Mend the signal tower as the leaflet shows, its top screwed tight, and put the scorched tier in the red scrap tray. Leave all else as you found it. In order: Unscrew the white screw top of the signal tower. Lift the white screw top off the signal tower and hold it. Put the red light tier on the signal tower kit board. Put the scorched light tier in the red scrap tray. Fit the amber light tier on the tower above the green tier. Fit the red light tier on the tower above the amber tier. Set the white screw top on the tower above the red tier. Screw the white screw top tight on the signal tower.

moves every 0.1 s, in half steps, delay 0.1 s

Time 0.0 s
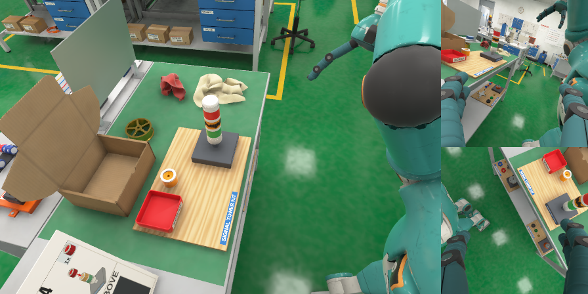C552 R562596362465590473423489562126t500425646i512574647m488574647e552552311 L532644240495507600596474506126t500575645i512426647m488426647e590689167

hold
B501498499
B502494496
B504489492
B506483488
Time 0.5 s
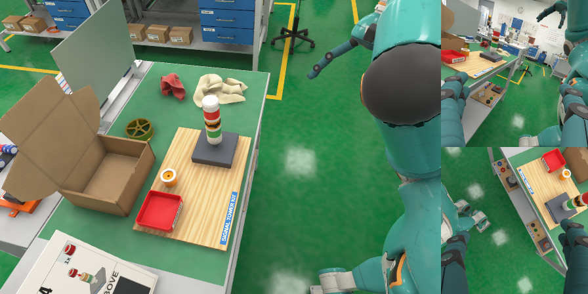C552 R563595364465590474423488563126t500425646i512574647m488574647e552552312 L532644242496507600597474506126t500575645i512426647m488426647e589689168

B508477484
B510472480
B511469478
B512467477
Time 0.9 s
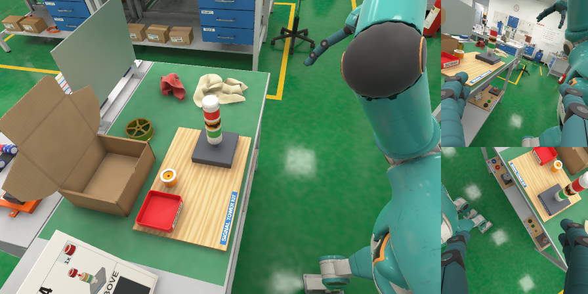C552 R563595377464590476426488567126t500425646i512574647m488574647e550552325 L525644257501507600597474501126t500575645i512426647m488426647e580689179

B513465475
B513464474
B512465475
B512466476
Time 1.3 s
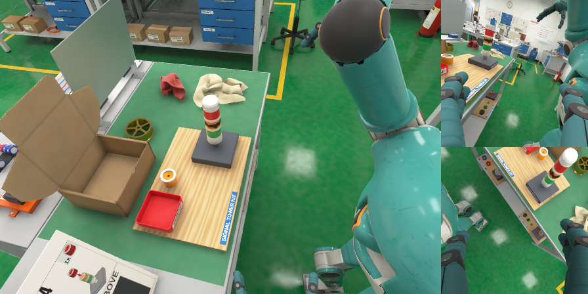C552 R564596397462590478432489572126t500425646i512574647m488574647e547552345 L517644280509507599596474493126t500575645i512426647m488426647e566689197

B512467477
B511470479
B509474482
B507479485
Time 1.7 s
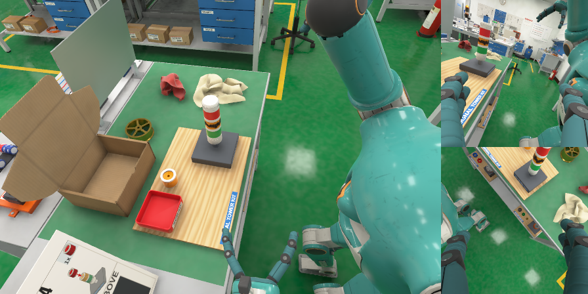C552 R566596414461590481437489577126t500425646i512574647m488574647e546552364 L512644300516507598596474487126t500575645i512426647m488426647e555689215

B506484488
B504490492
hold
hold
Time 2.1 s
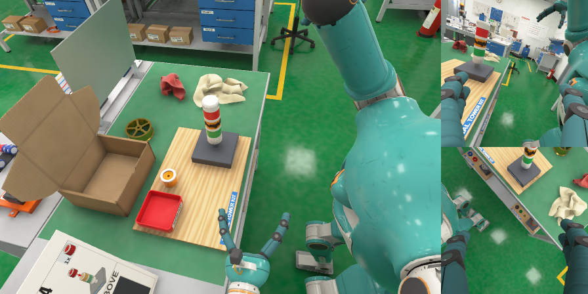C552 R568596422460590482439489579126t500425646i512574647m488574647e546552374 L510644310519508598595474484126t500575645i512426647m488426647e549689225

hold
hold
hold
hold
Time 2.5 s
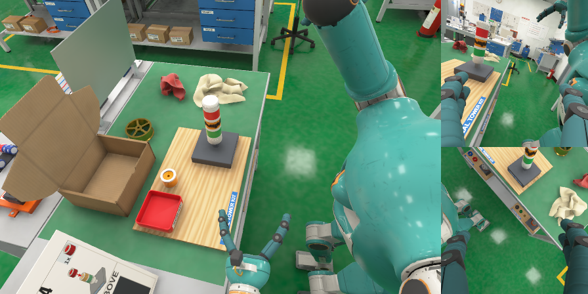C552 R568596421460590482439489579126t500425646i512574647m488574647e546552374 L510644309519507598595474484126t500575645i512426647m488426647e549689225

hold
R510496494502502490500t500502500i500498500m500498500 L494488500497490500500
R519492489504506481500t500511500i500489500m500489500 L486474502493480498500
R527488482507510471500t500512500i500488500m500488500e484518475 L480464501490472498500
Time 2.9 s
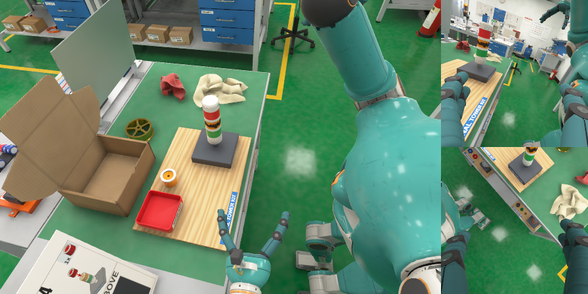C552 R569595421464592484440491579126t500426646i512572647m488572647e546553373 L509642309514509599596474489126t500575645i512426647m488426647e549688224

R533486477507510465500t500511500i500489500m500489500e481520471 L477458501489466499500
R537482476506512464500t500508499i500490499m500490499e478524474 L479454502489464499500
R536480475506514464500t500506500i500489500m500489500e478526477 L477456504489464496500
R535480473506514464500t500505500i500489500m500489500e478528477 L475456505489464496500
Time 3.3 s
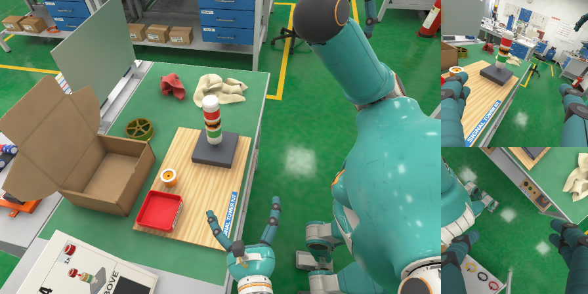C552 R577592416487599491446501584100t500440646i512557647m488557647e541557368 L504634310490518598595473515126t500575645i512426647m488426647e544681218

R535478470504514465500t500506500i500488500m500488500e479526478 L474456504487464498500
R534476466504514465500t500507500i500496500m500496500 L477458504487464498500
R533474464504516465500t500508500i500496500m500496500 L477456504487464498500
R532474460503518466500t500508500i500496500m500496500 L475456505487464498500
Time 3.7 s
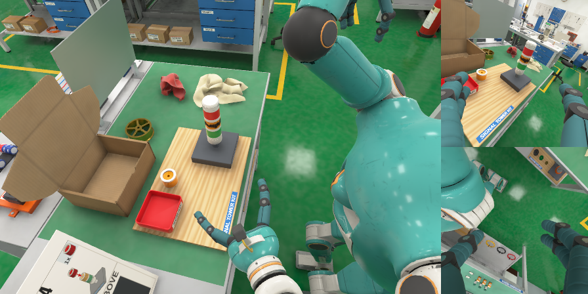C552 R586586408516599496459511590082t500448646i512547647m488547647e535565362 L497623310461528588585474546126t500575645i512426647m488426647e531663212

R529474457498518467500t500499500i500498500m500498500e483526486 L475456505489464496500e446392486
R525474450497520469500t500509500i500489499m500489499e484526484 L475456505489464496500e444396502
R522474445495524470500t500503500i500499500m500499500e483530489 L479456502489464499500e436418539
R511480438492526472500e481532493 L483458504489464499500e436418551
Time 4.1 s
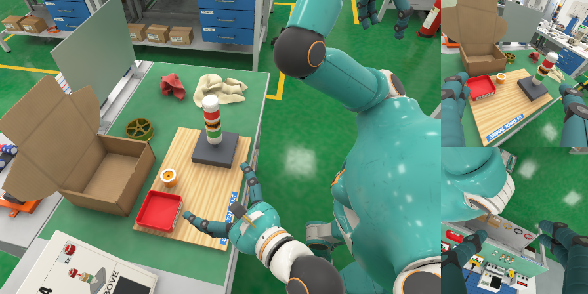C552 R592581399535593492474518595071t500453646i512541646m488541646e533569359 L492614311442535574571477566126t500575645i512426647m488426647e522646212

R500486432489528478500t500501499i500503500m500503500e479534494 L485458504487466498500e445406549
R483494428490532485500e479536494 L490456503487464498500
R468502428489536491500t500501500e459554532 L495460504487466498500e465392551
R458510447492530496500e436576620 L500466503490472498500e482404534
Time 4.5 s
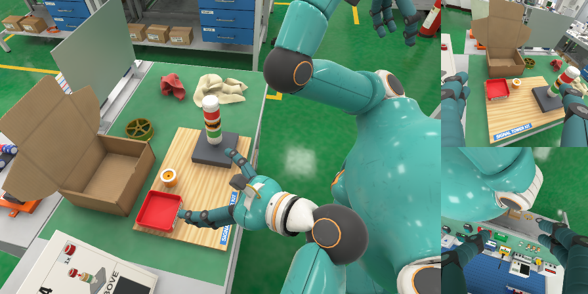C552 R590579381545586475502527596070t500456645i512543646m488543646e526580360 L489604311425543550548484586126t500575645i512426647m488426647e508621226

R453514469496522498500e440586695 L501474502493478498500e493422519
R451514479499520498500e475578718 L503480503493482498500e497436521
R451514479499518498500e512558702 L506480500493484498500e500440521
R447514487499518498500e546542694 L507478499493482498500e501436523
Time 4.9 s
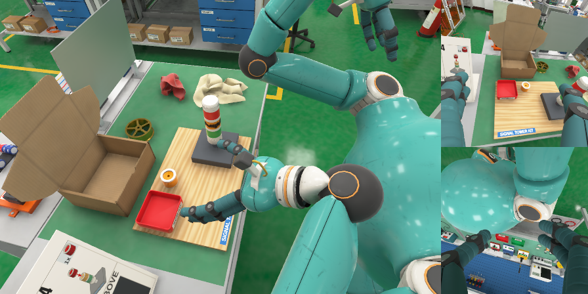C552 R580582376541585468517527595070t500456646i512543646m488543646e519596401 L489599311419546536534488593126t500575645i512426647m488426647e507606230

R442514497499518498500e573528679 L509480498492480499500e504436523
R440514501499520498500e584514646 L508478501492480499500e506436529
R433514504499522498500e593502623 L513476500493478498500e513430534
R417518510499526498500e605494608 L519470497490472498500e527404532
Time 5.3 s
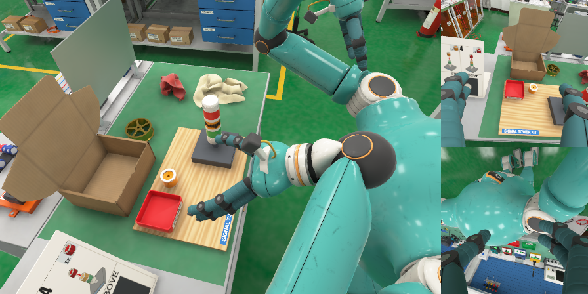C552 R568585375539585464529526592070t500456646i512543646m488543646e530600427 L490595311415548522521493597126t500575645i512426647m488426647e507595235

R405524518500530500500e598490585 L521468498489470499500e546388527
R399526523503532503500e580484558 L523468499492474499500e552398521
R399528526505532503500e557484533 L519480497493480498500e541428515
R397530524510532502500e535484517 L509490495e523464509
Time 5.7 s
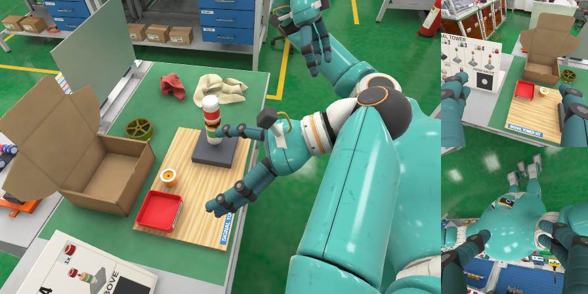C552 R548590378531585457549524584070t500456646i512543646m488543646e550598445 L495589310413549501501499600126t500575645i512426647m488426647e516574241

R399534523511532501500e518484506
R400534521514532501500e503488497
R402536523518532503500e491486489
R406536522521532503500e484484484
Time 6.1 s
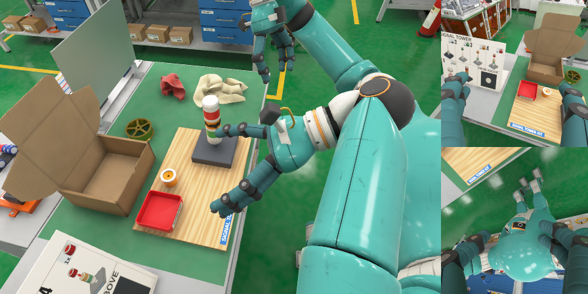C552 R526598383522589459567516572070t500456646i512543646m488543646e554596446 L496588309413550499499500600126t500575645i512426647m488426647e519570242

R411534518524532503500e482482481
R414534516525530505500e474482475
R418530514525528505500e471484472
R422526513526528506500e473482471
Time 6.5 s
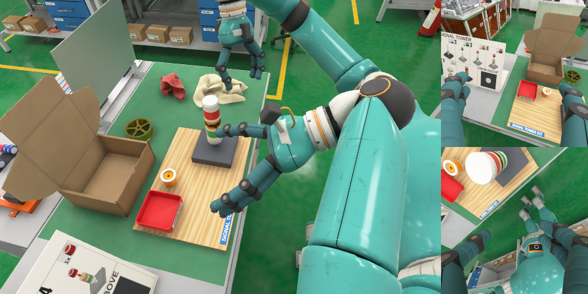C552 R506606387513595472581506558070t500456646i512543646m488543646e549593442 L496588309413550499499500600126t500575645i512426647m488426647e519570242

R429522513528528508500e477476470
R434520512529526510500e483466467
R438516510526524509500e488462468
R450508509523520509500e490466469
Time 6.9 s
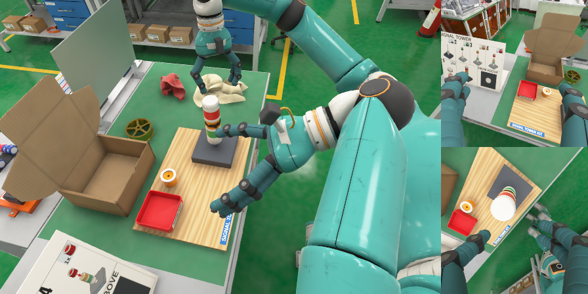C552 R491611390504599490591500541070t500456646i512543646m488543646e544588436 L496588309413550499499500600126t500575645i512426647m488426647e518570242

R465504506516514507500e492478478
Re497488490
R497498500
R500500500501500502500
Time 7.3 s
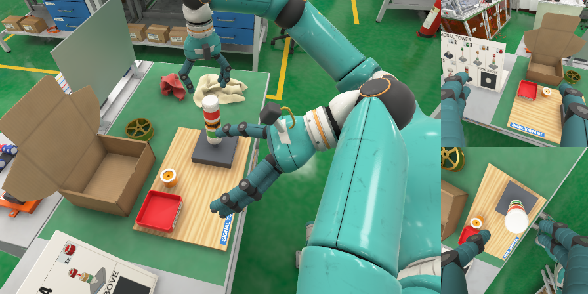C552 R485612392501600500594500533070t500456646i512543646m488543646e542583431 L496588309413550499499500600126t500575645i512426647m488426647e519570242

hold
hold
hold
R503510497500510500500t500502500i500497500m500497500e508496504
R506522498500520500500t500503500e514492507
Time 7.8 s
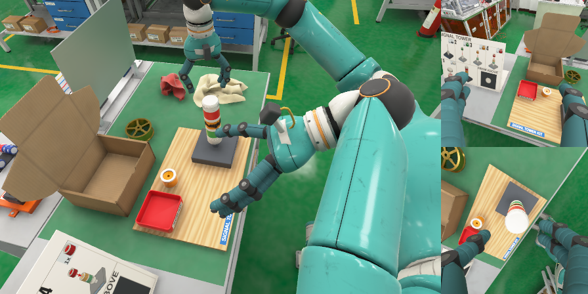C552 R485612392500600500594500533070t500456646i512543646m488543646e542582431 L496588309413550499499500600126t500575645i512426647m488426647e519570241

R509530498499526498500t500512498i500491499m500491499e513500512
R509534498497530500500t500503500i500498500m500498500e510506515
R504536499500528500500t500511498i500491499m500491499e508508512
R502530499500526500500t500496501i500502501m500502501
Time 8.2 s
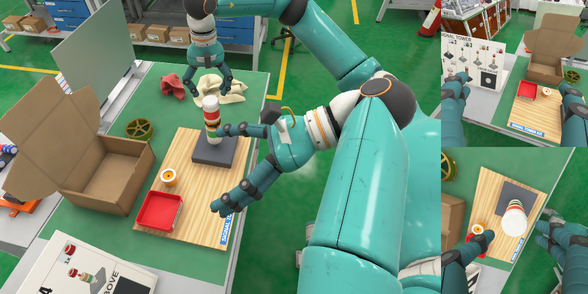C552 R486619391500600500599500513057t500463645i512537646m488537646e545583433 L496588309413550499499500600126t500575645i512426647m488426647e519570241

R502526499500524500500
R502526499500522500500t500494501
R500524500499518498500
R500518500499514498500
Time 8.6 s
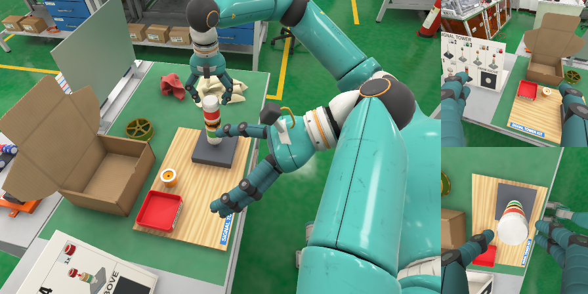C552 R487625391500600501600500495061t500461646i512538647m488538647e545584435 L496588309413550499499500600126t500575645i512426647m488426647e519570242

R500510500500508500500
hold
hold
R498498501t500504500i500496500m500496500
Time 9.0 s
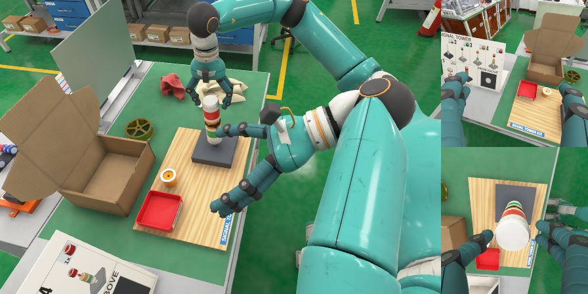C552 R487627391500600500600500490061t500460646i512538647m488538647e545585435 L496588309413550499499500600126t500575645i512426647m488426647e519570242

R498496501t500512500i500488500m500488500
Rt500512500i500488500m500488500
Rt500512500i500488500m500488500
Rt500506498i500497498m500497498
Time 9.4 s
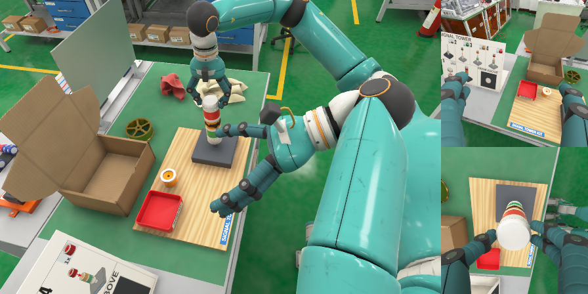C552 R486626391500600500600500490042t500468646i512528647m488528647e545584435 L495588309413550499499500600126t500575645i512426647m488426647e519570242

Rt500516495i500491497m500491497
Rt500526490i500483494m500484494
Rt500528489i500482494m500482494
R503498500500498500500t500531488i500478493m500478493 L501502504t500496500i500504500m500504500
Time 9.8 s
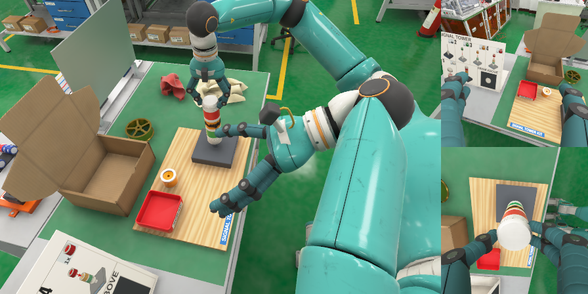C552 R486627391500600500600500490039t500470645i512527646m488526646e545585435 L495588309413550499499500600126t500575645i512426647m488426647e519570242

R503498500500490500500 L495518522500510497500t500488500i500512500m500512500e504496499
R502498499500480500500 L488540542498520494500t500488500i500512500m500512500e508492494
R500498500500466500500m500479494 L481556558496530493500t500490500i500511500m500511500e497504497
R501498502501452502500 L477566569497536490500t500493500i500511500m500511500e478526505
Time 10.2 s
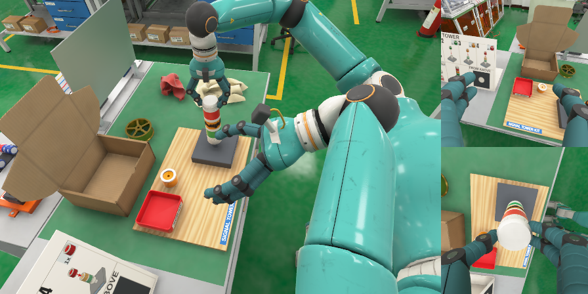C552 R486627391500600500600500501039t500471645i512526646m488526646e545585435 L493594316415552507508501600109t500564646i512438647m488438647e519569241

R501498502501428502500 L474574574497538490500t500494500i500511500m500511500e466542513
R501498502501412502500 L477568572498536491500t500494500i500511500m500511500
R501498502501426502500 L483552557499528493500t500494500i500511500m500511500
R500498500500452500500 L488532536499518496500t500493500i500510500m500510500e477534507
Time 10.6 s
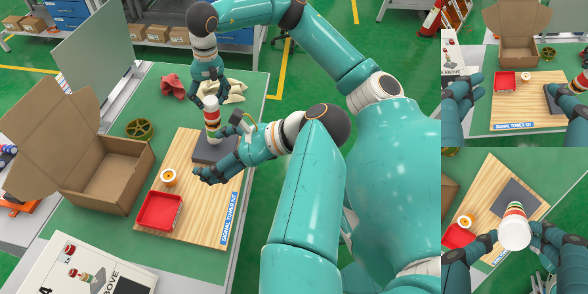C552 R486627391500600500585500552039t500471645i512526646m488526646e544586435 L488609331423558526534502594090t500556646i512450647m488450647e513576244

R500498500500464500500 L492524525500514497500t500492500i500504500m500504500
R500498500500466503500 L492524525500514497500t500492500i500504500m500504500
R501498502500466503500 L492524525499512496500i500500499m500500499
R501498502500462500500 L490528529499514496500t500496500i500507500m500507500
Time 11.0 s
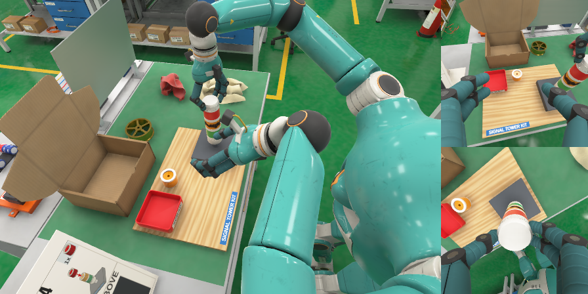C552 R486627391500600500567500574039t500471645i512527646m488526646e544587435 L486615337428560534544502590074t500548646i512457647m488457647e509582246

R500498500500438500500e500500500 L485544547498524494500t500500499i500501500m500501500
R500498500501412502500 L478560563498532491500t500497499
R501498502500402503500 L479558562498530491500t500491499i500505499m500505499
R501498502501398502500 L483546548499524496500t500497500i500499500m500499500
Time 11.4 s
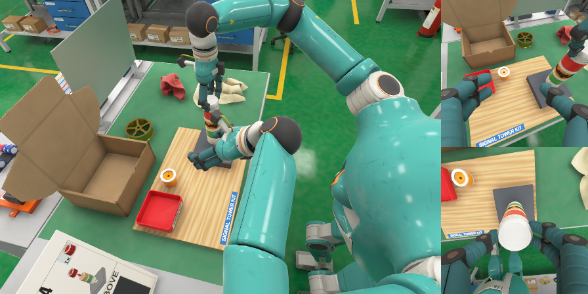C552 R486627391500600500521500598038t500471645i512527646m488526646e543588435 L483625349439565545560501580069t500545645i512459647m488459647e505589249

R500498500501398502500 L491524526500514497500
R500498500500398500500e497506500 L498508507
R500498500500398500500
R500498500501396502500 L500500500t500501500
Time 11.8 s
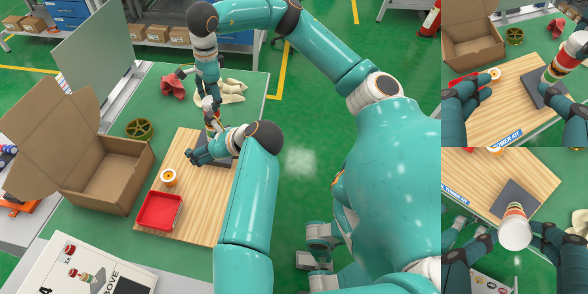C552 R486627391500600500447500585038t500471645i512527646m488526646e542591436 L481630354444566550566500575066t500542645i512459647m488459647e503594251

R500498500501396502500e501500502
R500498500501396502500e504488499
R500498500501398502500
R499498498500398500500
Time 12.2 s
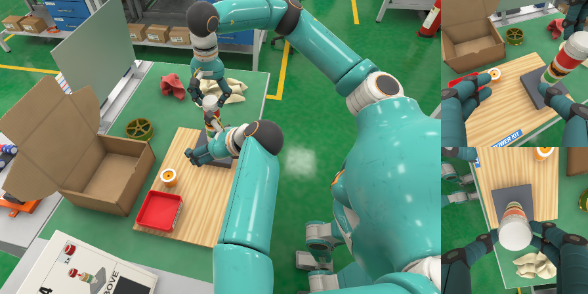C552 R486626391500600500403500524038t500471645i512527646m488526646e542591436 L481630354444566550566500575067t500543645i512459647m488459647e503594251

R499498498500396500500
R499498498501404502500e496504498
R499498498501440502500
hold
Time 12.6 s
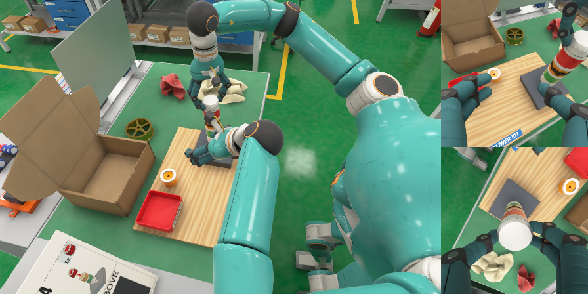C552 R486626391500600500411500455038t500471645i512527646m488526646e541593436 L481630354444566550566500575067t500543645i512459647m488459647e503595251

hold
hold
R500498497500504500500t500515496i500488497m500488497
R500498497500506500500t500499500i500499500m500499500
R500498497500510500500t500499500i500501500m500501500
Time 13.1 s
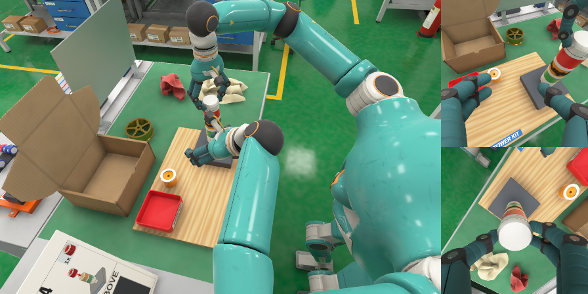C552 R486626391500600500412500452039t500471645i512527646m488527646e541592436 L481630354444566550566500575067t500543645i512459647m488459647e503595251

R502498499500518500500t500498500i500503500m500503500
R502498499498530501500t500498500i500504500m500504500
R502500499498544501500t500495500i500507500m500507500
R500500500499572498500t500494500m500507500
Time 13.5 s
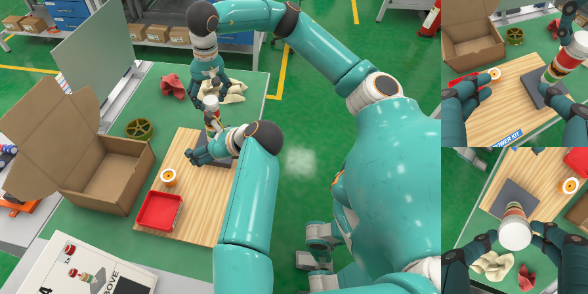C552 R486626391500600500407500464045t500467645i512530647m488530647e542592436 L481630354444566550566500575067t500543645i512459647m488459647e503595251

R498500501499596498500t500496500i500504500m500505500
R500500500499606498500t500499500m500502500e507486499
R500500500499608498500
R500500500497608500500
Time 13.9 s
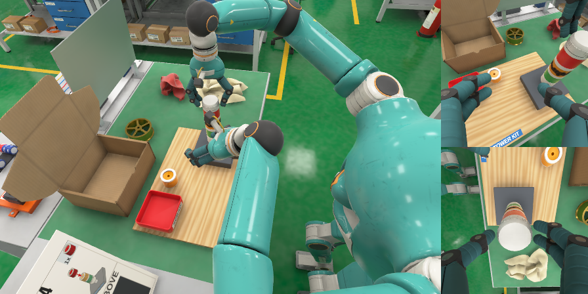C552 R486626391500600500407500538055t500463645i512535647m488536647e543590435 L481630354444566550566500575067t500543645i512459647m488459647e503595251

R500500500498608501500
R500500500499608498500e507486499
R500500500499610498500
R500500500499610498500
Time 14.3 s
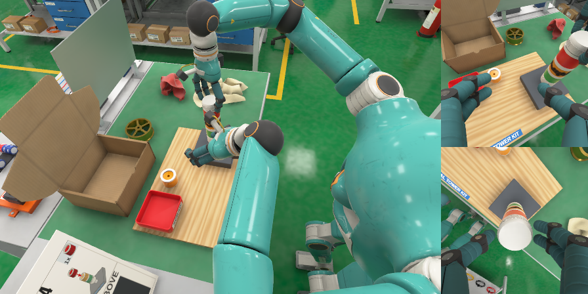C552 R486626391500600500454500589055t500463645i512535647m488536647e543588435 L481630354444566550566500575067t500543645i512459647m488459647e503595251

R500502500499610498500
R500498500499608498500e509484498
R500498500500606500500
R500500500498606501500
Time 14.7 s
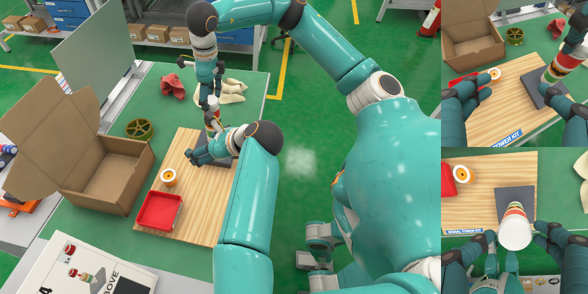C552 R486626391500600500543500590055t500463645i512535647m488536647e545585435 L481630354444566550566500575067t500543645i512459647m488459647e503594251

R500502500497608500500
R500500500499608498500
R500498500499608498500e506484495
R500500500499608498500
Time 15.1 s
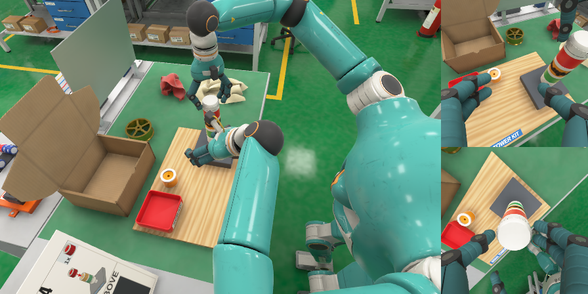C552 R486626391500600500591500540055t500463645i512535647m488536647e545584435 L481630354444566550566500575067t500543645i512459647m488459647e503594251

R500500500499610498500
R500500500499610498500
R500500500497608500500e507484496
R500500500497608500500
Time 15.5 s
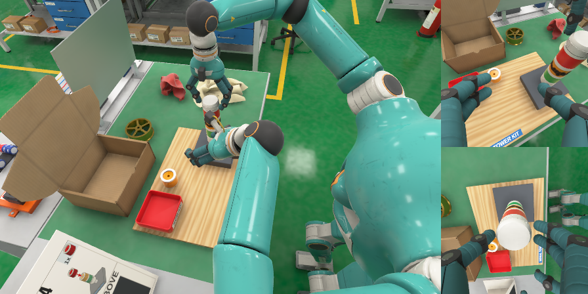C552 R486626391500600500592500461055t500463645i512535647m488536647e546581434 L481630354444566550566500575067t500543645i512459647m488459647e503595251

R500498500499608498500
R500500500499608498500
R500500500499608498500
R500500500499608498500e508484494
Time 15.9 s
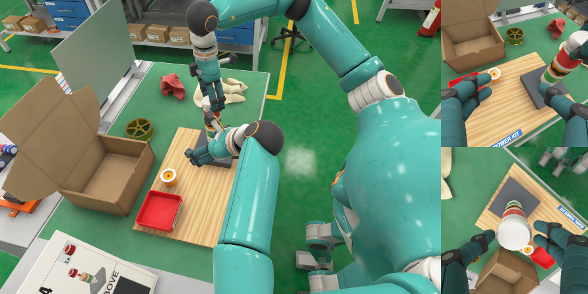C552 R486626391500600500535500406055t500463645i512535647m488536647e548579433 L481630354444566550566500575067t500543645i512459647m488459647e503594251

R500500500499602498500
R500500500500562500500
R500500500500524500500
hold
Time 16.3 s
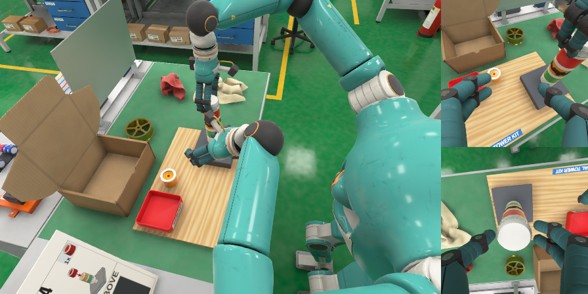C552 R486626391500600500469500405055t500463645i512535647m488536647e549576432 L481630354444566550566500575067t500543645i512459647m488459647e503595251

hold
R500500500500496500500t500504500i500496500m500496500
R500500500500492500500t500512500i500488500m500488500
R500500500500488500500t500506500i500496500m500496500
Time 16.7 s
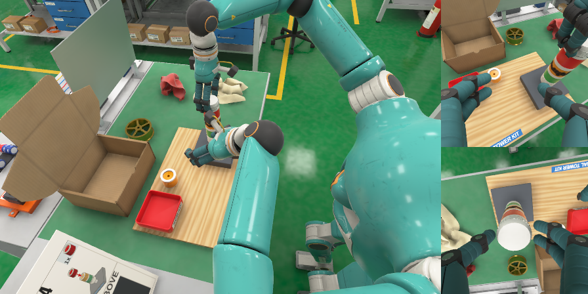C552 R486626391500600500469500405052t500465645i512534647m488534647e549576432 L481630354444566550566500575067t500543645i512459647m488459647e503595251

R500500500500484500500t500508499i500494499m500494499
R500500500500472500500t500516495i500489497m500489497
R499500498500456500500t500527490i500480494m500480494
R500500497501428502500t500528489i500480493m500479493
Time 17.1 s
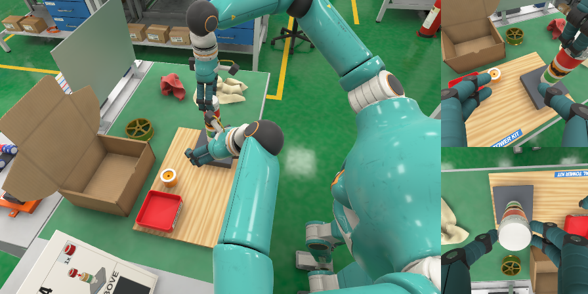C552 R486626391500600500481500402041t500470645i512528646m488529646e549577432 L481630354444566550566500575067t500543645i512459647m488459647e503595251

R500498497501404502500t500530488i500477493m500477493e497506503
R502498499501394502500
R500498497501390502500
R502498499501390502500
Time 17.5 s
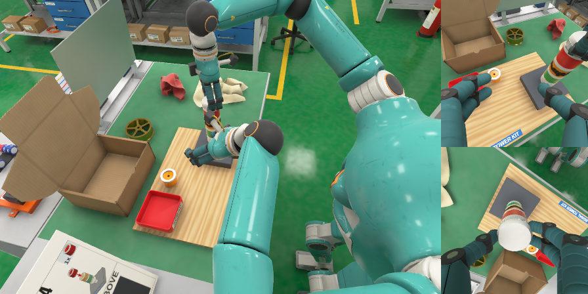C552 R486626391500600500544500410039t500471645i512527646m488527646e548579433 L481630354444566550566500575067t500543645i512459647m488459647e503594251

R502498499503390503500
R502498499503390503500e496506501
R502498499503392500500
R502498499504392502500
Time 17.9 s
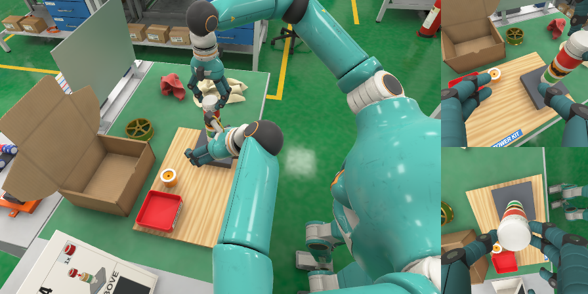C552 R486626391500600499596500471039t500471645i512527646m488527646e547582434 L481630354444566550566500575067t500543645i512459647m488459647e503594251

R502498499503392503500
R502496499500392503500e498508504
R502496499500392503500
R502498499501392504500
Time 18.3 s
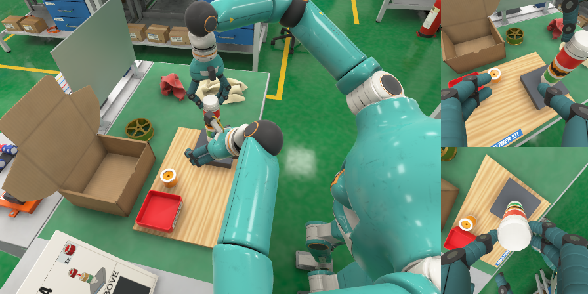C552 R486626391501600500581499558039t500471645i512527646m488527646e545584435 L481630354444566550566500575067t500543645i512459647m488459647e503594251

R502498499503390503500
R502496499501392502500e498506501
R502496499498392501500
R503496500498392501500
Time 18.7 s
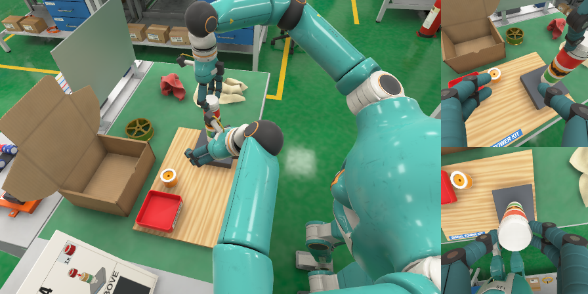C552 R486626391501600501524499597039t500471645i512527646m488527646e544586435 L481630354444566550566500575067t500543645i512459647m488459647e503594251

R503496500500390503500
R502496499500392503500e500506503
R500496500500392500500
R500496500500392500500
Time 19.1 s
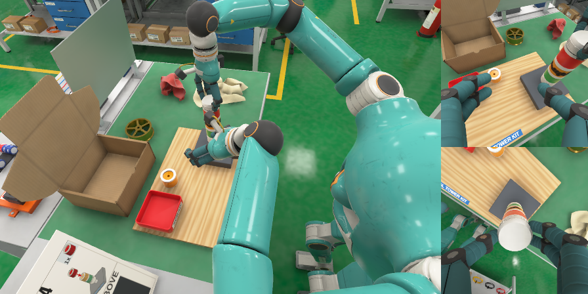C552 R486626391500600500446499584039t500471645i512527646m488527646e543589435 L481630354444566550566500575067t500543645i512459647m488459647e503595251

R500498500500392500500
R500498500501390502500e500506503
R500496500501392502500
R500496500500390500500
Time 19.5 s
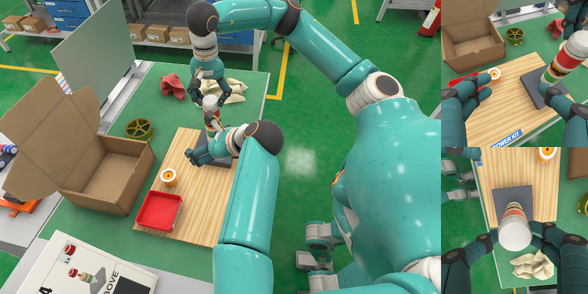C552 R486626391500600500402500519039t500471645i512527646m488527646e542591436 L481630354444566550566500575067t500543645i512459647m488459647e503594251

R500496500502400499500
R500496500500438500500
R502498499500478500500
hold
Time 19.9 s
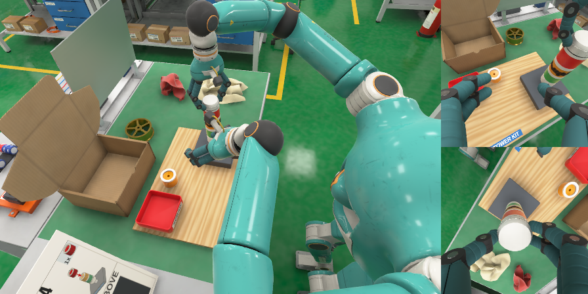C552 R486626391500600500412500452039t500471645i512527646m488527646e541593436 L481630354444566550566500575067t500543645i512459647m488459647e503594251

hold
R500496500500502500500t500516495i500488497m500489497
R500496500500506500500t500500501i500499500m500499500
R500498500500512500500t500499500i500501500m500501500
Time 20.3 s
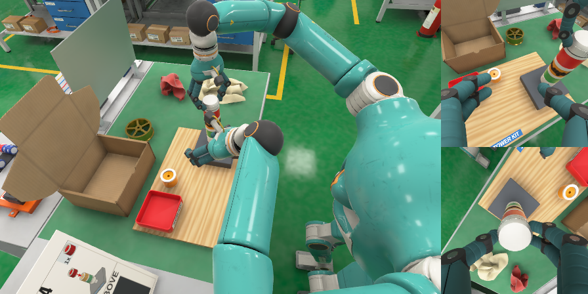C552 R486626391500600500412500453040t500470645i512528646m488528646e541593436 L481630354444566550566500575067t500543645i512459647m488459647e503594251

R500498500500518500500t500498500i500503500m500502500
R502498499500528500500t500497500i500504500m500503500
R502500499499544498500t500495500i500506500m500506500e503488497
R500500500499570498500t500494500i500506500m500507500
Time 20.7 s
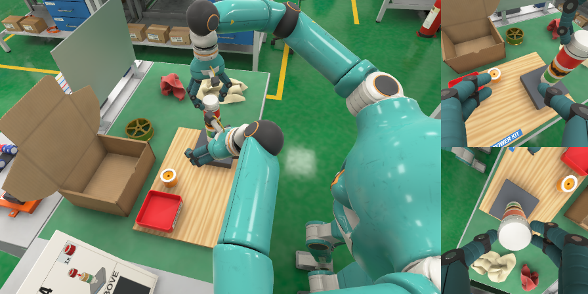C552 R486626391500600500405500468047t500467645i512531647m488531647e541593436 L481630354444566550566500575067t500543645i512459647m488459647e503594251

R498500501499596498500t500497500i500504500m500505500
R500500500499606498500m500502500
R500500500499608498500
R500500500500608500500e507486499
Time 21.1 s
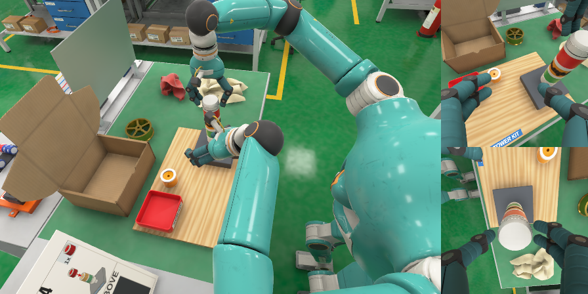C552 R486626391500600500411500546055t500463645i512535646m488536646e542590435 L481630354444566550566500575067t500543645i512459647m488459647e503595251

R500500500500610500500
R500500500497610500500
R500502500497608500500
R500500500499608498500e506486498
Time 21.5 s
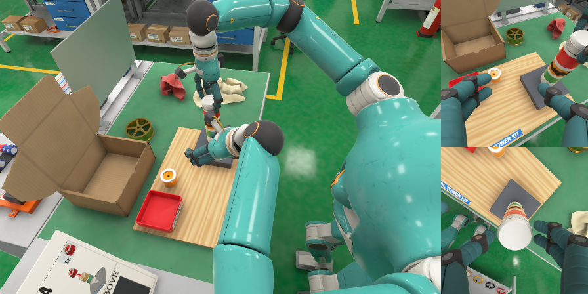C552 R486626391500600500464500593055t500463645i512535646m488536646e543588435 L481630354444566550566500575067t500543645i512459647m488459647e503595251

R500500500499608498500
R500500500500608500500
R500500500499608498500
R500500500497608500500e509484498
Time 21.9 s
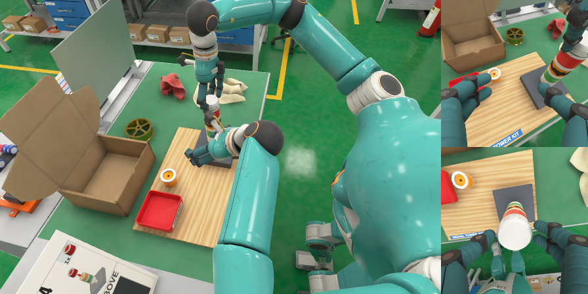C552 R486626391500600500543500590055t500463645i512535646m488536646e544586435 L481630354444566550566500575067t500543645i512459647m488459647e503594251

R500500500499608498500
R500498500499608498500
R500500500499610498500
R500500500499610498500
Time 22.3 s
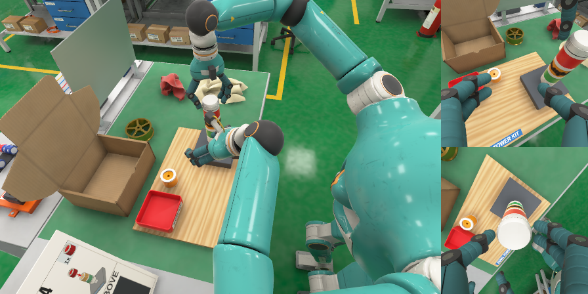C552 R486626391500600500595500531055t500463645i512535646m488536646e545583434 L481630354444566550566500575067t500543645i512459647m488459647e503595251

R500500500500608500500e507486496
R500500500500608500500
R500500500497606500500
R500500500497608500500e507484496
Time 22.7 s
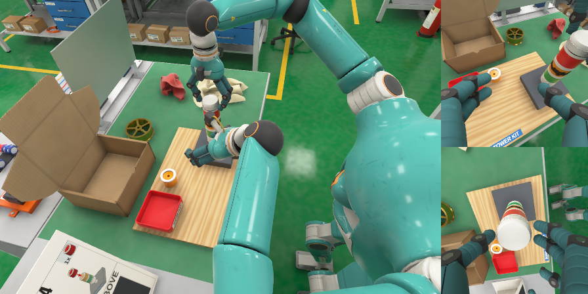C552 R486626391500600500588500452055t500463645i512535646m488536646e547581434 L481630354444566550566500575067t500543645i512459647m488459647e503595251

R500500500499608498500
R500500500499608498500
R500502500499608498500
R500500500499608498500
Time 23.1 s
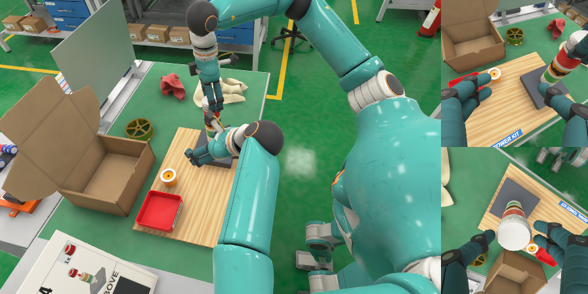C552 R486626391500600500515500401055t500463645i512535646m488536646e548578433 L481630354444566550566500575067t500543645i512459647m488459647e503595251

R500498500497600500500e509484495
R500500500498564501500
R502500499500522500500
R500500500
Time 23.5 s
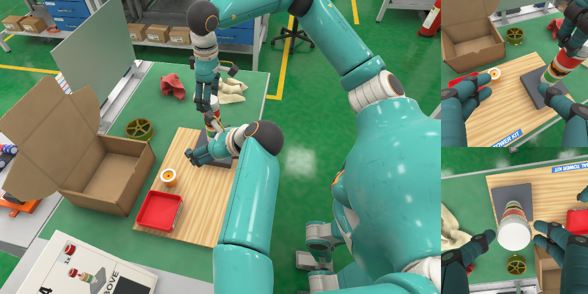C552 R486626391500600500467500405055t500463645i512535646m488536646e549576432 L481630354444566550566500575067t500543645i512459647m488459647e503595251

hold
Rt500504500i500496500m500496500
R500500500500496500500t500512500i500488500m500488500
R500500500500492500500t500506500i500496500m500496500
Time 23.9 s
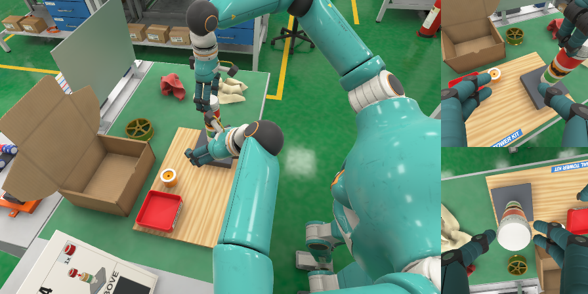C552 R486626391500600500468500405048t500467645i512532647m488532647e549576432 L481630354444566550566500575067t500543645i512459647m488459647e503595251

R500500500500488500500t500508498i500494499m500494499
R500500500500484500500t500517495i500489497m500489497
R499500498500472500500t500527490i500480494m500480494
R500498497500456500500t500528489i500479493m500479493
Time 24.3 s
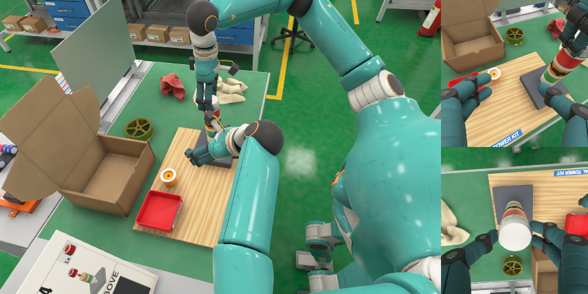C552 R486626391500600500478500402041t500471645i512528646m488528646e549576432 L481630354444566550566500575067t500543645i512459647m488459647e503595251

R500498497501428502500t500530488i500477493m500477493
R500498497501404502500
R502498499501394502500
R502498499501392502500e496506501
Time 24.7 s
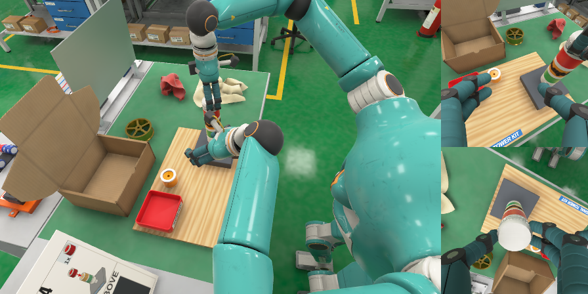C552 R486626391500600499535499406039t500471645i512527646m488527646e548579433 L481630354444566550566500575067t500543645i512459647m488459647e503595251

R502498499504390502500
R502496499503390503500
R502498499501392502500
R502498499503390503500
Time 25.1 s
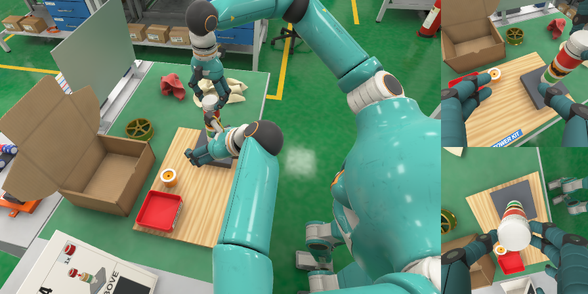C552 R486626391500600499592499461039t500471645i512527646m488527646e547581434 L481630354444566550566500575067t500543645i512459647m488459647e503595251

R502496499503390503500e496506501
R502496499503392503500
R502498499503392503500
R502496499501390504500
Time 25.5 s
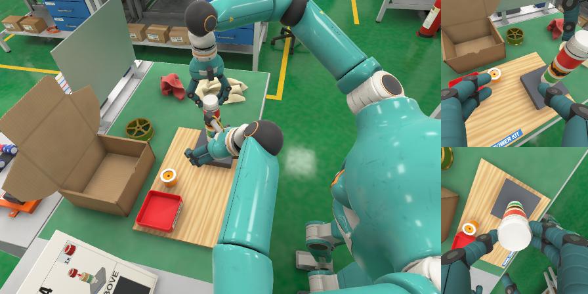C552 R486626391501600500592499540039t500471645i512527646m488527646e545583434 L481630354444566550566500575067t500543645i512459647m488459647e503594251

R502496499500390503500e497508503
R502496499500390503500
R503496500500390503500
R503496500500392503500
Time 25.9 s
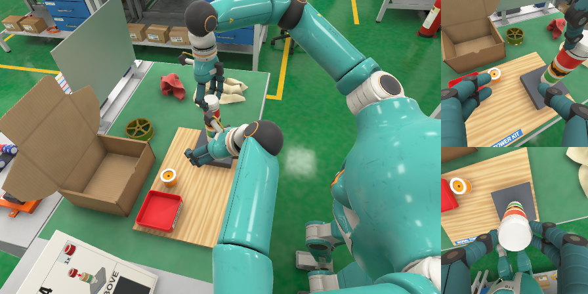C552 R486626391501600500533499594039t500471645i512527646m488527646e544586435 L481630354444566550566500575067t500543645i512459647m488459647e503594251

R502496499500392503500e500506503
R502496499500392503500
R503496500500392500500
R501496502500390500500
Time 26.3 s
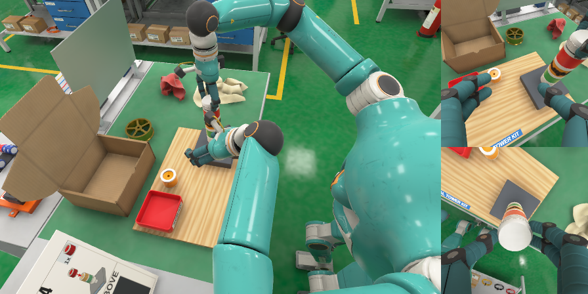C552 R486626391500600501455499589039t500471645i512527646m488527646e543588435 L481630354444566550566500575067t500543645i512459647m488459647e503595251

R500496500500390500500e498506501
R500496500500392500500
R500496500500392500500
R500496500500390500500
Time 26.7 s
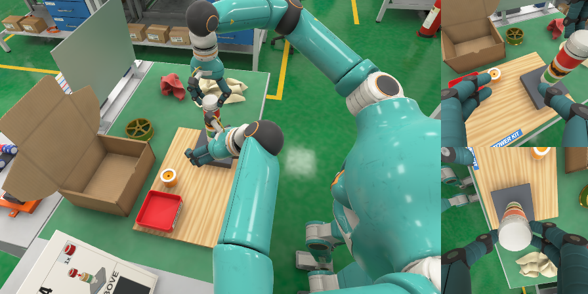C552 R486626391500600500404500528039t500471645i512527646m488527646e542590435 L481630354444566550566500575067t500543645i512459647m488459647e503595251

R500496500501392502500
R500496500501400502500e497504500
R500496500500438500500
hold
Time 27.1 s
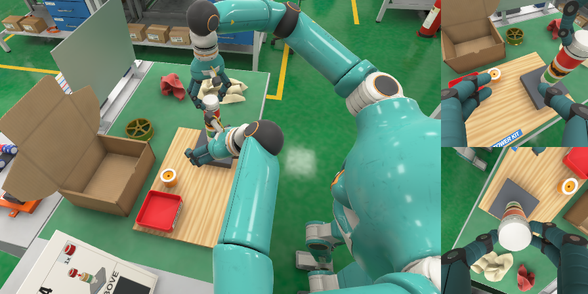C552 R486626391500600500411500455039t500471645i512527646m488527646e541593436 L481630354444566550566500575067t500543645i512459647m488459647e503595251

hold
hold
R502496499502502499500t500516495i500488497m500489497
R502496499500506500500t500501500i500499500m500499500
R502498499500510500500t500498500i500501500m500501500
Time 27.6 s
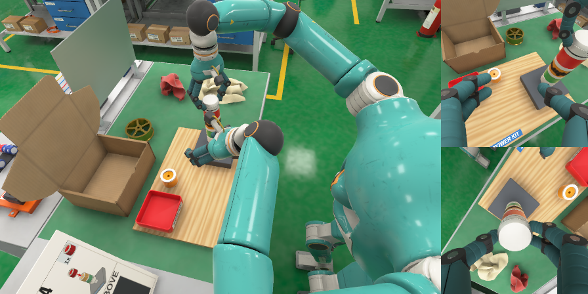C552 R486626391500600500412500452039t500471645i512527646m488527646e541593436 L481630354444566550566500575067t500543645i512459647m488459647e503595251

R502498499500516500500t500498500i500503500m500502500
R500498500500530500500t500497500i500504500m500503500
R500500500499546498500t500495500i500506500m500506500
R500500500499572498500t500494500m500506500
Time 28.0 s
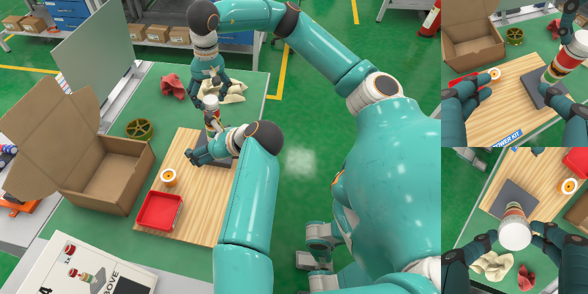C552 R486625391499600500405499469047t500467645i512531646m488531646e542592436 L481630354444566550566500575067t500543645i512459647m488459647e503595251

R500502500499594498500t500496500m500504500e504488499
R500502500499604498500t500499500
R500500500499608498500
R500500500499608498500
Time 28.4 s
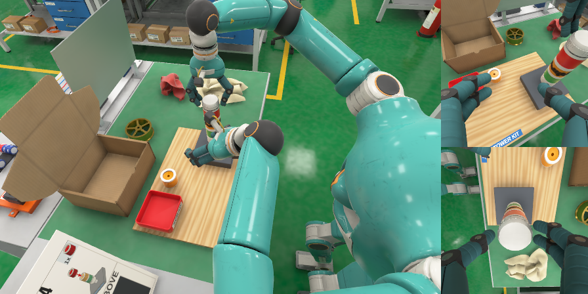C552 R486626391500600500404500528055t500463645i512535646m488535646e542590436 L481630354444566550566500575067t500543645i512459647m488459647e503594251

R500500500499608498500e506486498
R500500500500610500500
R500498500498608501500
R500500500497606500500
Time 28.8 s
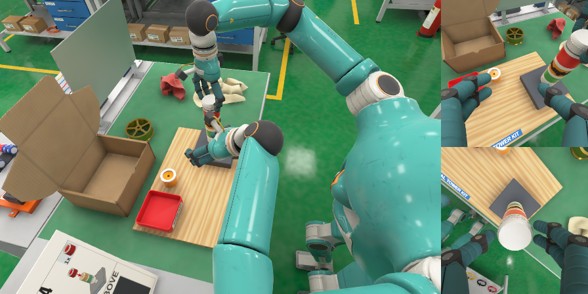C552 R486626391500600500455500589055t500463645i512535646m488535646e543588435 L481630354444566550566500575067t500543645i512459647m488459647e503595251

R500500500499610498500e507488499
R500500500499610498500
R500498500499608498500
R500502500499606498500e506488498
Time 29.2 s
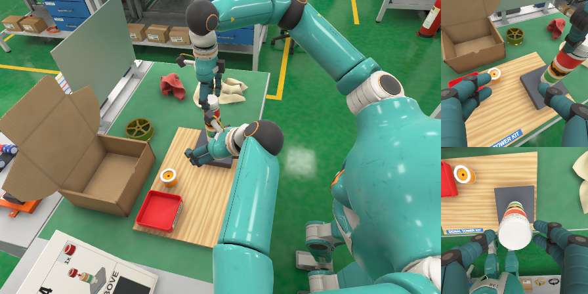C552 R486626391500600500534500594055t500463645i512535646m488535646e544586435 L481630354444566550566500575067t500543645i512459647m488459647e503594251

R500500500500608500500
R500500500500608500500
R500500500497608500500
R500500500497608500500e507484496
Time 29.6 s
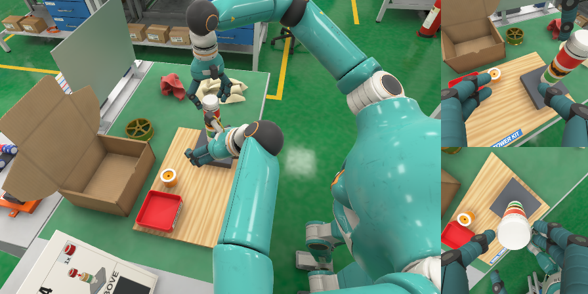C552 R486626391500600500591500541055t500463645i512535646m488535646e545584435 L481630354444566550566500575067t500543645i512459647m488459647e503594251

R500500500499608498500
R500498500499610498500
R500500500499608498500
R500500500499608498500
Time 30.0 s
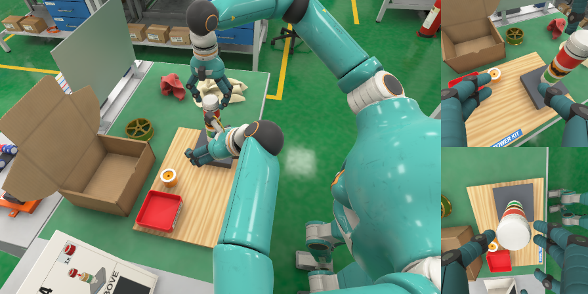C552 R486626391500600500592500461055t500463645i512535646m488535646e547581434 L481630354444566550566500575067t500543645i512459647m488459647e503595251

R500500500499608498500e507486496
R500500500497608500500
R500500500498608501500
R500500500499608498500e508484494
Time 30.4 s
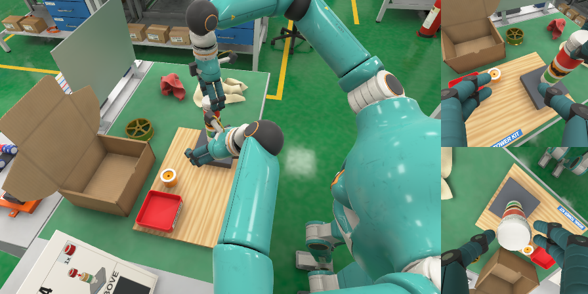C552 R486626391500600500526500403055t500463645i512535646m488535646e548578433 L481630354444566550566500575067t500543645i512459647m488459647e503594251

R500500500499600498500
R500500500499564498500
R500500500
hold
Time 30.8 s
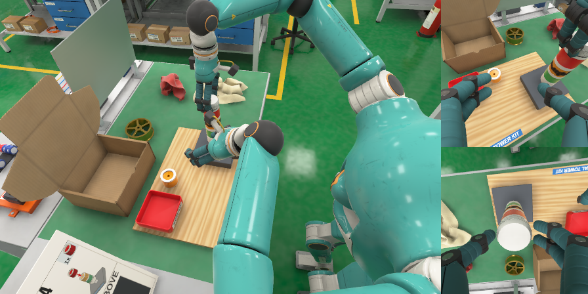C552 R486626391500600500469500405055t500463645i512535646m488535646e549576432 L481630354444566550566500575067t500543645i512459647m488459647e503595251

hold
R500500500500496500500t500504500i500496500m500496500
R500500500500494500500t500512500i500489500m500488500
R500500500501490502500t500505500i500496500m500496500
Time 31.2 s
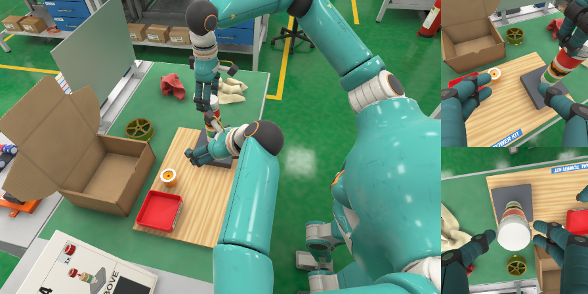C552 R486626391500600500470500405048t500467645i512532647m488532646e549576432 L481630354444566550566500575067t500543645i512459647m488459647e503595251

R500500500501484502500t500507499i500494499m500494499
R502500499500470500500t500516495i500489497m500489497
R500500500500456500500t500527490i500480494m500481494
R499500498501430502500t500528489i500480494m500480494
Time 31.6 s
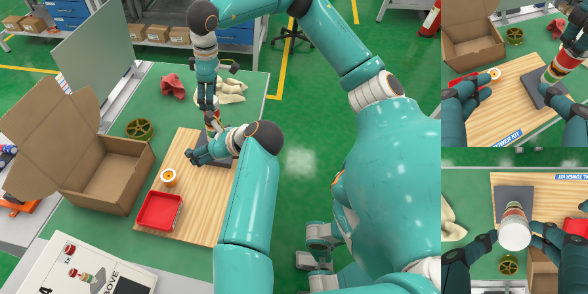C552 R486626391500600500486500401041t500470645i512528646m488528646e549577433 L481630354444566550566500575067t500543645i512459647m488459647e503595251

R500498497501404502500t500530488i500477493m500477493
R500498497503392500500t500529489e496506501
R500498497503392500500m500478494
R502498499501392502500
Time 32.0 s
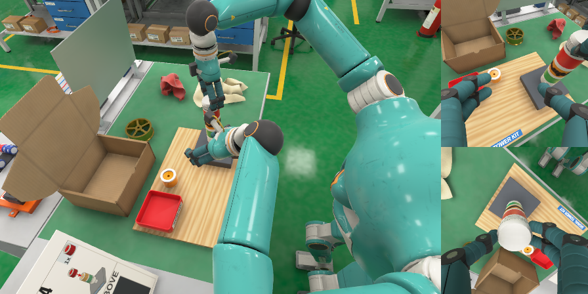C552 R486626391500600500553500415039t500471645i512527646m488527646e548579433 L481630354444566550566500575067t500543645i512459647m488459647e503594251

R502496499501392502500
R502498499503392503500
R500498497503390503500e500506503
R502496499503392503500
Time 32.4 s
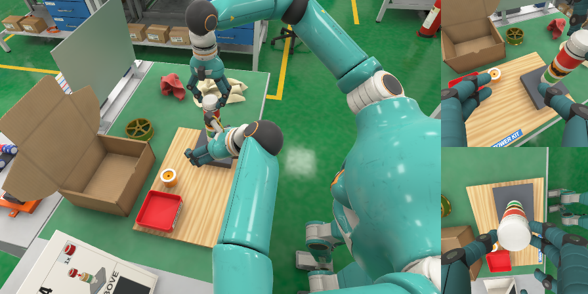C552 R486626391501600499600499491039t500471645i512527646m488527646e546582434 L481630354444566550566500575067t500543645i512459647m488459647e503594251

R502496499503392503500
R502498499503390503500
R502498499501390504500
R502496499500390503500e501506504
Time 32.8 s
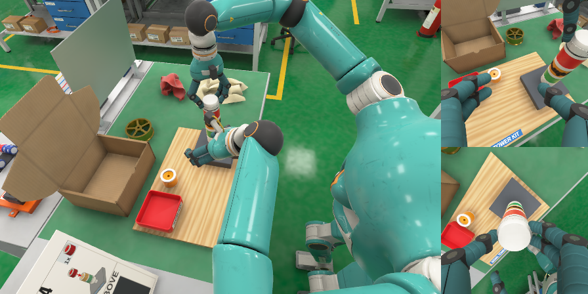C552 R486626391501600500575499566039t500470645i512527646m488527646e545585435 L481630354444566550566500575067t500543645i512459647m488459647e503594251

R502496499501392502500
R502498499500390503500
R502496499500392503500
R502496499500392503500
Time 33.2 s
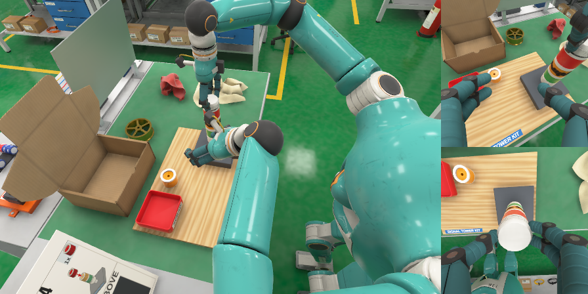C552 R486626391501600500514499599039t500471645i512527646m488527646e544586435 L481630354444566550566500575067t500543645i512459647m488459647e503594251

R502496499498392501500e500506503
R503498500500392500500
R503498500501392502500
R503496500500392500500
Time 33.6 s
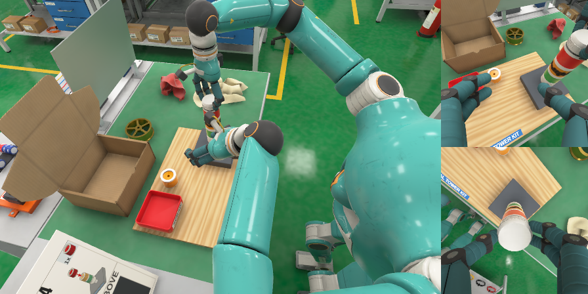C552 R486626391500600501430499571039t500471645i512527646m488527646e543589435 L481630354444566550566500575067t500543645i512459647m488459647e503595251

R502496499500392500500e496510501
R500498500500392500500
R500498500500392500500
R500496500500392500500e498506501
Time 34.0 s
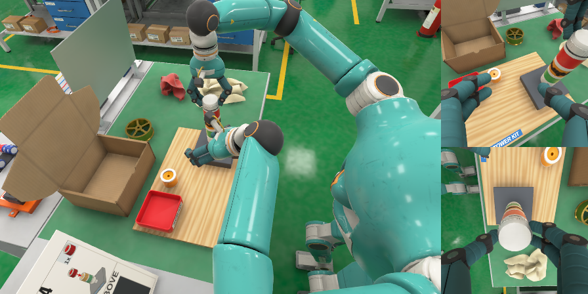C552 R486626391500600500400500508039t500471645i512527646m488527646e542591436 L481630354444566550566500575067t500543645i512459647m488459647e503595251

R500496500500398500500
R500498500502436499500
R502498499502476499500
R502498499500496500500
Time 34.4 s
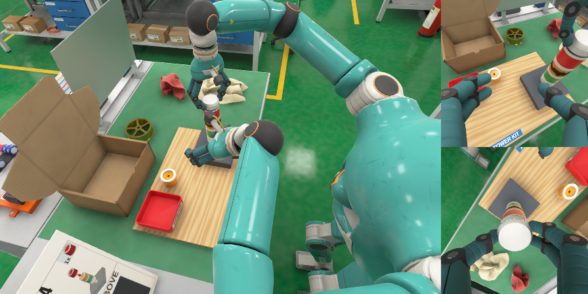C552 R486626391500600500412500452039t500471645i512527646m488527646e541593436 L481630354444566550566500575067t500543645i512459647m488459647e503594251

hold
Rt500523492i500483495m500483495
R500498500500504500500t500508498i500494499m500494499
R500498500500506500500t500499500i500501500m500501500
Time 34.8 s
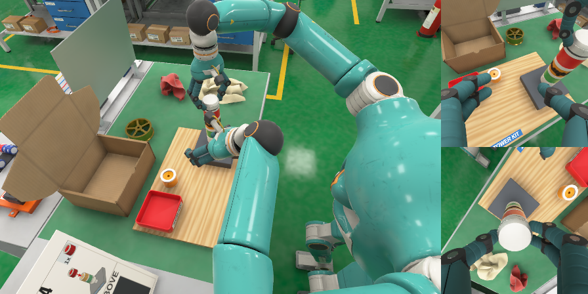C552 R486626391500600500412500452039t500471645i512527646m488527646e541593436 L481630354444566550566500575067t500543645i512459647m488459647e503594251

R500498500500510500500t500498500i500502500m500502500
R500498500502518499500t500497500i500503500m500503500
R502498499500530497500t500497500i500504500m500504500
R502500499499544498500t500495500i500506500m500505500
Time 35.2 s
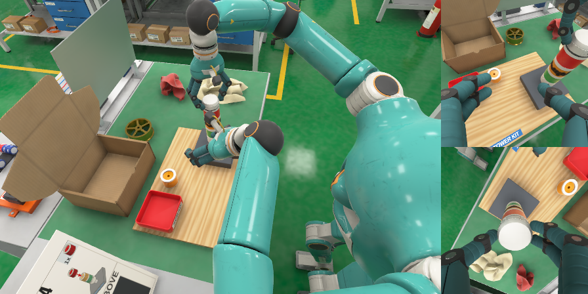C552 R486625391500600500408500461045t500468645i512530646m488530646e541593436 L481630354444566550566500575067t500543645i512459647m488459647e503594251

R500500500498570501500t500495500
R498500501500596500500t500497500m500503500e507486499
R500500500499606498500
R500500500497608500500
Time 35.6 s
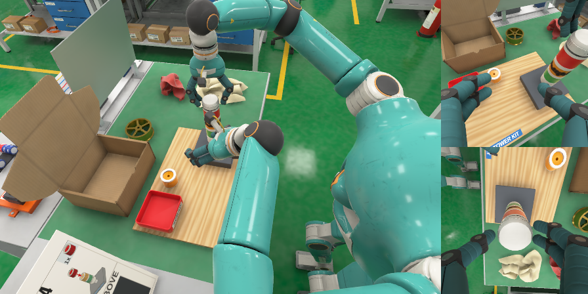C552 R486625391500600500402500519054t500463645i512535646m488535646e542591435 L481630354444566550566500575067t500543645i512459647m488459647e503595251

R500500500497608500500
R500500500499608498500e506486498
R500500500499610498500
R500500500499608498500
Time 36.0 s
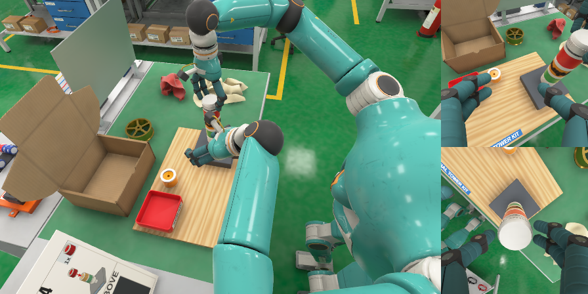C552 R486625391500600500446500584055t500463645i512535646m488535646e543589435 L481630354444566550566500575067t500543645i512459647m488459647e503595251

R500500500499608498500
R500500500500608500500e507486499
R500500500500610500500
R500500500497608500500
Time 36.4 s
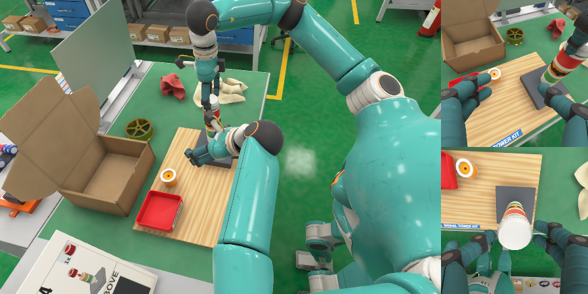C552 R486625391500600500533500594055t500463645i512535646m488535646e544586435 L481629354444566550566500575067t500543645i512459647m488459647e503594251

R500502500497608500500
R500500500499608498500e509486498
R500498500499610498500
R500498500499610498500
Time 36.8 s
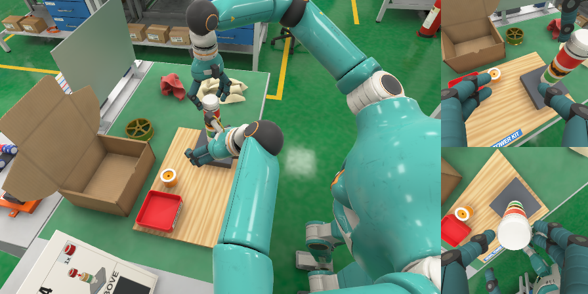C552 R486625391500600500592500540055t500463645i512535646m488535646e545583434 L481630354444566550566500575067t500543645i512459647m488459647e503595251

R500500500499608498500
R500502500499608498500e507486496
R500500500498608501500
R500498500500610500500
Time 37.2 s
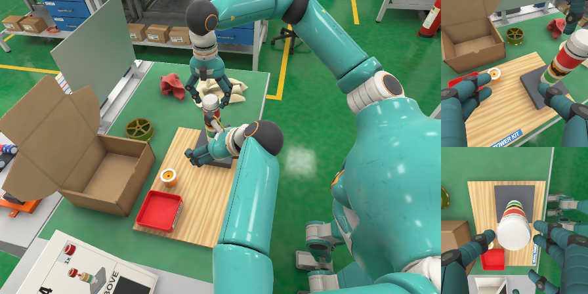C552 R486626391500600500596500472055t500463645i512535646m488535646e546582434 L481630354444566550566500575067t500543645i512459647m488459647e503595251

R500500500499610498500
R500502500499608498500e506484495
R500500500497608500500
R499498498497606500500
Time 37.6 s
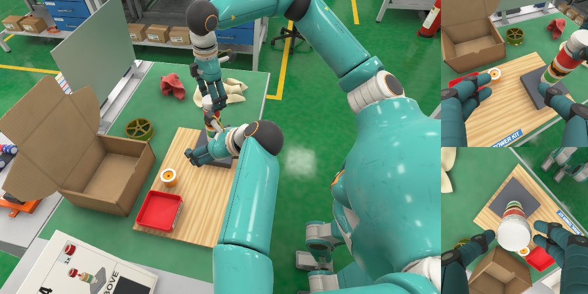C552 R486625391500600500544500410055t500463645i512535646m488535646e547579433 L481630354444566550566500575067t500543645i512459647m488459647e503595251

R500500500499608498500
R500500500499600498500 L500500500
R500500500499562498500e505490496
R500500500500522500500
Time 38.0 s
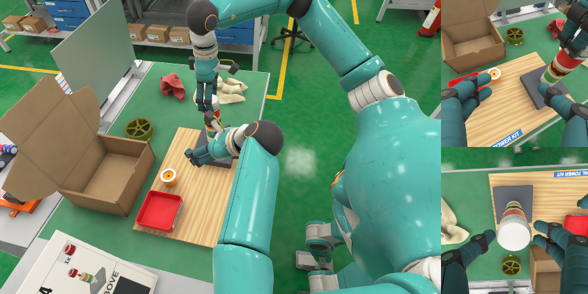C552 R486626391500600500472500404055t500463645i512535646m488535646e548577432 L481630354444566550566500575067t500543645i512459647m488459647e503594251

hold
R500502500500500500500
Rt500504500i500496500m500496500
R500500500500498500500t500512500i500488500m500489500
R500498500500494500500m500489500
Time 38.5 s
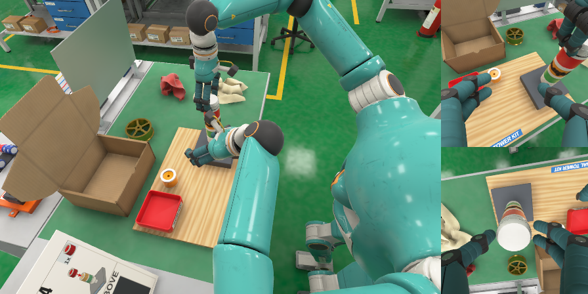C552 R486626391500600500468500405052t500465645i512534646m488534646e549576432 L481630354444566550566500575067t500543645i512459647m488459647e503594251

R500500500500488500500t500506499i500495499m500495499
R500500500500482500500t500515495i500491497m500490497
R500500500500472500500t500526490i500483494m500482494
R500500500500456500500t500528489i500481494m500480494
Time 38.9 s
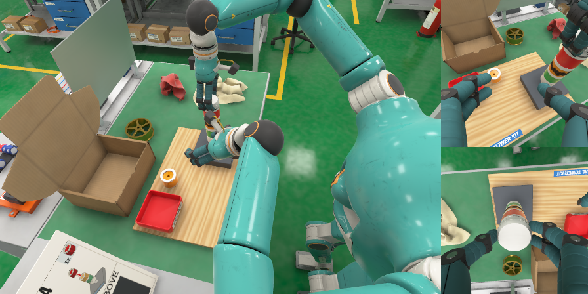C552 R486626391500600500478500402041t500470645i512528646m488528646e549576432 L481630354444566550566500575067t500543645i512459647m488459647e503594251

R500498497501428502500t500530488i500478493m500477493
R500498497501404502500t500529489
R500498497501394502500e498504501
R502498499501392502500
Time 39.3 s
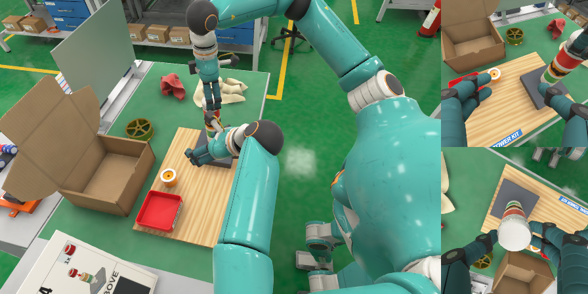C552 R486626391500600499545499411039t500471645i512527646m488527646e548579433 L481630354444566550566500575067t500543645i512459647m488459647e503594251

R502498499504392502500
R500498497504392502500
R500498497501390502500
R502496499501392502500
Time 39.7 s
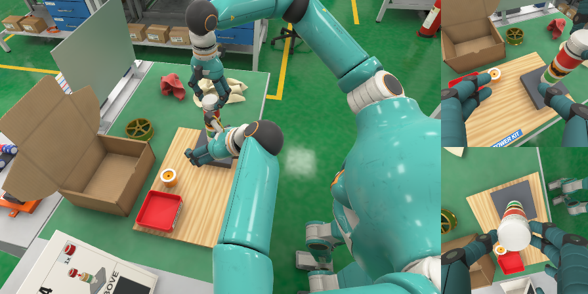C552 R486626391501600500592499462039t500471645i512527646m488527646e547581434 L481630354444566550566500575067t500543645i512459647m488459647e503594251

R502496499503392503500e497508503
R502498499503390503500
R502496499503392503500
R502496499500392503500e497508503
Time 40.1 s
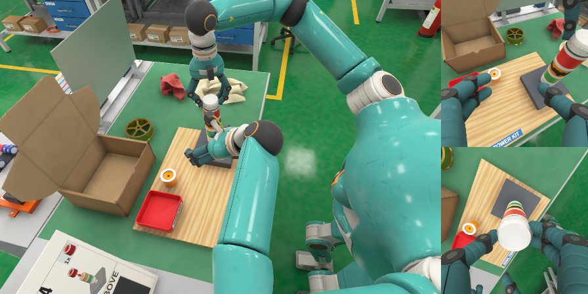C552 R486626391501600500591499540039t500471645i512527646m488527646e545583434 L481630354444566550566500575067t500543645i512459647m488459647e503594251

R502496499500392503500
R502496499500390503500
R502496499500390503500
R502496499500392503500e501506504
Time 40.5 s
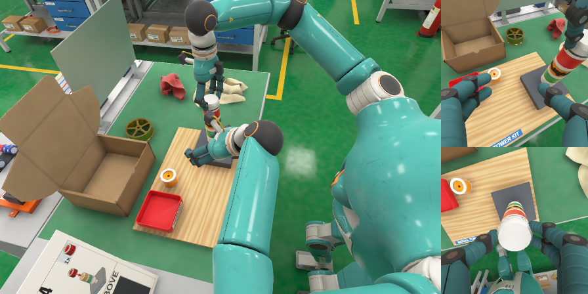C552 R486626391501600500534499594039t500471645i512527646m488527646e544586435 L481630354444566550566500575067t500543645i512459647m488459647e503594251

R502496499500390503500
R503496500500390503500
R503496500498390501500
R502496499500392500500e498506501
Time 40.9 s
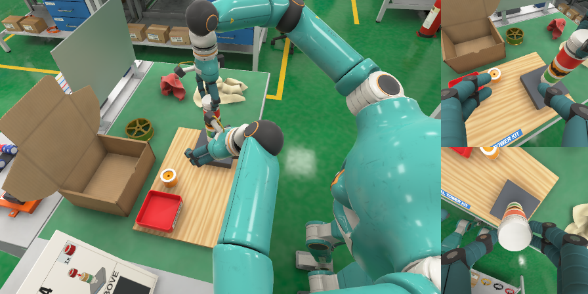C552 R486626391500600500454500589039t500471645i512527646m488527646e543588435 L481630354444566550566500575067t500543645i512459647m488459647e503594251

R502496499501394502500
R502494499500394500500
R500492500500392500500
R500492500500392500500
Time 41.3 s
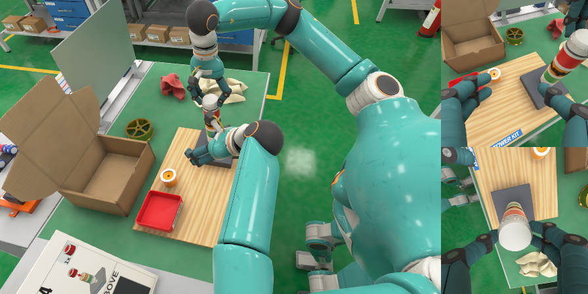C552 R486626391500600500404500528039t500471645i512527646m488527646e542590435 L481630354444566550566500575067t500543645i512459647m488459647e503594251

R502490499501392502500e496504498
R502490499501400502500e497498497
R500500500502436499500
hold
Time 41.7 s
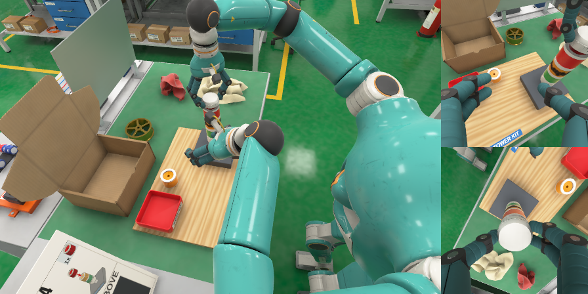C552 R486624391500600500412500453039t500471645i512527646m488527646e541592435 L481630354444566550566500575067t500543645i512459647m488459647e503595251

hold
R500500500500500500500
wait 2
R500492500 Lt500496500i500503500m500503500
R500480500500502500500 Lt500494500i500505500m500505500
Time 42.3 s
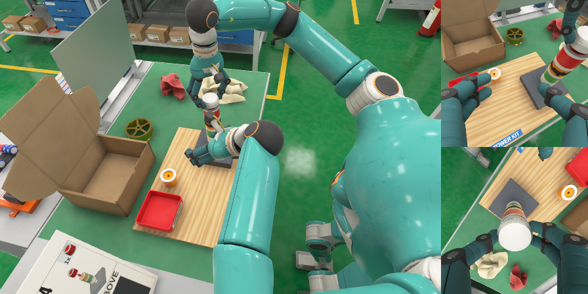C552 R486624391500600500413500451039t500471645i512527646m488527646e541592435 L481630354444566550566500575067t500543645i512459647m488459647e503595251

R501464504500506500500 Lt500497500i500503500m500503500
R503456510501512504500e510474497 Lt500492499i500506499m500506499
R503470529504514515500e535472517 Lt500501500i500500499m500500499
R504490549508512525500e552486537 Lt500501500i500499500m500499500
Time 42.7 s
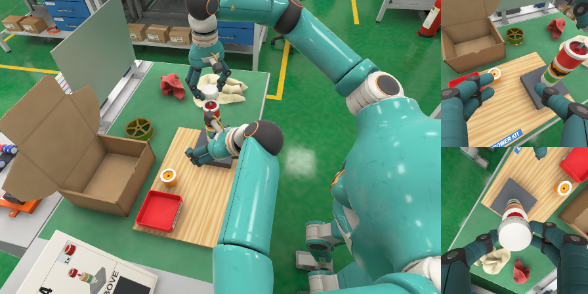C552 R486616394495600502409496458039t500471645i512527646m488527646e544587435 L481630354444566550566500575054t500536645i512464646m488464646e503594251

R506502560509512529500
R508506562509512529500 L501498504
R506506563510512531500 L510494518501504502500
R505508561510512531500 L521490537501510502500
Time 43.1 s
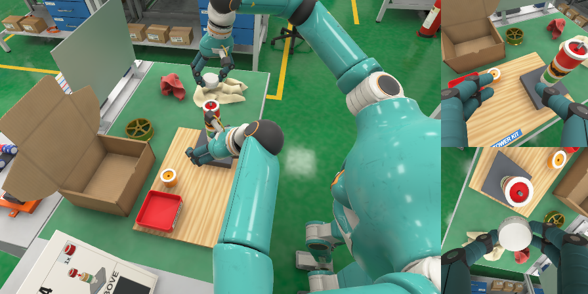C552 R487617405476597509409481464039t500471645i512527646m488527646e554588443 L481630354444566550566500575060t500539645i512462647m488462647e503595251

R506508563509512532500 L529486556503512503500e498488541
R506508563507512530500 L536484567503514503500
R508506562509512529500 L537482571503514503500
R506508560510512531500 L534484568503514503500
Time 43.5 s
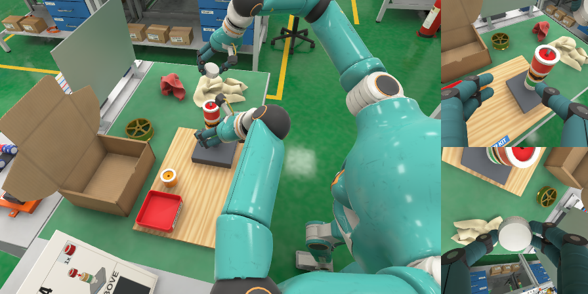C552 R487618419456588518412462471039t500471645i512527646m488527646e568591452 L488626367448564556573500568060t500539645i512462647m488462647e502593260

R505508561510512531500 L529486556503514503500
R505508559509510529500 L523488543503510503500
R504506549508510525500 L514492525503506500500
R504504539506508519500
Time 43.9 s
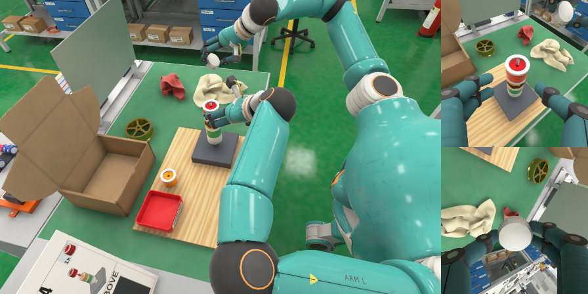C552 R488620432439574528421445474039t500471645i512527646m488527646e583595457 L494624379452562561579500562060t500539645i512462647m488462647e503592270

R501502520503504510500
R501502507
hold
hold
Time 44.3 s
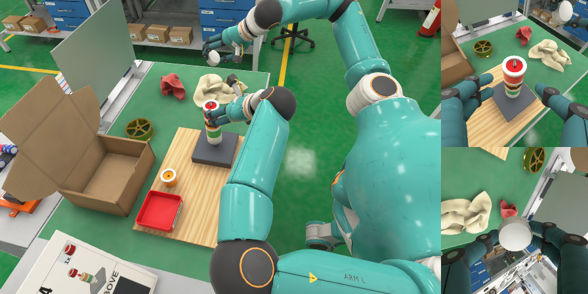C552 R488620436435570531424440475039t500471645i512527646m488527646e588596457 L494623379452562562579500561060t500539645i512462647m488462647e503592271

L491512511
L483522523
L474532535
L471536537
L475532532
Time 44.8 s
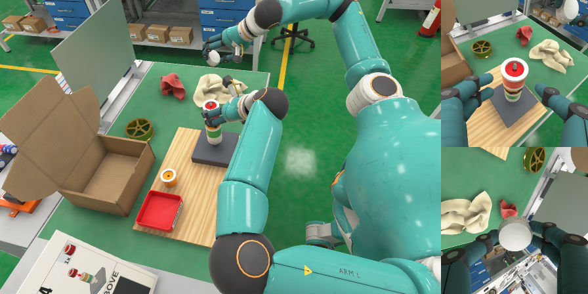C552 R488620436436570531424440475039t500471645i512527646m488527646e588596457 L490629384452562562579500561060t500539645i512462647m488462647e502597276

L481522524
L486516517
L492514512
L495508507
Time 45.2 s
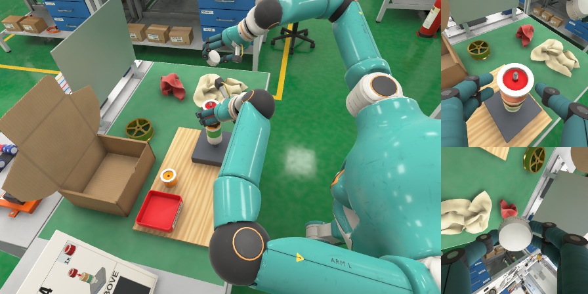C552 R488620436436570531424440475039t500471645i512527646m488527646e588596457 L486633389452562562579500561060t500539645i512462647m488462647e502599279

hold
hold
hold
Lt500492500i500508500m500508500
Lt500488500i500512500m500512500
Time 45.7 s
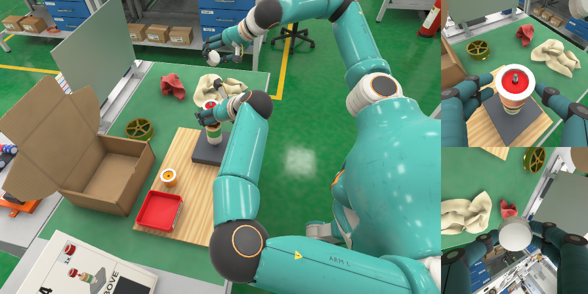C552 R488620436436570531424440475039t500471645i512527646m488527646e588596457 L485634390452562562579500561058t500538645i512463647m488463647e502600280

Lt500488500i500512500m500512500
Lt500497500i500503500m500503500
Lt500487497i500509498m500509498
Lt500476491i500517495m500517495
Lt500471488i500522493m500522493
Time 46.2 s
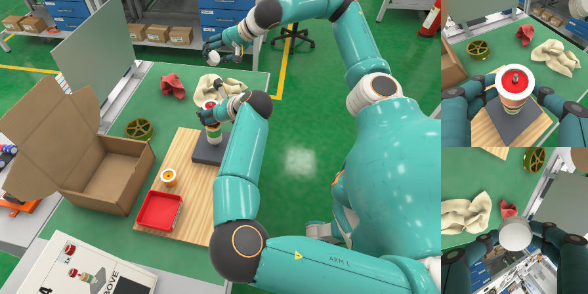C552 R488620436436570531424440475039t500471645i512527646m488527646e588596457 L485634390452562562579500561044t500531646i512470647m488470647e502600280

hold
L500494500t500470488i500525492m500525492
L500486500t500471489
L500468500
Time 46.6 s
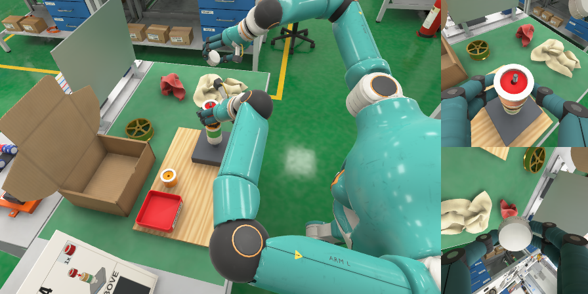C552 R488620436436570531424440475039t500471645i512527646m488527646e588596457 L485633390452562562579500561041t500528645i512470647m488470647e502599280

L500446500e510464497
L500430500
L502424499
L497440481500496500500
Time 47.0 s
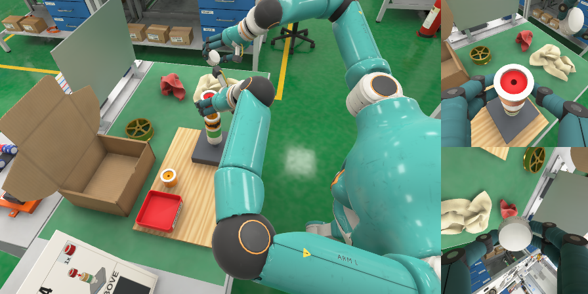C552 R488620436436570531424440476039t500471645i512527646m488527646e588595457 L485621390452562562579500561041t500528645i512470647m488470647e504591280

L491462452499494498500
L487490429499492498500
L484516416500492500500
L485540421499492498500
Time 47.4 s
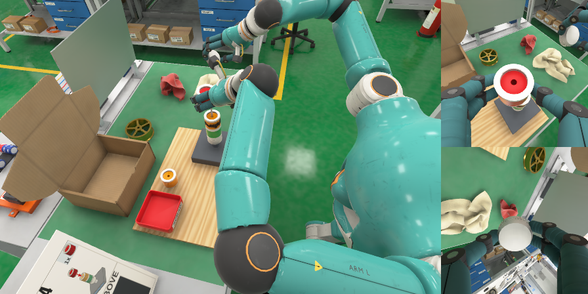C552 R488620436435570531424440475039t500471645i512527646m488527646e588595457 L484615381450563560577500564041t500528645i512470647m488470647e504589273

L487562432499492498500
L490578448497492500500
L492590460497492500500e490538469
L494592468499492498500e492540478
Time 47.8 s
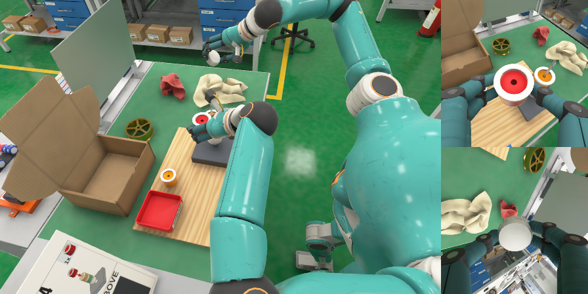C552 R488620436435570531424440475039t500471645i512527646m488527646e588595457 L481627366447563556573500569041t500528645i512470647m488470647e502595259

L496592467499492498500
L496592467499492498500
L494592468499492498500
L494582471499494498500
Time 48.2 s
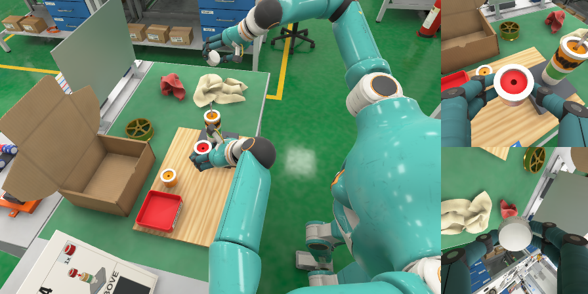C552 R488620436435570531424440475039t500471645i512527646m488527646e588595457 L480647358444564553568500573041t500528645i512470647m488470647e500605254

L495570475499494498500
L497544484500496500500
L500520494
hold
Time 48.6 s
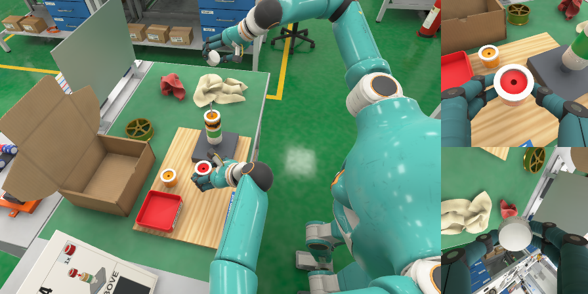C552 R488620436436570531424440475039t500471645i512527646m488527646e588595457 L479662353442565550565500576041t500528645i512470647m488470647e499615251

hold
L500516500e500504503
L501534502e498518504
L501550502501500502500e498534504
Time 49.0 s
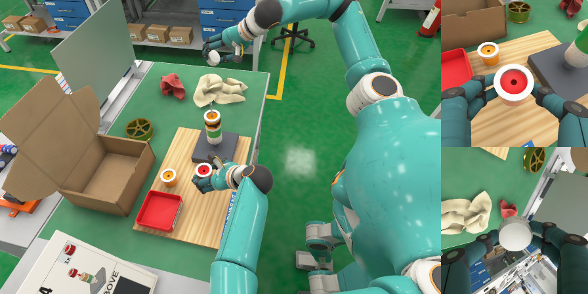C552 R488620436435570531424440475039t500471645i512527646m488527646e588595457 L479665353442565550565500576041t500528645i512470647m488470647e499616251

L501556502e498540504
L501546502501500502500e500534503
L501534502e501528504
L500520500e501514502
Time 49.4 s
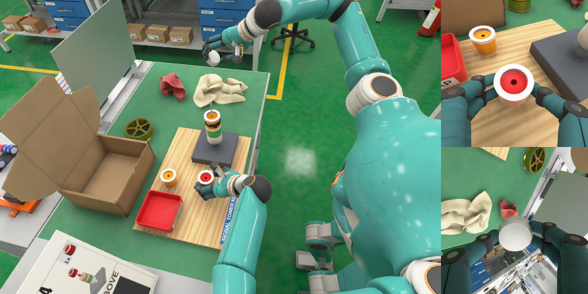C552 R488620436435570531424440475039t500471645i512527646m488527646e588596457 L479675353442564550565500576041t500528645i512470647m488470647e499623252

L500516500
hold
hold
hold
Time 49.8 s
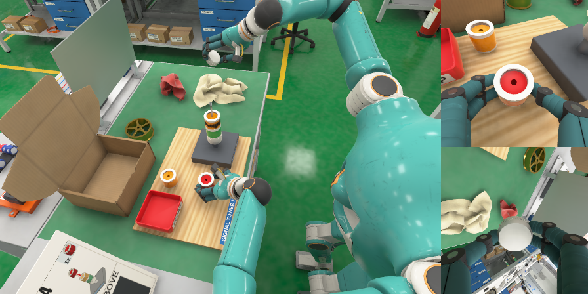C552 R488620436436570531424440475039t500471645i512527646m488527646e588595457 L479678353442564550565500576041t500528645i512470647m488470646e499626253

L499500498500502500500t500485496i500513497m500513497
L499498498500506500500t500501500i500501500m500501500
L499498498500508500500t500501500i500499500m500499500
L500496500500506500500t500502500i500497500m500497500
L500496500500506500500t500502500i500496500m500496500
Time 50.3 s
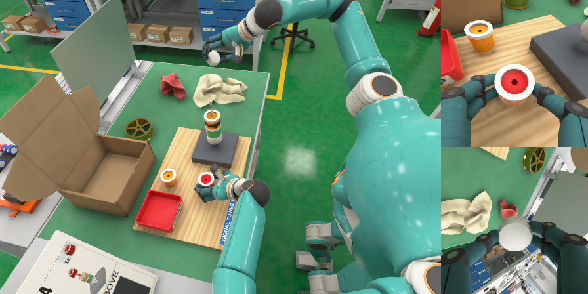C552 R488620436436570531424440475039t500471645i512527646m488527646e588595457 L479678353443564552568500573045t500531645i512469647m488469647e499625251

L502492499500506500500t500507500i500493500m500493500
L503476495500504500500t500508500
L508454494t500506500i500496500m500496500
L513434500500502500500
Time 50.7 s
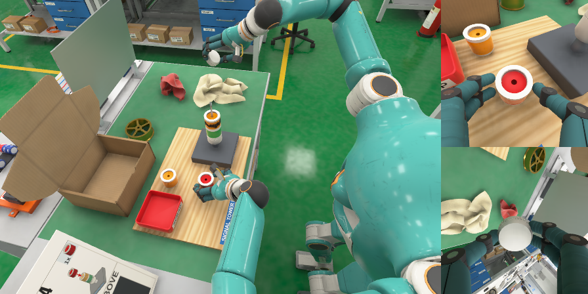C552 R488620436436570531424440475039t500471645i512527646m488527646e588595457 L479675353445564554571500571056t500536645i512463647m488464647e499623249

L518420509e501440504
L522420529500504500500e499438524
R500500500 L528420552501508502500
L530426564500508500500
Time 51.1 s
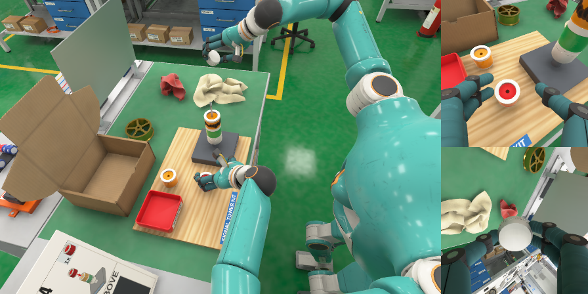C552 R488620436435570531424440475039t500471645i512527646m488527646e588595457 L483659355446563556572500569060t500539645i512462647m488462647e499611251

L530426564500508500500
L530426564501508502500
L529428562501508502500
L525440555501508502500e510462549
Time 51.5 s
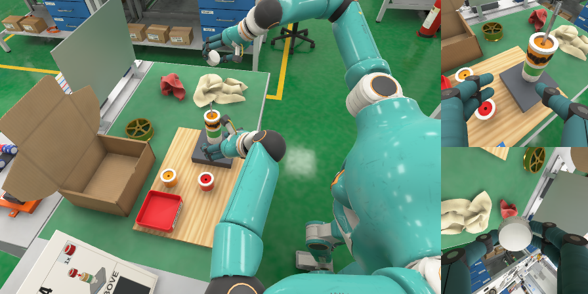C552 R488620436436570531424440475039t500471645i512527646m488527646e588596457 L490643369449563559576500565060t500539645i512462647m488462647e500602263

L521454543e510468533
L511474522502504499500e507484520
L504492507e503492503
Le500500500
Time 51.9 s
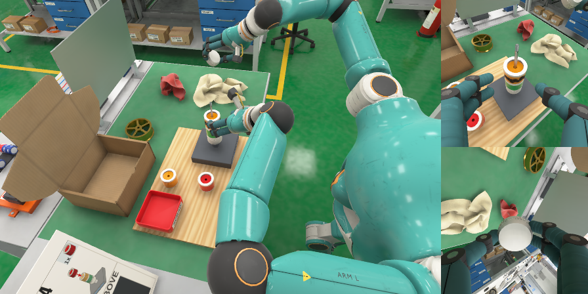C552 R488621436436570531424440475039t500471645i512527646m488527646e588596457 L494633379452562562579500562060t500539645i512462647m488462647e502596271

hold
hold
L491512511
L483524523
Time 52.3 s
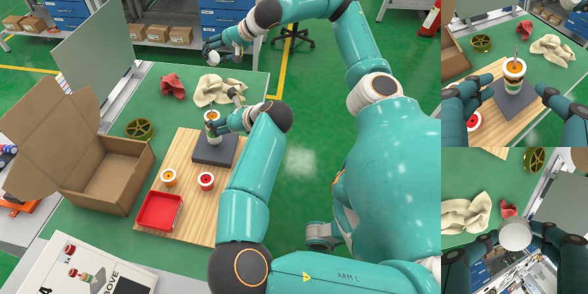C552 R488620436436570531424440476039t500471645i512527646m488527646e588595457 L494632379452562562579500561060t500539645i512462647m488462647e502596271

L473534533
L471538537
L475534532
L481526524
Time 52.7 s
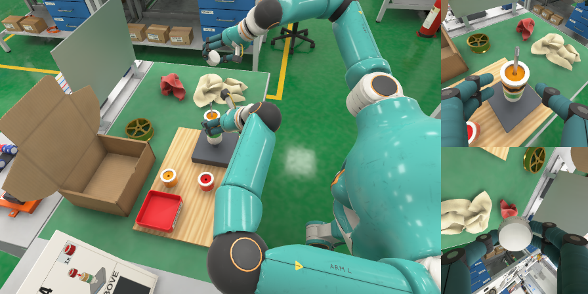C552 R488620436436570531424440475039t500471645i512527646m488527646e588595457 L489639385452563562579500561060t500539645i512462647m488462647e501600276

L486516517
L490512513
hold
L498502501
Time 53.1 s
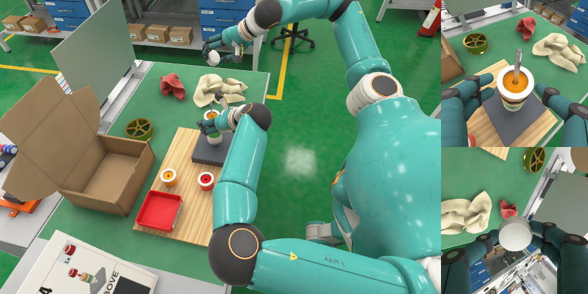C552 R488620436436570531424440475039t500471645i512527646m488527646e588595457 L485643389452562562579500561060t500539645i512462647m488462647e501604280

L500500500
hold
Lt500496501i500504500m500504500
Lt500488501i500512500m500512500
Lt500488500i500512500m500512500
Lt500497499i500503499m500503499
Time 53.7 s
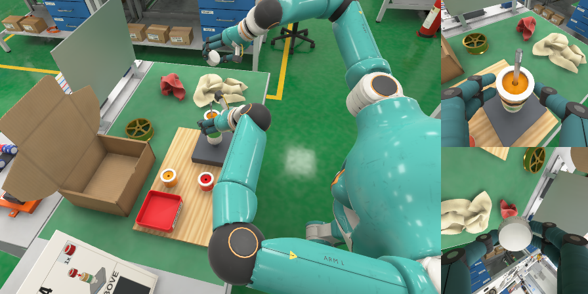C552 R488620436436570531424440475039t500471645i512527646m488527646e588595457 L485644390452562562579500561045t500531646i512469647m488470647e501604280

Lt500488497i500509498m500509498
Lt500476492i500517495m500517495
L500498500t500469488i500523493m500523493
L500490500i500523493m500523493
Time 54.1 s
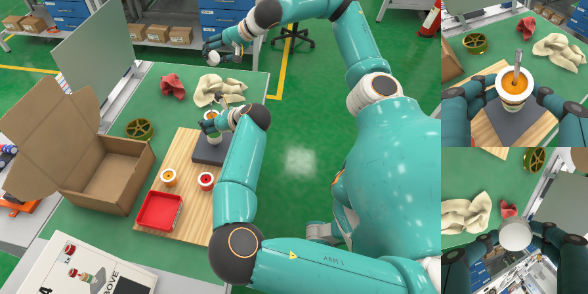C552 R488620436436570531424440475039t500471645i512527646m488527646e588595457 L485644390452562562579500561042t500529645i512470646m488470646e501604280

L500478500t500470488i500525492m500524492
L499454498t500471489m500525493
L499432498
L500420500
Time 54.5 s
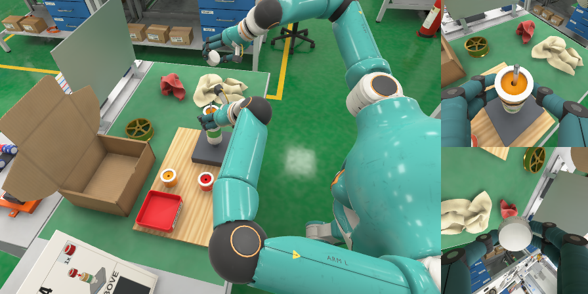C552 R488620437436570531424440475039t500471645i512527646m488527646e588595457 L485636390452562562579500561041t500529645i512470646m488471646e501601280

L500422500e515450503
L500422500
L497424497500498500500
L483442477500486500500
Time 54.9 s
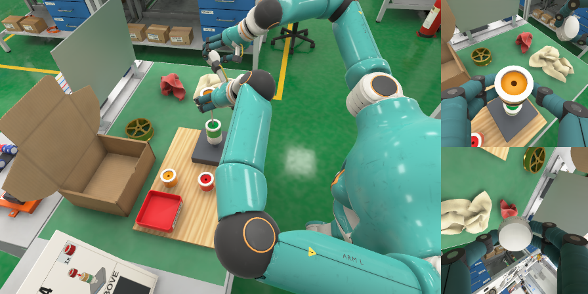C552 R488620436436570531424440475039t500471645i512527646m488527646e588595457 L485619390452562562579500561041t500529645i512470646m488471646e504591280

L467462455500474500500
L456484435500470500500
L445500423500468500500
L440512420499468498500
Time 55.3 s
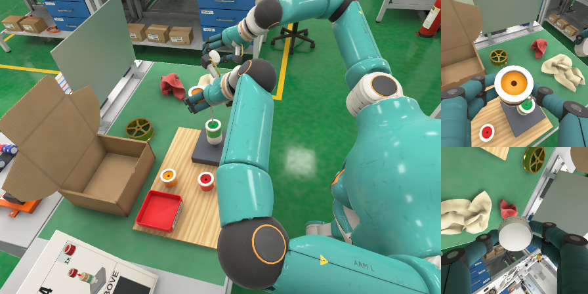C552 R488620436435570531424440475039t500471645i512527646m488527646e588595457 L477613378442562552566499575041t500529645i512470646m488471646e506586276

L441520421499468498500
L444530424499468498500
L447542425499466498500
L449556430500466500500
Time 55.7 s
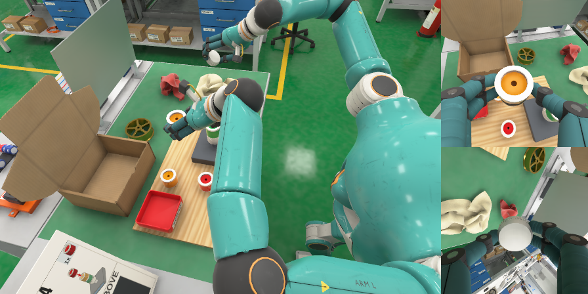C552 R488620436435570531424440475039t500471645i512527646m488527646e588595457 L463619359431564534544499590041t500529645i512470646m488471646e504588265

L454566439500468500500
L459574446499468498500e492524496
L464578452497468500500
L467582455497468500500
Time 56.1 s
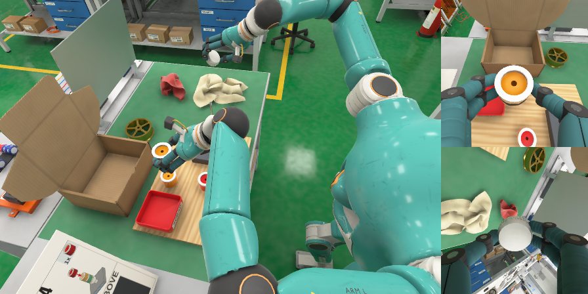C552 R488620436436570531424440475039t500471645i512527646m488527646e588596457 L455633347425564518523499597041t500529645i512470646m488471646e502593262

L465582456499470498500
L464586454500470500500
L467580455500470500500
L473570462499474498500
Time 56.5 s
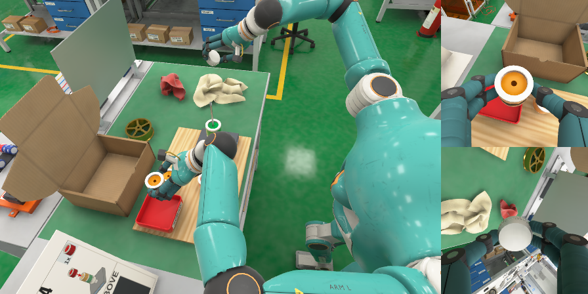C552 R488620436435570531424440475039t500471645i512527646m488527646e588596457 L447651337423564501501500600041t500529645i512470646m488471646e500602263

Ri500478493m500477492 L478554471500480500500
L487530485500490500500
hold
hold
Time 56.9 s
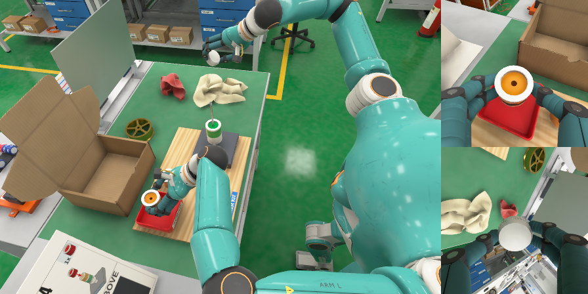C552 R488620436436570531424440475039t500471645i512527646m488527646e588596457 L443661331424565491489500599041t500529645i512470646m488471646e499608264

hold
L500516500
L500534500
L498550501
L500554503502500499500
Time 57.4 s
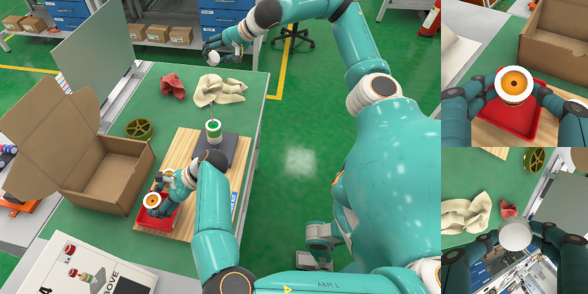C552 R488620436436570531424440475039t500471645i512527646m488527646e588596457 L444666331424565491489500599041t500529645i512470646m488471646e498610264

L501548502
L501534502
L500522500
L500514500
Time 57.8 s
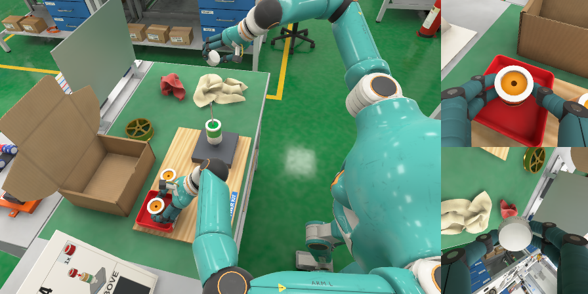C552 R488620436436570531424440475039t500471645i512527646m488527646e588596457 L444675332425565492489500599041t500529645i512470646m488471646e498617266

hold
hold
L500502500499502498500t500478493i500519495m500519495
L500500500499504498500t500492498i500507499m500507499
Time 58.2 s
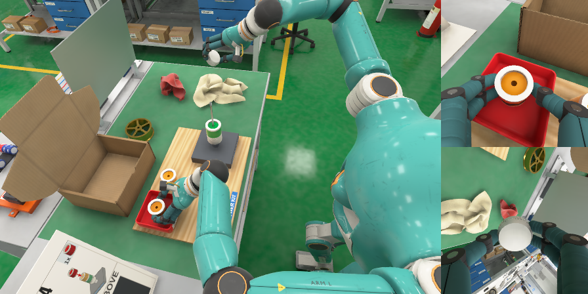C552 R488620436435570531424440475039t500471645i512527646m488527646e588596457 L444676332425565492490500599041t500529645i512470646m488471646e498617266

L499500498500506500500t500501500i500499500m500499500
L499500498500508500500t500502500i500498500m500498500
L500498497500508500500t500503500i500497500m500497500
L502492499500506500500t500503500i500496500m500496500
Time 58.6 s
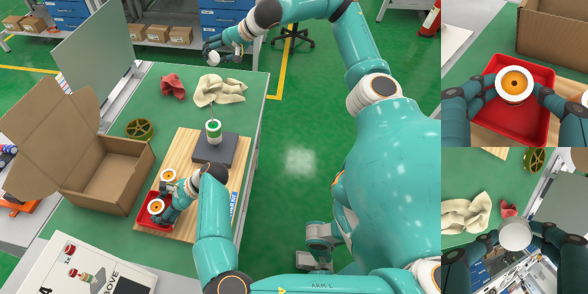C552 R488620436436570531424440475039t500471645i512527646m488527646e588596457 L444676331424565496495501600047t500532645i512468647m488468647e498617263

L506474500t500505500i500495500m500495500e502478493
L511456504i500497500m500496500e503466495
L520442512501502502500m500498500
L530442527
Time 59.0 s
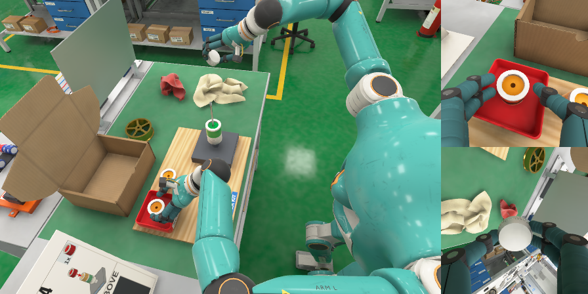C552 R488620436436570531424440476039t500471645i512527646m488527646e588595457 L445669332424565497496500600055t500536645i512464647m488464647e498613262

L541468552500502503500
L548500572500502503500
L550512584500504503500
L549514582500504503500
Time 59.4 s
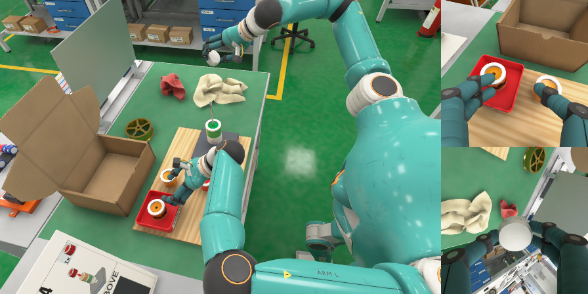C552 R488620436436570531424440475039t500471645i512527646m488527646e588595457 L454664344423564499498500600055t500537645i512464647m488464647e499610270

L544514568500502503500
L534510552500502503500
L517506530500502503500
hold
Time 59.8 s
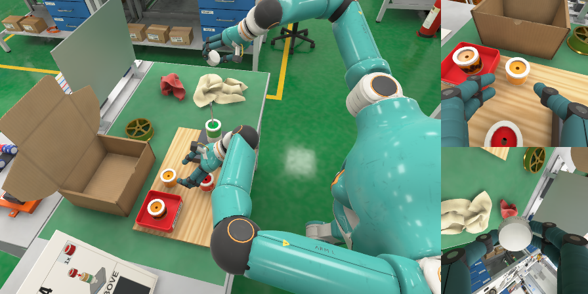C552 R488620436436570531424440475039t500471645i512527646m488527646e588595457 L463666358422562500500500600055t500537645i512464647m488464647e501612285

hold
hold
L486512499t500503500i500498500m500498500
L472524500
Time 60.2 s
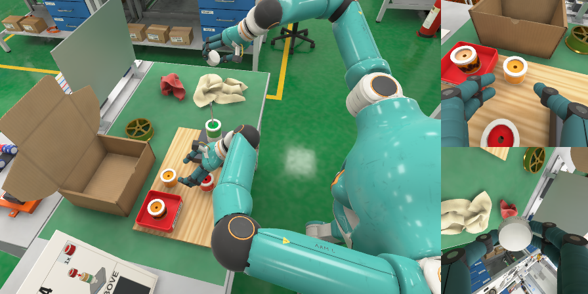C552 R488620436435570531424440475039t500471645i512527646m488527646e588595457 L462667359421562500501500600055t500537645i512464647m488464647e501613286

L459534501i500498500
L453536500
L459532501
L469524500
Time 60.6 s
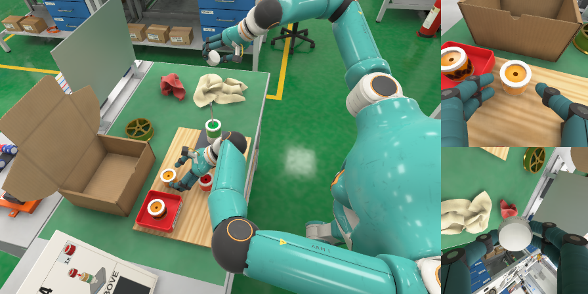C552 R488620436436570531424440475039t500471645i512527646m488527646e588595457 L453674358422562500500501600060t500539645i512463647m488463647e501617287

L477516501
L484512500
L492508499
hold
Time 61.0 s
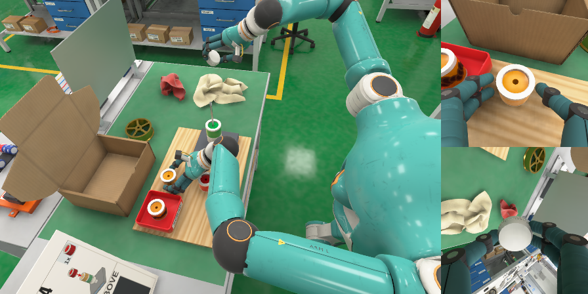C552 R488620436436570531424440475039t500471645i512527646m488527646e588595457 L449677358421562500500500600060t500539645i512462647m488463647e501620287

L500500500
hold
Lt500496500i500504500m500504500
Lt500488500i500512500m500512500
Lm500512500
Lt500499500i500501500m500501500
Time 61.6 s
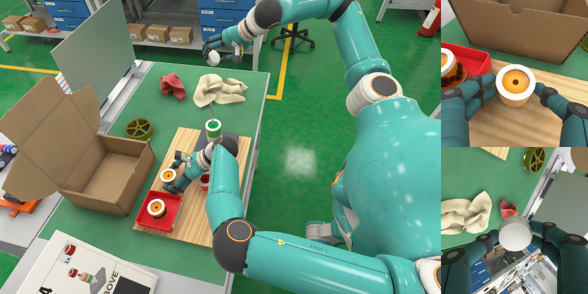C552 R488620436436570531424440475039t500471645i512527646m488527646e588595457 L449678358421562500501500600048t500533645i512468647m488468647e501620287

Lt500492498i500506498m500506498
Lt500480494i500515496m500514496
Lt500469489i500523493m500524493
hold
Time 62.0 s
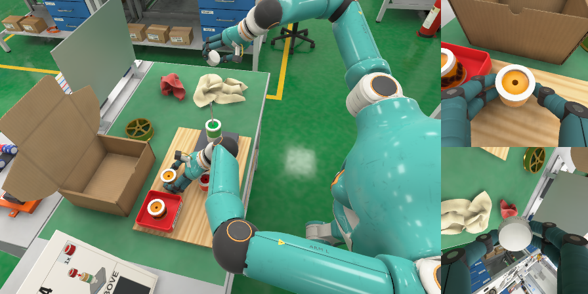C552 R488620436436570531424440475039t500471645i512527646m488527646e588595457 L449678358421562500501500600043t500531645i512470646m488471646e501620287

L500496500t500470489i500524493m500524493
L500478500t500471489
L501454502
L508432504500506500500
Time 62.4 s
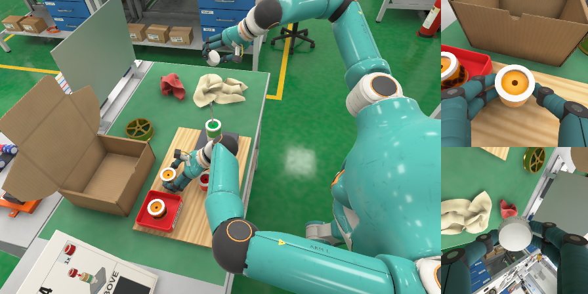C552 R488620436436570531424440475039t500471645i512527646m488527646e588595457 L449674358421562500500500600042t500530645i512471646m488471646e501619287

L519420507500512500500
L529414510500520500500
L537414516499528498500e501440467
L541412518499530498500e504438468
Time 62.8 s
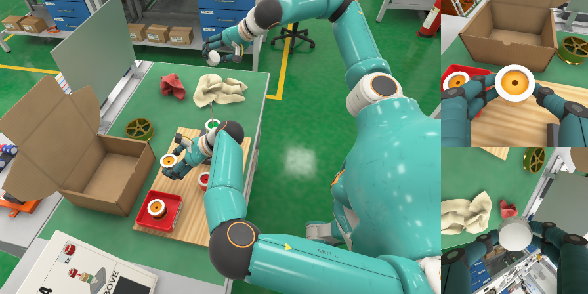C552 R488620436435570531424440475039t500471645i512527646m488527646e588595457 L453657361422562509512500599042t500530645i512471646m488471646e501609283

L544414518499530498500
L543418516499532498500
L541412518502532499500
L541414518502532499500
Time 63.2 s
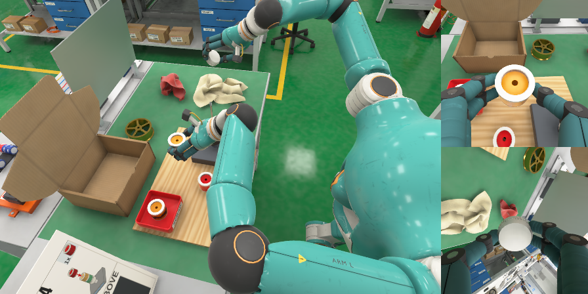C552 R488620436435570531424440475039t500471645i512527646m488527646e588596457 L463638365427563527535501594042t500530645i512471646m488471646e502597276

L542416519499532498500
L543420523499532498500
L543426532499532498500
L544444546499532498500
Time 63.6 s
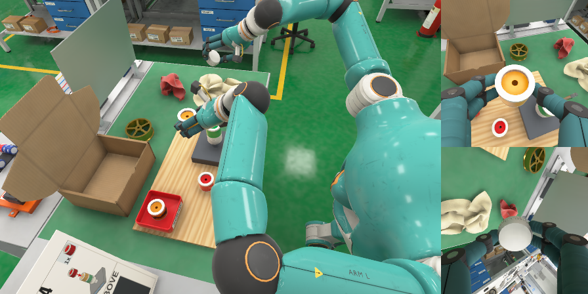C552 R488620436435570531424440475039t500471645i512527646m488527646e588596457 L473620370436564543557500582042t500530645i512471646m488471646e504589271

L547468562500534500500
L545488575502534499500e505500540
L541504576500530497500
L527514550500518500500
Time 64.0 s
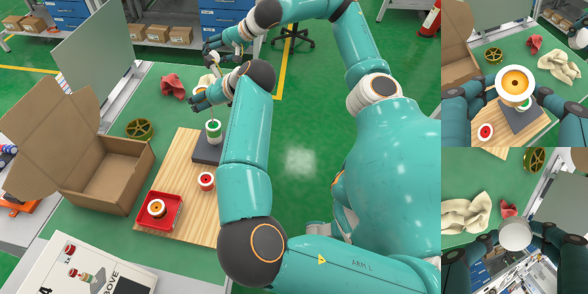C552 R488620436436570531424440475039t500471645i512527646m488527646e588596457 L482614385449564557575500566042t500530645i512471646m488471646e506587276

L514520522500508500500
L504514505
hold
hold
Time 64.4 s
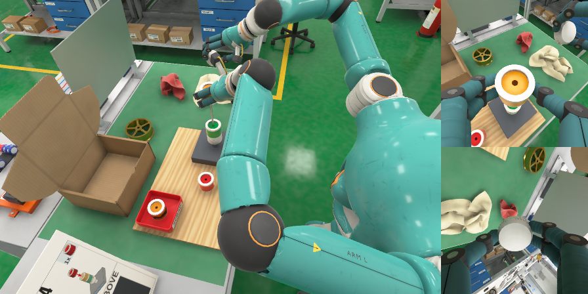C552 R488620436436570531424440475039t500471645i512527646m488527646e588596457 L485617390453565560579500562042t500530645i512471646m488471646e506589281

hold
L498510501
L498522501
L500530500
L500534500
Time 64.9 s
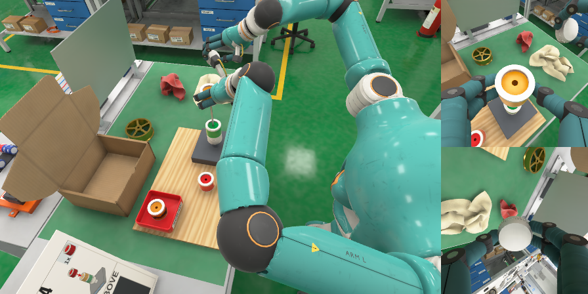C552 R488620436436570531424440475039t500471645i512527646m488527646e588596457 L485620390453565560579500562042t500530645i512471646m488471646e505590281

L500548500
L500562500
L500566500
L500566500
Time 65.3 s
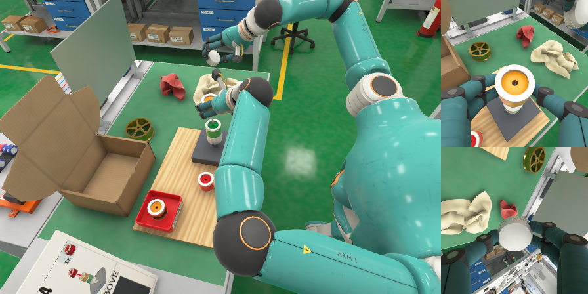C552 R488620436436570531424440475039t500471645i512527646m488527646e588596457 L485630390453565560579500562042t500530645i512471646m488471646e503595281

L500558500
L500548500
L500530500
L500518500
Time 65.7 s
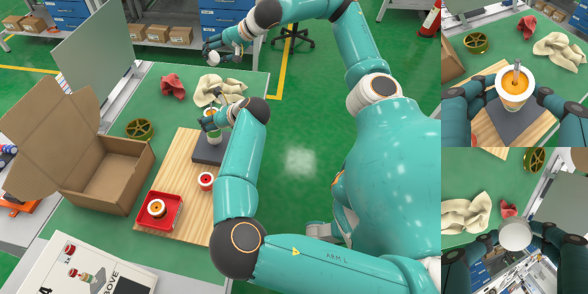C552 R488620436436570531424440475039t500471645i512527646m488527646e588596457 L485643390453565560579500562042t500530645i512471646m488471646e501602281

hold
hold
hold
L500502500500498500500t500485496i500512498m500512498
L500502500500494500500t500501500i500501500m500501500
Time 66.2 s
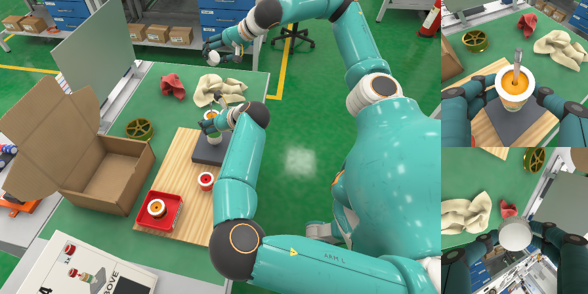C552 R488620436435570531424440475039t500471645i512527646m488527646e588596457 L485645390453564560579500562042t500530645i512471646m488471646e501604281

L500500500500494500500t500502500i500499500m500499500
L500500500500494500500t500503500i500498500m500498500
L501498502500492500500t500503500i500496500m500496500
L504496499500492500500t500506500i500493500m500493500
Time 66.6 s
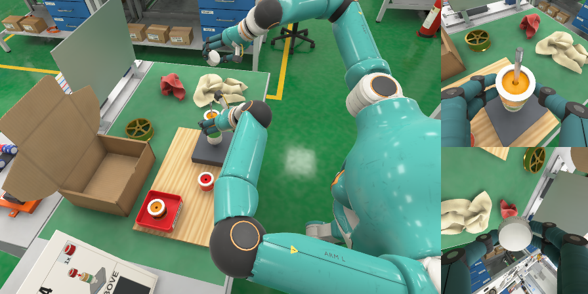C552 R488620436436570531424440475039t500471645i512527646m488527646e588596457 L485645390450564558576500565047t500533645i512469646m488469647e501603282

L517496483e501488492
L530496464e498482473
L540498445e496484461
L543506433e493496451
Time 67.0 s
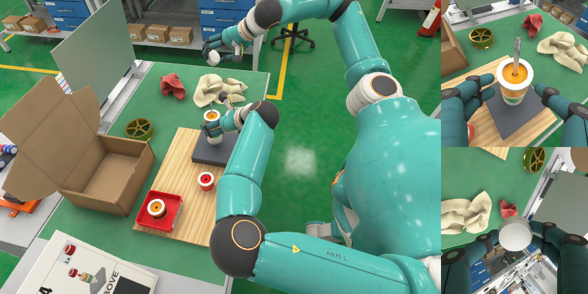C552 R488620437435570531424440476039t500471645i512527646m488527646e588595457 L489644386448564557574500567058t500538645i512463646m488463647e502601281

L525524421500496500500e491510442
L504542415500492500500
L490554414499490498500
L484556416499492498500
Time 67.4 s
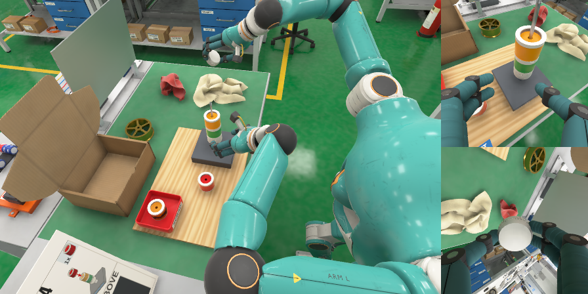C552 R488620436435570531424440475039t500471645i512527646m488527646e588595457 L494650367446564555571500570059t500539645i512462646m488463646e499605264

L481556416500492500500
L483556418500492500500e505530428
L486548431500492500500
L490536448500494500500
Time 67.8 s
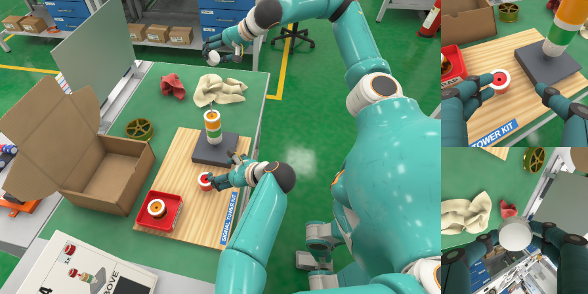C552 R488620436435570531424440475039t500471645i512527646m488527646e588595457 L491661351443564552567500574059t500539645i512462646m488463646e499610252

L495522470
hold
L500500500
hold
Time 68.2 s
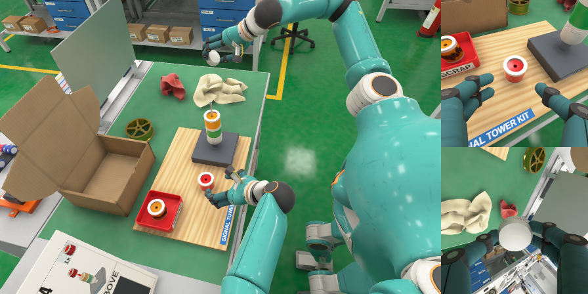C552 R488620436436570531424440475039t500471645i512527646m488527646e588595457 L490666344442564550566500576059t500539645i512462646m488463646e500614245

L497502503
L488512510
L478524521
L469534529
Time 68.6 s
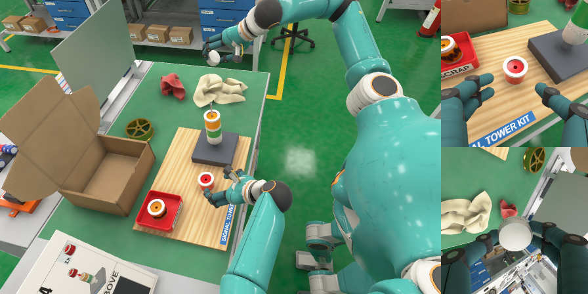C552 R488620436436570531424440475039t500471645i512527646m488527646e588595457 L488668345442564550565500576059t500539645i512462646m488463646e500614246

L465540533
L469534529
L477526522
L483518514e499510517
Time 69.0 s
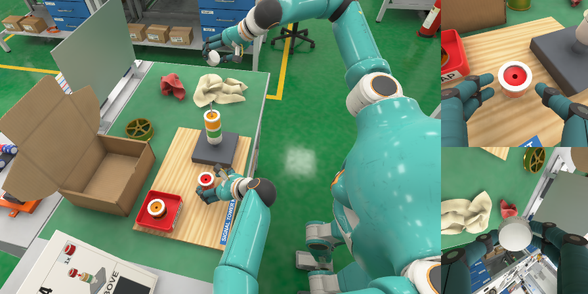C552 R488620436436570531424440475039t500471645i512527646m488527646e588595457 L481675352442564550565500576059t500539645i512462646m488463646e499620251

L488514510e498504510
hold
L498502501
hold
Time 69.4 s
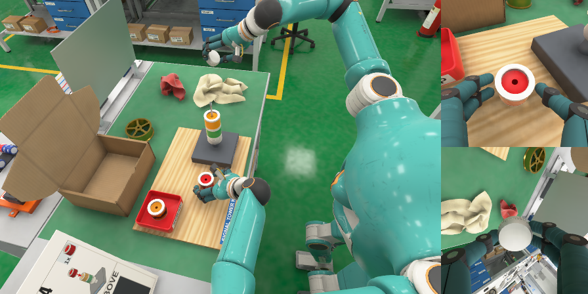C552 R488620436435570531424440475039t500471645i512527646m488527646e588596457 L479678353442564550566500576059t500539645i512462646m488463646e498622253

hold
Lt500496500i500504500m500504500
Lt500488500i500512500m500512500
hold
Rt500528490m500476491 Lt500498500i500502500m500502500
Lt500489497i500508498m500508498
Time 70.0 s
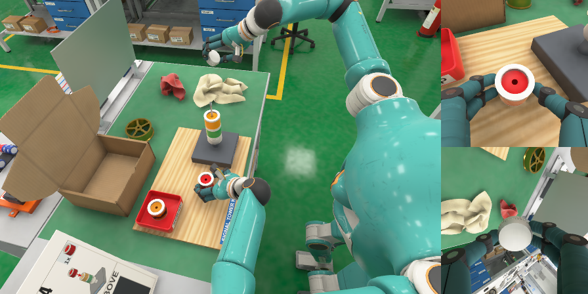C552 R488620436436570531424440475039t500471645i512527646m488527646e588596457 L479678353442564550566500576044t500531645i512470647m488470647e498622253

Lt500478492i500516495m500516495
L500496500t500470489i500523493m500522493
L500476500t500472490
L498452501t500471489i500524493m500523493
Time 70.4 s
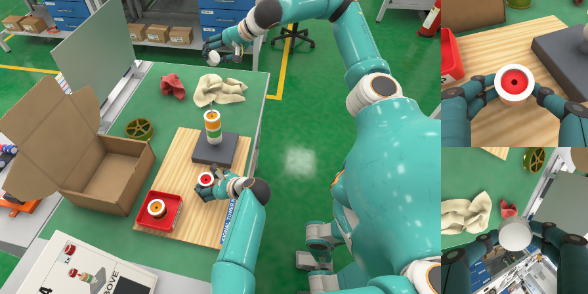C552 R488620436436570531424440475039t500471645i512527646m488527646e588596457 L479678353442564550565500576042t500529644i512470646m488471646e498622253

L502430506
L508414512500504500500e505434506
L510406518499506498500
L512402524499506498500
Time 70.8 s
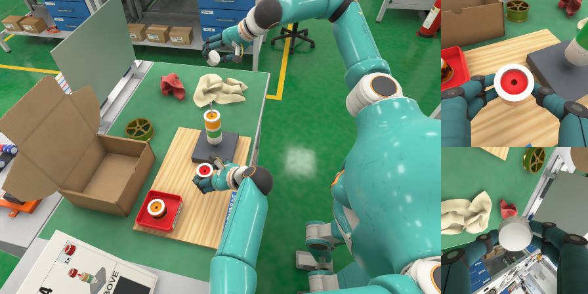C552 R488620436436570531424440475039t500471645i512527646m488527646e588596457 L479664355442564551566500575041t500529644i512470646m488471646e499612253

L515404527499508498500
L513402528499508498500
L513400528499508498500
L513402528500508500500e517440514
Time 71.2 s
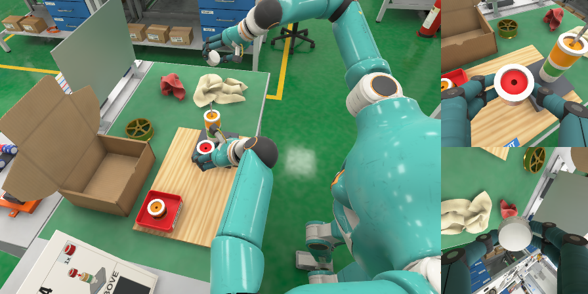C552 R488620436436570531424440475039t500471645i512527646m488527646e588595457 L483639361446565554571500571041t500529644i512470646m488471646e502595257

L513404528498508501500
L514406535497508500500
L511426556499508498500
L503448578500508500500
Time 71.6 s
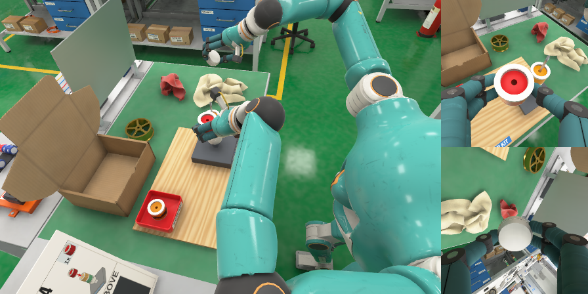C552 R488620436436570531424440475039t500471645i512527646m488527646e588595457 L485621367449566556574500567041t500529644i512470646m488471646e505586261

L499476595500508500500
L496498595500508500500
L496514564500506500500
L499520527
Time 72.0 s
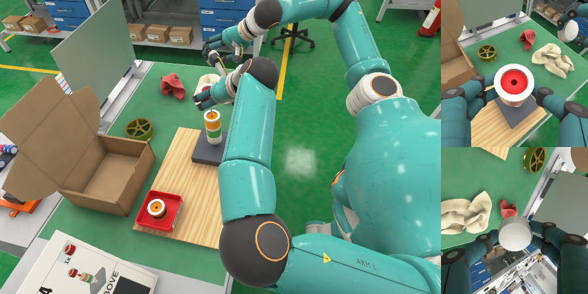C552 R488620436436570531424440476039t500471645i512527646m488527646e588595457 L485615386454567558578500562041t500529644i512470646m488471646e507585278

L500514506
hold
hold
L498510501
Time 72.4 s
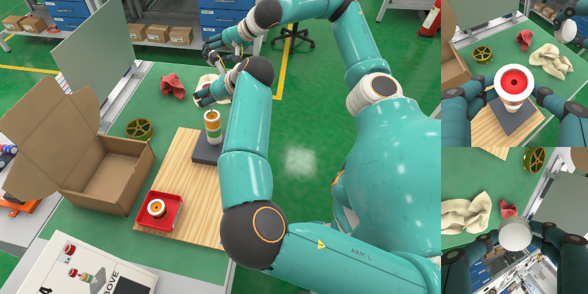C552 R488620436436570531424440475039t500471645i512527646m488527646e588595457 L485617390454566559579500561041t500529644i512470646m488471646e507587281

L500520503
L501526502
L502526499e497506500
L500540500e495512497
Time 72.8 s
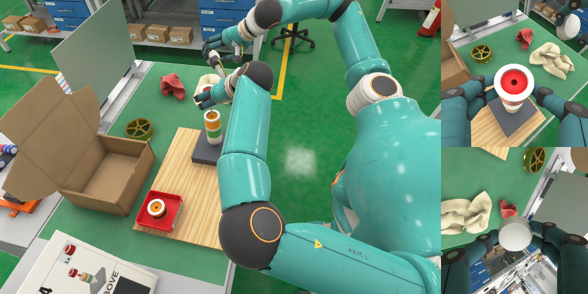C552 R488620436436570531424440475039t500471645i512527646m488527646e588595457 L485621390454566559579500561041t500529644i512470646m488471646e506588282

L500552500
L500552500
L500540500
L500528500
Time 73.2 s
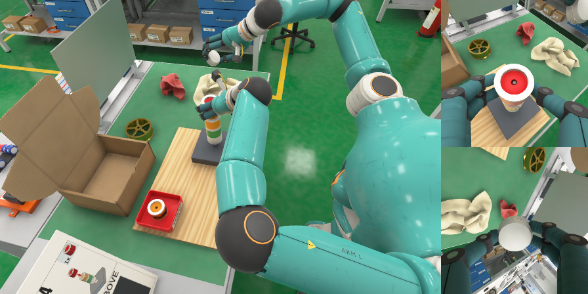C552 R488620436436570531424440475039t500471645i512527646m488527646e588595457 L485632390454566559579500561041t500529644i512470646m488471646e504593282

L502516499
L500506500
L500504500
hold
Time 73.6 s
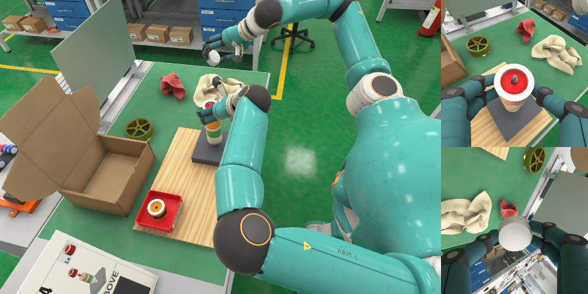C552 R488620436435570531424440475039t500471645i512527646m488527646e588595457 L485634390454566559579500561041t500529644i512470646m488471646e504594281

hold
L500504500499498498500t500485496i500513497m500512497
L500502500499494498500t500501500i500501500m500501500
L501502502500492500500t500501500i500499500m500499500
R500500497 L501500502500492500500t500502500i500497500m500497500
R499498483498496491500 L501500502498494501500t500503500i500496500m500496500
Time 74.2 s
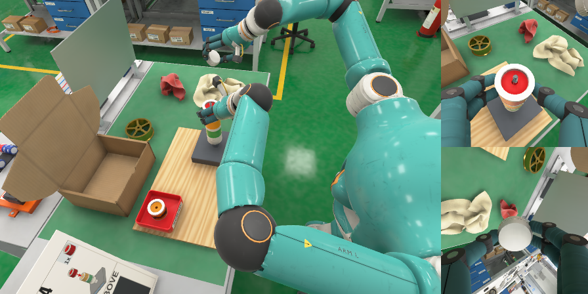C552 R488620436436570531424440475039t500471645i512527646m488527646e588595457 L485634390451566557576500565045t500531645i512469646m488470646e504594283

R496496464496492483500 L503498497500494500500t500508500i500492500m500492500
R494494450492488475500 L516494481500496500500t500517500i500484500m500484500
R494494440491486471500 L529490463t500518500i500484500m500483500
R495494436491486468500 L540488445t500513501i500488500
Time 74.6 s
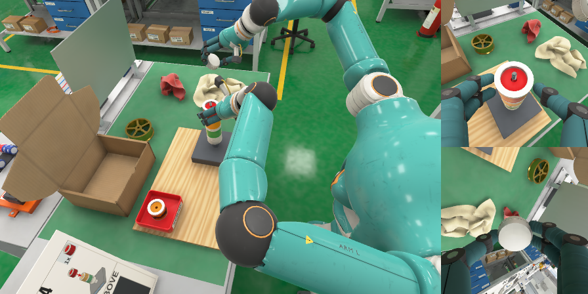C552 R488620430442578525419449473039t500471645i512527646m488527646e581594456 L487634389449566555574501567059t500539645i512462646m488462646e505592283

R494494434493486467500 L541488434
R494494434491486468500 L512488422500494500500e498482433
R494496434490486467500 L478490412499490498500e500486419
R493496436491486468500e434482462 L453490411499488498500e500496413
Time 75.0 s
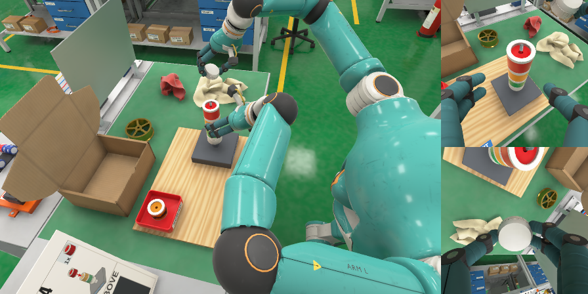C552 R487619413463592513411470466039t500471645i512527646m488527646e561592449 L493631372448566554572501569084t500552646i512450646m488450646e504588266

R493496436491486468500 L446490417500490500500e503502416
R494494437491486468500 L452492431502490499500
R494498437491484468500 L462496446500492500500
R495504444492486472500 L478496471
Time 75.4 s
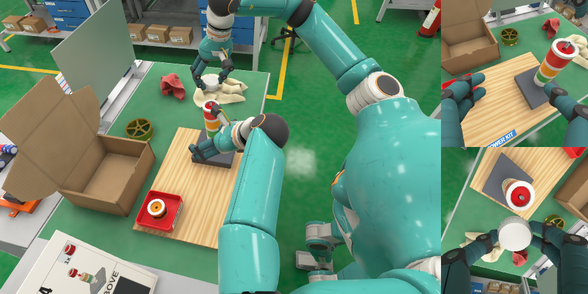C552 R487618401484598505410487458039t500471645i512527646m488527646e550589442 L483629357444566551567500574085t500552646i512450646m488450646e505589253

R495512454493490477500
R498518476497496487500
R499518493497498497500
R500512497
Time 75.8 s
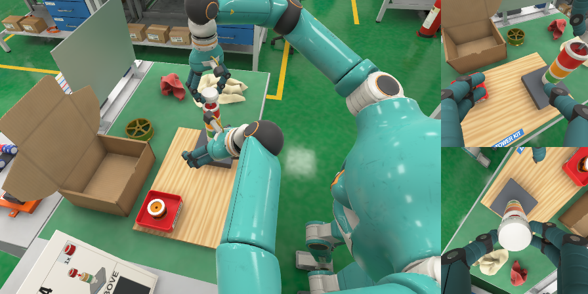C552 R486621391500600500412500452039t500471645i512527646m488527646e541590434 L480629353443566550566500575085t500552646i512450646m488450646e505589250

hold
R500500500
hold
hold
R498504501
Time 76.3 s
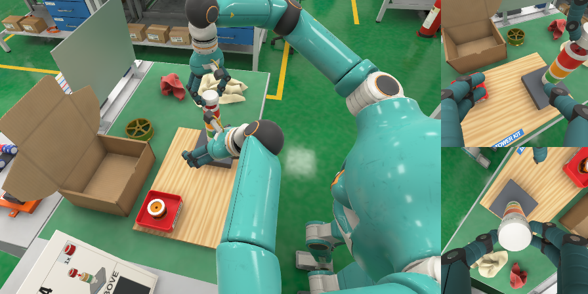C552 R486622391500600500413500451039t500471645i512527646m488527646e542590435 L480629353443566549566500575085t500552646i512450646m488450646e505589250

R498508501
R498510501
R498510501
R500510500
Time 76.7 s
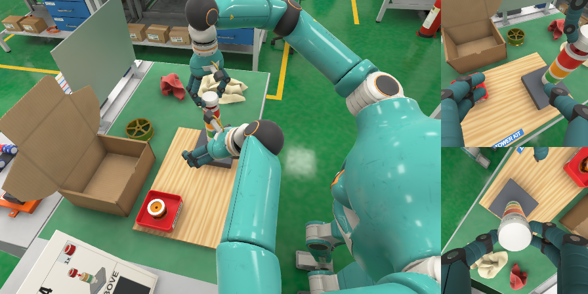C552 R486623391500600500413500451039t500471645i512527646m488527646e542591435 L481629353443566549566500575085t500552646i512450646m488450646e505589250

R500510500
R500510500
R501508502
hold
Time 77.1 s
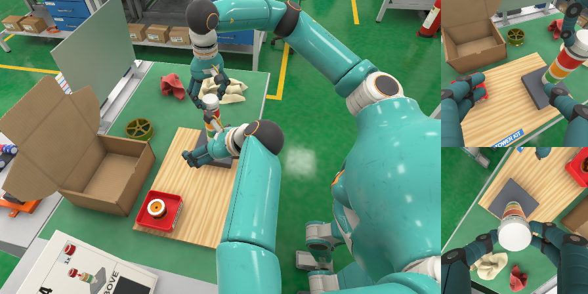C552 R486626391500600500413500451039t500471645i512527646m488527646e542592436 L481629353443566549566500575085t500552646i512450646m488450646e505589250

R498502501
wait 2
R500502500502510499500
R500502500502522499500e506492500
R500502500500534500500 L500500500
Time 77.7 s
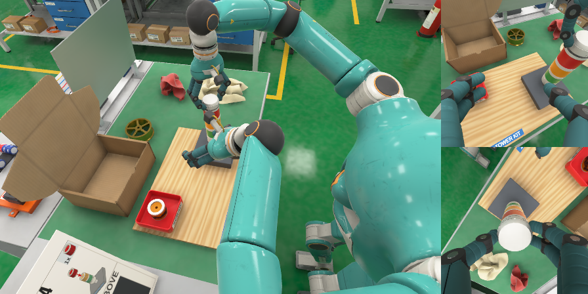C552 R486626391500600500411500454039t500471645i512527646m488527646e542592436 L481629353443566549566500575085t500552646i512450646m488450646e505589250

R500502500497548500500
R501502502499574498500
R501502502499594498500
R501502502499602498500e507486499
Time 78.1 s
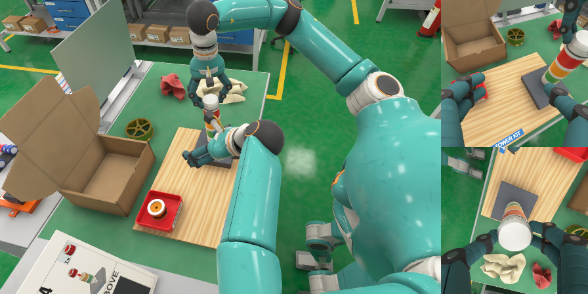C552 R486626391500600500400500490039t500471645i512527646m488527646e542590436 L481629353443566549566500575085t500552646i512450646m488450646e505589250

R501502502499604498500
R503502500499606498500
R503502500499606498500
R503502500499606498500
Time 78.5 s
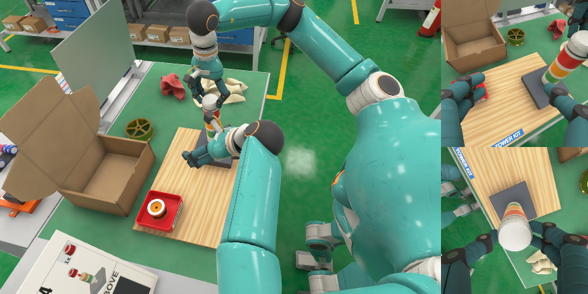C552 R486626391500600500422500562039t500471645i512527646m488527646e543588435 L481629353443566549566500575085t500552646i512450646m488450646e505589250

R503502500499604498500e507486499
R503502500497604500500
R502502499496606498500
R502502499496606498500m500478493
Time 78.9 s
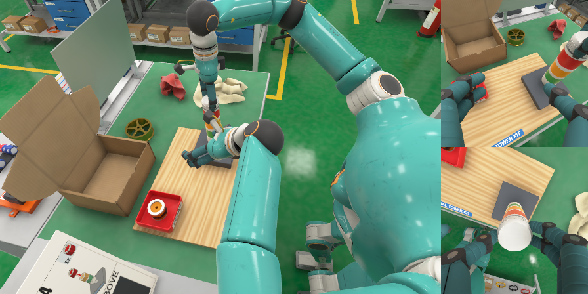C552 R486626391499600501489499599039t500471645i512527646m488526645e545586435 L480628353443566550566500575085t500552646i512450646m488450646e505589250

R503502497499606498500e505488496
R503502497497604500500
R503502497496604498500
R502502499496606498500e506488498
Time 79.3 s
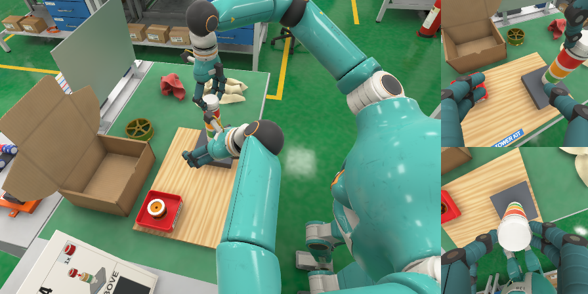C552 R486626391500600501563500578039t500471645i512527646m488526645e545584435 L481629353443566549566500575085t500552646i512450646m488450646e505589250

R500502497497606500500
R500502497498606501500
R500502497497604500500
R500502497497604500500e507484496
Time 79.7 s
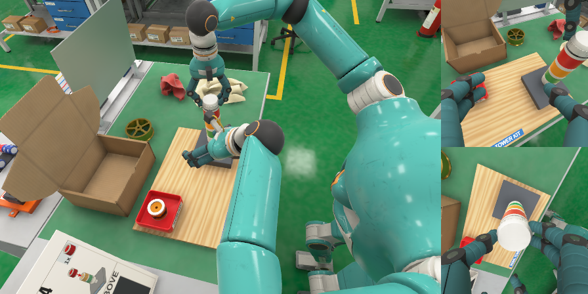C552 R486626391500600500600500500039t500471645i512526645m488526645e546581434 L481629353443566549566500575085t500552646i512450646m488450646e505589250

R500502497497604500500
R500502497498604501500
R499502498500606500500
R499502498499606498500e506486495
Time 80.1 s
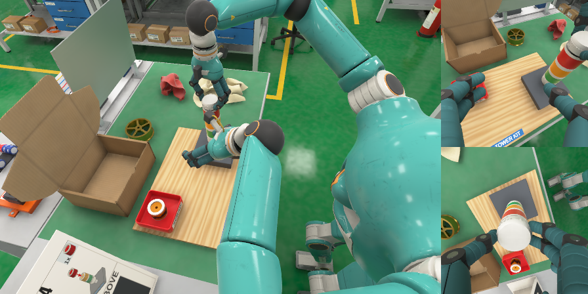C552 R486626391500600500578500437039t500471645i512526645m488526645e548579433 L481629353443566549566500575085t500552646i512450646m488450646e505589250

R499502498497604500500
R499502498497604500500
R500502500499604498500
R500502500499604498500e506484492
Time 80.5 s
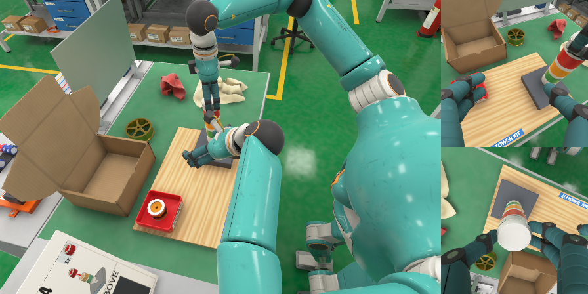C552 R486626391500600500510500400039t500471645i512526646m488526645e549576432 L481629353443566549566500575085t500552646i512450646m488450646e505589250

R500502500499598498500
R500502500500562500500
R500502500500522500500
hold
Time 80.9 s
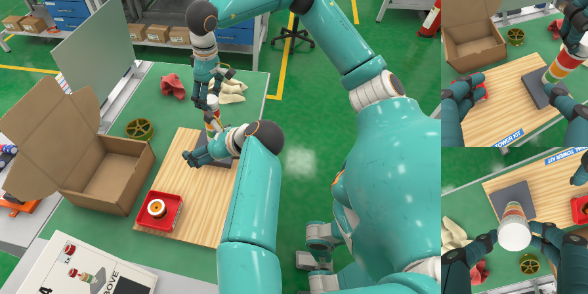C552 R486626391500600500448500415039t500471645i512527646m488526646e550574431 L481629353443566549566500575085t500552646i512450646m488450646e505589250

hold
R500502500500496500500t500522493i500484496m500483495
R502502499500492500500t500508498i500494499m500494499
R502502499500488500500t500499500i500501500m500501500
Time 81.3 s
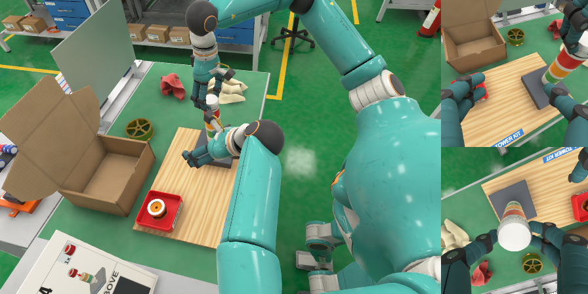C552 R486626391500600500446500416039t500471645i512527646m488527646e550574431 L481629353443566549566500575085t500552646i512450646m488450646e505589250

R500502500500482500500t500498500i500502500m500502500
R500502500500470500500t500497500i500503500m500503500
R500502500500454500500t500496500i500504500m500504500
R502500499501428502500t500495500i500506500m500506500
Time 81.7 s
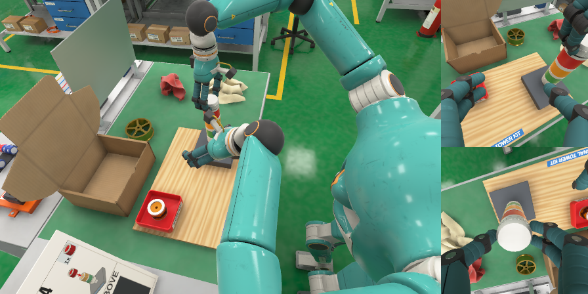C552 R486626391500600500458500409044t500468645i512529646m488529646e549574431 L481629353443566549566500575085t500552646i512450646m488450646e505589250

R502498499501406502500m500506500e498508504
R500498500501394502500m500504501
R500500500501392502500i500502501
R500500500503394500500
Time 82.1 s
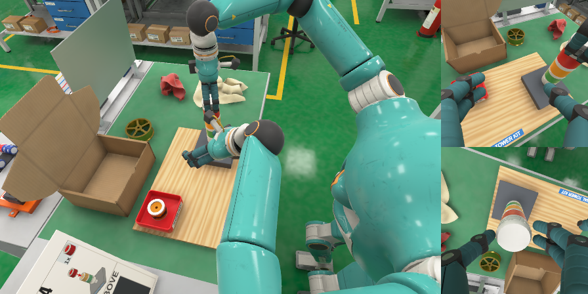C552 R486626391500600500522500402054t500463645i512534646m488535646e549577432 L481629353443566549566500575085t500552646i512450646m488450646e505589250

R500500500503394500500e494508502
R500500500501392502500
R500500500501392502500
R498500501503392500500
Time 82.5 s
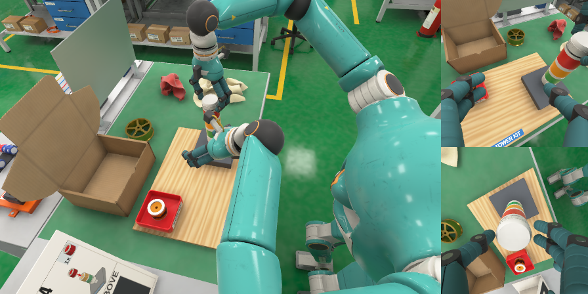C552 R486626391500600500585500448056t500463645i512536647m488536647e548579434 L481628353443566550566500575085t500552646i512450646m488450646e505589250

R500498500503392500500e496508501
R500500500501392502500
R500500500501392502500
R500500500503392500500
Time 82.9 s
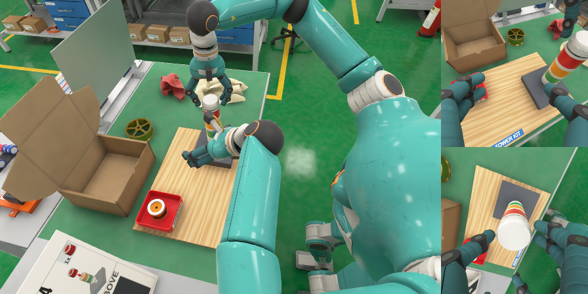C552 R486626391500600500597500525056t500463645i512536647m488536647e546582434 L481629353443566549566500575085t500552646i512450646m488450646e505589250

R500500500502394499500e496508501
R500500500500394500500
R500500500501392502500
R500500500501392502500
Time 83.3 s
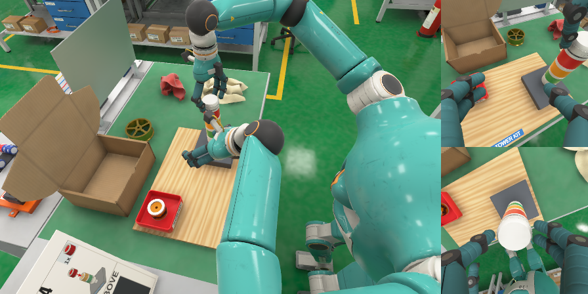C552 R486626391500600500549500587056t500463645i512536647m488536647e545584435 L481629353443566549566500575085t500552646i512450646m488450646e505589250

R500500500501394502500e497504500
R500500500501392502500
R502500499501392502500
R500500500503392500500
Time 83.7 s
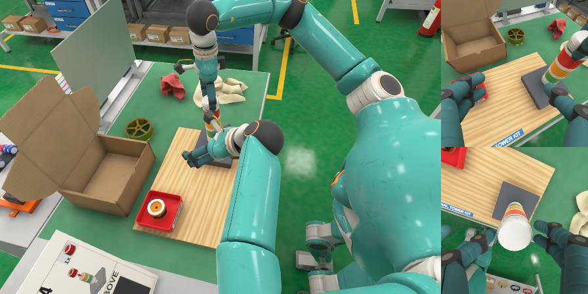C552 R486626391500600500462500592056t500463645i512536647m488536647e544587435 L481629353443566549566500575085t500552646i512450646m488450646e505589250

R500500500503392500500
R500500500501392502500e496508501
R500500500501392502500
R500500500501392502500
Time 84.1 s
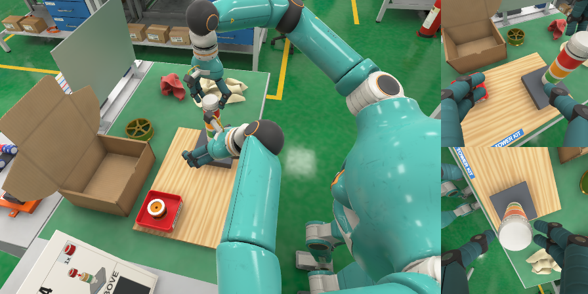C552 R486626391500600500407500536056t500463645i512536647m488536647e543589436 L481629353443566549566500575085t500552646i512450646m488450646e505589250

R500500500503400500500
R500500500502438499500e499500498
R500500500500478500500
hold
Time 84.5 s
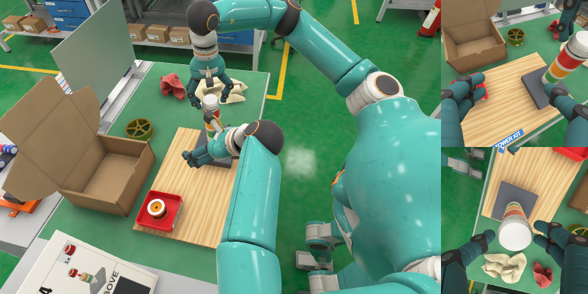C552 R486626391500600500402500480056t500463645i512536647m488536647e542591436 L481629353443566549566500575085t500552646i512450646m488450646e505589250

hold
R500500500500504500500t500504501i500495500m500496500
R500500500500508500500t500512501i500488500m500488500
R500500500500512500500t500512500
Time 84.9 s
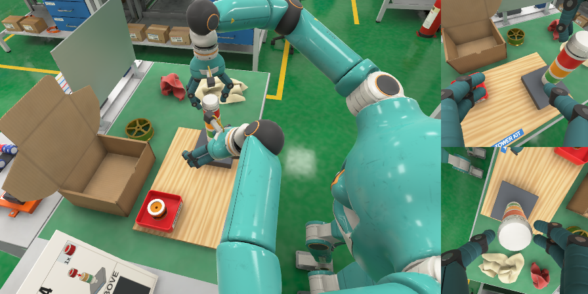C552 R486625391500600500402500479055t500463645i512535647m488535647e542590436 L481629353443566549566500575085t500552646i512450646m488450646e505589250

R500500500499516498500t500508499i500494499m500494499
R500500500499528498500t500516494i500488496m500488496
R500500500500544500500t500527489i500480493m500480493
R500500500500570500500t500528489i500479493m500479493
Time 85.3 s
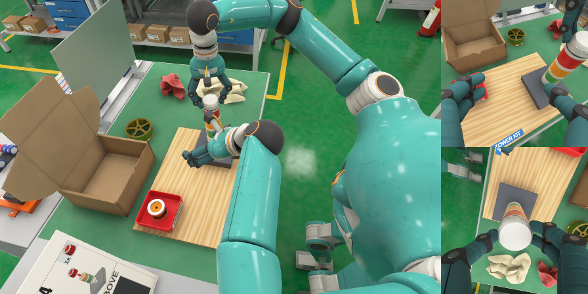C552 R486626391500600500400500493041t500470646i512528647m488529647e542590436 L481629353443566549566500575085t500552646i512450646m488450646e505589250

R500498500499594498500t500530488i500476493m500477493
R500498500499606498500i500476492e506486498
R500498500500608500500m500477493
R500498500498608501500
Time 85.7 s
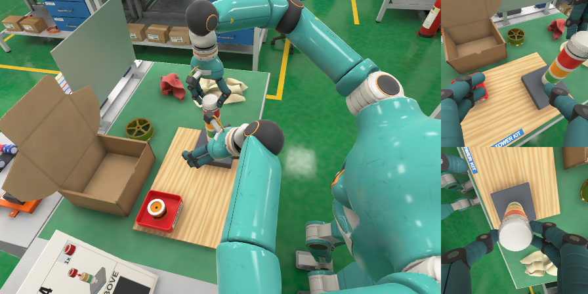C552 R486626391500600500416500554039t500471645i512527646m488527646e543589435 L481629353443566549566500575085t500552646i512450646m488450646e505589250

R500498500497608500500
R501498502496608498500e506486498
R501498502499608498500
R501498502499608498500
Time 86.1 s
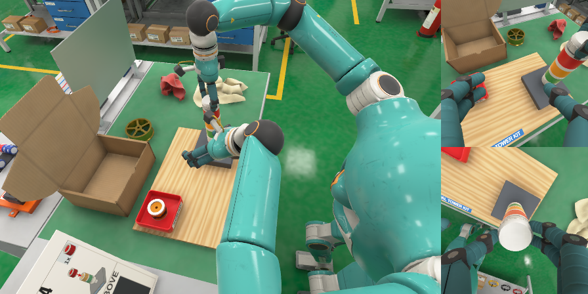C552 R486626391500600500481500598039t500471645i512527646m488527646e544586435 L480629353443566549566500575085t500552646i512450646m488450646e505589250

R501498502497606500500
R501498502497606500500e509484498
R503498500497608500500
R503498500497608500500
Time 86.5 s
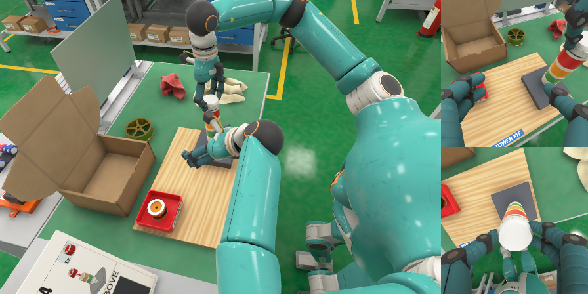C552 R486626391500600501557499582039t500471645i512527646m488527646e545584434 L480629353443566549566500575085t500552646i512450646m488450646e505589250

R503498500497608500500
R503498500497608500500e509486498
R503498500497608500500
R503498500497608500500
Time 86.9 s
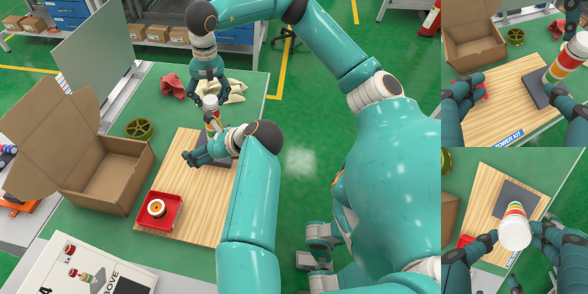C552 R486626391501600500599499515039t500471645i512527646m488527646e546581434 L480629353443566549566500575085t500552646i512450646m488450646e505589250

R502498499498606501500
R503498497498606501500e507484496
R503498497497608500500
R502498499499606498500
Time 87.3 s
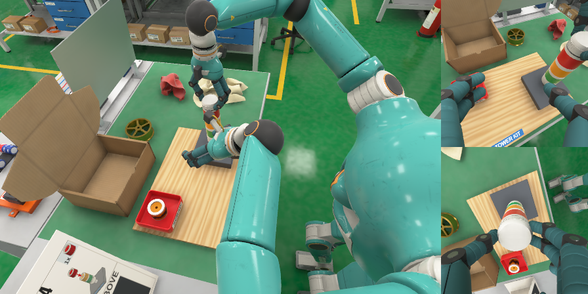C552 R486626391500600500573500432039t500471645i512527646m488527646e548578433 L480629353443566549566500575085t500552646i512450646m488450646e505589250

R502498499499608498500
R502498499500608500500e508484494
R500498497498608501500
R500498497497608500500
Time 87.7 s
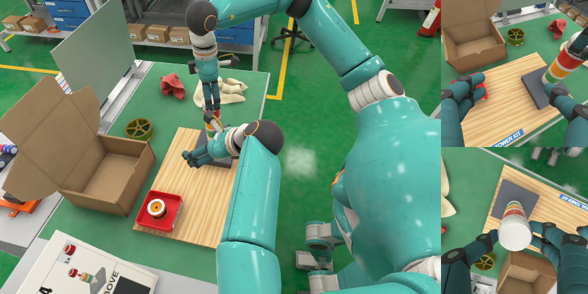C552 R486626391500600500512500401039t500471645i512527646m488527646e549576432 L481629353443566549566500575085t500552646i512450646m488450646e505589250

R500498497497598500500
R500498497499564498500e505486493
R500498497500522500500
hold
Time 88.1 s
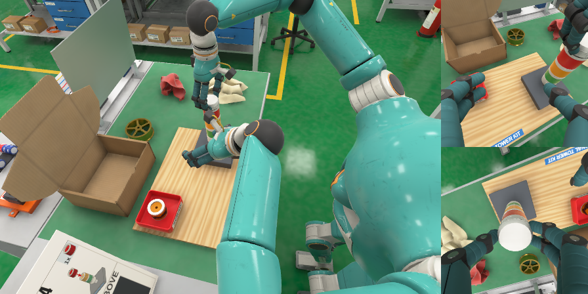C552 R486626391500600500447500415039t500471645i512527646m488527646e550574431 L481629353443566549566500575085t500552646i512450646m488450646e505589250

hold
R500500500500500500500
hold
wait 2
R500498497500496500500t500519494i500486496m500486496
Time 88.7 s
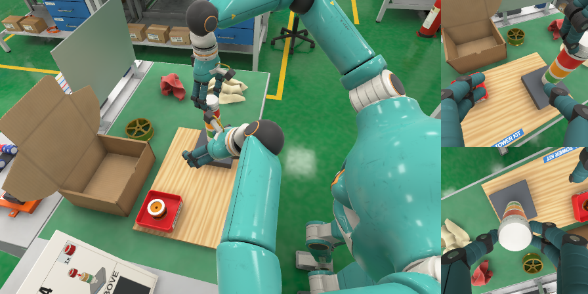C552 R486626391500600501446501416039t500471645i512527646m488527646e550573431 L481629353443566549566500575085t500552646i512450646m488450646e505589250

R500498497498492501500t500503500i500497500m500497500
R500498497498488501500t500499500i500501500m500501500
R500498497500484500500t500498500i500503500m500503500
R499500498500472500500t500497500i500504500m500504500
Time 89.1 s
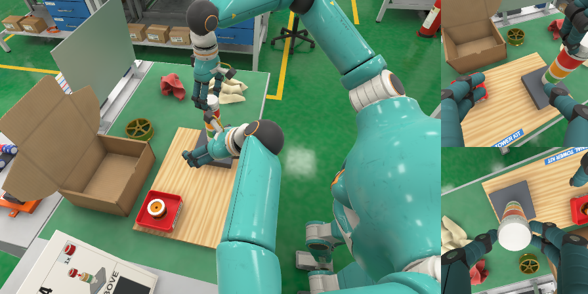C552 R486626391500600500453500412044t500468646i512528646m488529647e550574431 L481629353443566549566500575085t500552646i512450646m488450646e505589250

R500500500500456500500t500496500i500506500m500506500
R501500502501428502500t500495500i500506500m500506500
R500500500501404502500t500496500
R500500500501396502500t500499500e494508502
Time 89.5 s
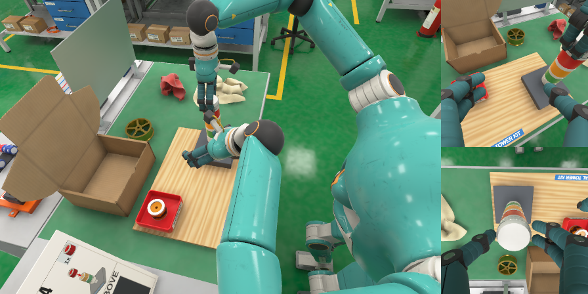C552 R486626391500600500493500400053t500464646i512534646m488534647e549575432 L481629353443566549566500575085t500552646i512450646m488450646e505589250

R500500500503394500500
R500500500503392500500
R498502501501394502500
R500500500501394502500
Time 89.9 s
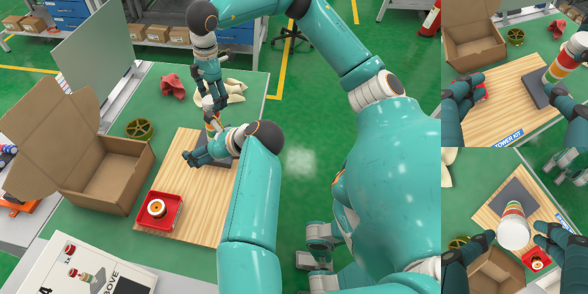C552 R486626391500600500566500425055t500463646i512535646m488535646e548578433 L481629353443566549566500575085t500552646i512450646m488450646e505589250

R500500500501392502500e497508503
R500500500501392502500
R500500500501394502500
R500500500503394500500
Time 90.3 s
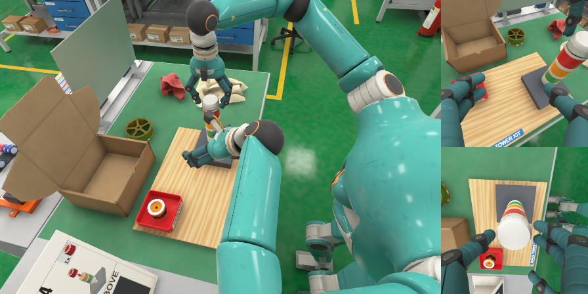C552 R486626391500600500600500505055t500463646i512535646m488535646e547581434 L481629353443566549566500575085t500552646i512450646m488450646e505589250

R500500500503392500500
R500500500501392502500e497508503
R500500500501392502500
R500500500501392502500
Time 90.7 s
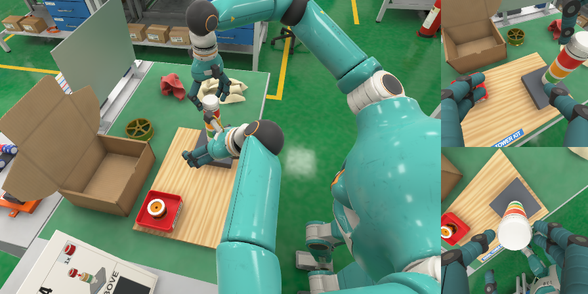C552 R486626391500600500572500569055t500463646i512535646m488535646e546583434 L481629353443566549566500575085t500552646i512450646m488450646e505589250

R500500500501394502500
R500500500501392502500e496506501
R500500500503392500500
R500500500503394500500
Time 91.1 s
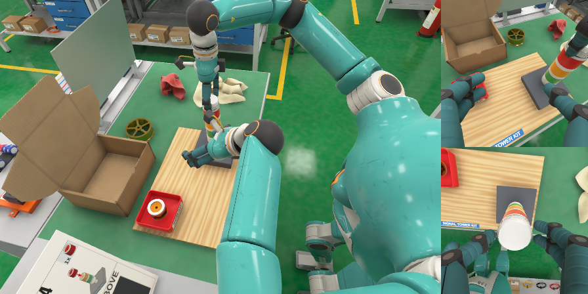C552 R486626391500600500500500600055t500463646i512535646m488535646e545585435 L481629353443566549566500575085t500552646i512450646m488450646e505589250

R500502500500394500500
R500500500500392500500e498506501
R500500500501394502500
R502498499501394502500
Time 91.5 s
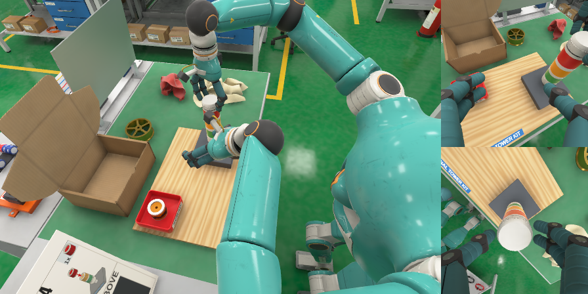C552 R486626391500600500428500570055t500463646i512535646m488535646e544588435 L481629353443566549566500575085t500552646i512450646m488450646e505589250

R500500500503392500500
R500500500503392500500
R500500500501400502500e498506501
R500500500500438500500
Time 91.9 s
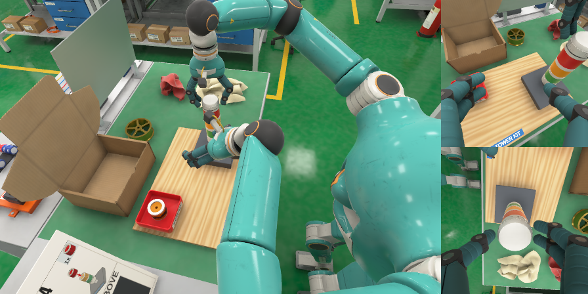C552 R486626391500600500400500497055t500463646i512535646m488535646e542590435 L481629353443566549566500575085t500552646i512450646m488450646e505589250

R500500500500478500500
hold
hold
R500500500500504500500t500504500i500496500m500496500
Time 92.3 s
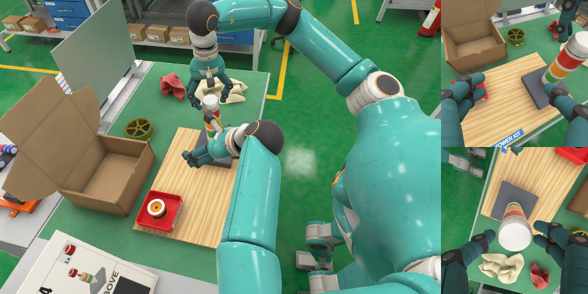C552 R486626391500600500402500478055t500463646i512535646m488535646e542590436 L481629353443566549566500575085t500552646i512450646m488450646e505589250

R501500502500508500500t500512500i500488500m500488500
R500500500500512500500t500507499i500495500m500495500
R500500500500516500500t500502500
R500500500500528500500t500508498i500496499m500495499
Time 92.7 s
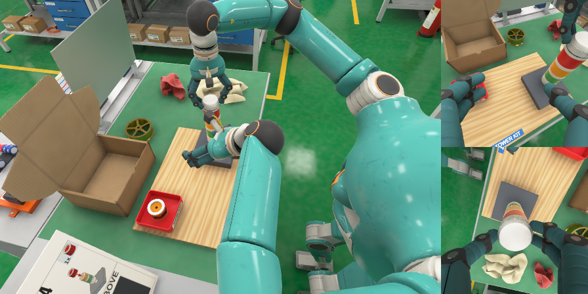C552 R486626391500600500401500485044t500469646i512529647m488530647e542590436 L481629353443566549566500575085t500552646i512450646m488450646e505589250

R500500500500544500500t500520494i500486496m500486496
R500500500499572498500t500530488i500478493m500477493
R498498501497594500500t500530488i500477493m500477493e503488497
R498498501498604501500t500530488m500477493
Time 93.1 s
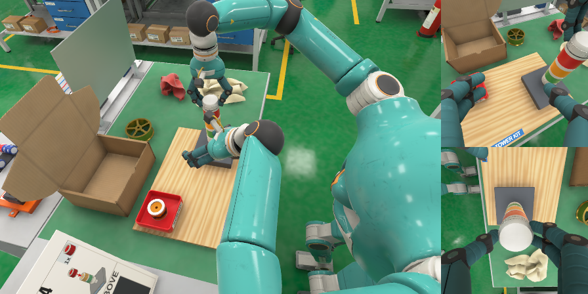C552 R486626391501600500404501527039t500471645i512527646m488528646e542590436 L481629353443566549566500575085t500552646i512450646m488450646e505589250

R498498501500608500500
R498498501499608498500e506486498
R501498502497608500500
R501498502497608500500
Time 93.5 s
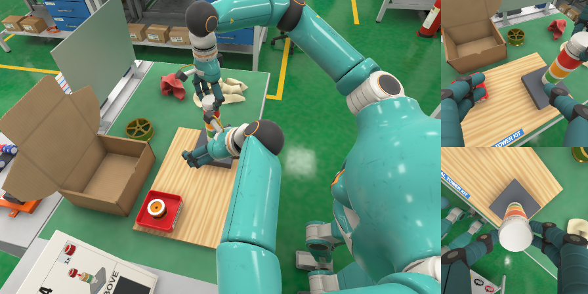C552 R486626391500600500452500588039t500471645i512527646m488528646e543587435 L480629353443566549566500575085t500552646i512450646m488450646e505589250

R501498502499608498500
R501498502499608498500e506488498
R503498500499606498500
R503498500497608500500
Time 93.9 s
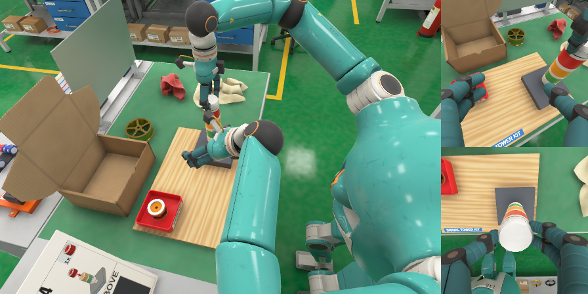C552 R486626391500600501540499592039t500471645i512527646m488528646e545585435 L480629353443566549566500575085t500552646i512450646m488450646e505589250

R503498500497606500500e510486499
R504498499497606500500
R504498499497608500500
R504498499497608500500
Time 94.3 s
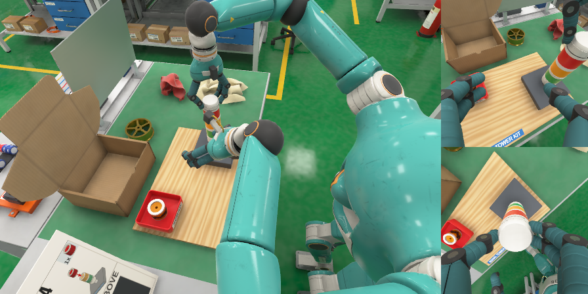C552 R486626391500600501590500544039t500471645i512527646m488528646e546583434 L480629353443566549566500575085t500552646i512450646m488450646e505589250

R504498499497608500500e509484498
R503498497497608500500
R503498497497608500500
R503498497497608500500
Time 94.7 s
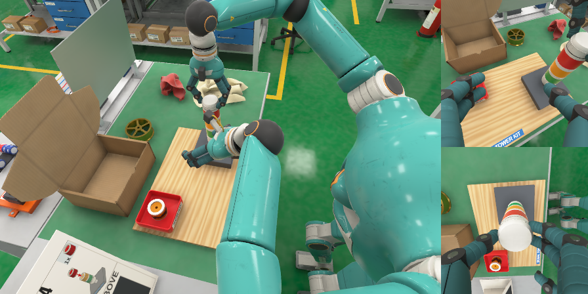C552 R486626391500600500590500456039t500471645i512527646m488527646e547580434 L481629353443566549566500575085t500552646i512450646m488450646e505589250

R502498496500606500500e509484495
R502498496500608500500
R502498496497608500500
R502498496497608500500
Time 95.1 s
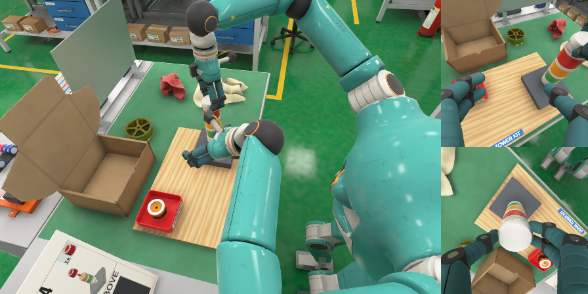C552 R486626391500600500540500409039t500471645i512527646m488527646e548578433 L481629353443566549566500575085t500552646i512450646m488450646e505589250

R500498494497608500500e506482492
R499498496499606498500
R499498496499598498500
R499498496498560501500
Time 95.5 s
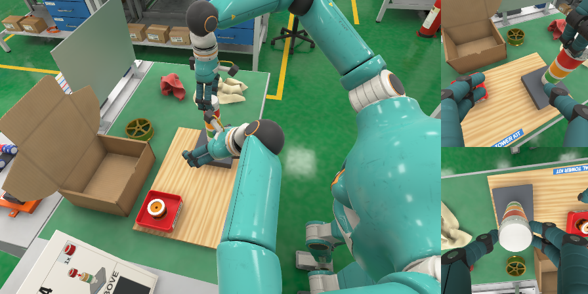C552 R486626391501600500463501407039t500471645i512527646m488528646e549575432 L481629353443566549566500575085t500552646i512450646m488450646e505589250

R497498497498524501500
hold
hold
R499500498500500500500
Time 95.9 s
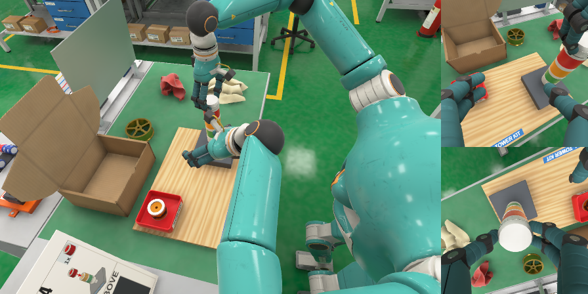C552 R486626391501600500445501416039t500471645i512527646m488528646e550574431 L481629353443566549566500575085t500552646i512450646m488450646e505589250

hold
hold
hold
R500500500500500500500
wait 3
Rt500528490i500480494
R499498498498496501500t500514497i500490498m500489498
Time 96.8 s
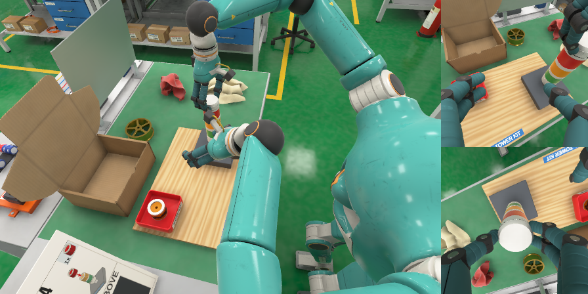C552 R487626391501600501445501417039t500472645i512527646m488528646e550574431 L481629353443566549566500575085t500552646i512450646m488450646e505589250

R499498498498490501500t500499500i500500501m500500501
R499498498498486501500t500499500i500501500m500502500
R499498498500482500500t500498500i500503500m500503500
R499498498501472502500t500498499i500504499m500504499
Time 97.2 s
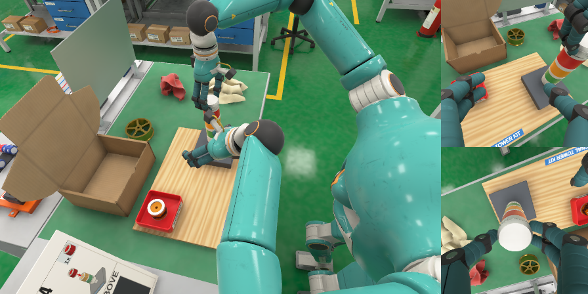C552 R486626391500600500452500413043t500469645i512529647m488529647e550574432 L481629353443566549566500575085t500552646i512450646m488450646e505589250

R499500498501456502500t500495500i500506500m500506500
R500500500501430502500t500495500
R500500500500406500500m500503500
R500500500500394500500t500499500i500502500e495510504
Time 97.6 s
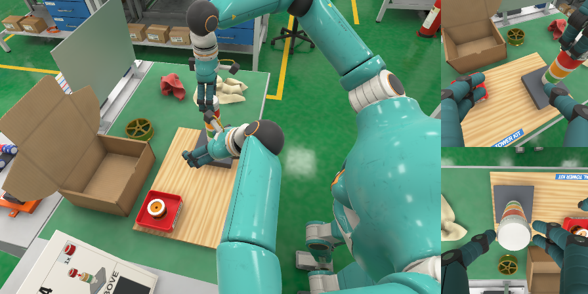C552 R486626391500600500502500400054t500463645i512534646m488535647e549577433 L481629353443566549566500575085t500552646i512450646m488450646e505589250

R500502500501394502500
R500500500503392503500
R500500500503394500500
R500500500503394500500
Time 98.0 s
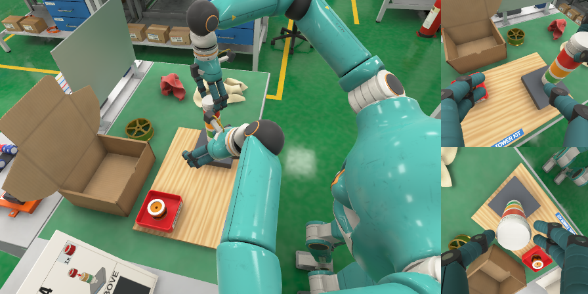C552 R486626391500600500566500425055t500463645i512535646m488535646e548578433 L481629353443566549566500575085t500552646i512450646m488450646e505589250

R500500500501394502500e497508503
R501500502501394502500
R500500500501392502500
R500500500503392500500
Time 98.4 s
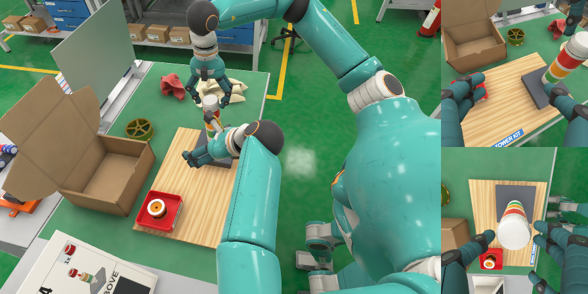C552 R486626391500600500600500506055t500463645i512535646m488535646e546582434 L481629353443566549566500575085t500552646i512450646m488450646e505589250

R500500500503394500500e496508501
R500500500501392502500
R500500500501392502500
R500502500501394502500
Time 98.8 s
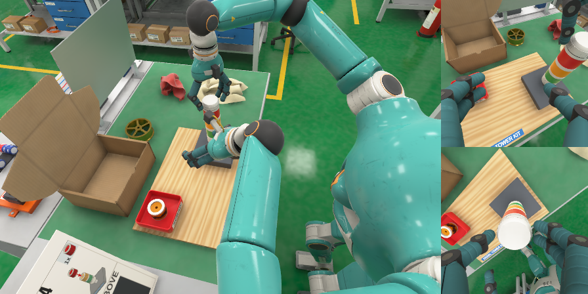C552 R486626391500600500572500569055t500463645i512535646m488535646e546583435 L481629353443566549566500575085t500552646i512450646m488450646e505589250

R500502500503392500500e494506500
R500500500503392500500
R500498500501392502500
R500500500500392500500
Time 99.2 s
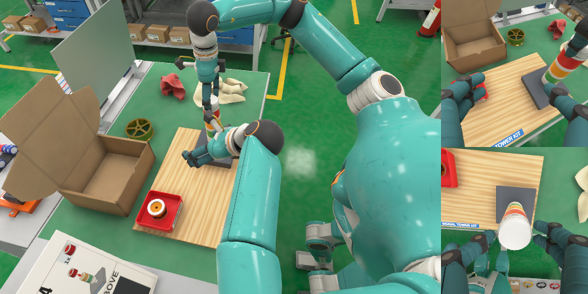C552 R486626391500600500500500600055t500463645i512535646m488535646e545586435 L481629353443566549566500575085t500552646i512450646m488450646e505589250

R500500500502394499500e496510501
R500500500501392502500
R500500500501394502500
R500500500501394502500e497504500
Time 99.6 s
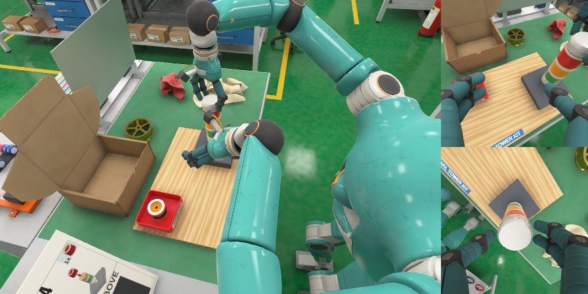C552 R486626391500600500428500570055t500463645i512535646m488535646e543588436 L481629353443566549566500575085t500552646i512450646m488450646e505589250

R500500500503392500500
R500500500503392500500
R500502500501400502500
R500500500500436500500
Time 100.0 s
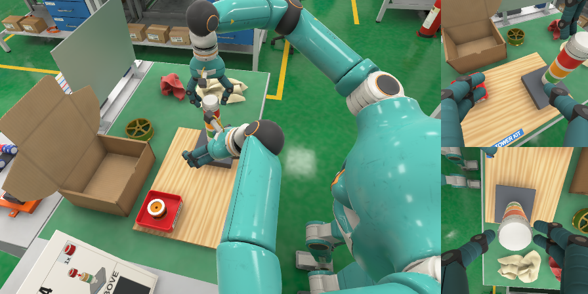C552 R486626391500600500400500497055t500463645i512535646m488535646e542590436 L481629353443566549566500575085t500552646i512450646m488450646e505589250

hold
hold
hold
R500500500500504500500t500508500i500492500m500492500
R500500500500506500500t500512500i500488500m500488500
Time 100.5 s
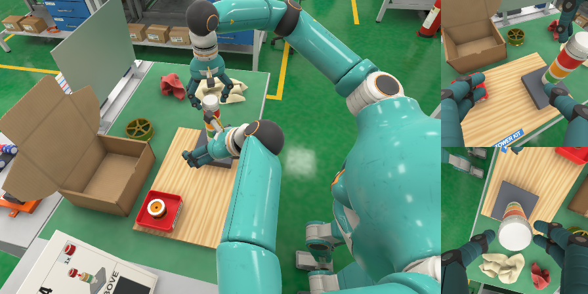C552 R486626391500600500402500479055t500463645i512535646m488535646e542591436 L481629353443566549566500575085t500552646i512450646m488450646e505589250

R500500500500510500500t500508500i500493500m500493500
R500500500500516500500t500507499i500495499m500495499
R500500500500530500500t500517495i500488497m500488497
R500500500500544500500t500528489i500480493m500479493
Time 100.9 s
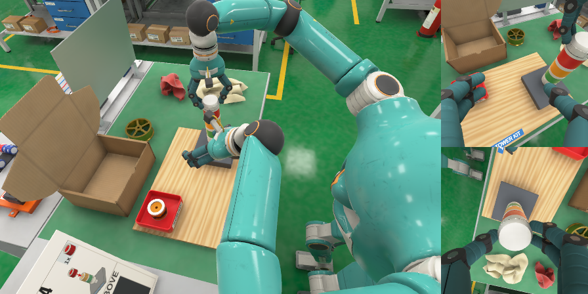C552 R486626391500600500401500487042t500470646i512529647m488529647e542591436 L481629353443566549566500575085t500552646i512450646m488450646e505589250

R500500500498570501500t500528488i500479493m500478493e504488499
R500498500497594500500t500530488i500477493m500476493
R500498500497606500500m500476493
R498498501499608498500e506486498
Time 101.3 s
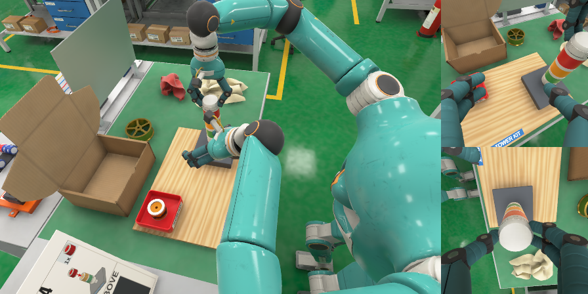C552 R486626391500600500407500536038t500472645i512527646m488528646e543590436 L481629353443566549566500575085t500552646i512450646m488450646e505589250

R501498502499608498500
R501498502499608498500
R501498502497608500500
R501498502496606498500e507488499
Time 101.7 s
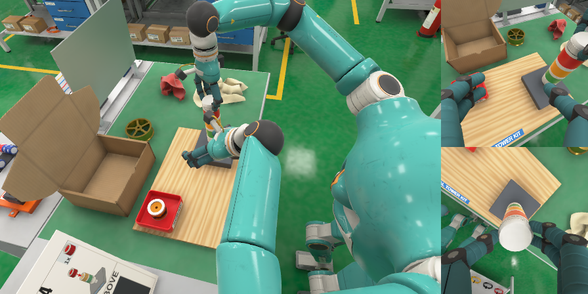C552 R486626391500600501462499592038t500472645i512527646m488528646e544587435 L480629353443566549566500575085t500552646i512450646m488450646e505589250

R501498502496608498500
R503498500497608500500
R503498500497608500500
R503498500496608498500e507488499
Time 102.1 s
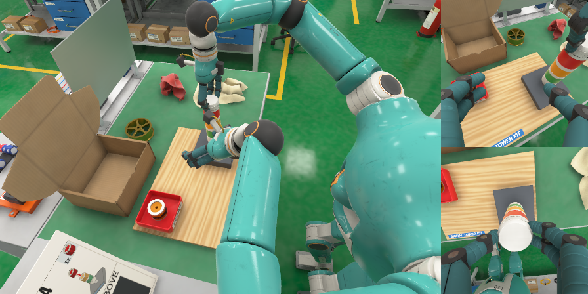C552 R486626391500600501540499592038t500472645i512527646m488527646e545585435 L480629353443566549566500575085t500552646i512450646m488450646e505589250

R504498499496608498500
R504498499497606500500
R503498497497608500500e510486499
R503498497497608500500
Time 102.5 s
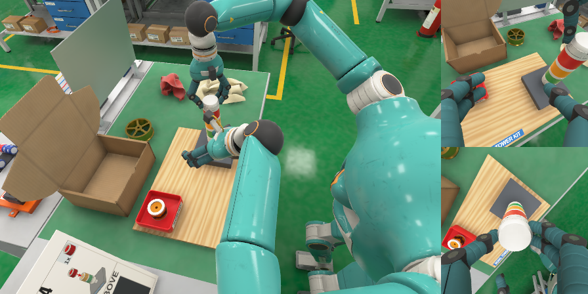C552 R486626391501600501594499535038t500471645i512526646m488527646e545583434 L480629353443566549566500575085t500552646i512450646m488450646e505589250

R503498497498606501500
R503498497498606501500
R503498497498606501500e509486498
R502498496498606501500
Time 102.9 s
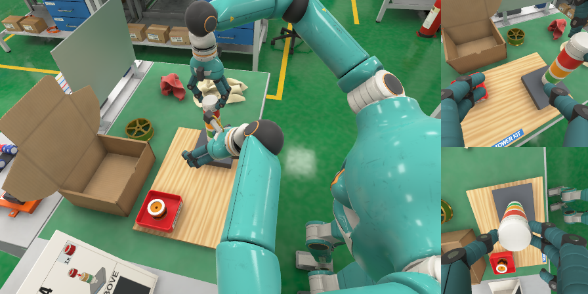C552 R486626391501600500585499448038t500471645i512526646m488527646e547580434 L480629353443566549566500575085t500552646i512450646m488450646e505589250

R502498496498608501500
R500498497498606501500e509484495
R500498497499608498500
R500498497499608498500
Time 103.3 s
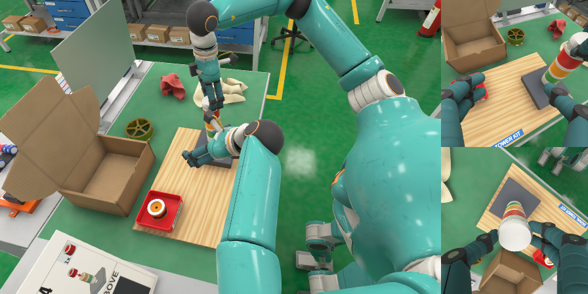C552 R486626391500600500532500405038t500471645i512526646m488527646e548577433 L481629353443566549566500575085t500552646i512450646m488450646e505589250

R500498497500608500500
R500498497500600500500e508484494
R499498498498562501500
R499498498500524500500t500528489i500481494m500479493
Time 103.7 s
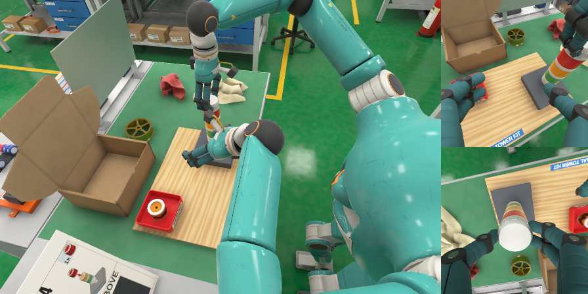C552 R486626391500600500455500411038t500471645i512526646m488527646e549575432 L481629353443566549566500575085t500552646i512450646m488450646e505589250

R499498498500504500500i500480494m500478493
Rm500479493
Rt500521493i500485496m500484496
R499498498500496500500t500507498i500495499m500494499
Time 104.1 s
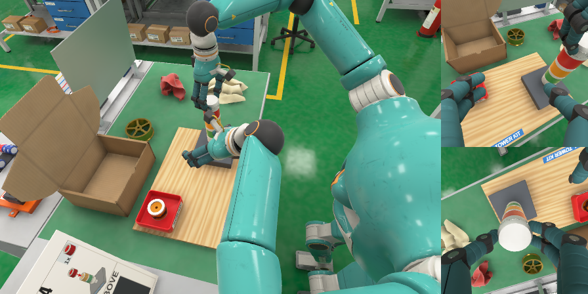C552 R486626391500600500446500416038t500471645i512526646m488527646e550574432 L481629353443566549566500575085t500552646i512450646m488450646e505589250

R499498498500492500500t500499500i500501500m500501500
R499500498500488500500t500498500i500502500m500502500
R500500500500482500500t500498500i500503500m500504500
R500500500500472500500t500497500i500504500m500504500
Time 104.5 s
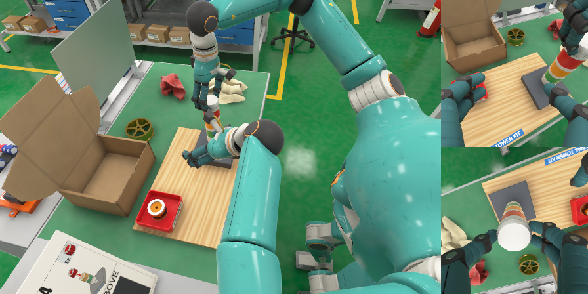C552 R486626391500600500452500413044t500468645i512528646m488529647e549574432 L481629353443566549566500575085t500552646i512450646m488450646e505589250

R498500501501456502500t500495500i500507500m500506500
R498500501501430502500t500495500
R500500500501406502500t500497500
R500502500503394500500t500499500e498508504
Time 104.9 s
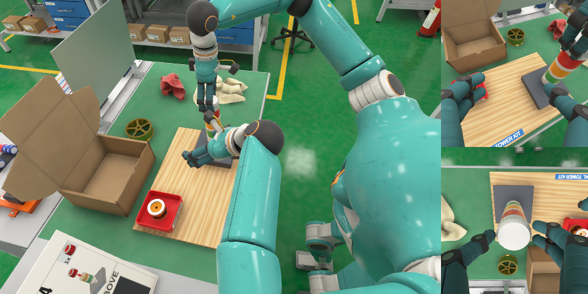C552 R486626391500600500491500400054t500463645i512534646m488534647e549576432 L481629353443566549566500575085t500552646i512450646m488450646e505589250

R501500502503392500500t500501500
R500500500501394502500
R500500500501394502500
R500500500503392500500
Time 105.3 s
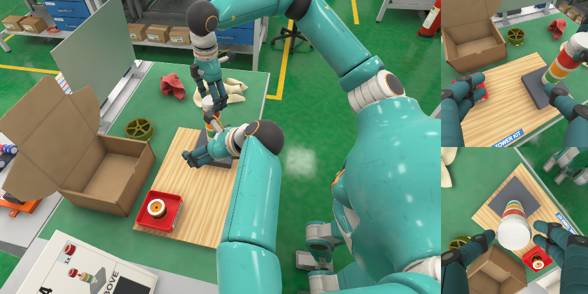C552 R486626391500600500573500432055t500463645i512535646m488535647e547579434 L481629353443566549566500575085t500552646i512450646m488450646e505589250

R500500500503392500500e496508501
R500500500501394502500
R502500499501392502500
R501500502503394500500
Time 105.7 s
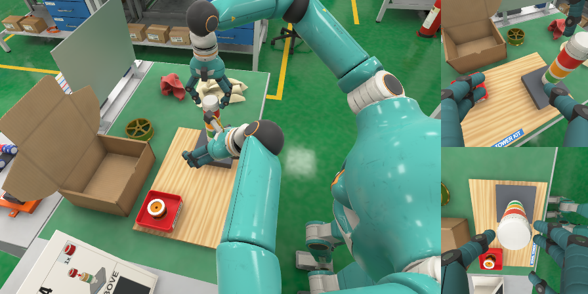C552 R486626391500600500600500496055t500463645i512535646m488535647e547581434 L481629353443566549566500575085t500552646i512450646m488450646e505589250

R500500500503394500500e496508501
R500500500500392500500
R500500500500392500500
R500500500501394502500
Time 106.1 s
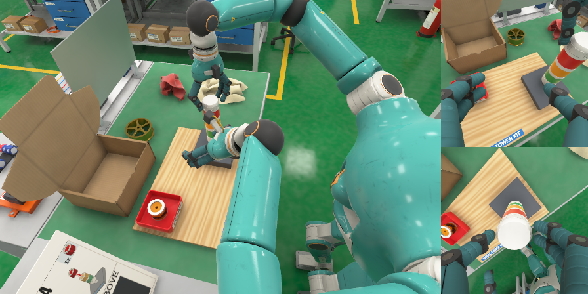C552 R486626391500600500572500569055t500463645i512535646m488535647e546584435 L481629353443566549566500575085t500552646i512450646m488450646e505589250

R500500500501392502500e496506501
R500500500501392502500
R500500500501394502500
R500502500503394500500
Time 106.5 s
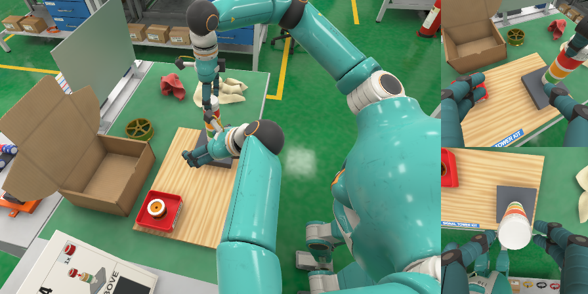C552 R486626391500600500500500600055t500463645i512535646m488535647e545586435 L481629353443566549566500575085t500552646i512450646m488450646e505589250

R500500500501392502500e494508500
R500500500501392502500
R500500500501392502500
R499500498501392502500
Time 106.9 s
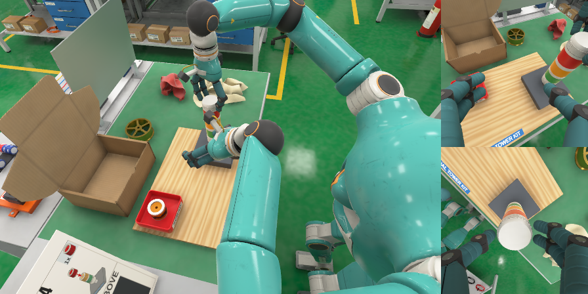C552 R486626391500600500422500562055t500463645i512535646m488535647e543589436 L481629353443566549566500575085t500552646i512450646m488450646e505589250

R500500500503392500500e496504498
R500500500503394500500
R500500500501400502500
R500500500500438500500
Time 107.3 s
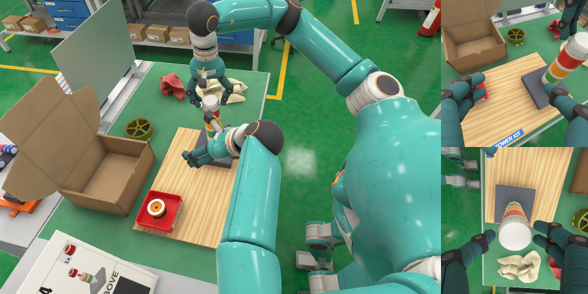C552 R486626391500600500400500497055t500463645i512535646m488535647e542590436 L481629353443566549566500575085t500552646i512450646m488450646e505589250

R500500500500478500500
R500500500
hold
Rt500504500i500496500m500496500
R500500500500504500500t500512500i500488500m500489500
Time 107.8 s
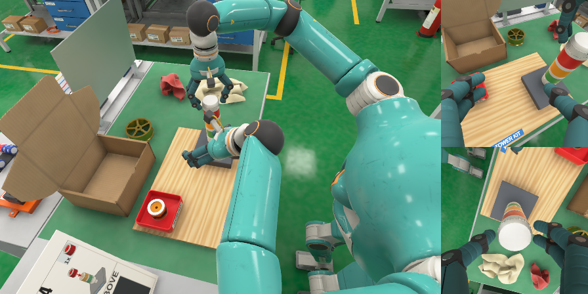C552 R486626391500600500402500479055t500463645i512535646m488535647e542591436 L481629353443566549566500575085t500552646i512450646m488450646e505589250

R500500500500506500500t500507499i500495499m500495499
R500500500500510500500t500502500i500498500m500498500
R500500500500516500500t500506498i500496499m500496499
R500500500500528500500t500518495i500487497m500486497
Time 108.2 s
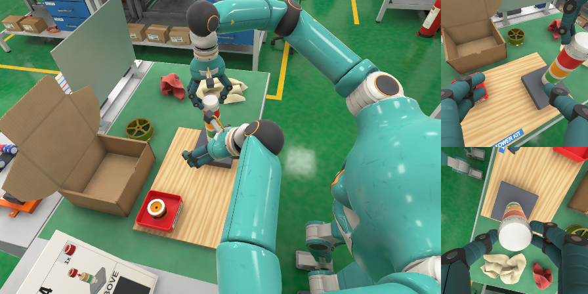C552 R486626391500600500401500483044t500469645i512529646m488530646e542591436 L481629353443566549566500575085t500552646i512450646m488450646e505589250

R500500500499544498500t500529490i500478494m500478494
R500498500499570498500t500530488i500477493m500476493e504490499
R500498500499592498500i500477493
R500498500499602498500
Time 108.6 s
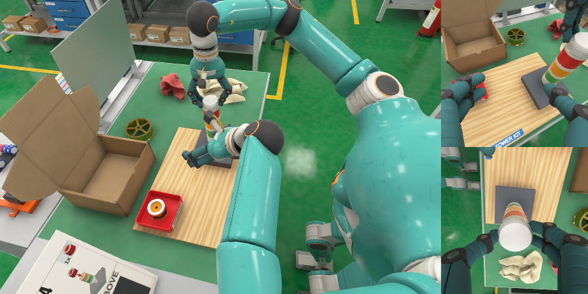C552 R486626391500600500402500518039t500472645i512527646m488528646e542590436 L481629353443566549566500575085t500552646i512450646m488450646e505589250

R500498500499604498500t500529488e506486498
R501498502499604498500
R501498502497604500500
R501498502496604498500
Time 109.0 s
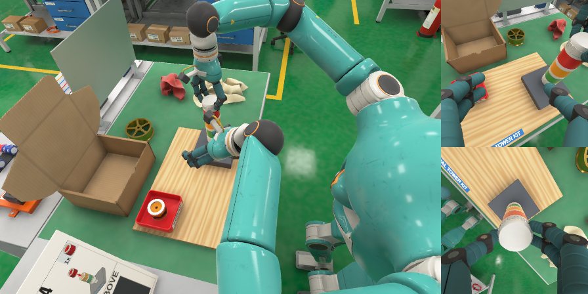C552 R486627391500600501450499586039t500472645i512527646m488528646e544588435 L480629353443566549566500575085t500552646i512450646m488450646e505589250

R501498502496604498500e506486498
R501498502497606497500
R503498500497604500500
R503498500497602500500
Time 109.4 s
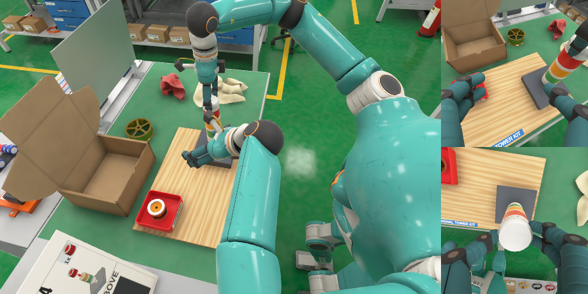C552 R486627391500600501516499599039t500472645i512527646m488528646e544586435 L480629353443566549566500575085t500552646i512450646m488450646e505589250

R503498500494604500500
R503498500494606500500e510484499
R503498500497604500500
R503498500497604500500
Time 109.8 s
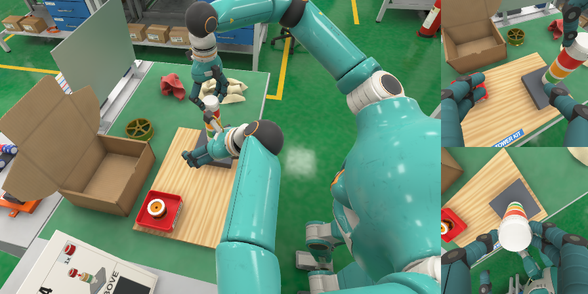C552 R486627391501600501580499560039t500471645i512527646m488527646e545583434 L480629353443566549566500575085t500552646i512450646m488450646e505589250

R504498499496604501500
R503498497497604503500
R503498497498600501500
R503498497498580501500e509486498
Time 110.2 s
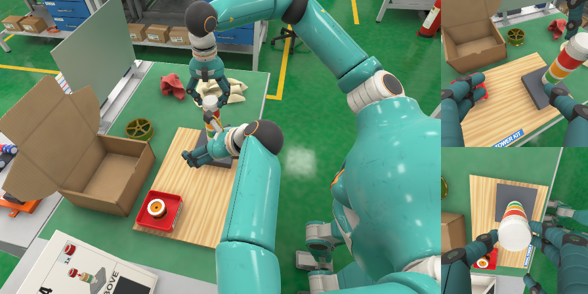C552 R486627391501600500599499485039t500471645i512527646m488527646e546582434 L480629353443566549566500575085t500552646i512450646m488450646e505589250

R503498497498562501500
R503498497500554503500
R500498497501552502500
R500498497500550500500
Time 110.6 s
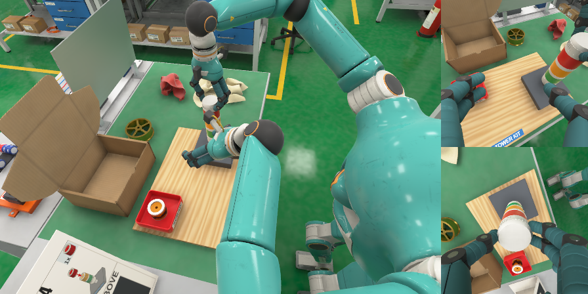C552 R486627391501600500576499434039t500471645i512527646m488527646e547579433 L480629353443566549566500575085t500552646i512450646m488450646e505589250

R500498497498550501500
R500498497500552503500
R500498497501552502500
R500498497500552500500e505488496
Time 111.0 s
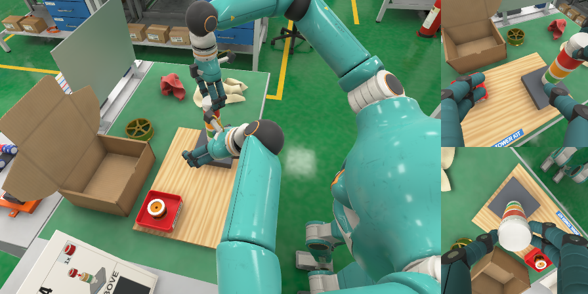C552 R486627391500600499550499414038t500472645i512527646m488528646e548579434 L481629353443566549566500575085t500552646i512450646m488450646e505589250

R500498497500552500500
R500498497501552502500
R500498497501550502500
R500498497500538500500
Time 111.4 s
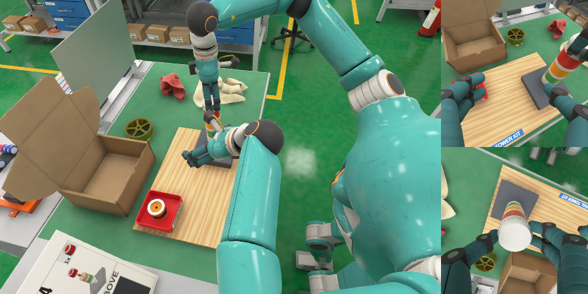C552 R486627391500600500510500401039t500472645i512527646m488528646e549577433 L481629353443566549566500575085t500552646i512450646m488450646e505589250

R499498498500526500500
R499498498500520500500
R499498498503520500500
R499498498503520500500
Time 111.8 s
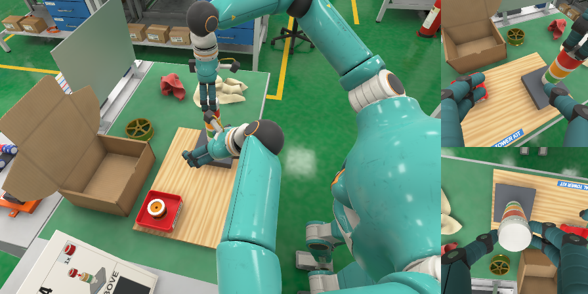C552 R486627391500600499492499400039t500472645i512527646m488528646e549577433 L481629353443566549566500575085t500552646i512450646m488450646e505589250

R500500500500498500500
hold
hold
hold
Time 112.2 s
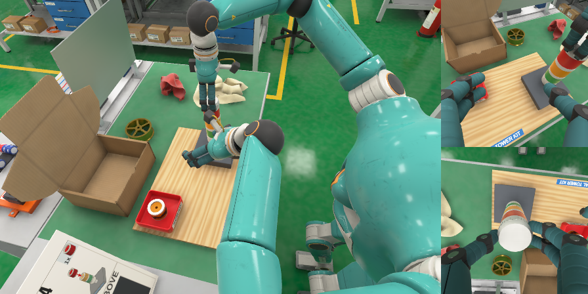C552 R486627391500600499492499400038t500472645i512527646m488528646e549577433 L481629353443566549566500575085t500552646i512450646m488450646e505589250

hold
R499500498500504500500t500525491i500481495m500480494
R499500498500506500500t500511497i500492498m500491498
R500500500500508500500t500499500i500501500m500501500
R500498500502508499500t500498500i500502500m500502500
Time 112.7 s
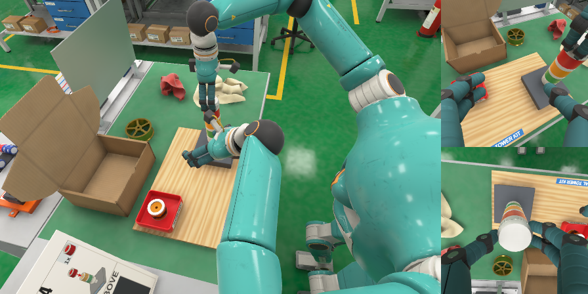C552 R486627391500600499489499401040t500471645i512527646m488528646e549577433 L481629353443566549566500575085t500552646i512450646m488450646e505589250

R500498500502510499500t500498500i500503500m500503500
R499494498501508502500t500497500i500504500m500503500
R500480500501502502500t500490500i500511500m500510500
R501464502500496500500t500479500i500521500m500517500
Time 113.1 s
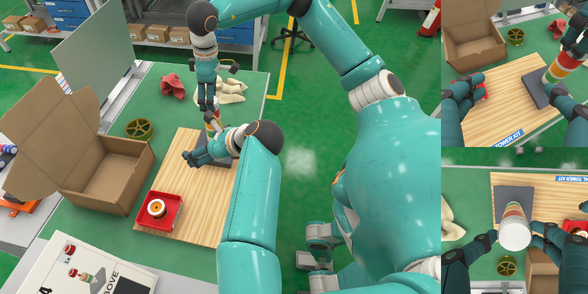C552 R486626391500600499484499401046t500468645i512530646m488531646e549576433 L481629353443566549566500575085t500552646i512450646m488450646e505589250

R502450506500492500500t500473499i500525500m500524500
R505448512501492504500t500475500i500527500m500526500
R508462522503500516500t500474500i500527500m500528500
R510480531505508525500t500484501
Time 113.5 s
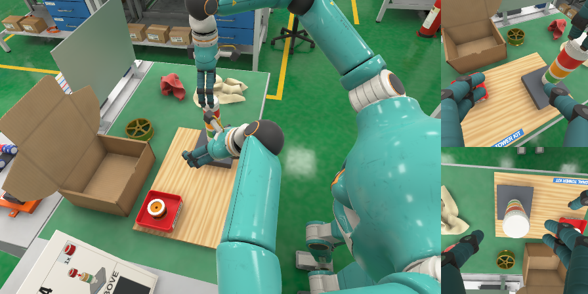C552 R487616392499600500488499401095t500442645i512555647m488554647e550574432 L481629353443566549566500575085t500552646i512450646m488450646e505589250

R514492538506514529500t500491500m500512499
R515496542506514529500t500497500
R516498544506514529500m500501500
R516498544507514530500
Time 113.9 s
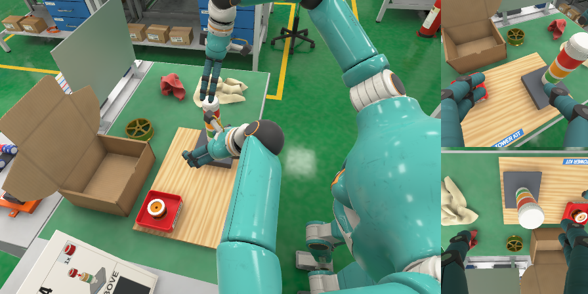C552 R489614400479598505480500402126t500426646i512574647m488574647e561575440 L481629353443566550566500575085t500552646i512450646m488450646e505589250

R516498544506514532500e551536541
R516498544505514530500e546542539
R515500545506514529500
R513498544507514530500
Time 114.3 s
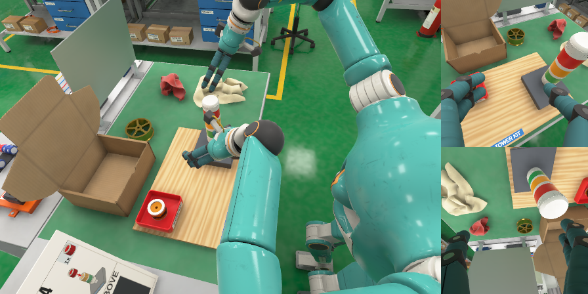C552 R492613410457590512470499405126t500425646i512574647m488574647e572582449 L481629353443566550566500575085t500552646i512450646m488450646e505589250

R515500542506514529500
R515500542506512529500
R513500537505510525500
R510500528504508520500
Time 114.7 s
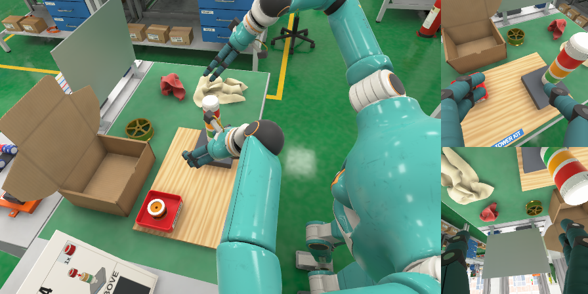C552 R495613421438575522460495408126t500425646i512574647m488574647e586590456 L481629353443566550566500575085t500552646i512450646m488450646e505589250

R504500515503506510500
hold
R499500498500500500500
hold
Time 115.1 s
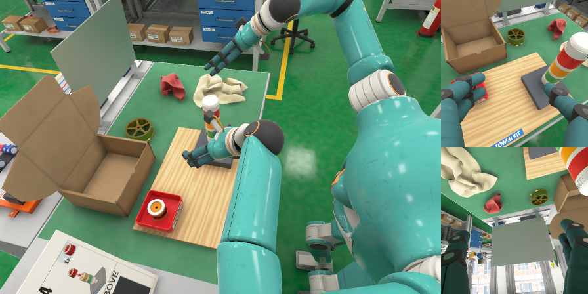C552 R495612424434571526458494410126t500425646i512574647m488574647e588592456 L481629353443566549566500575085t500552646i512450646m488450646e505589250

hold
hold
hold
hold
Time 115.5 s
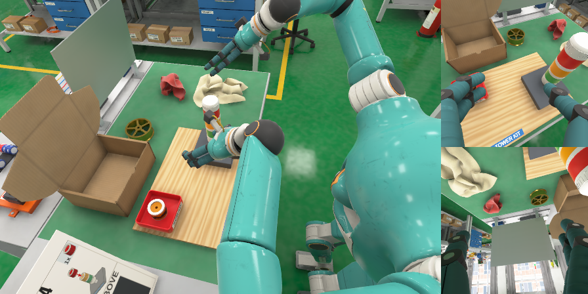C552 R495612424434571526458493409126t500425646i512574647m488574647e588592456 L481629353443566549566500575085t500552646i512450646m488450646e505589250

hold
hold
hold
hold
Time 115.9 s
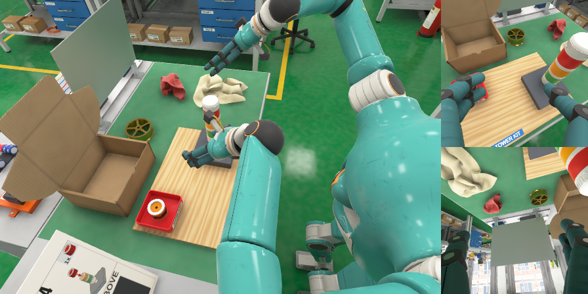C552 R495612424434571526458494409126t500425646i512574647m488574647e588592456 L481629353443566549566500575085t500552646i512450646m488450646e505589250

done
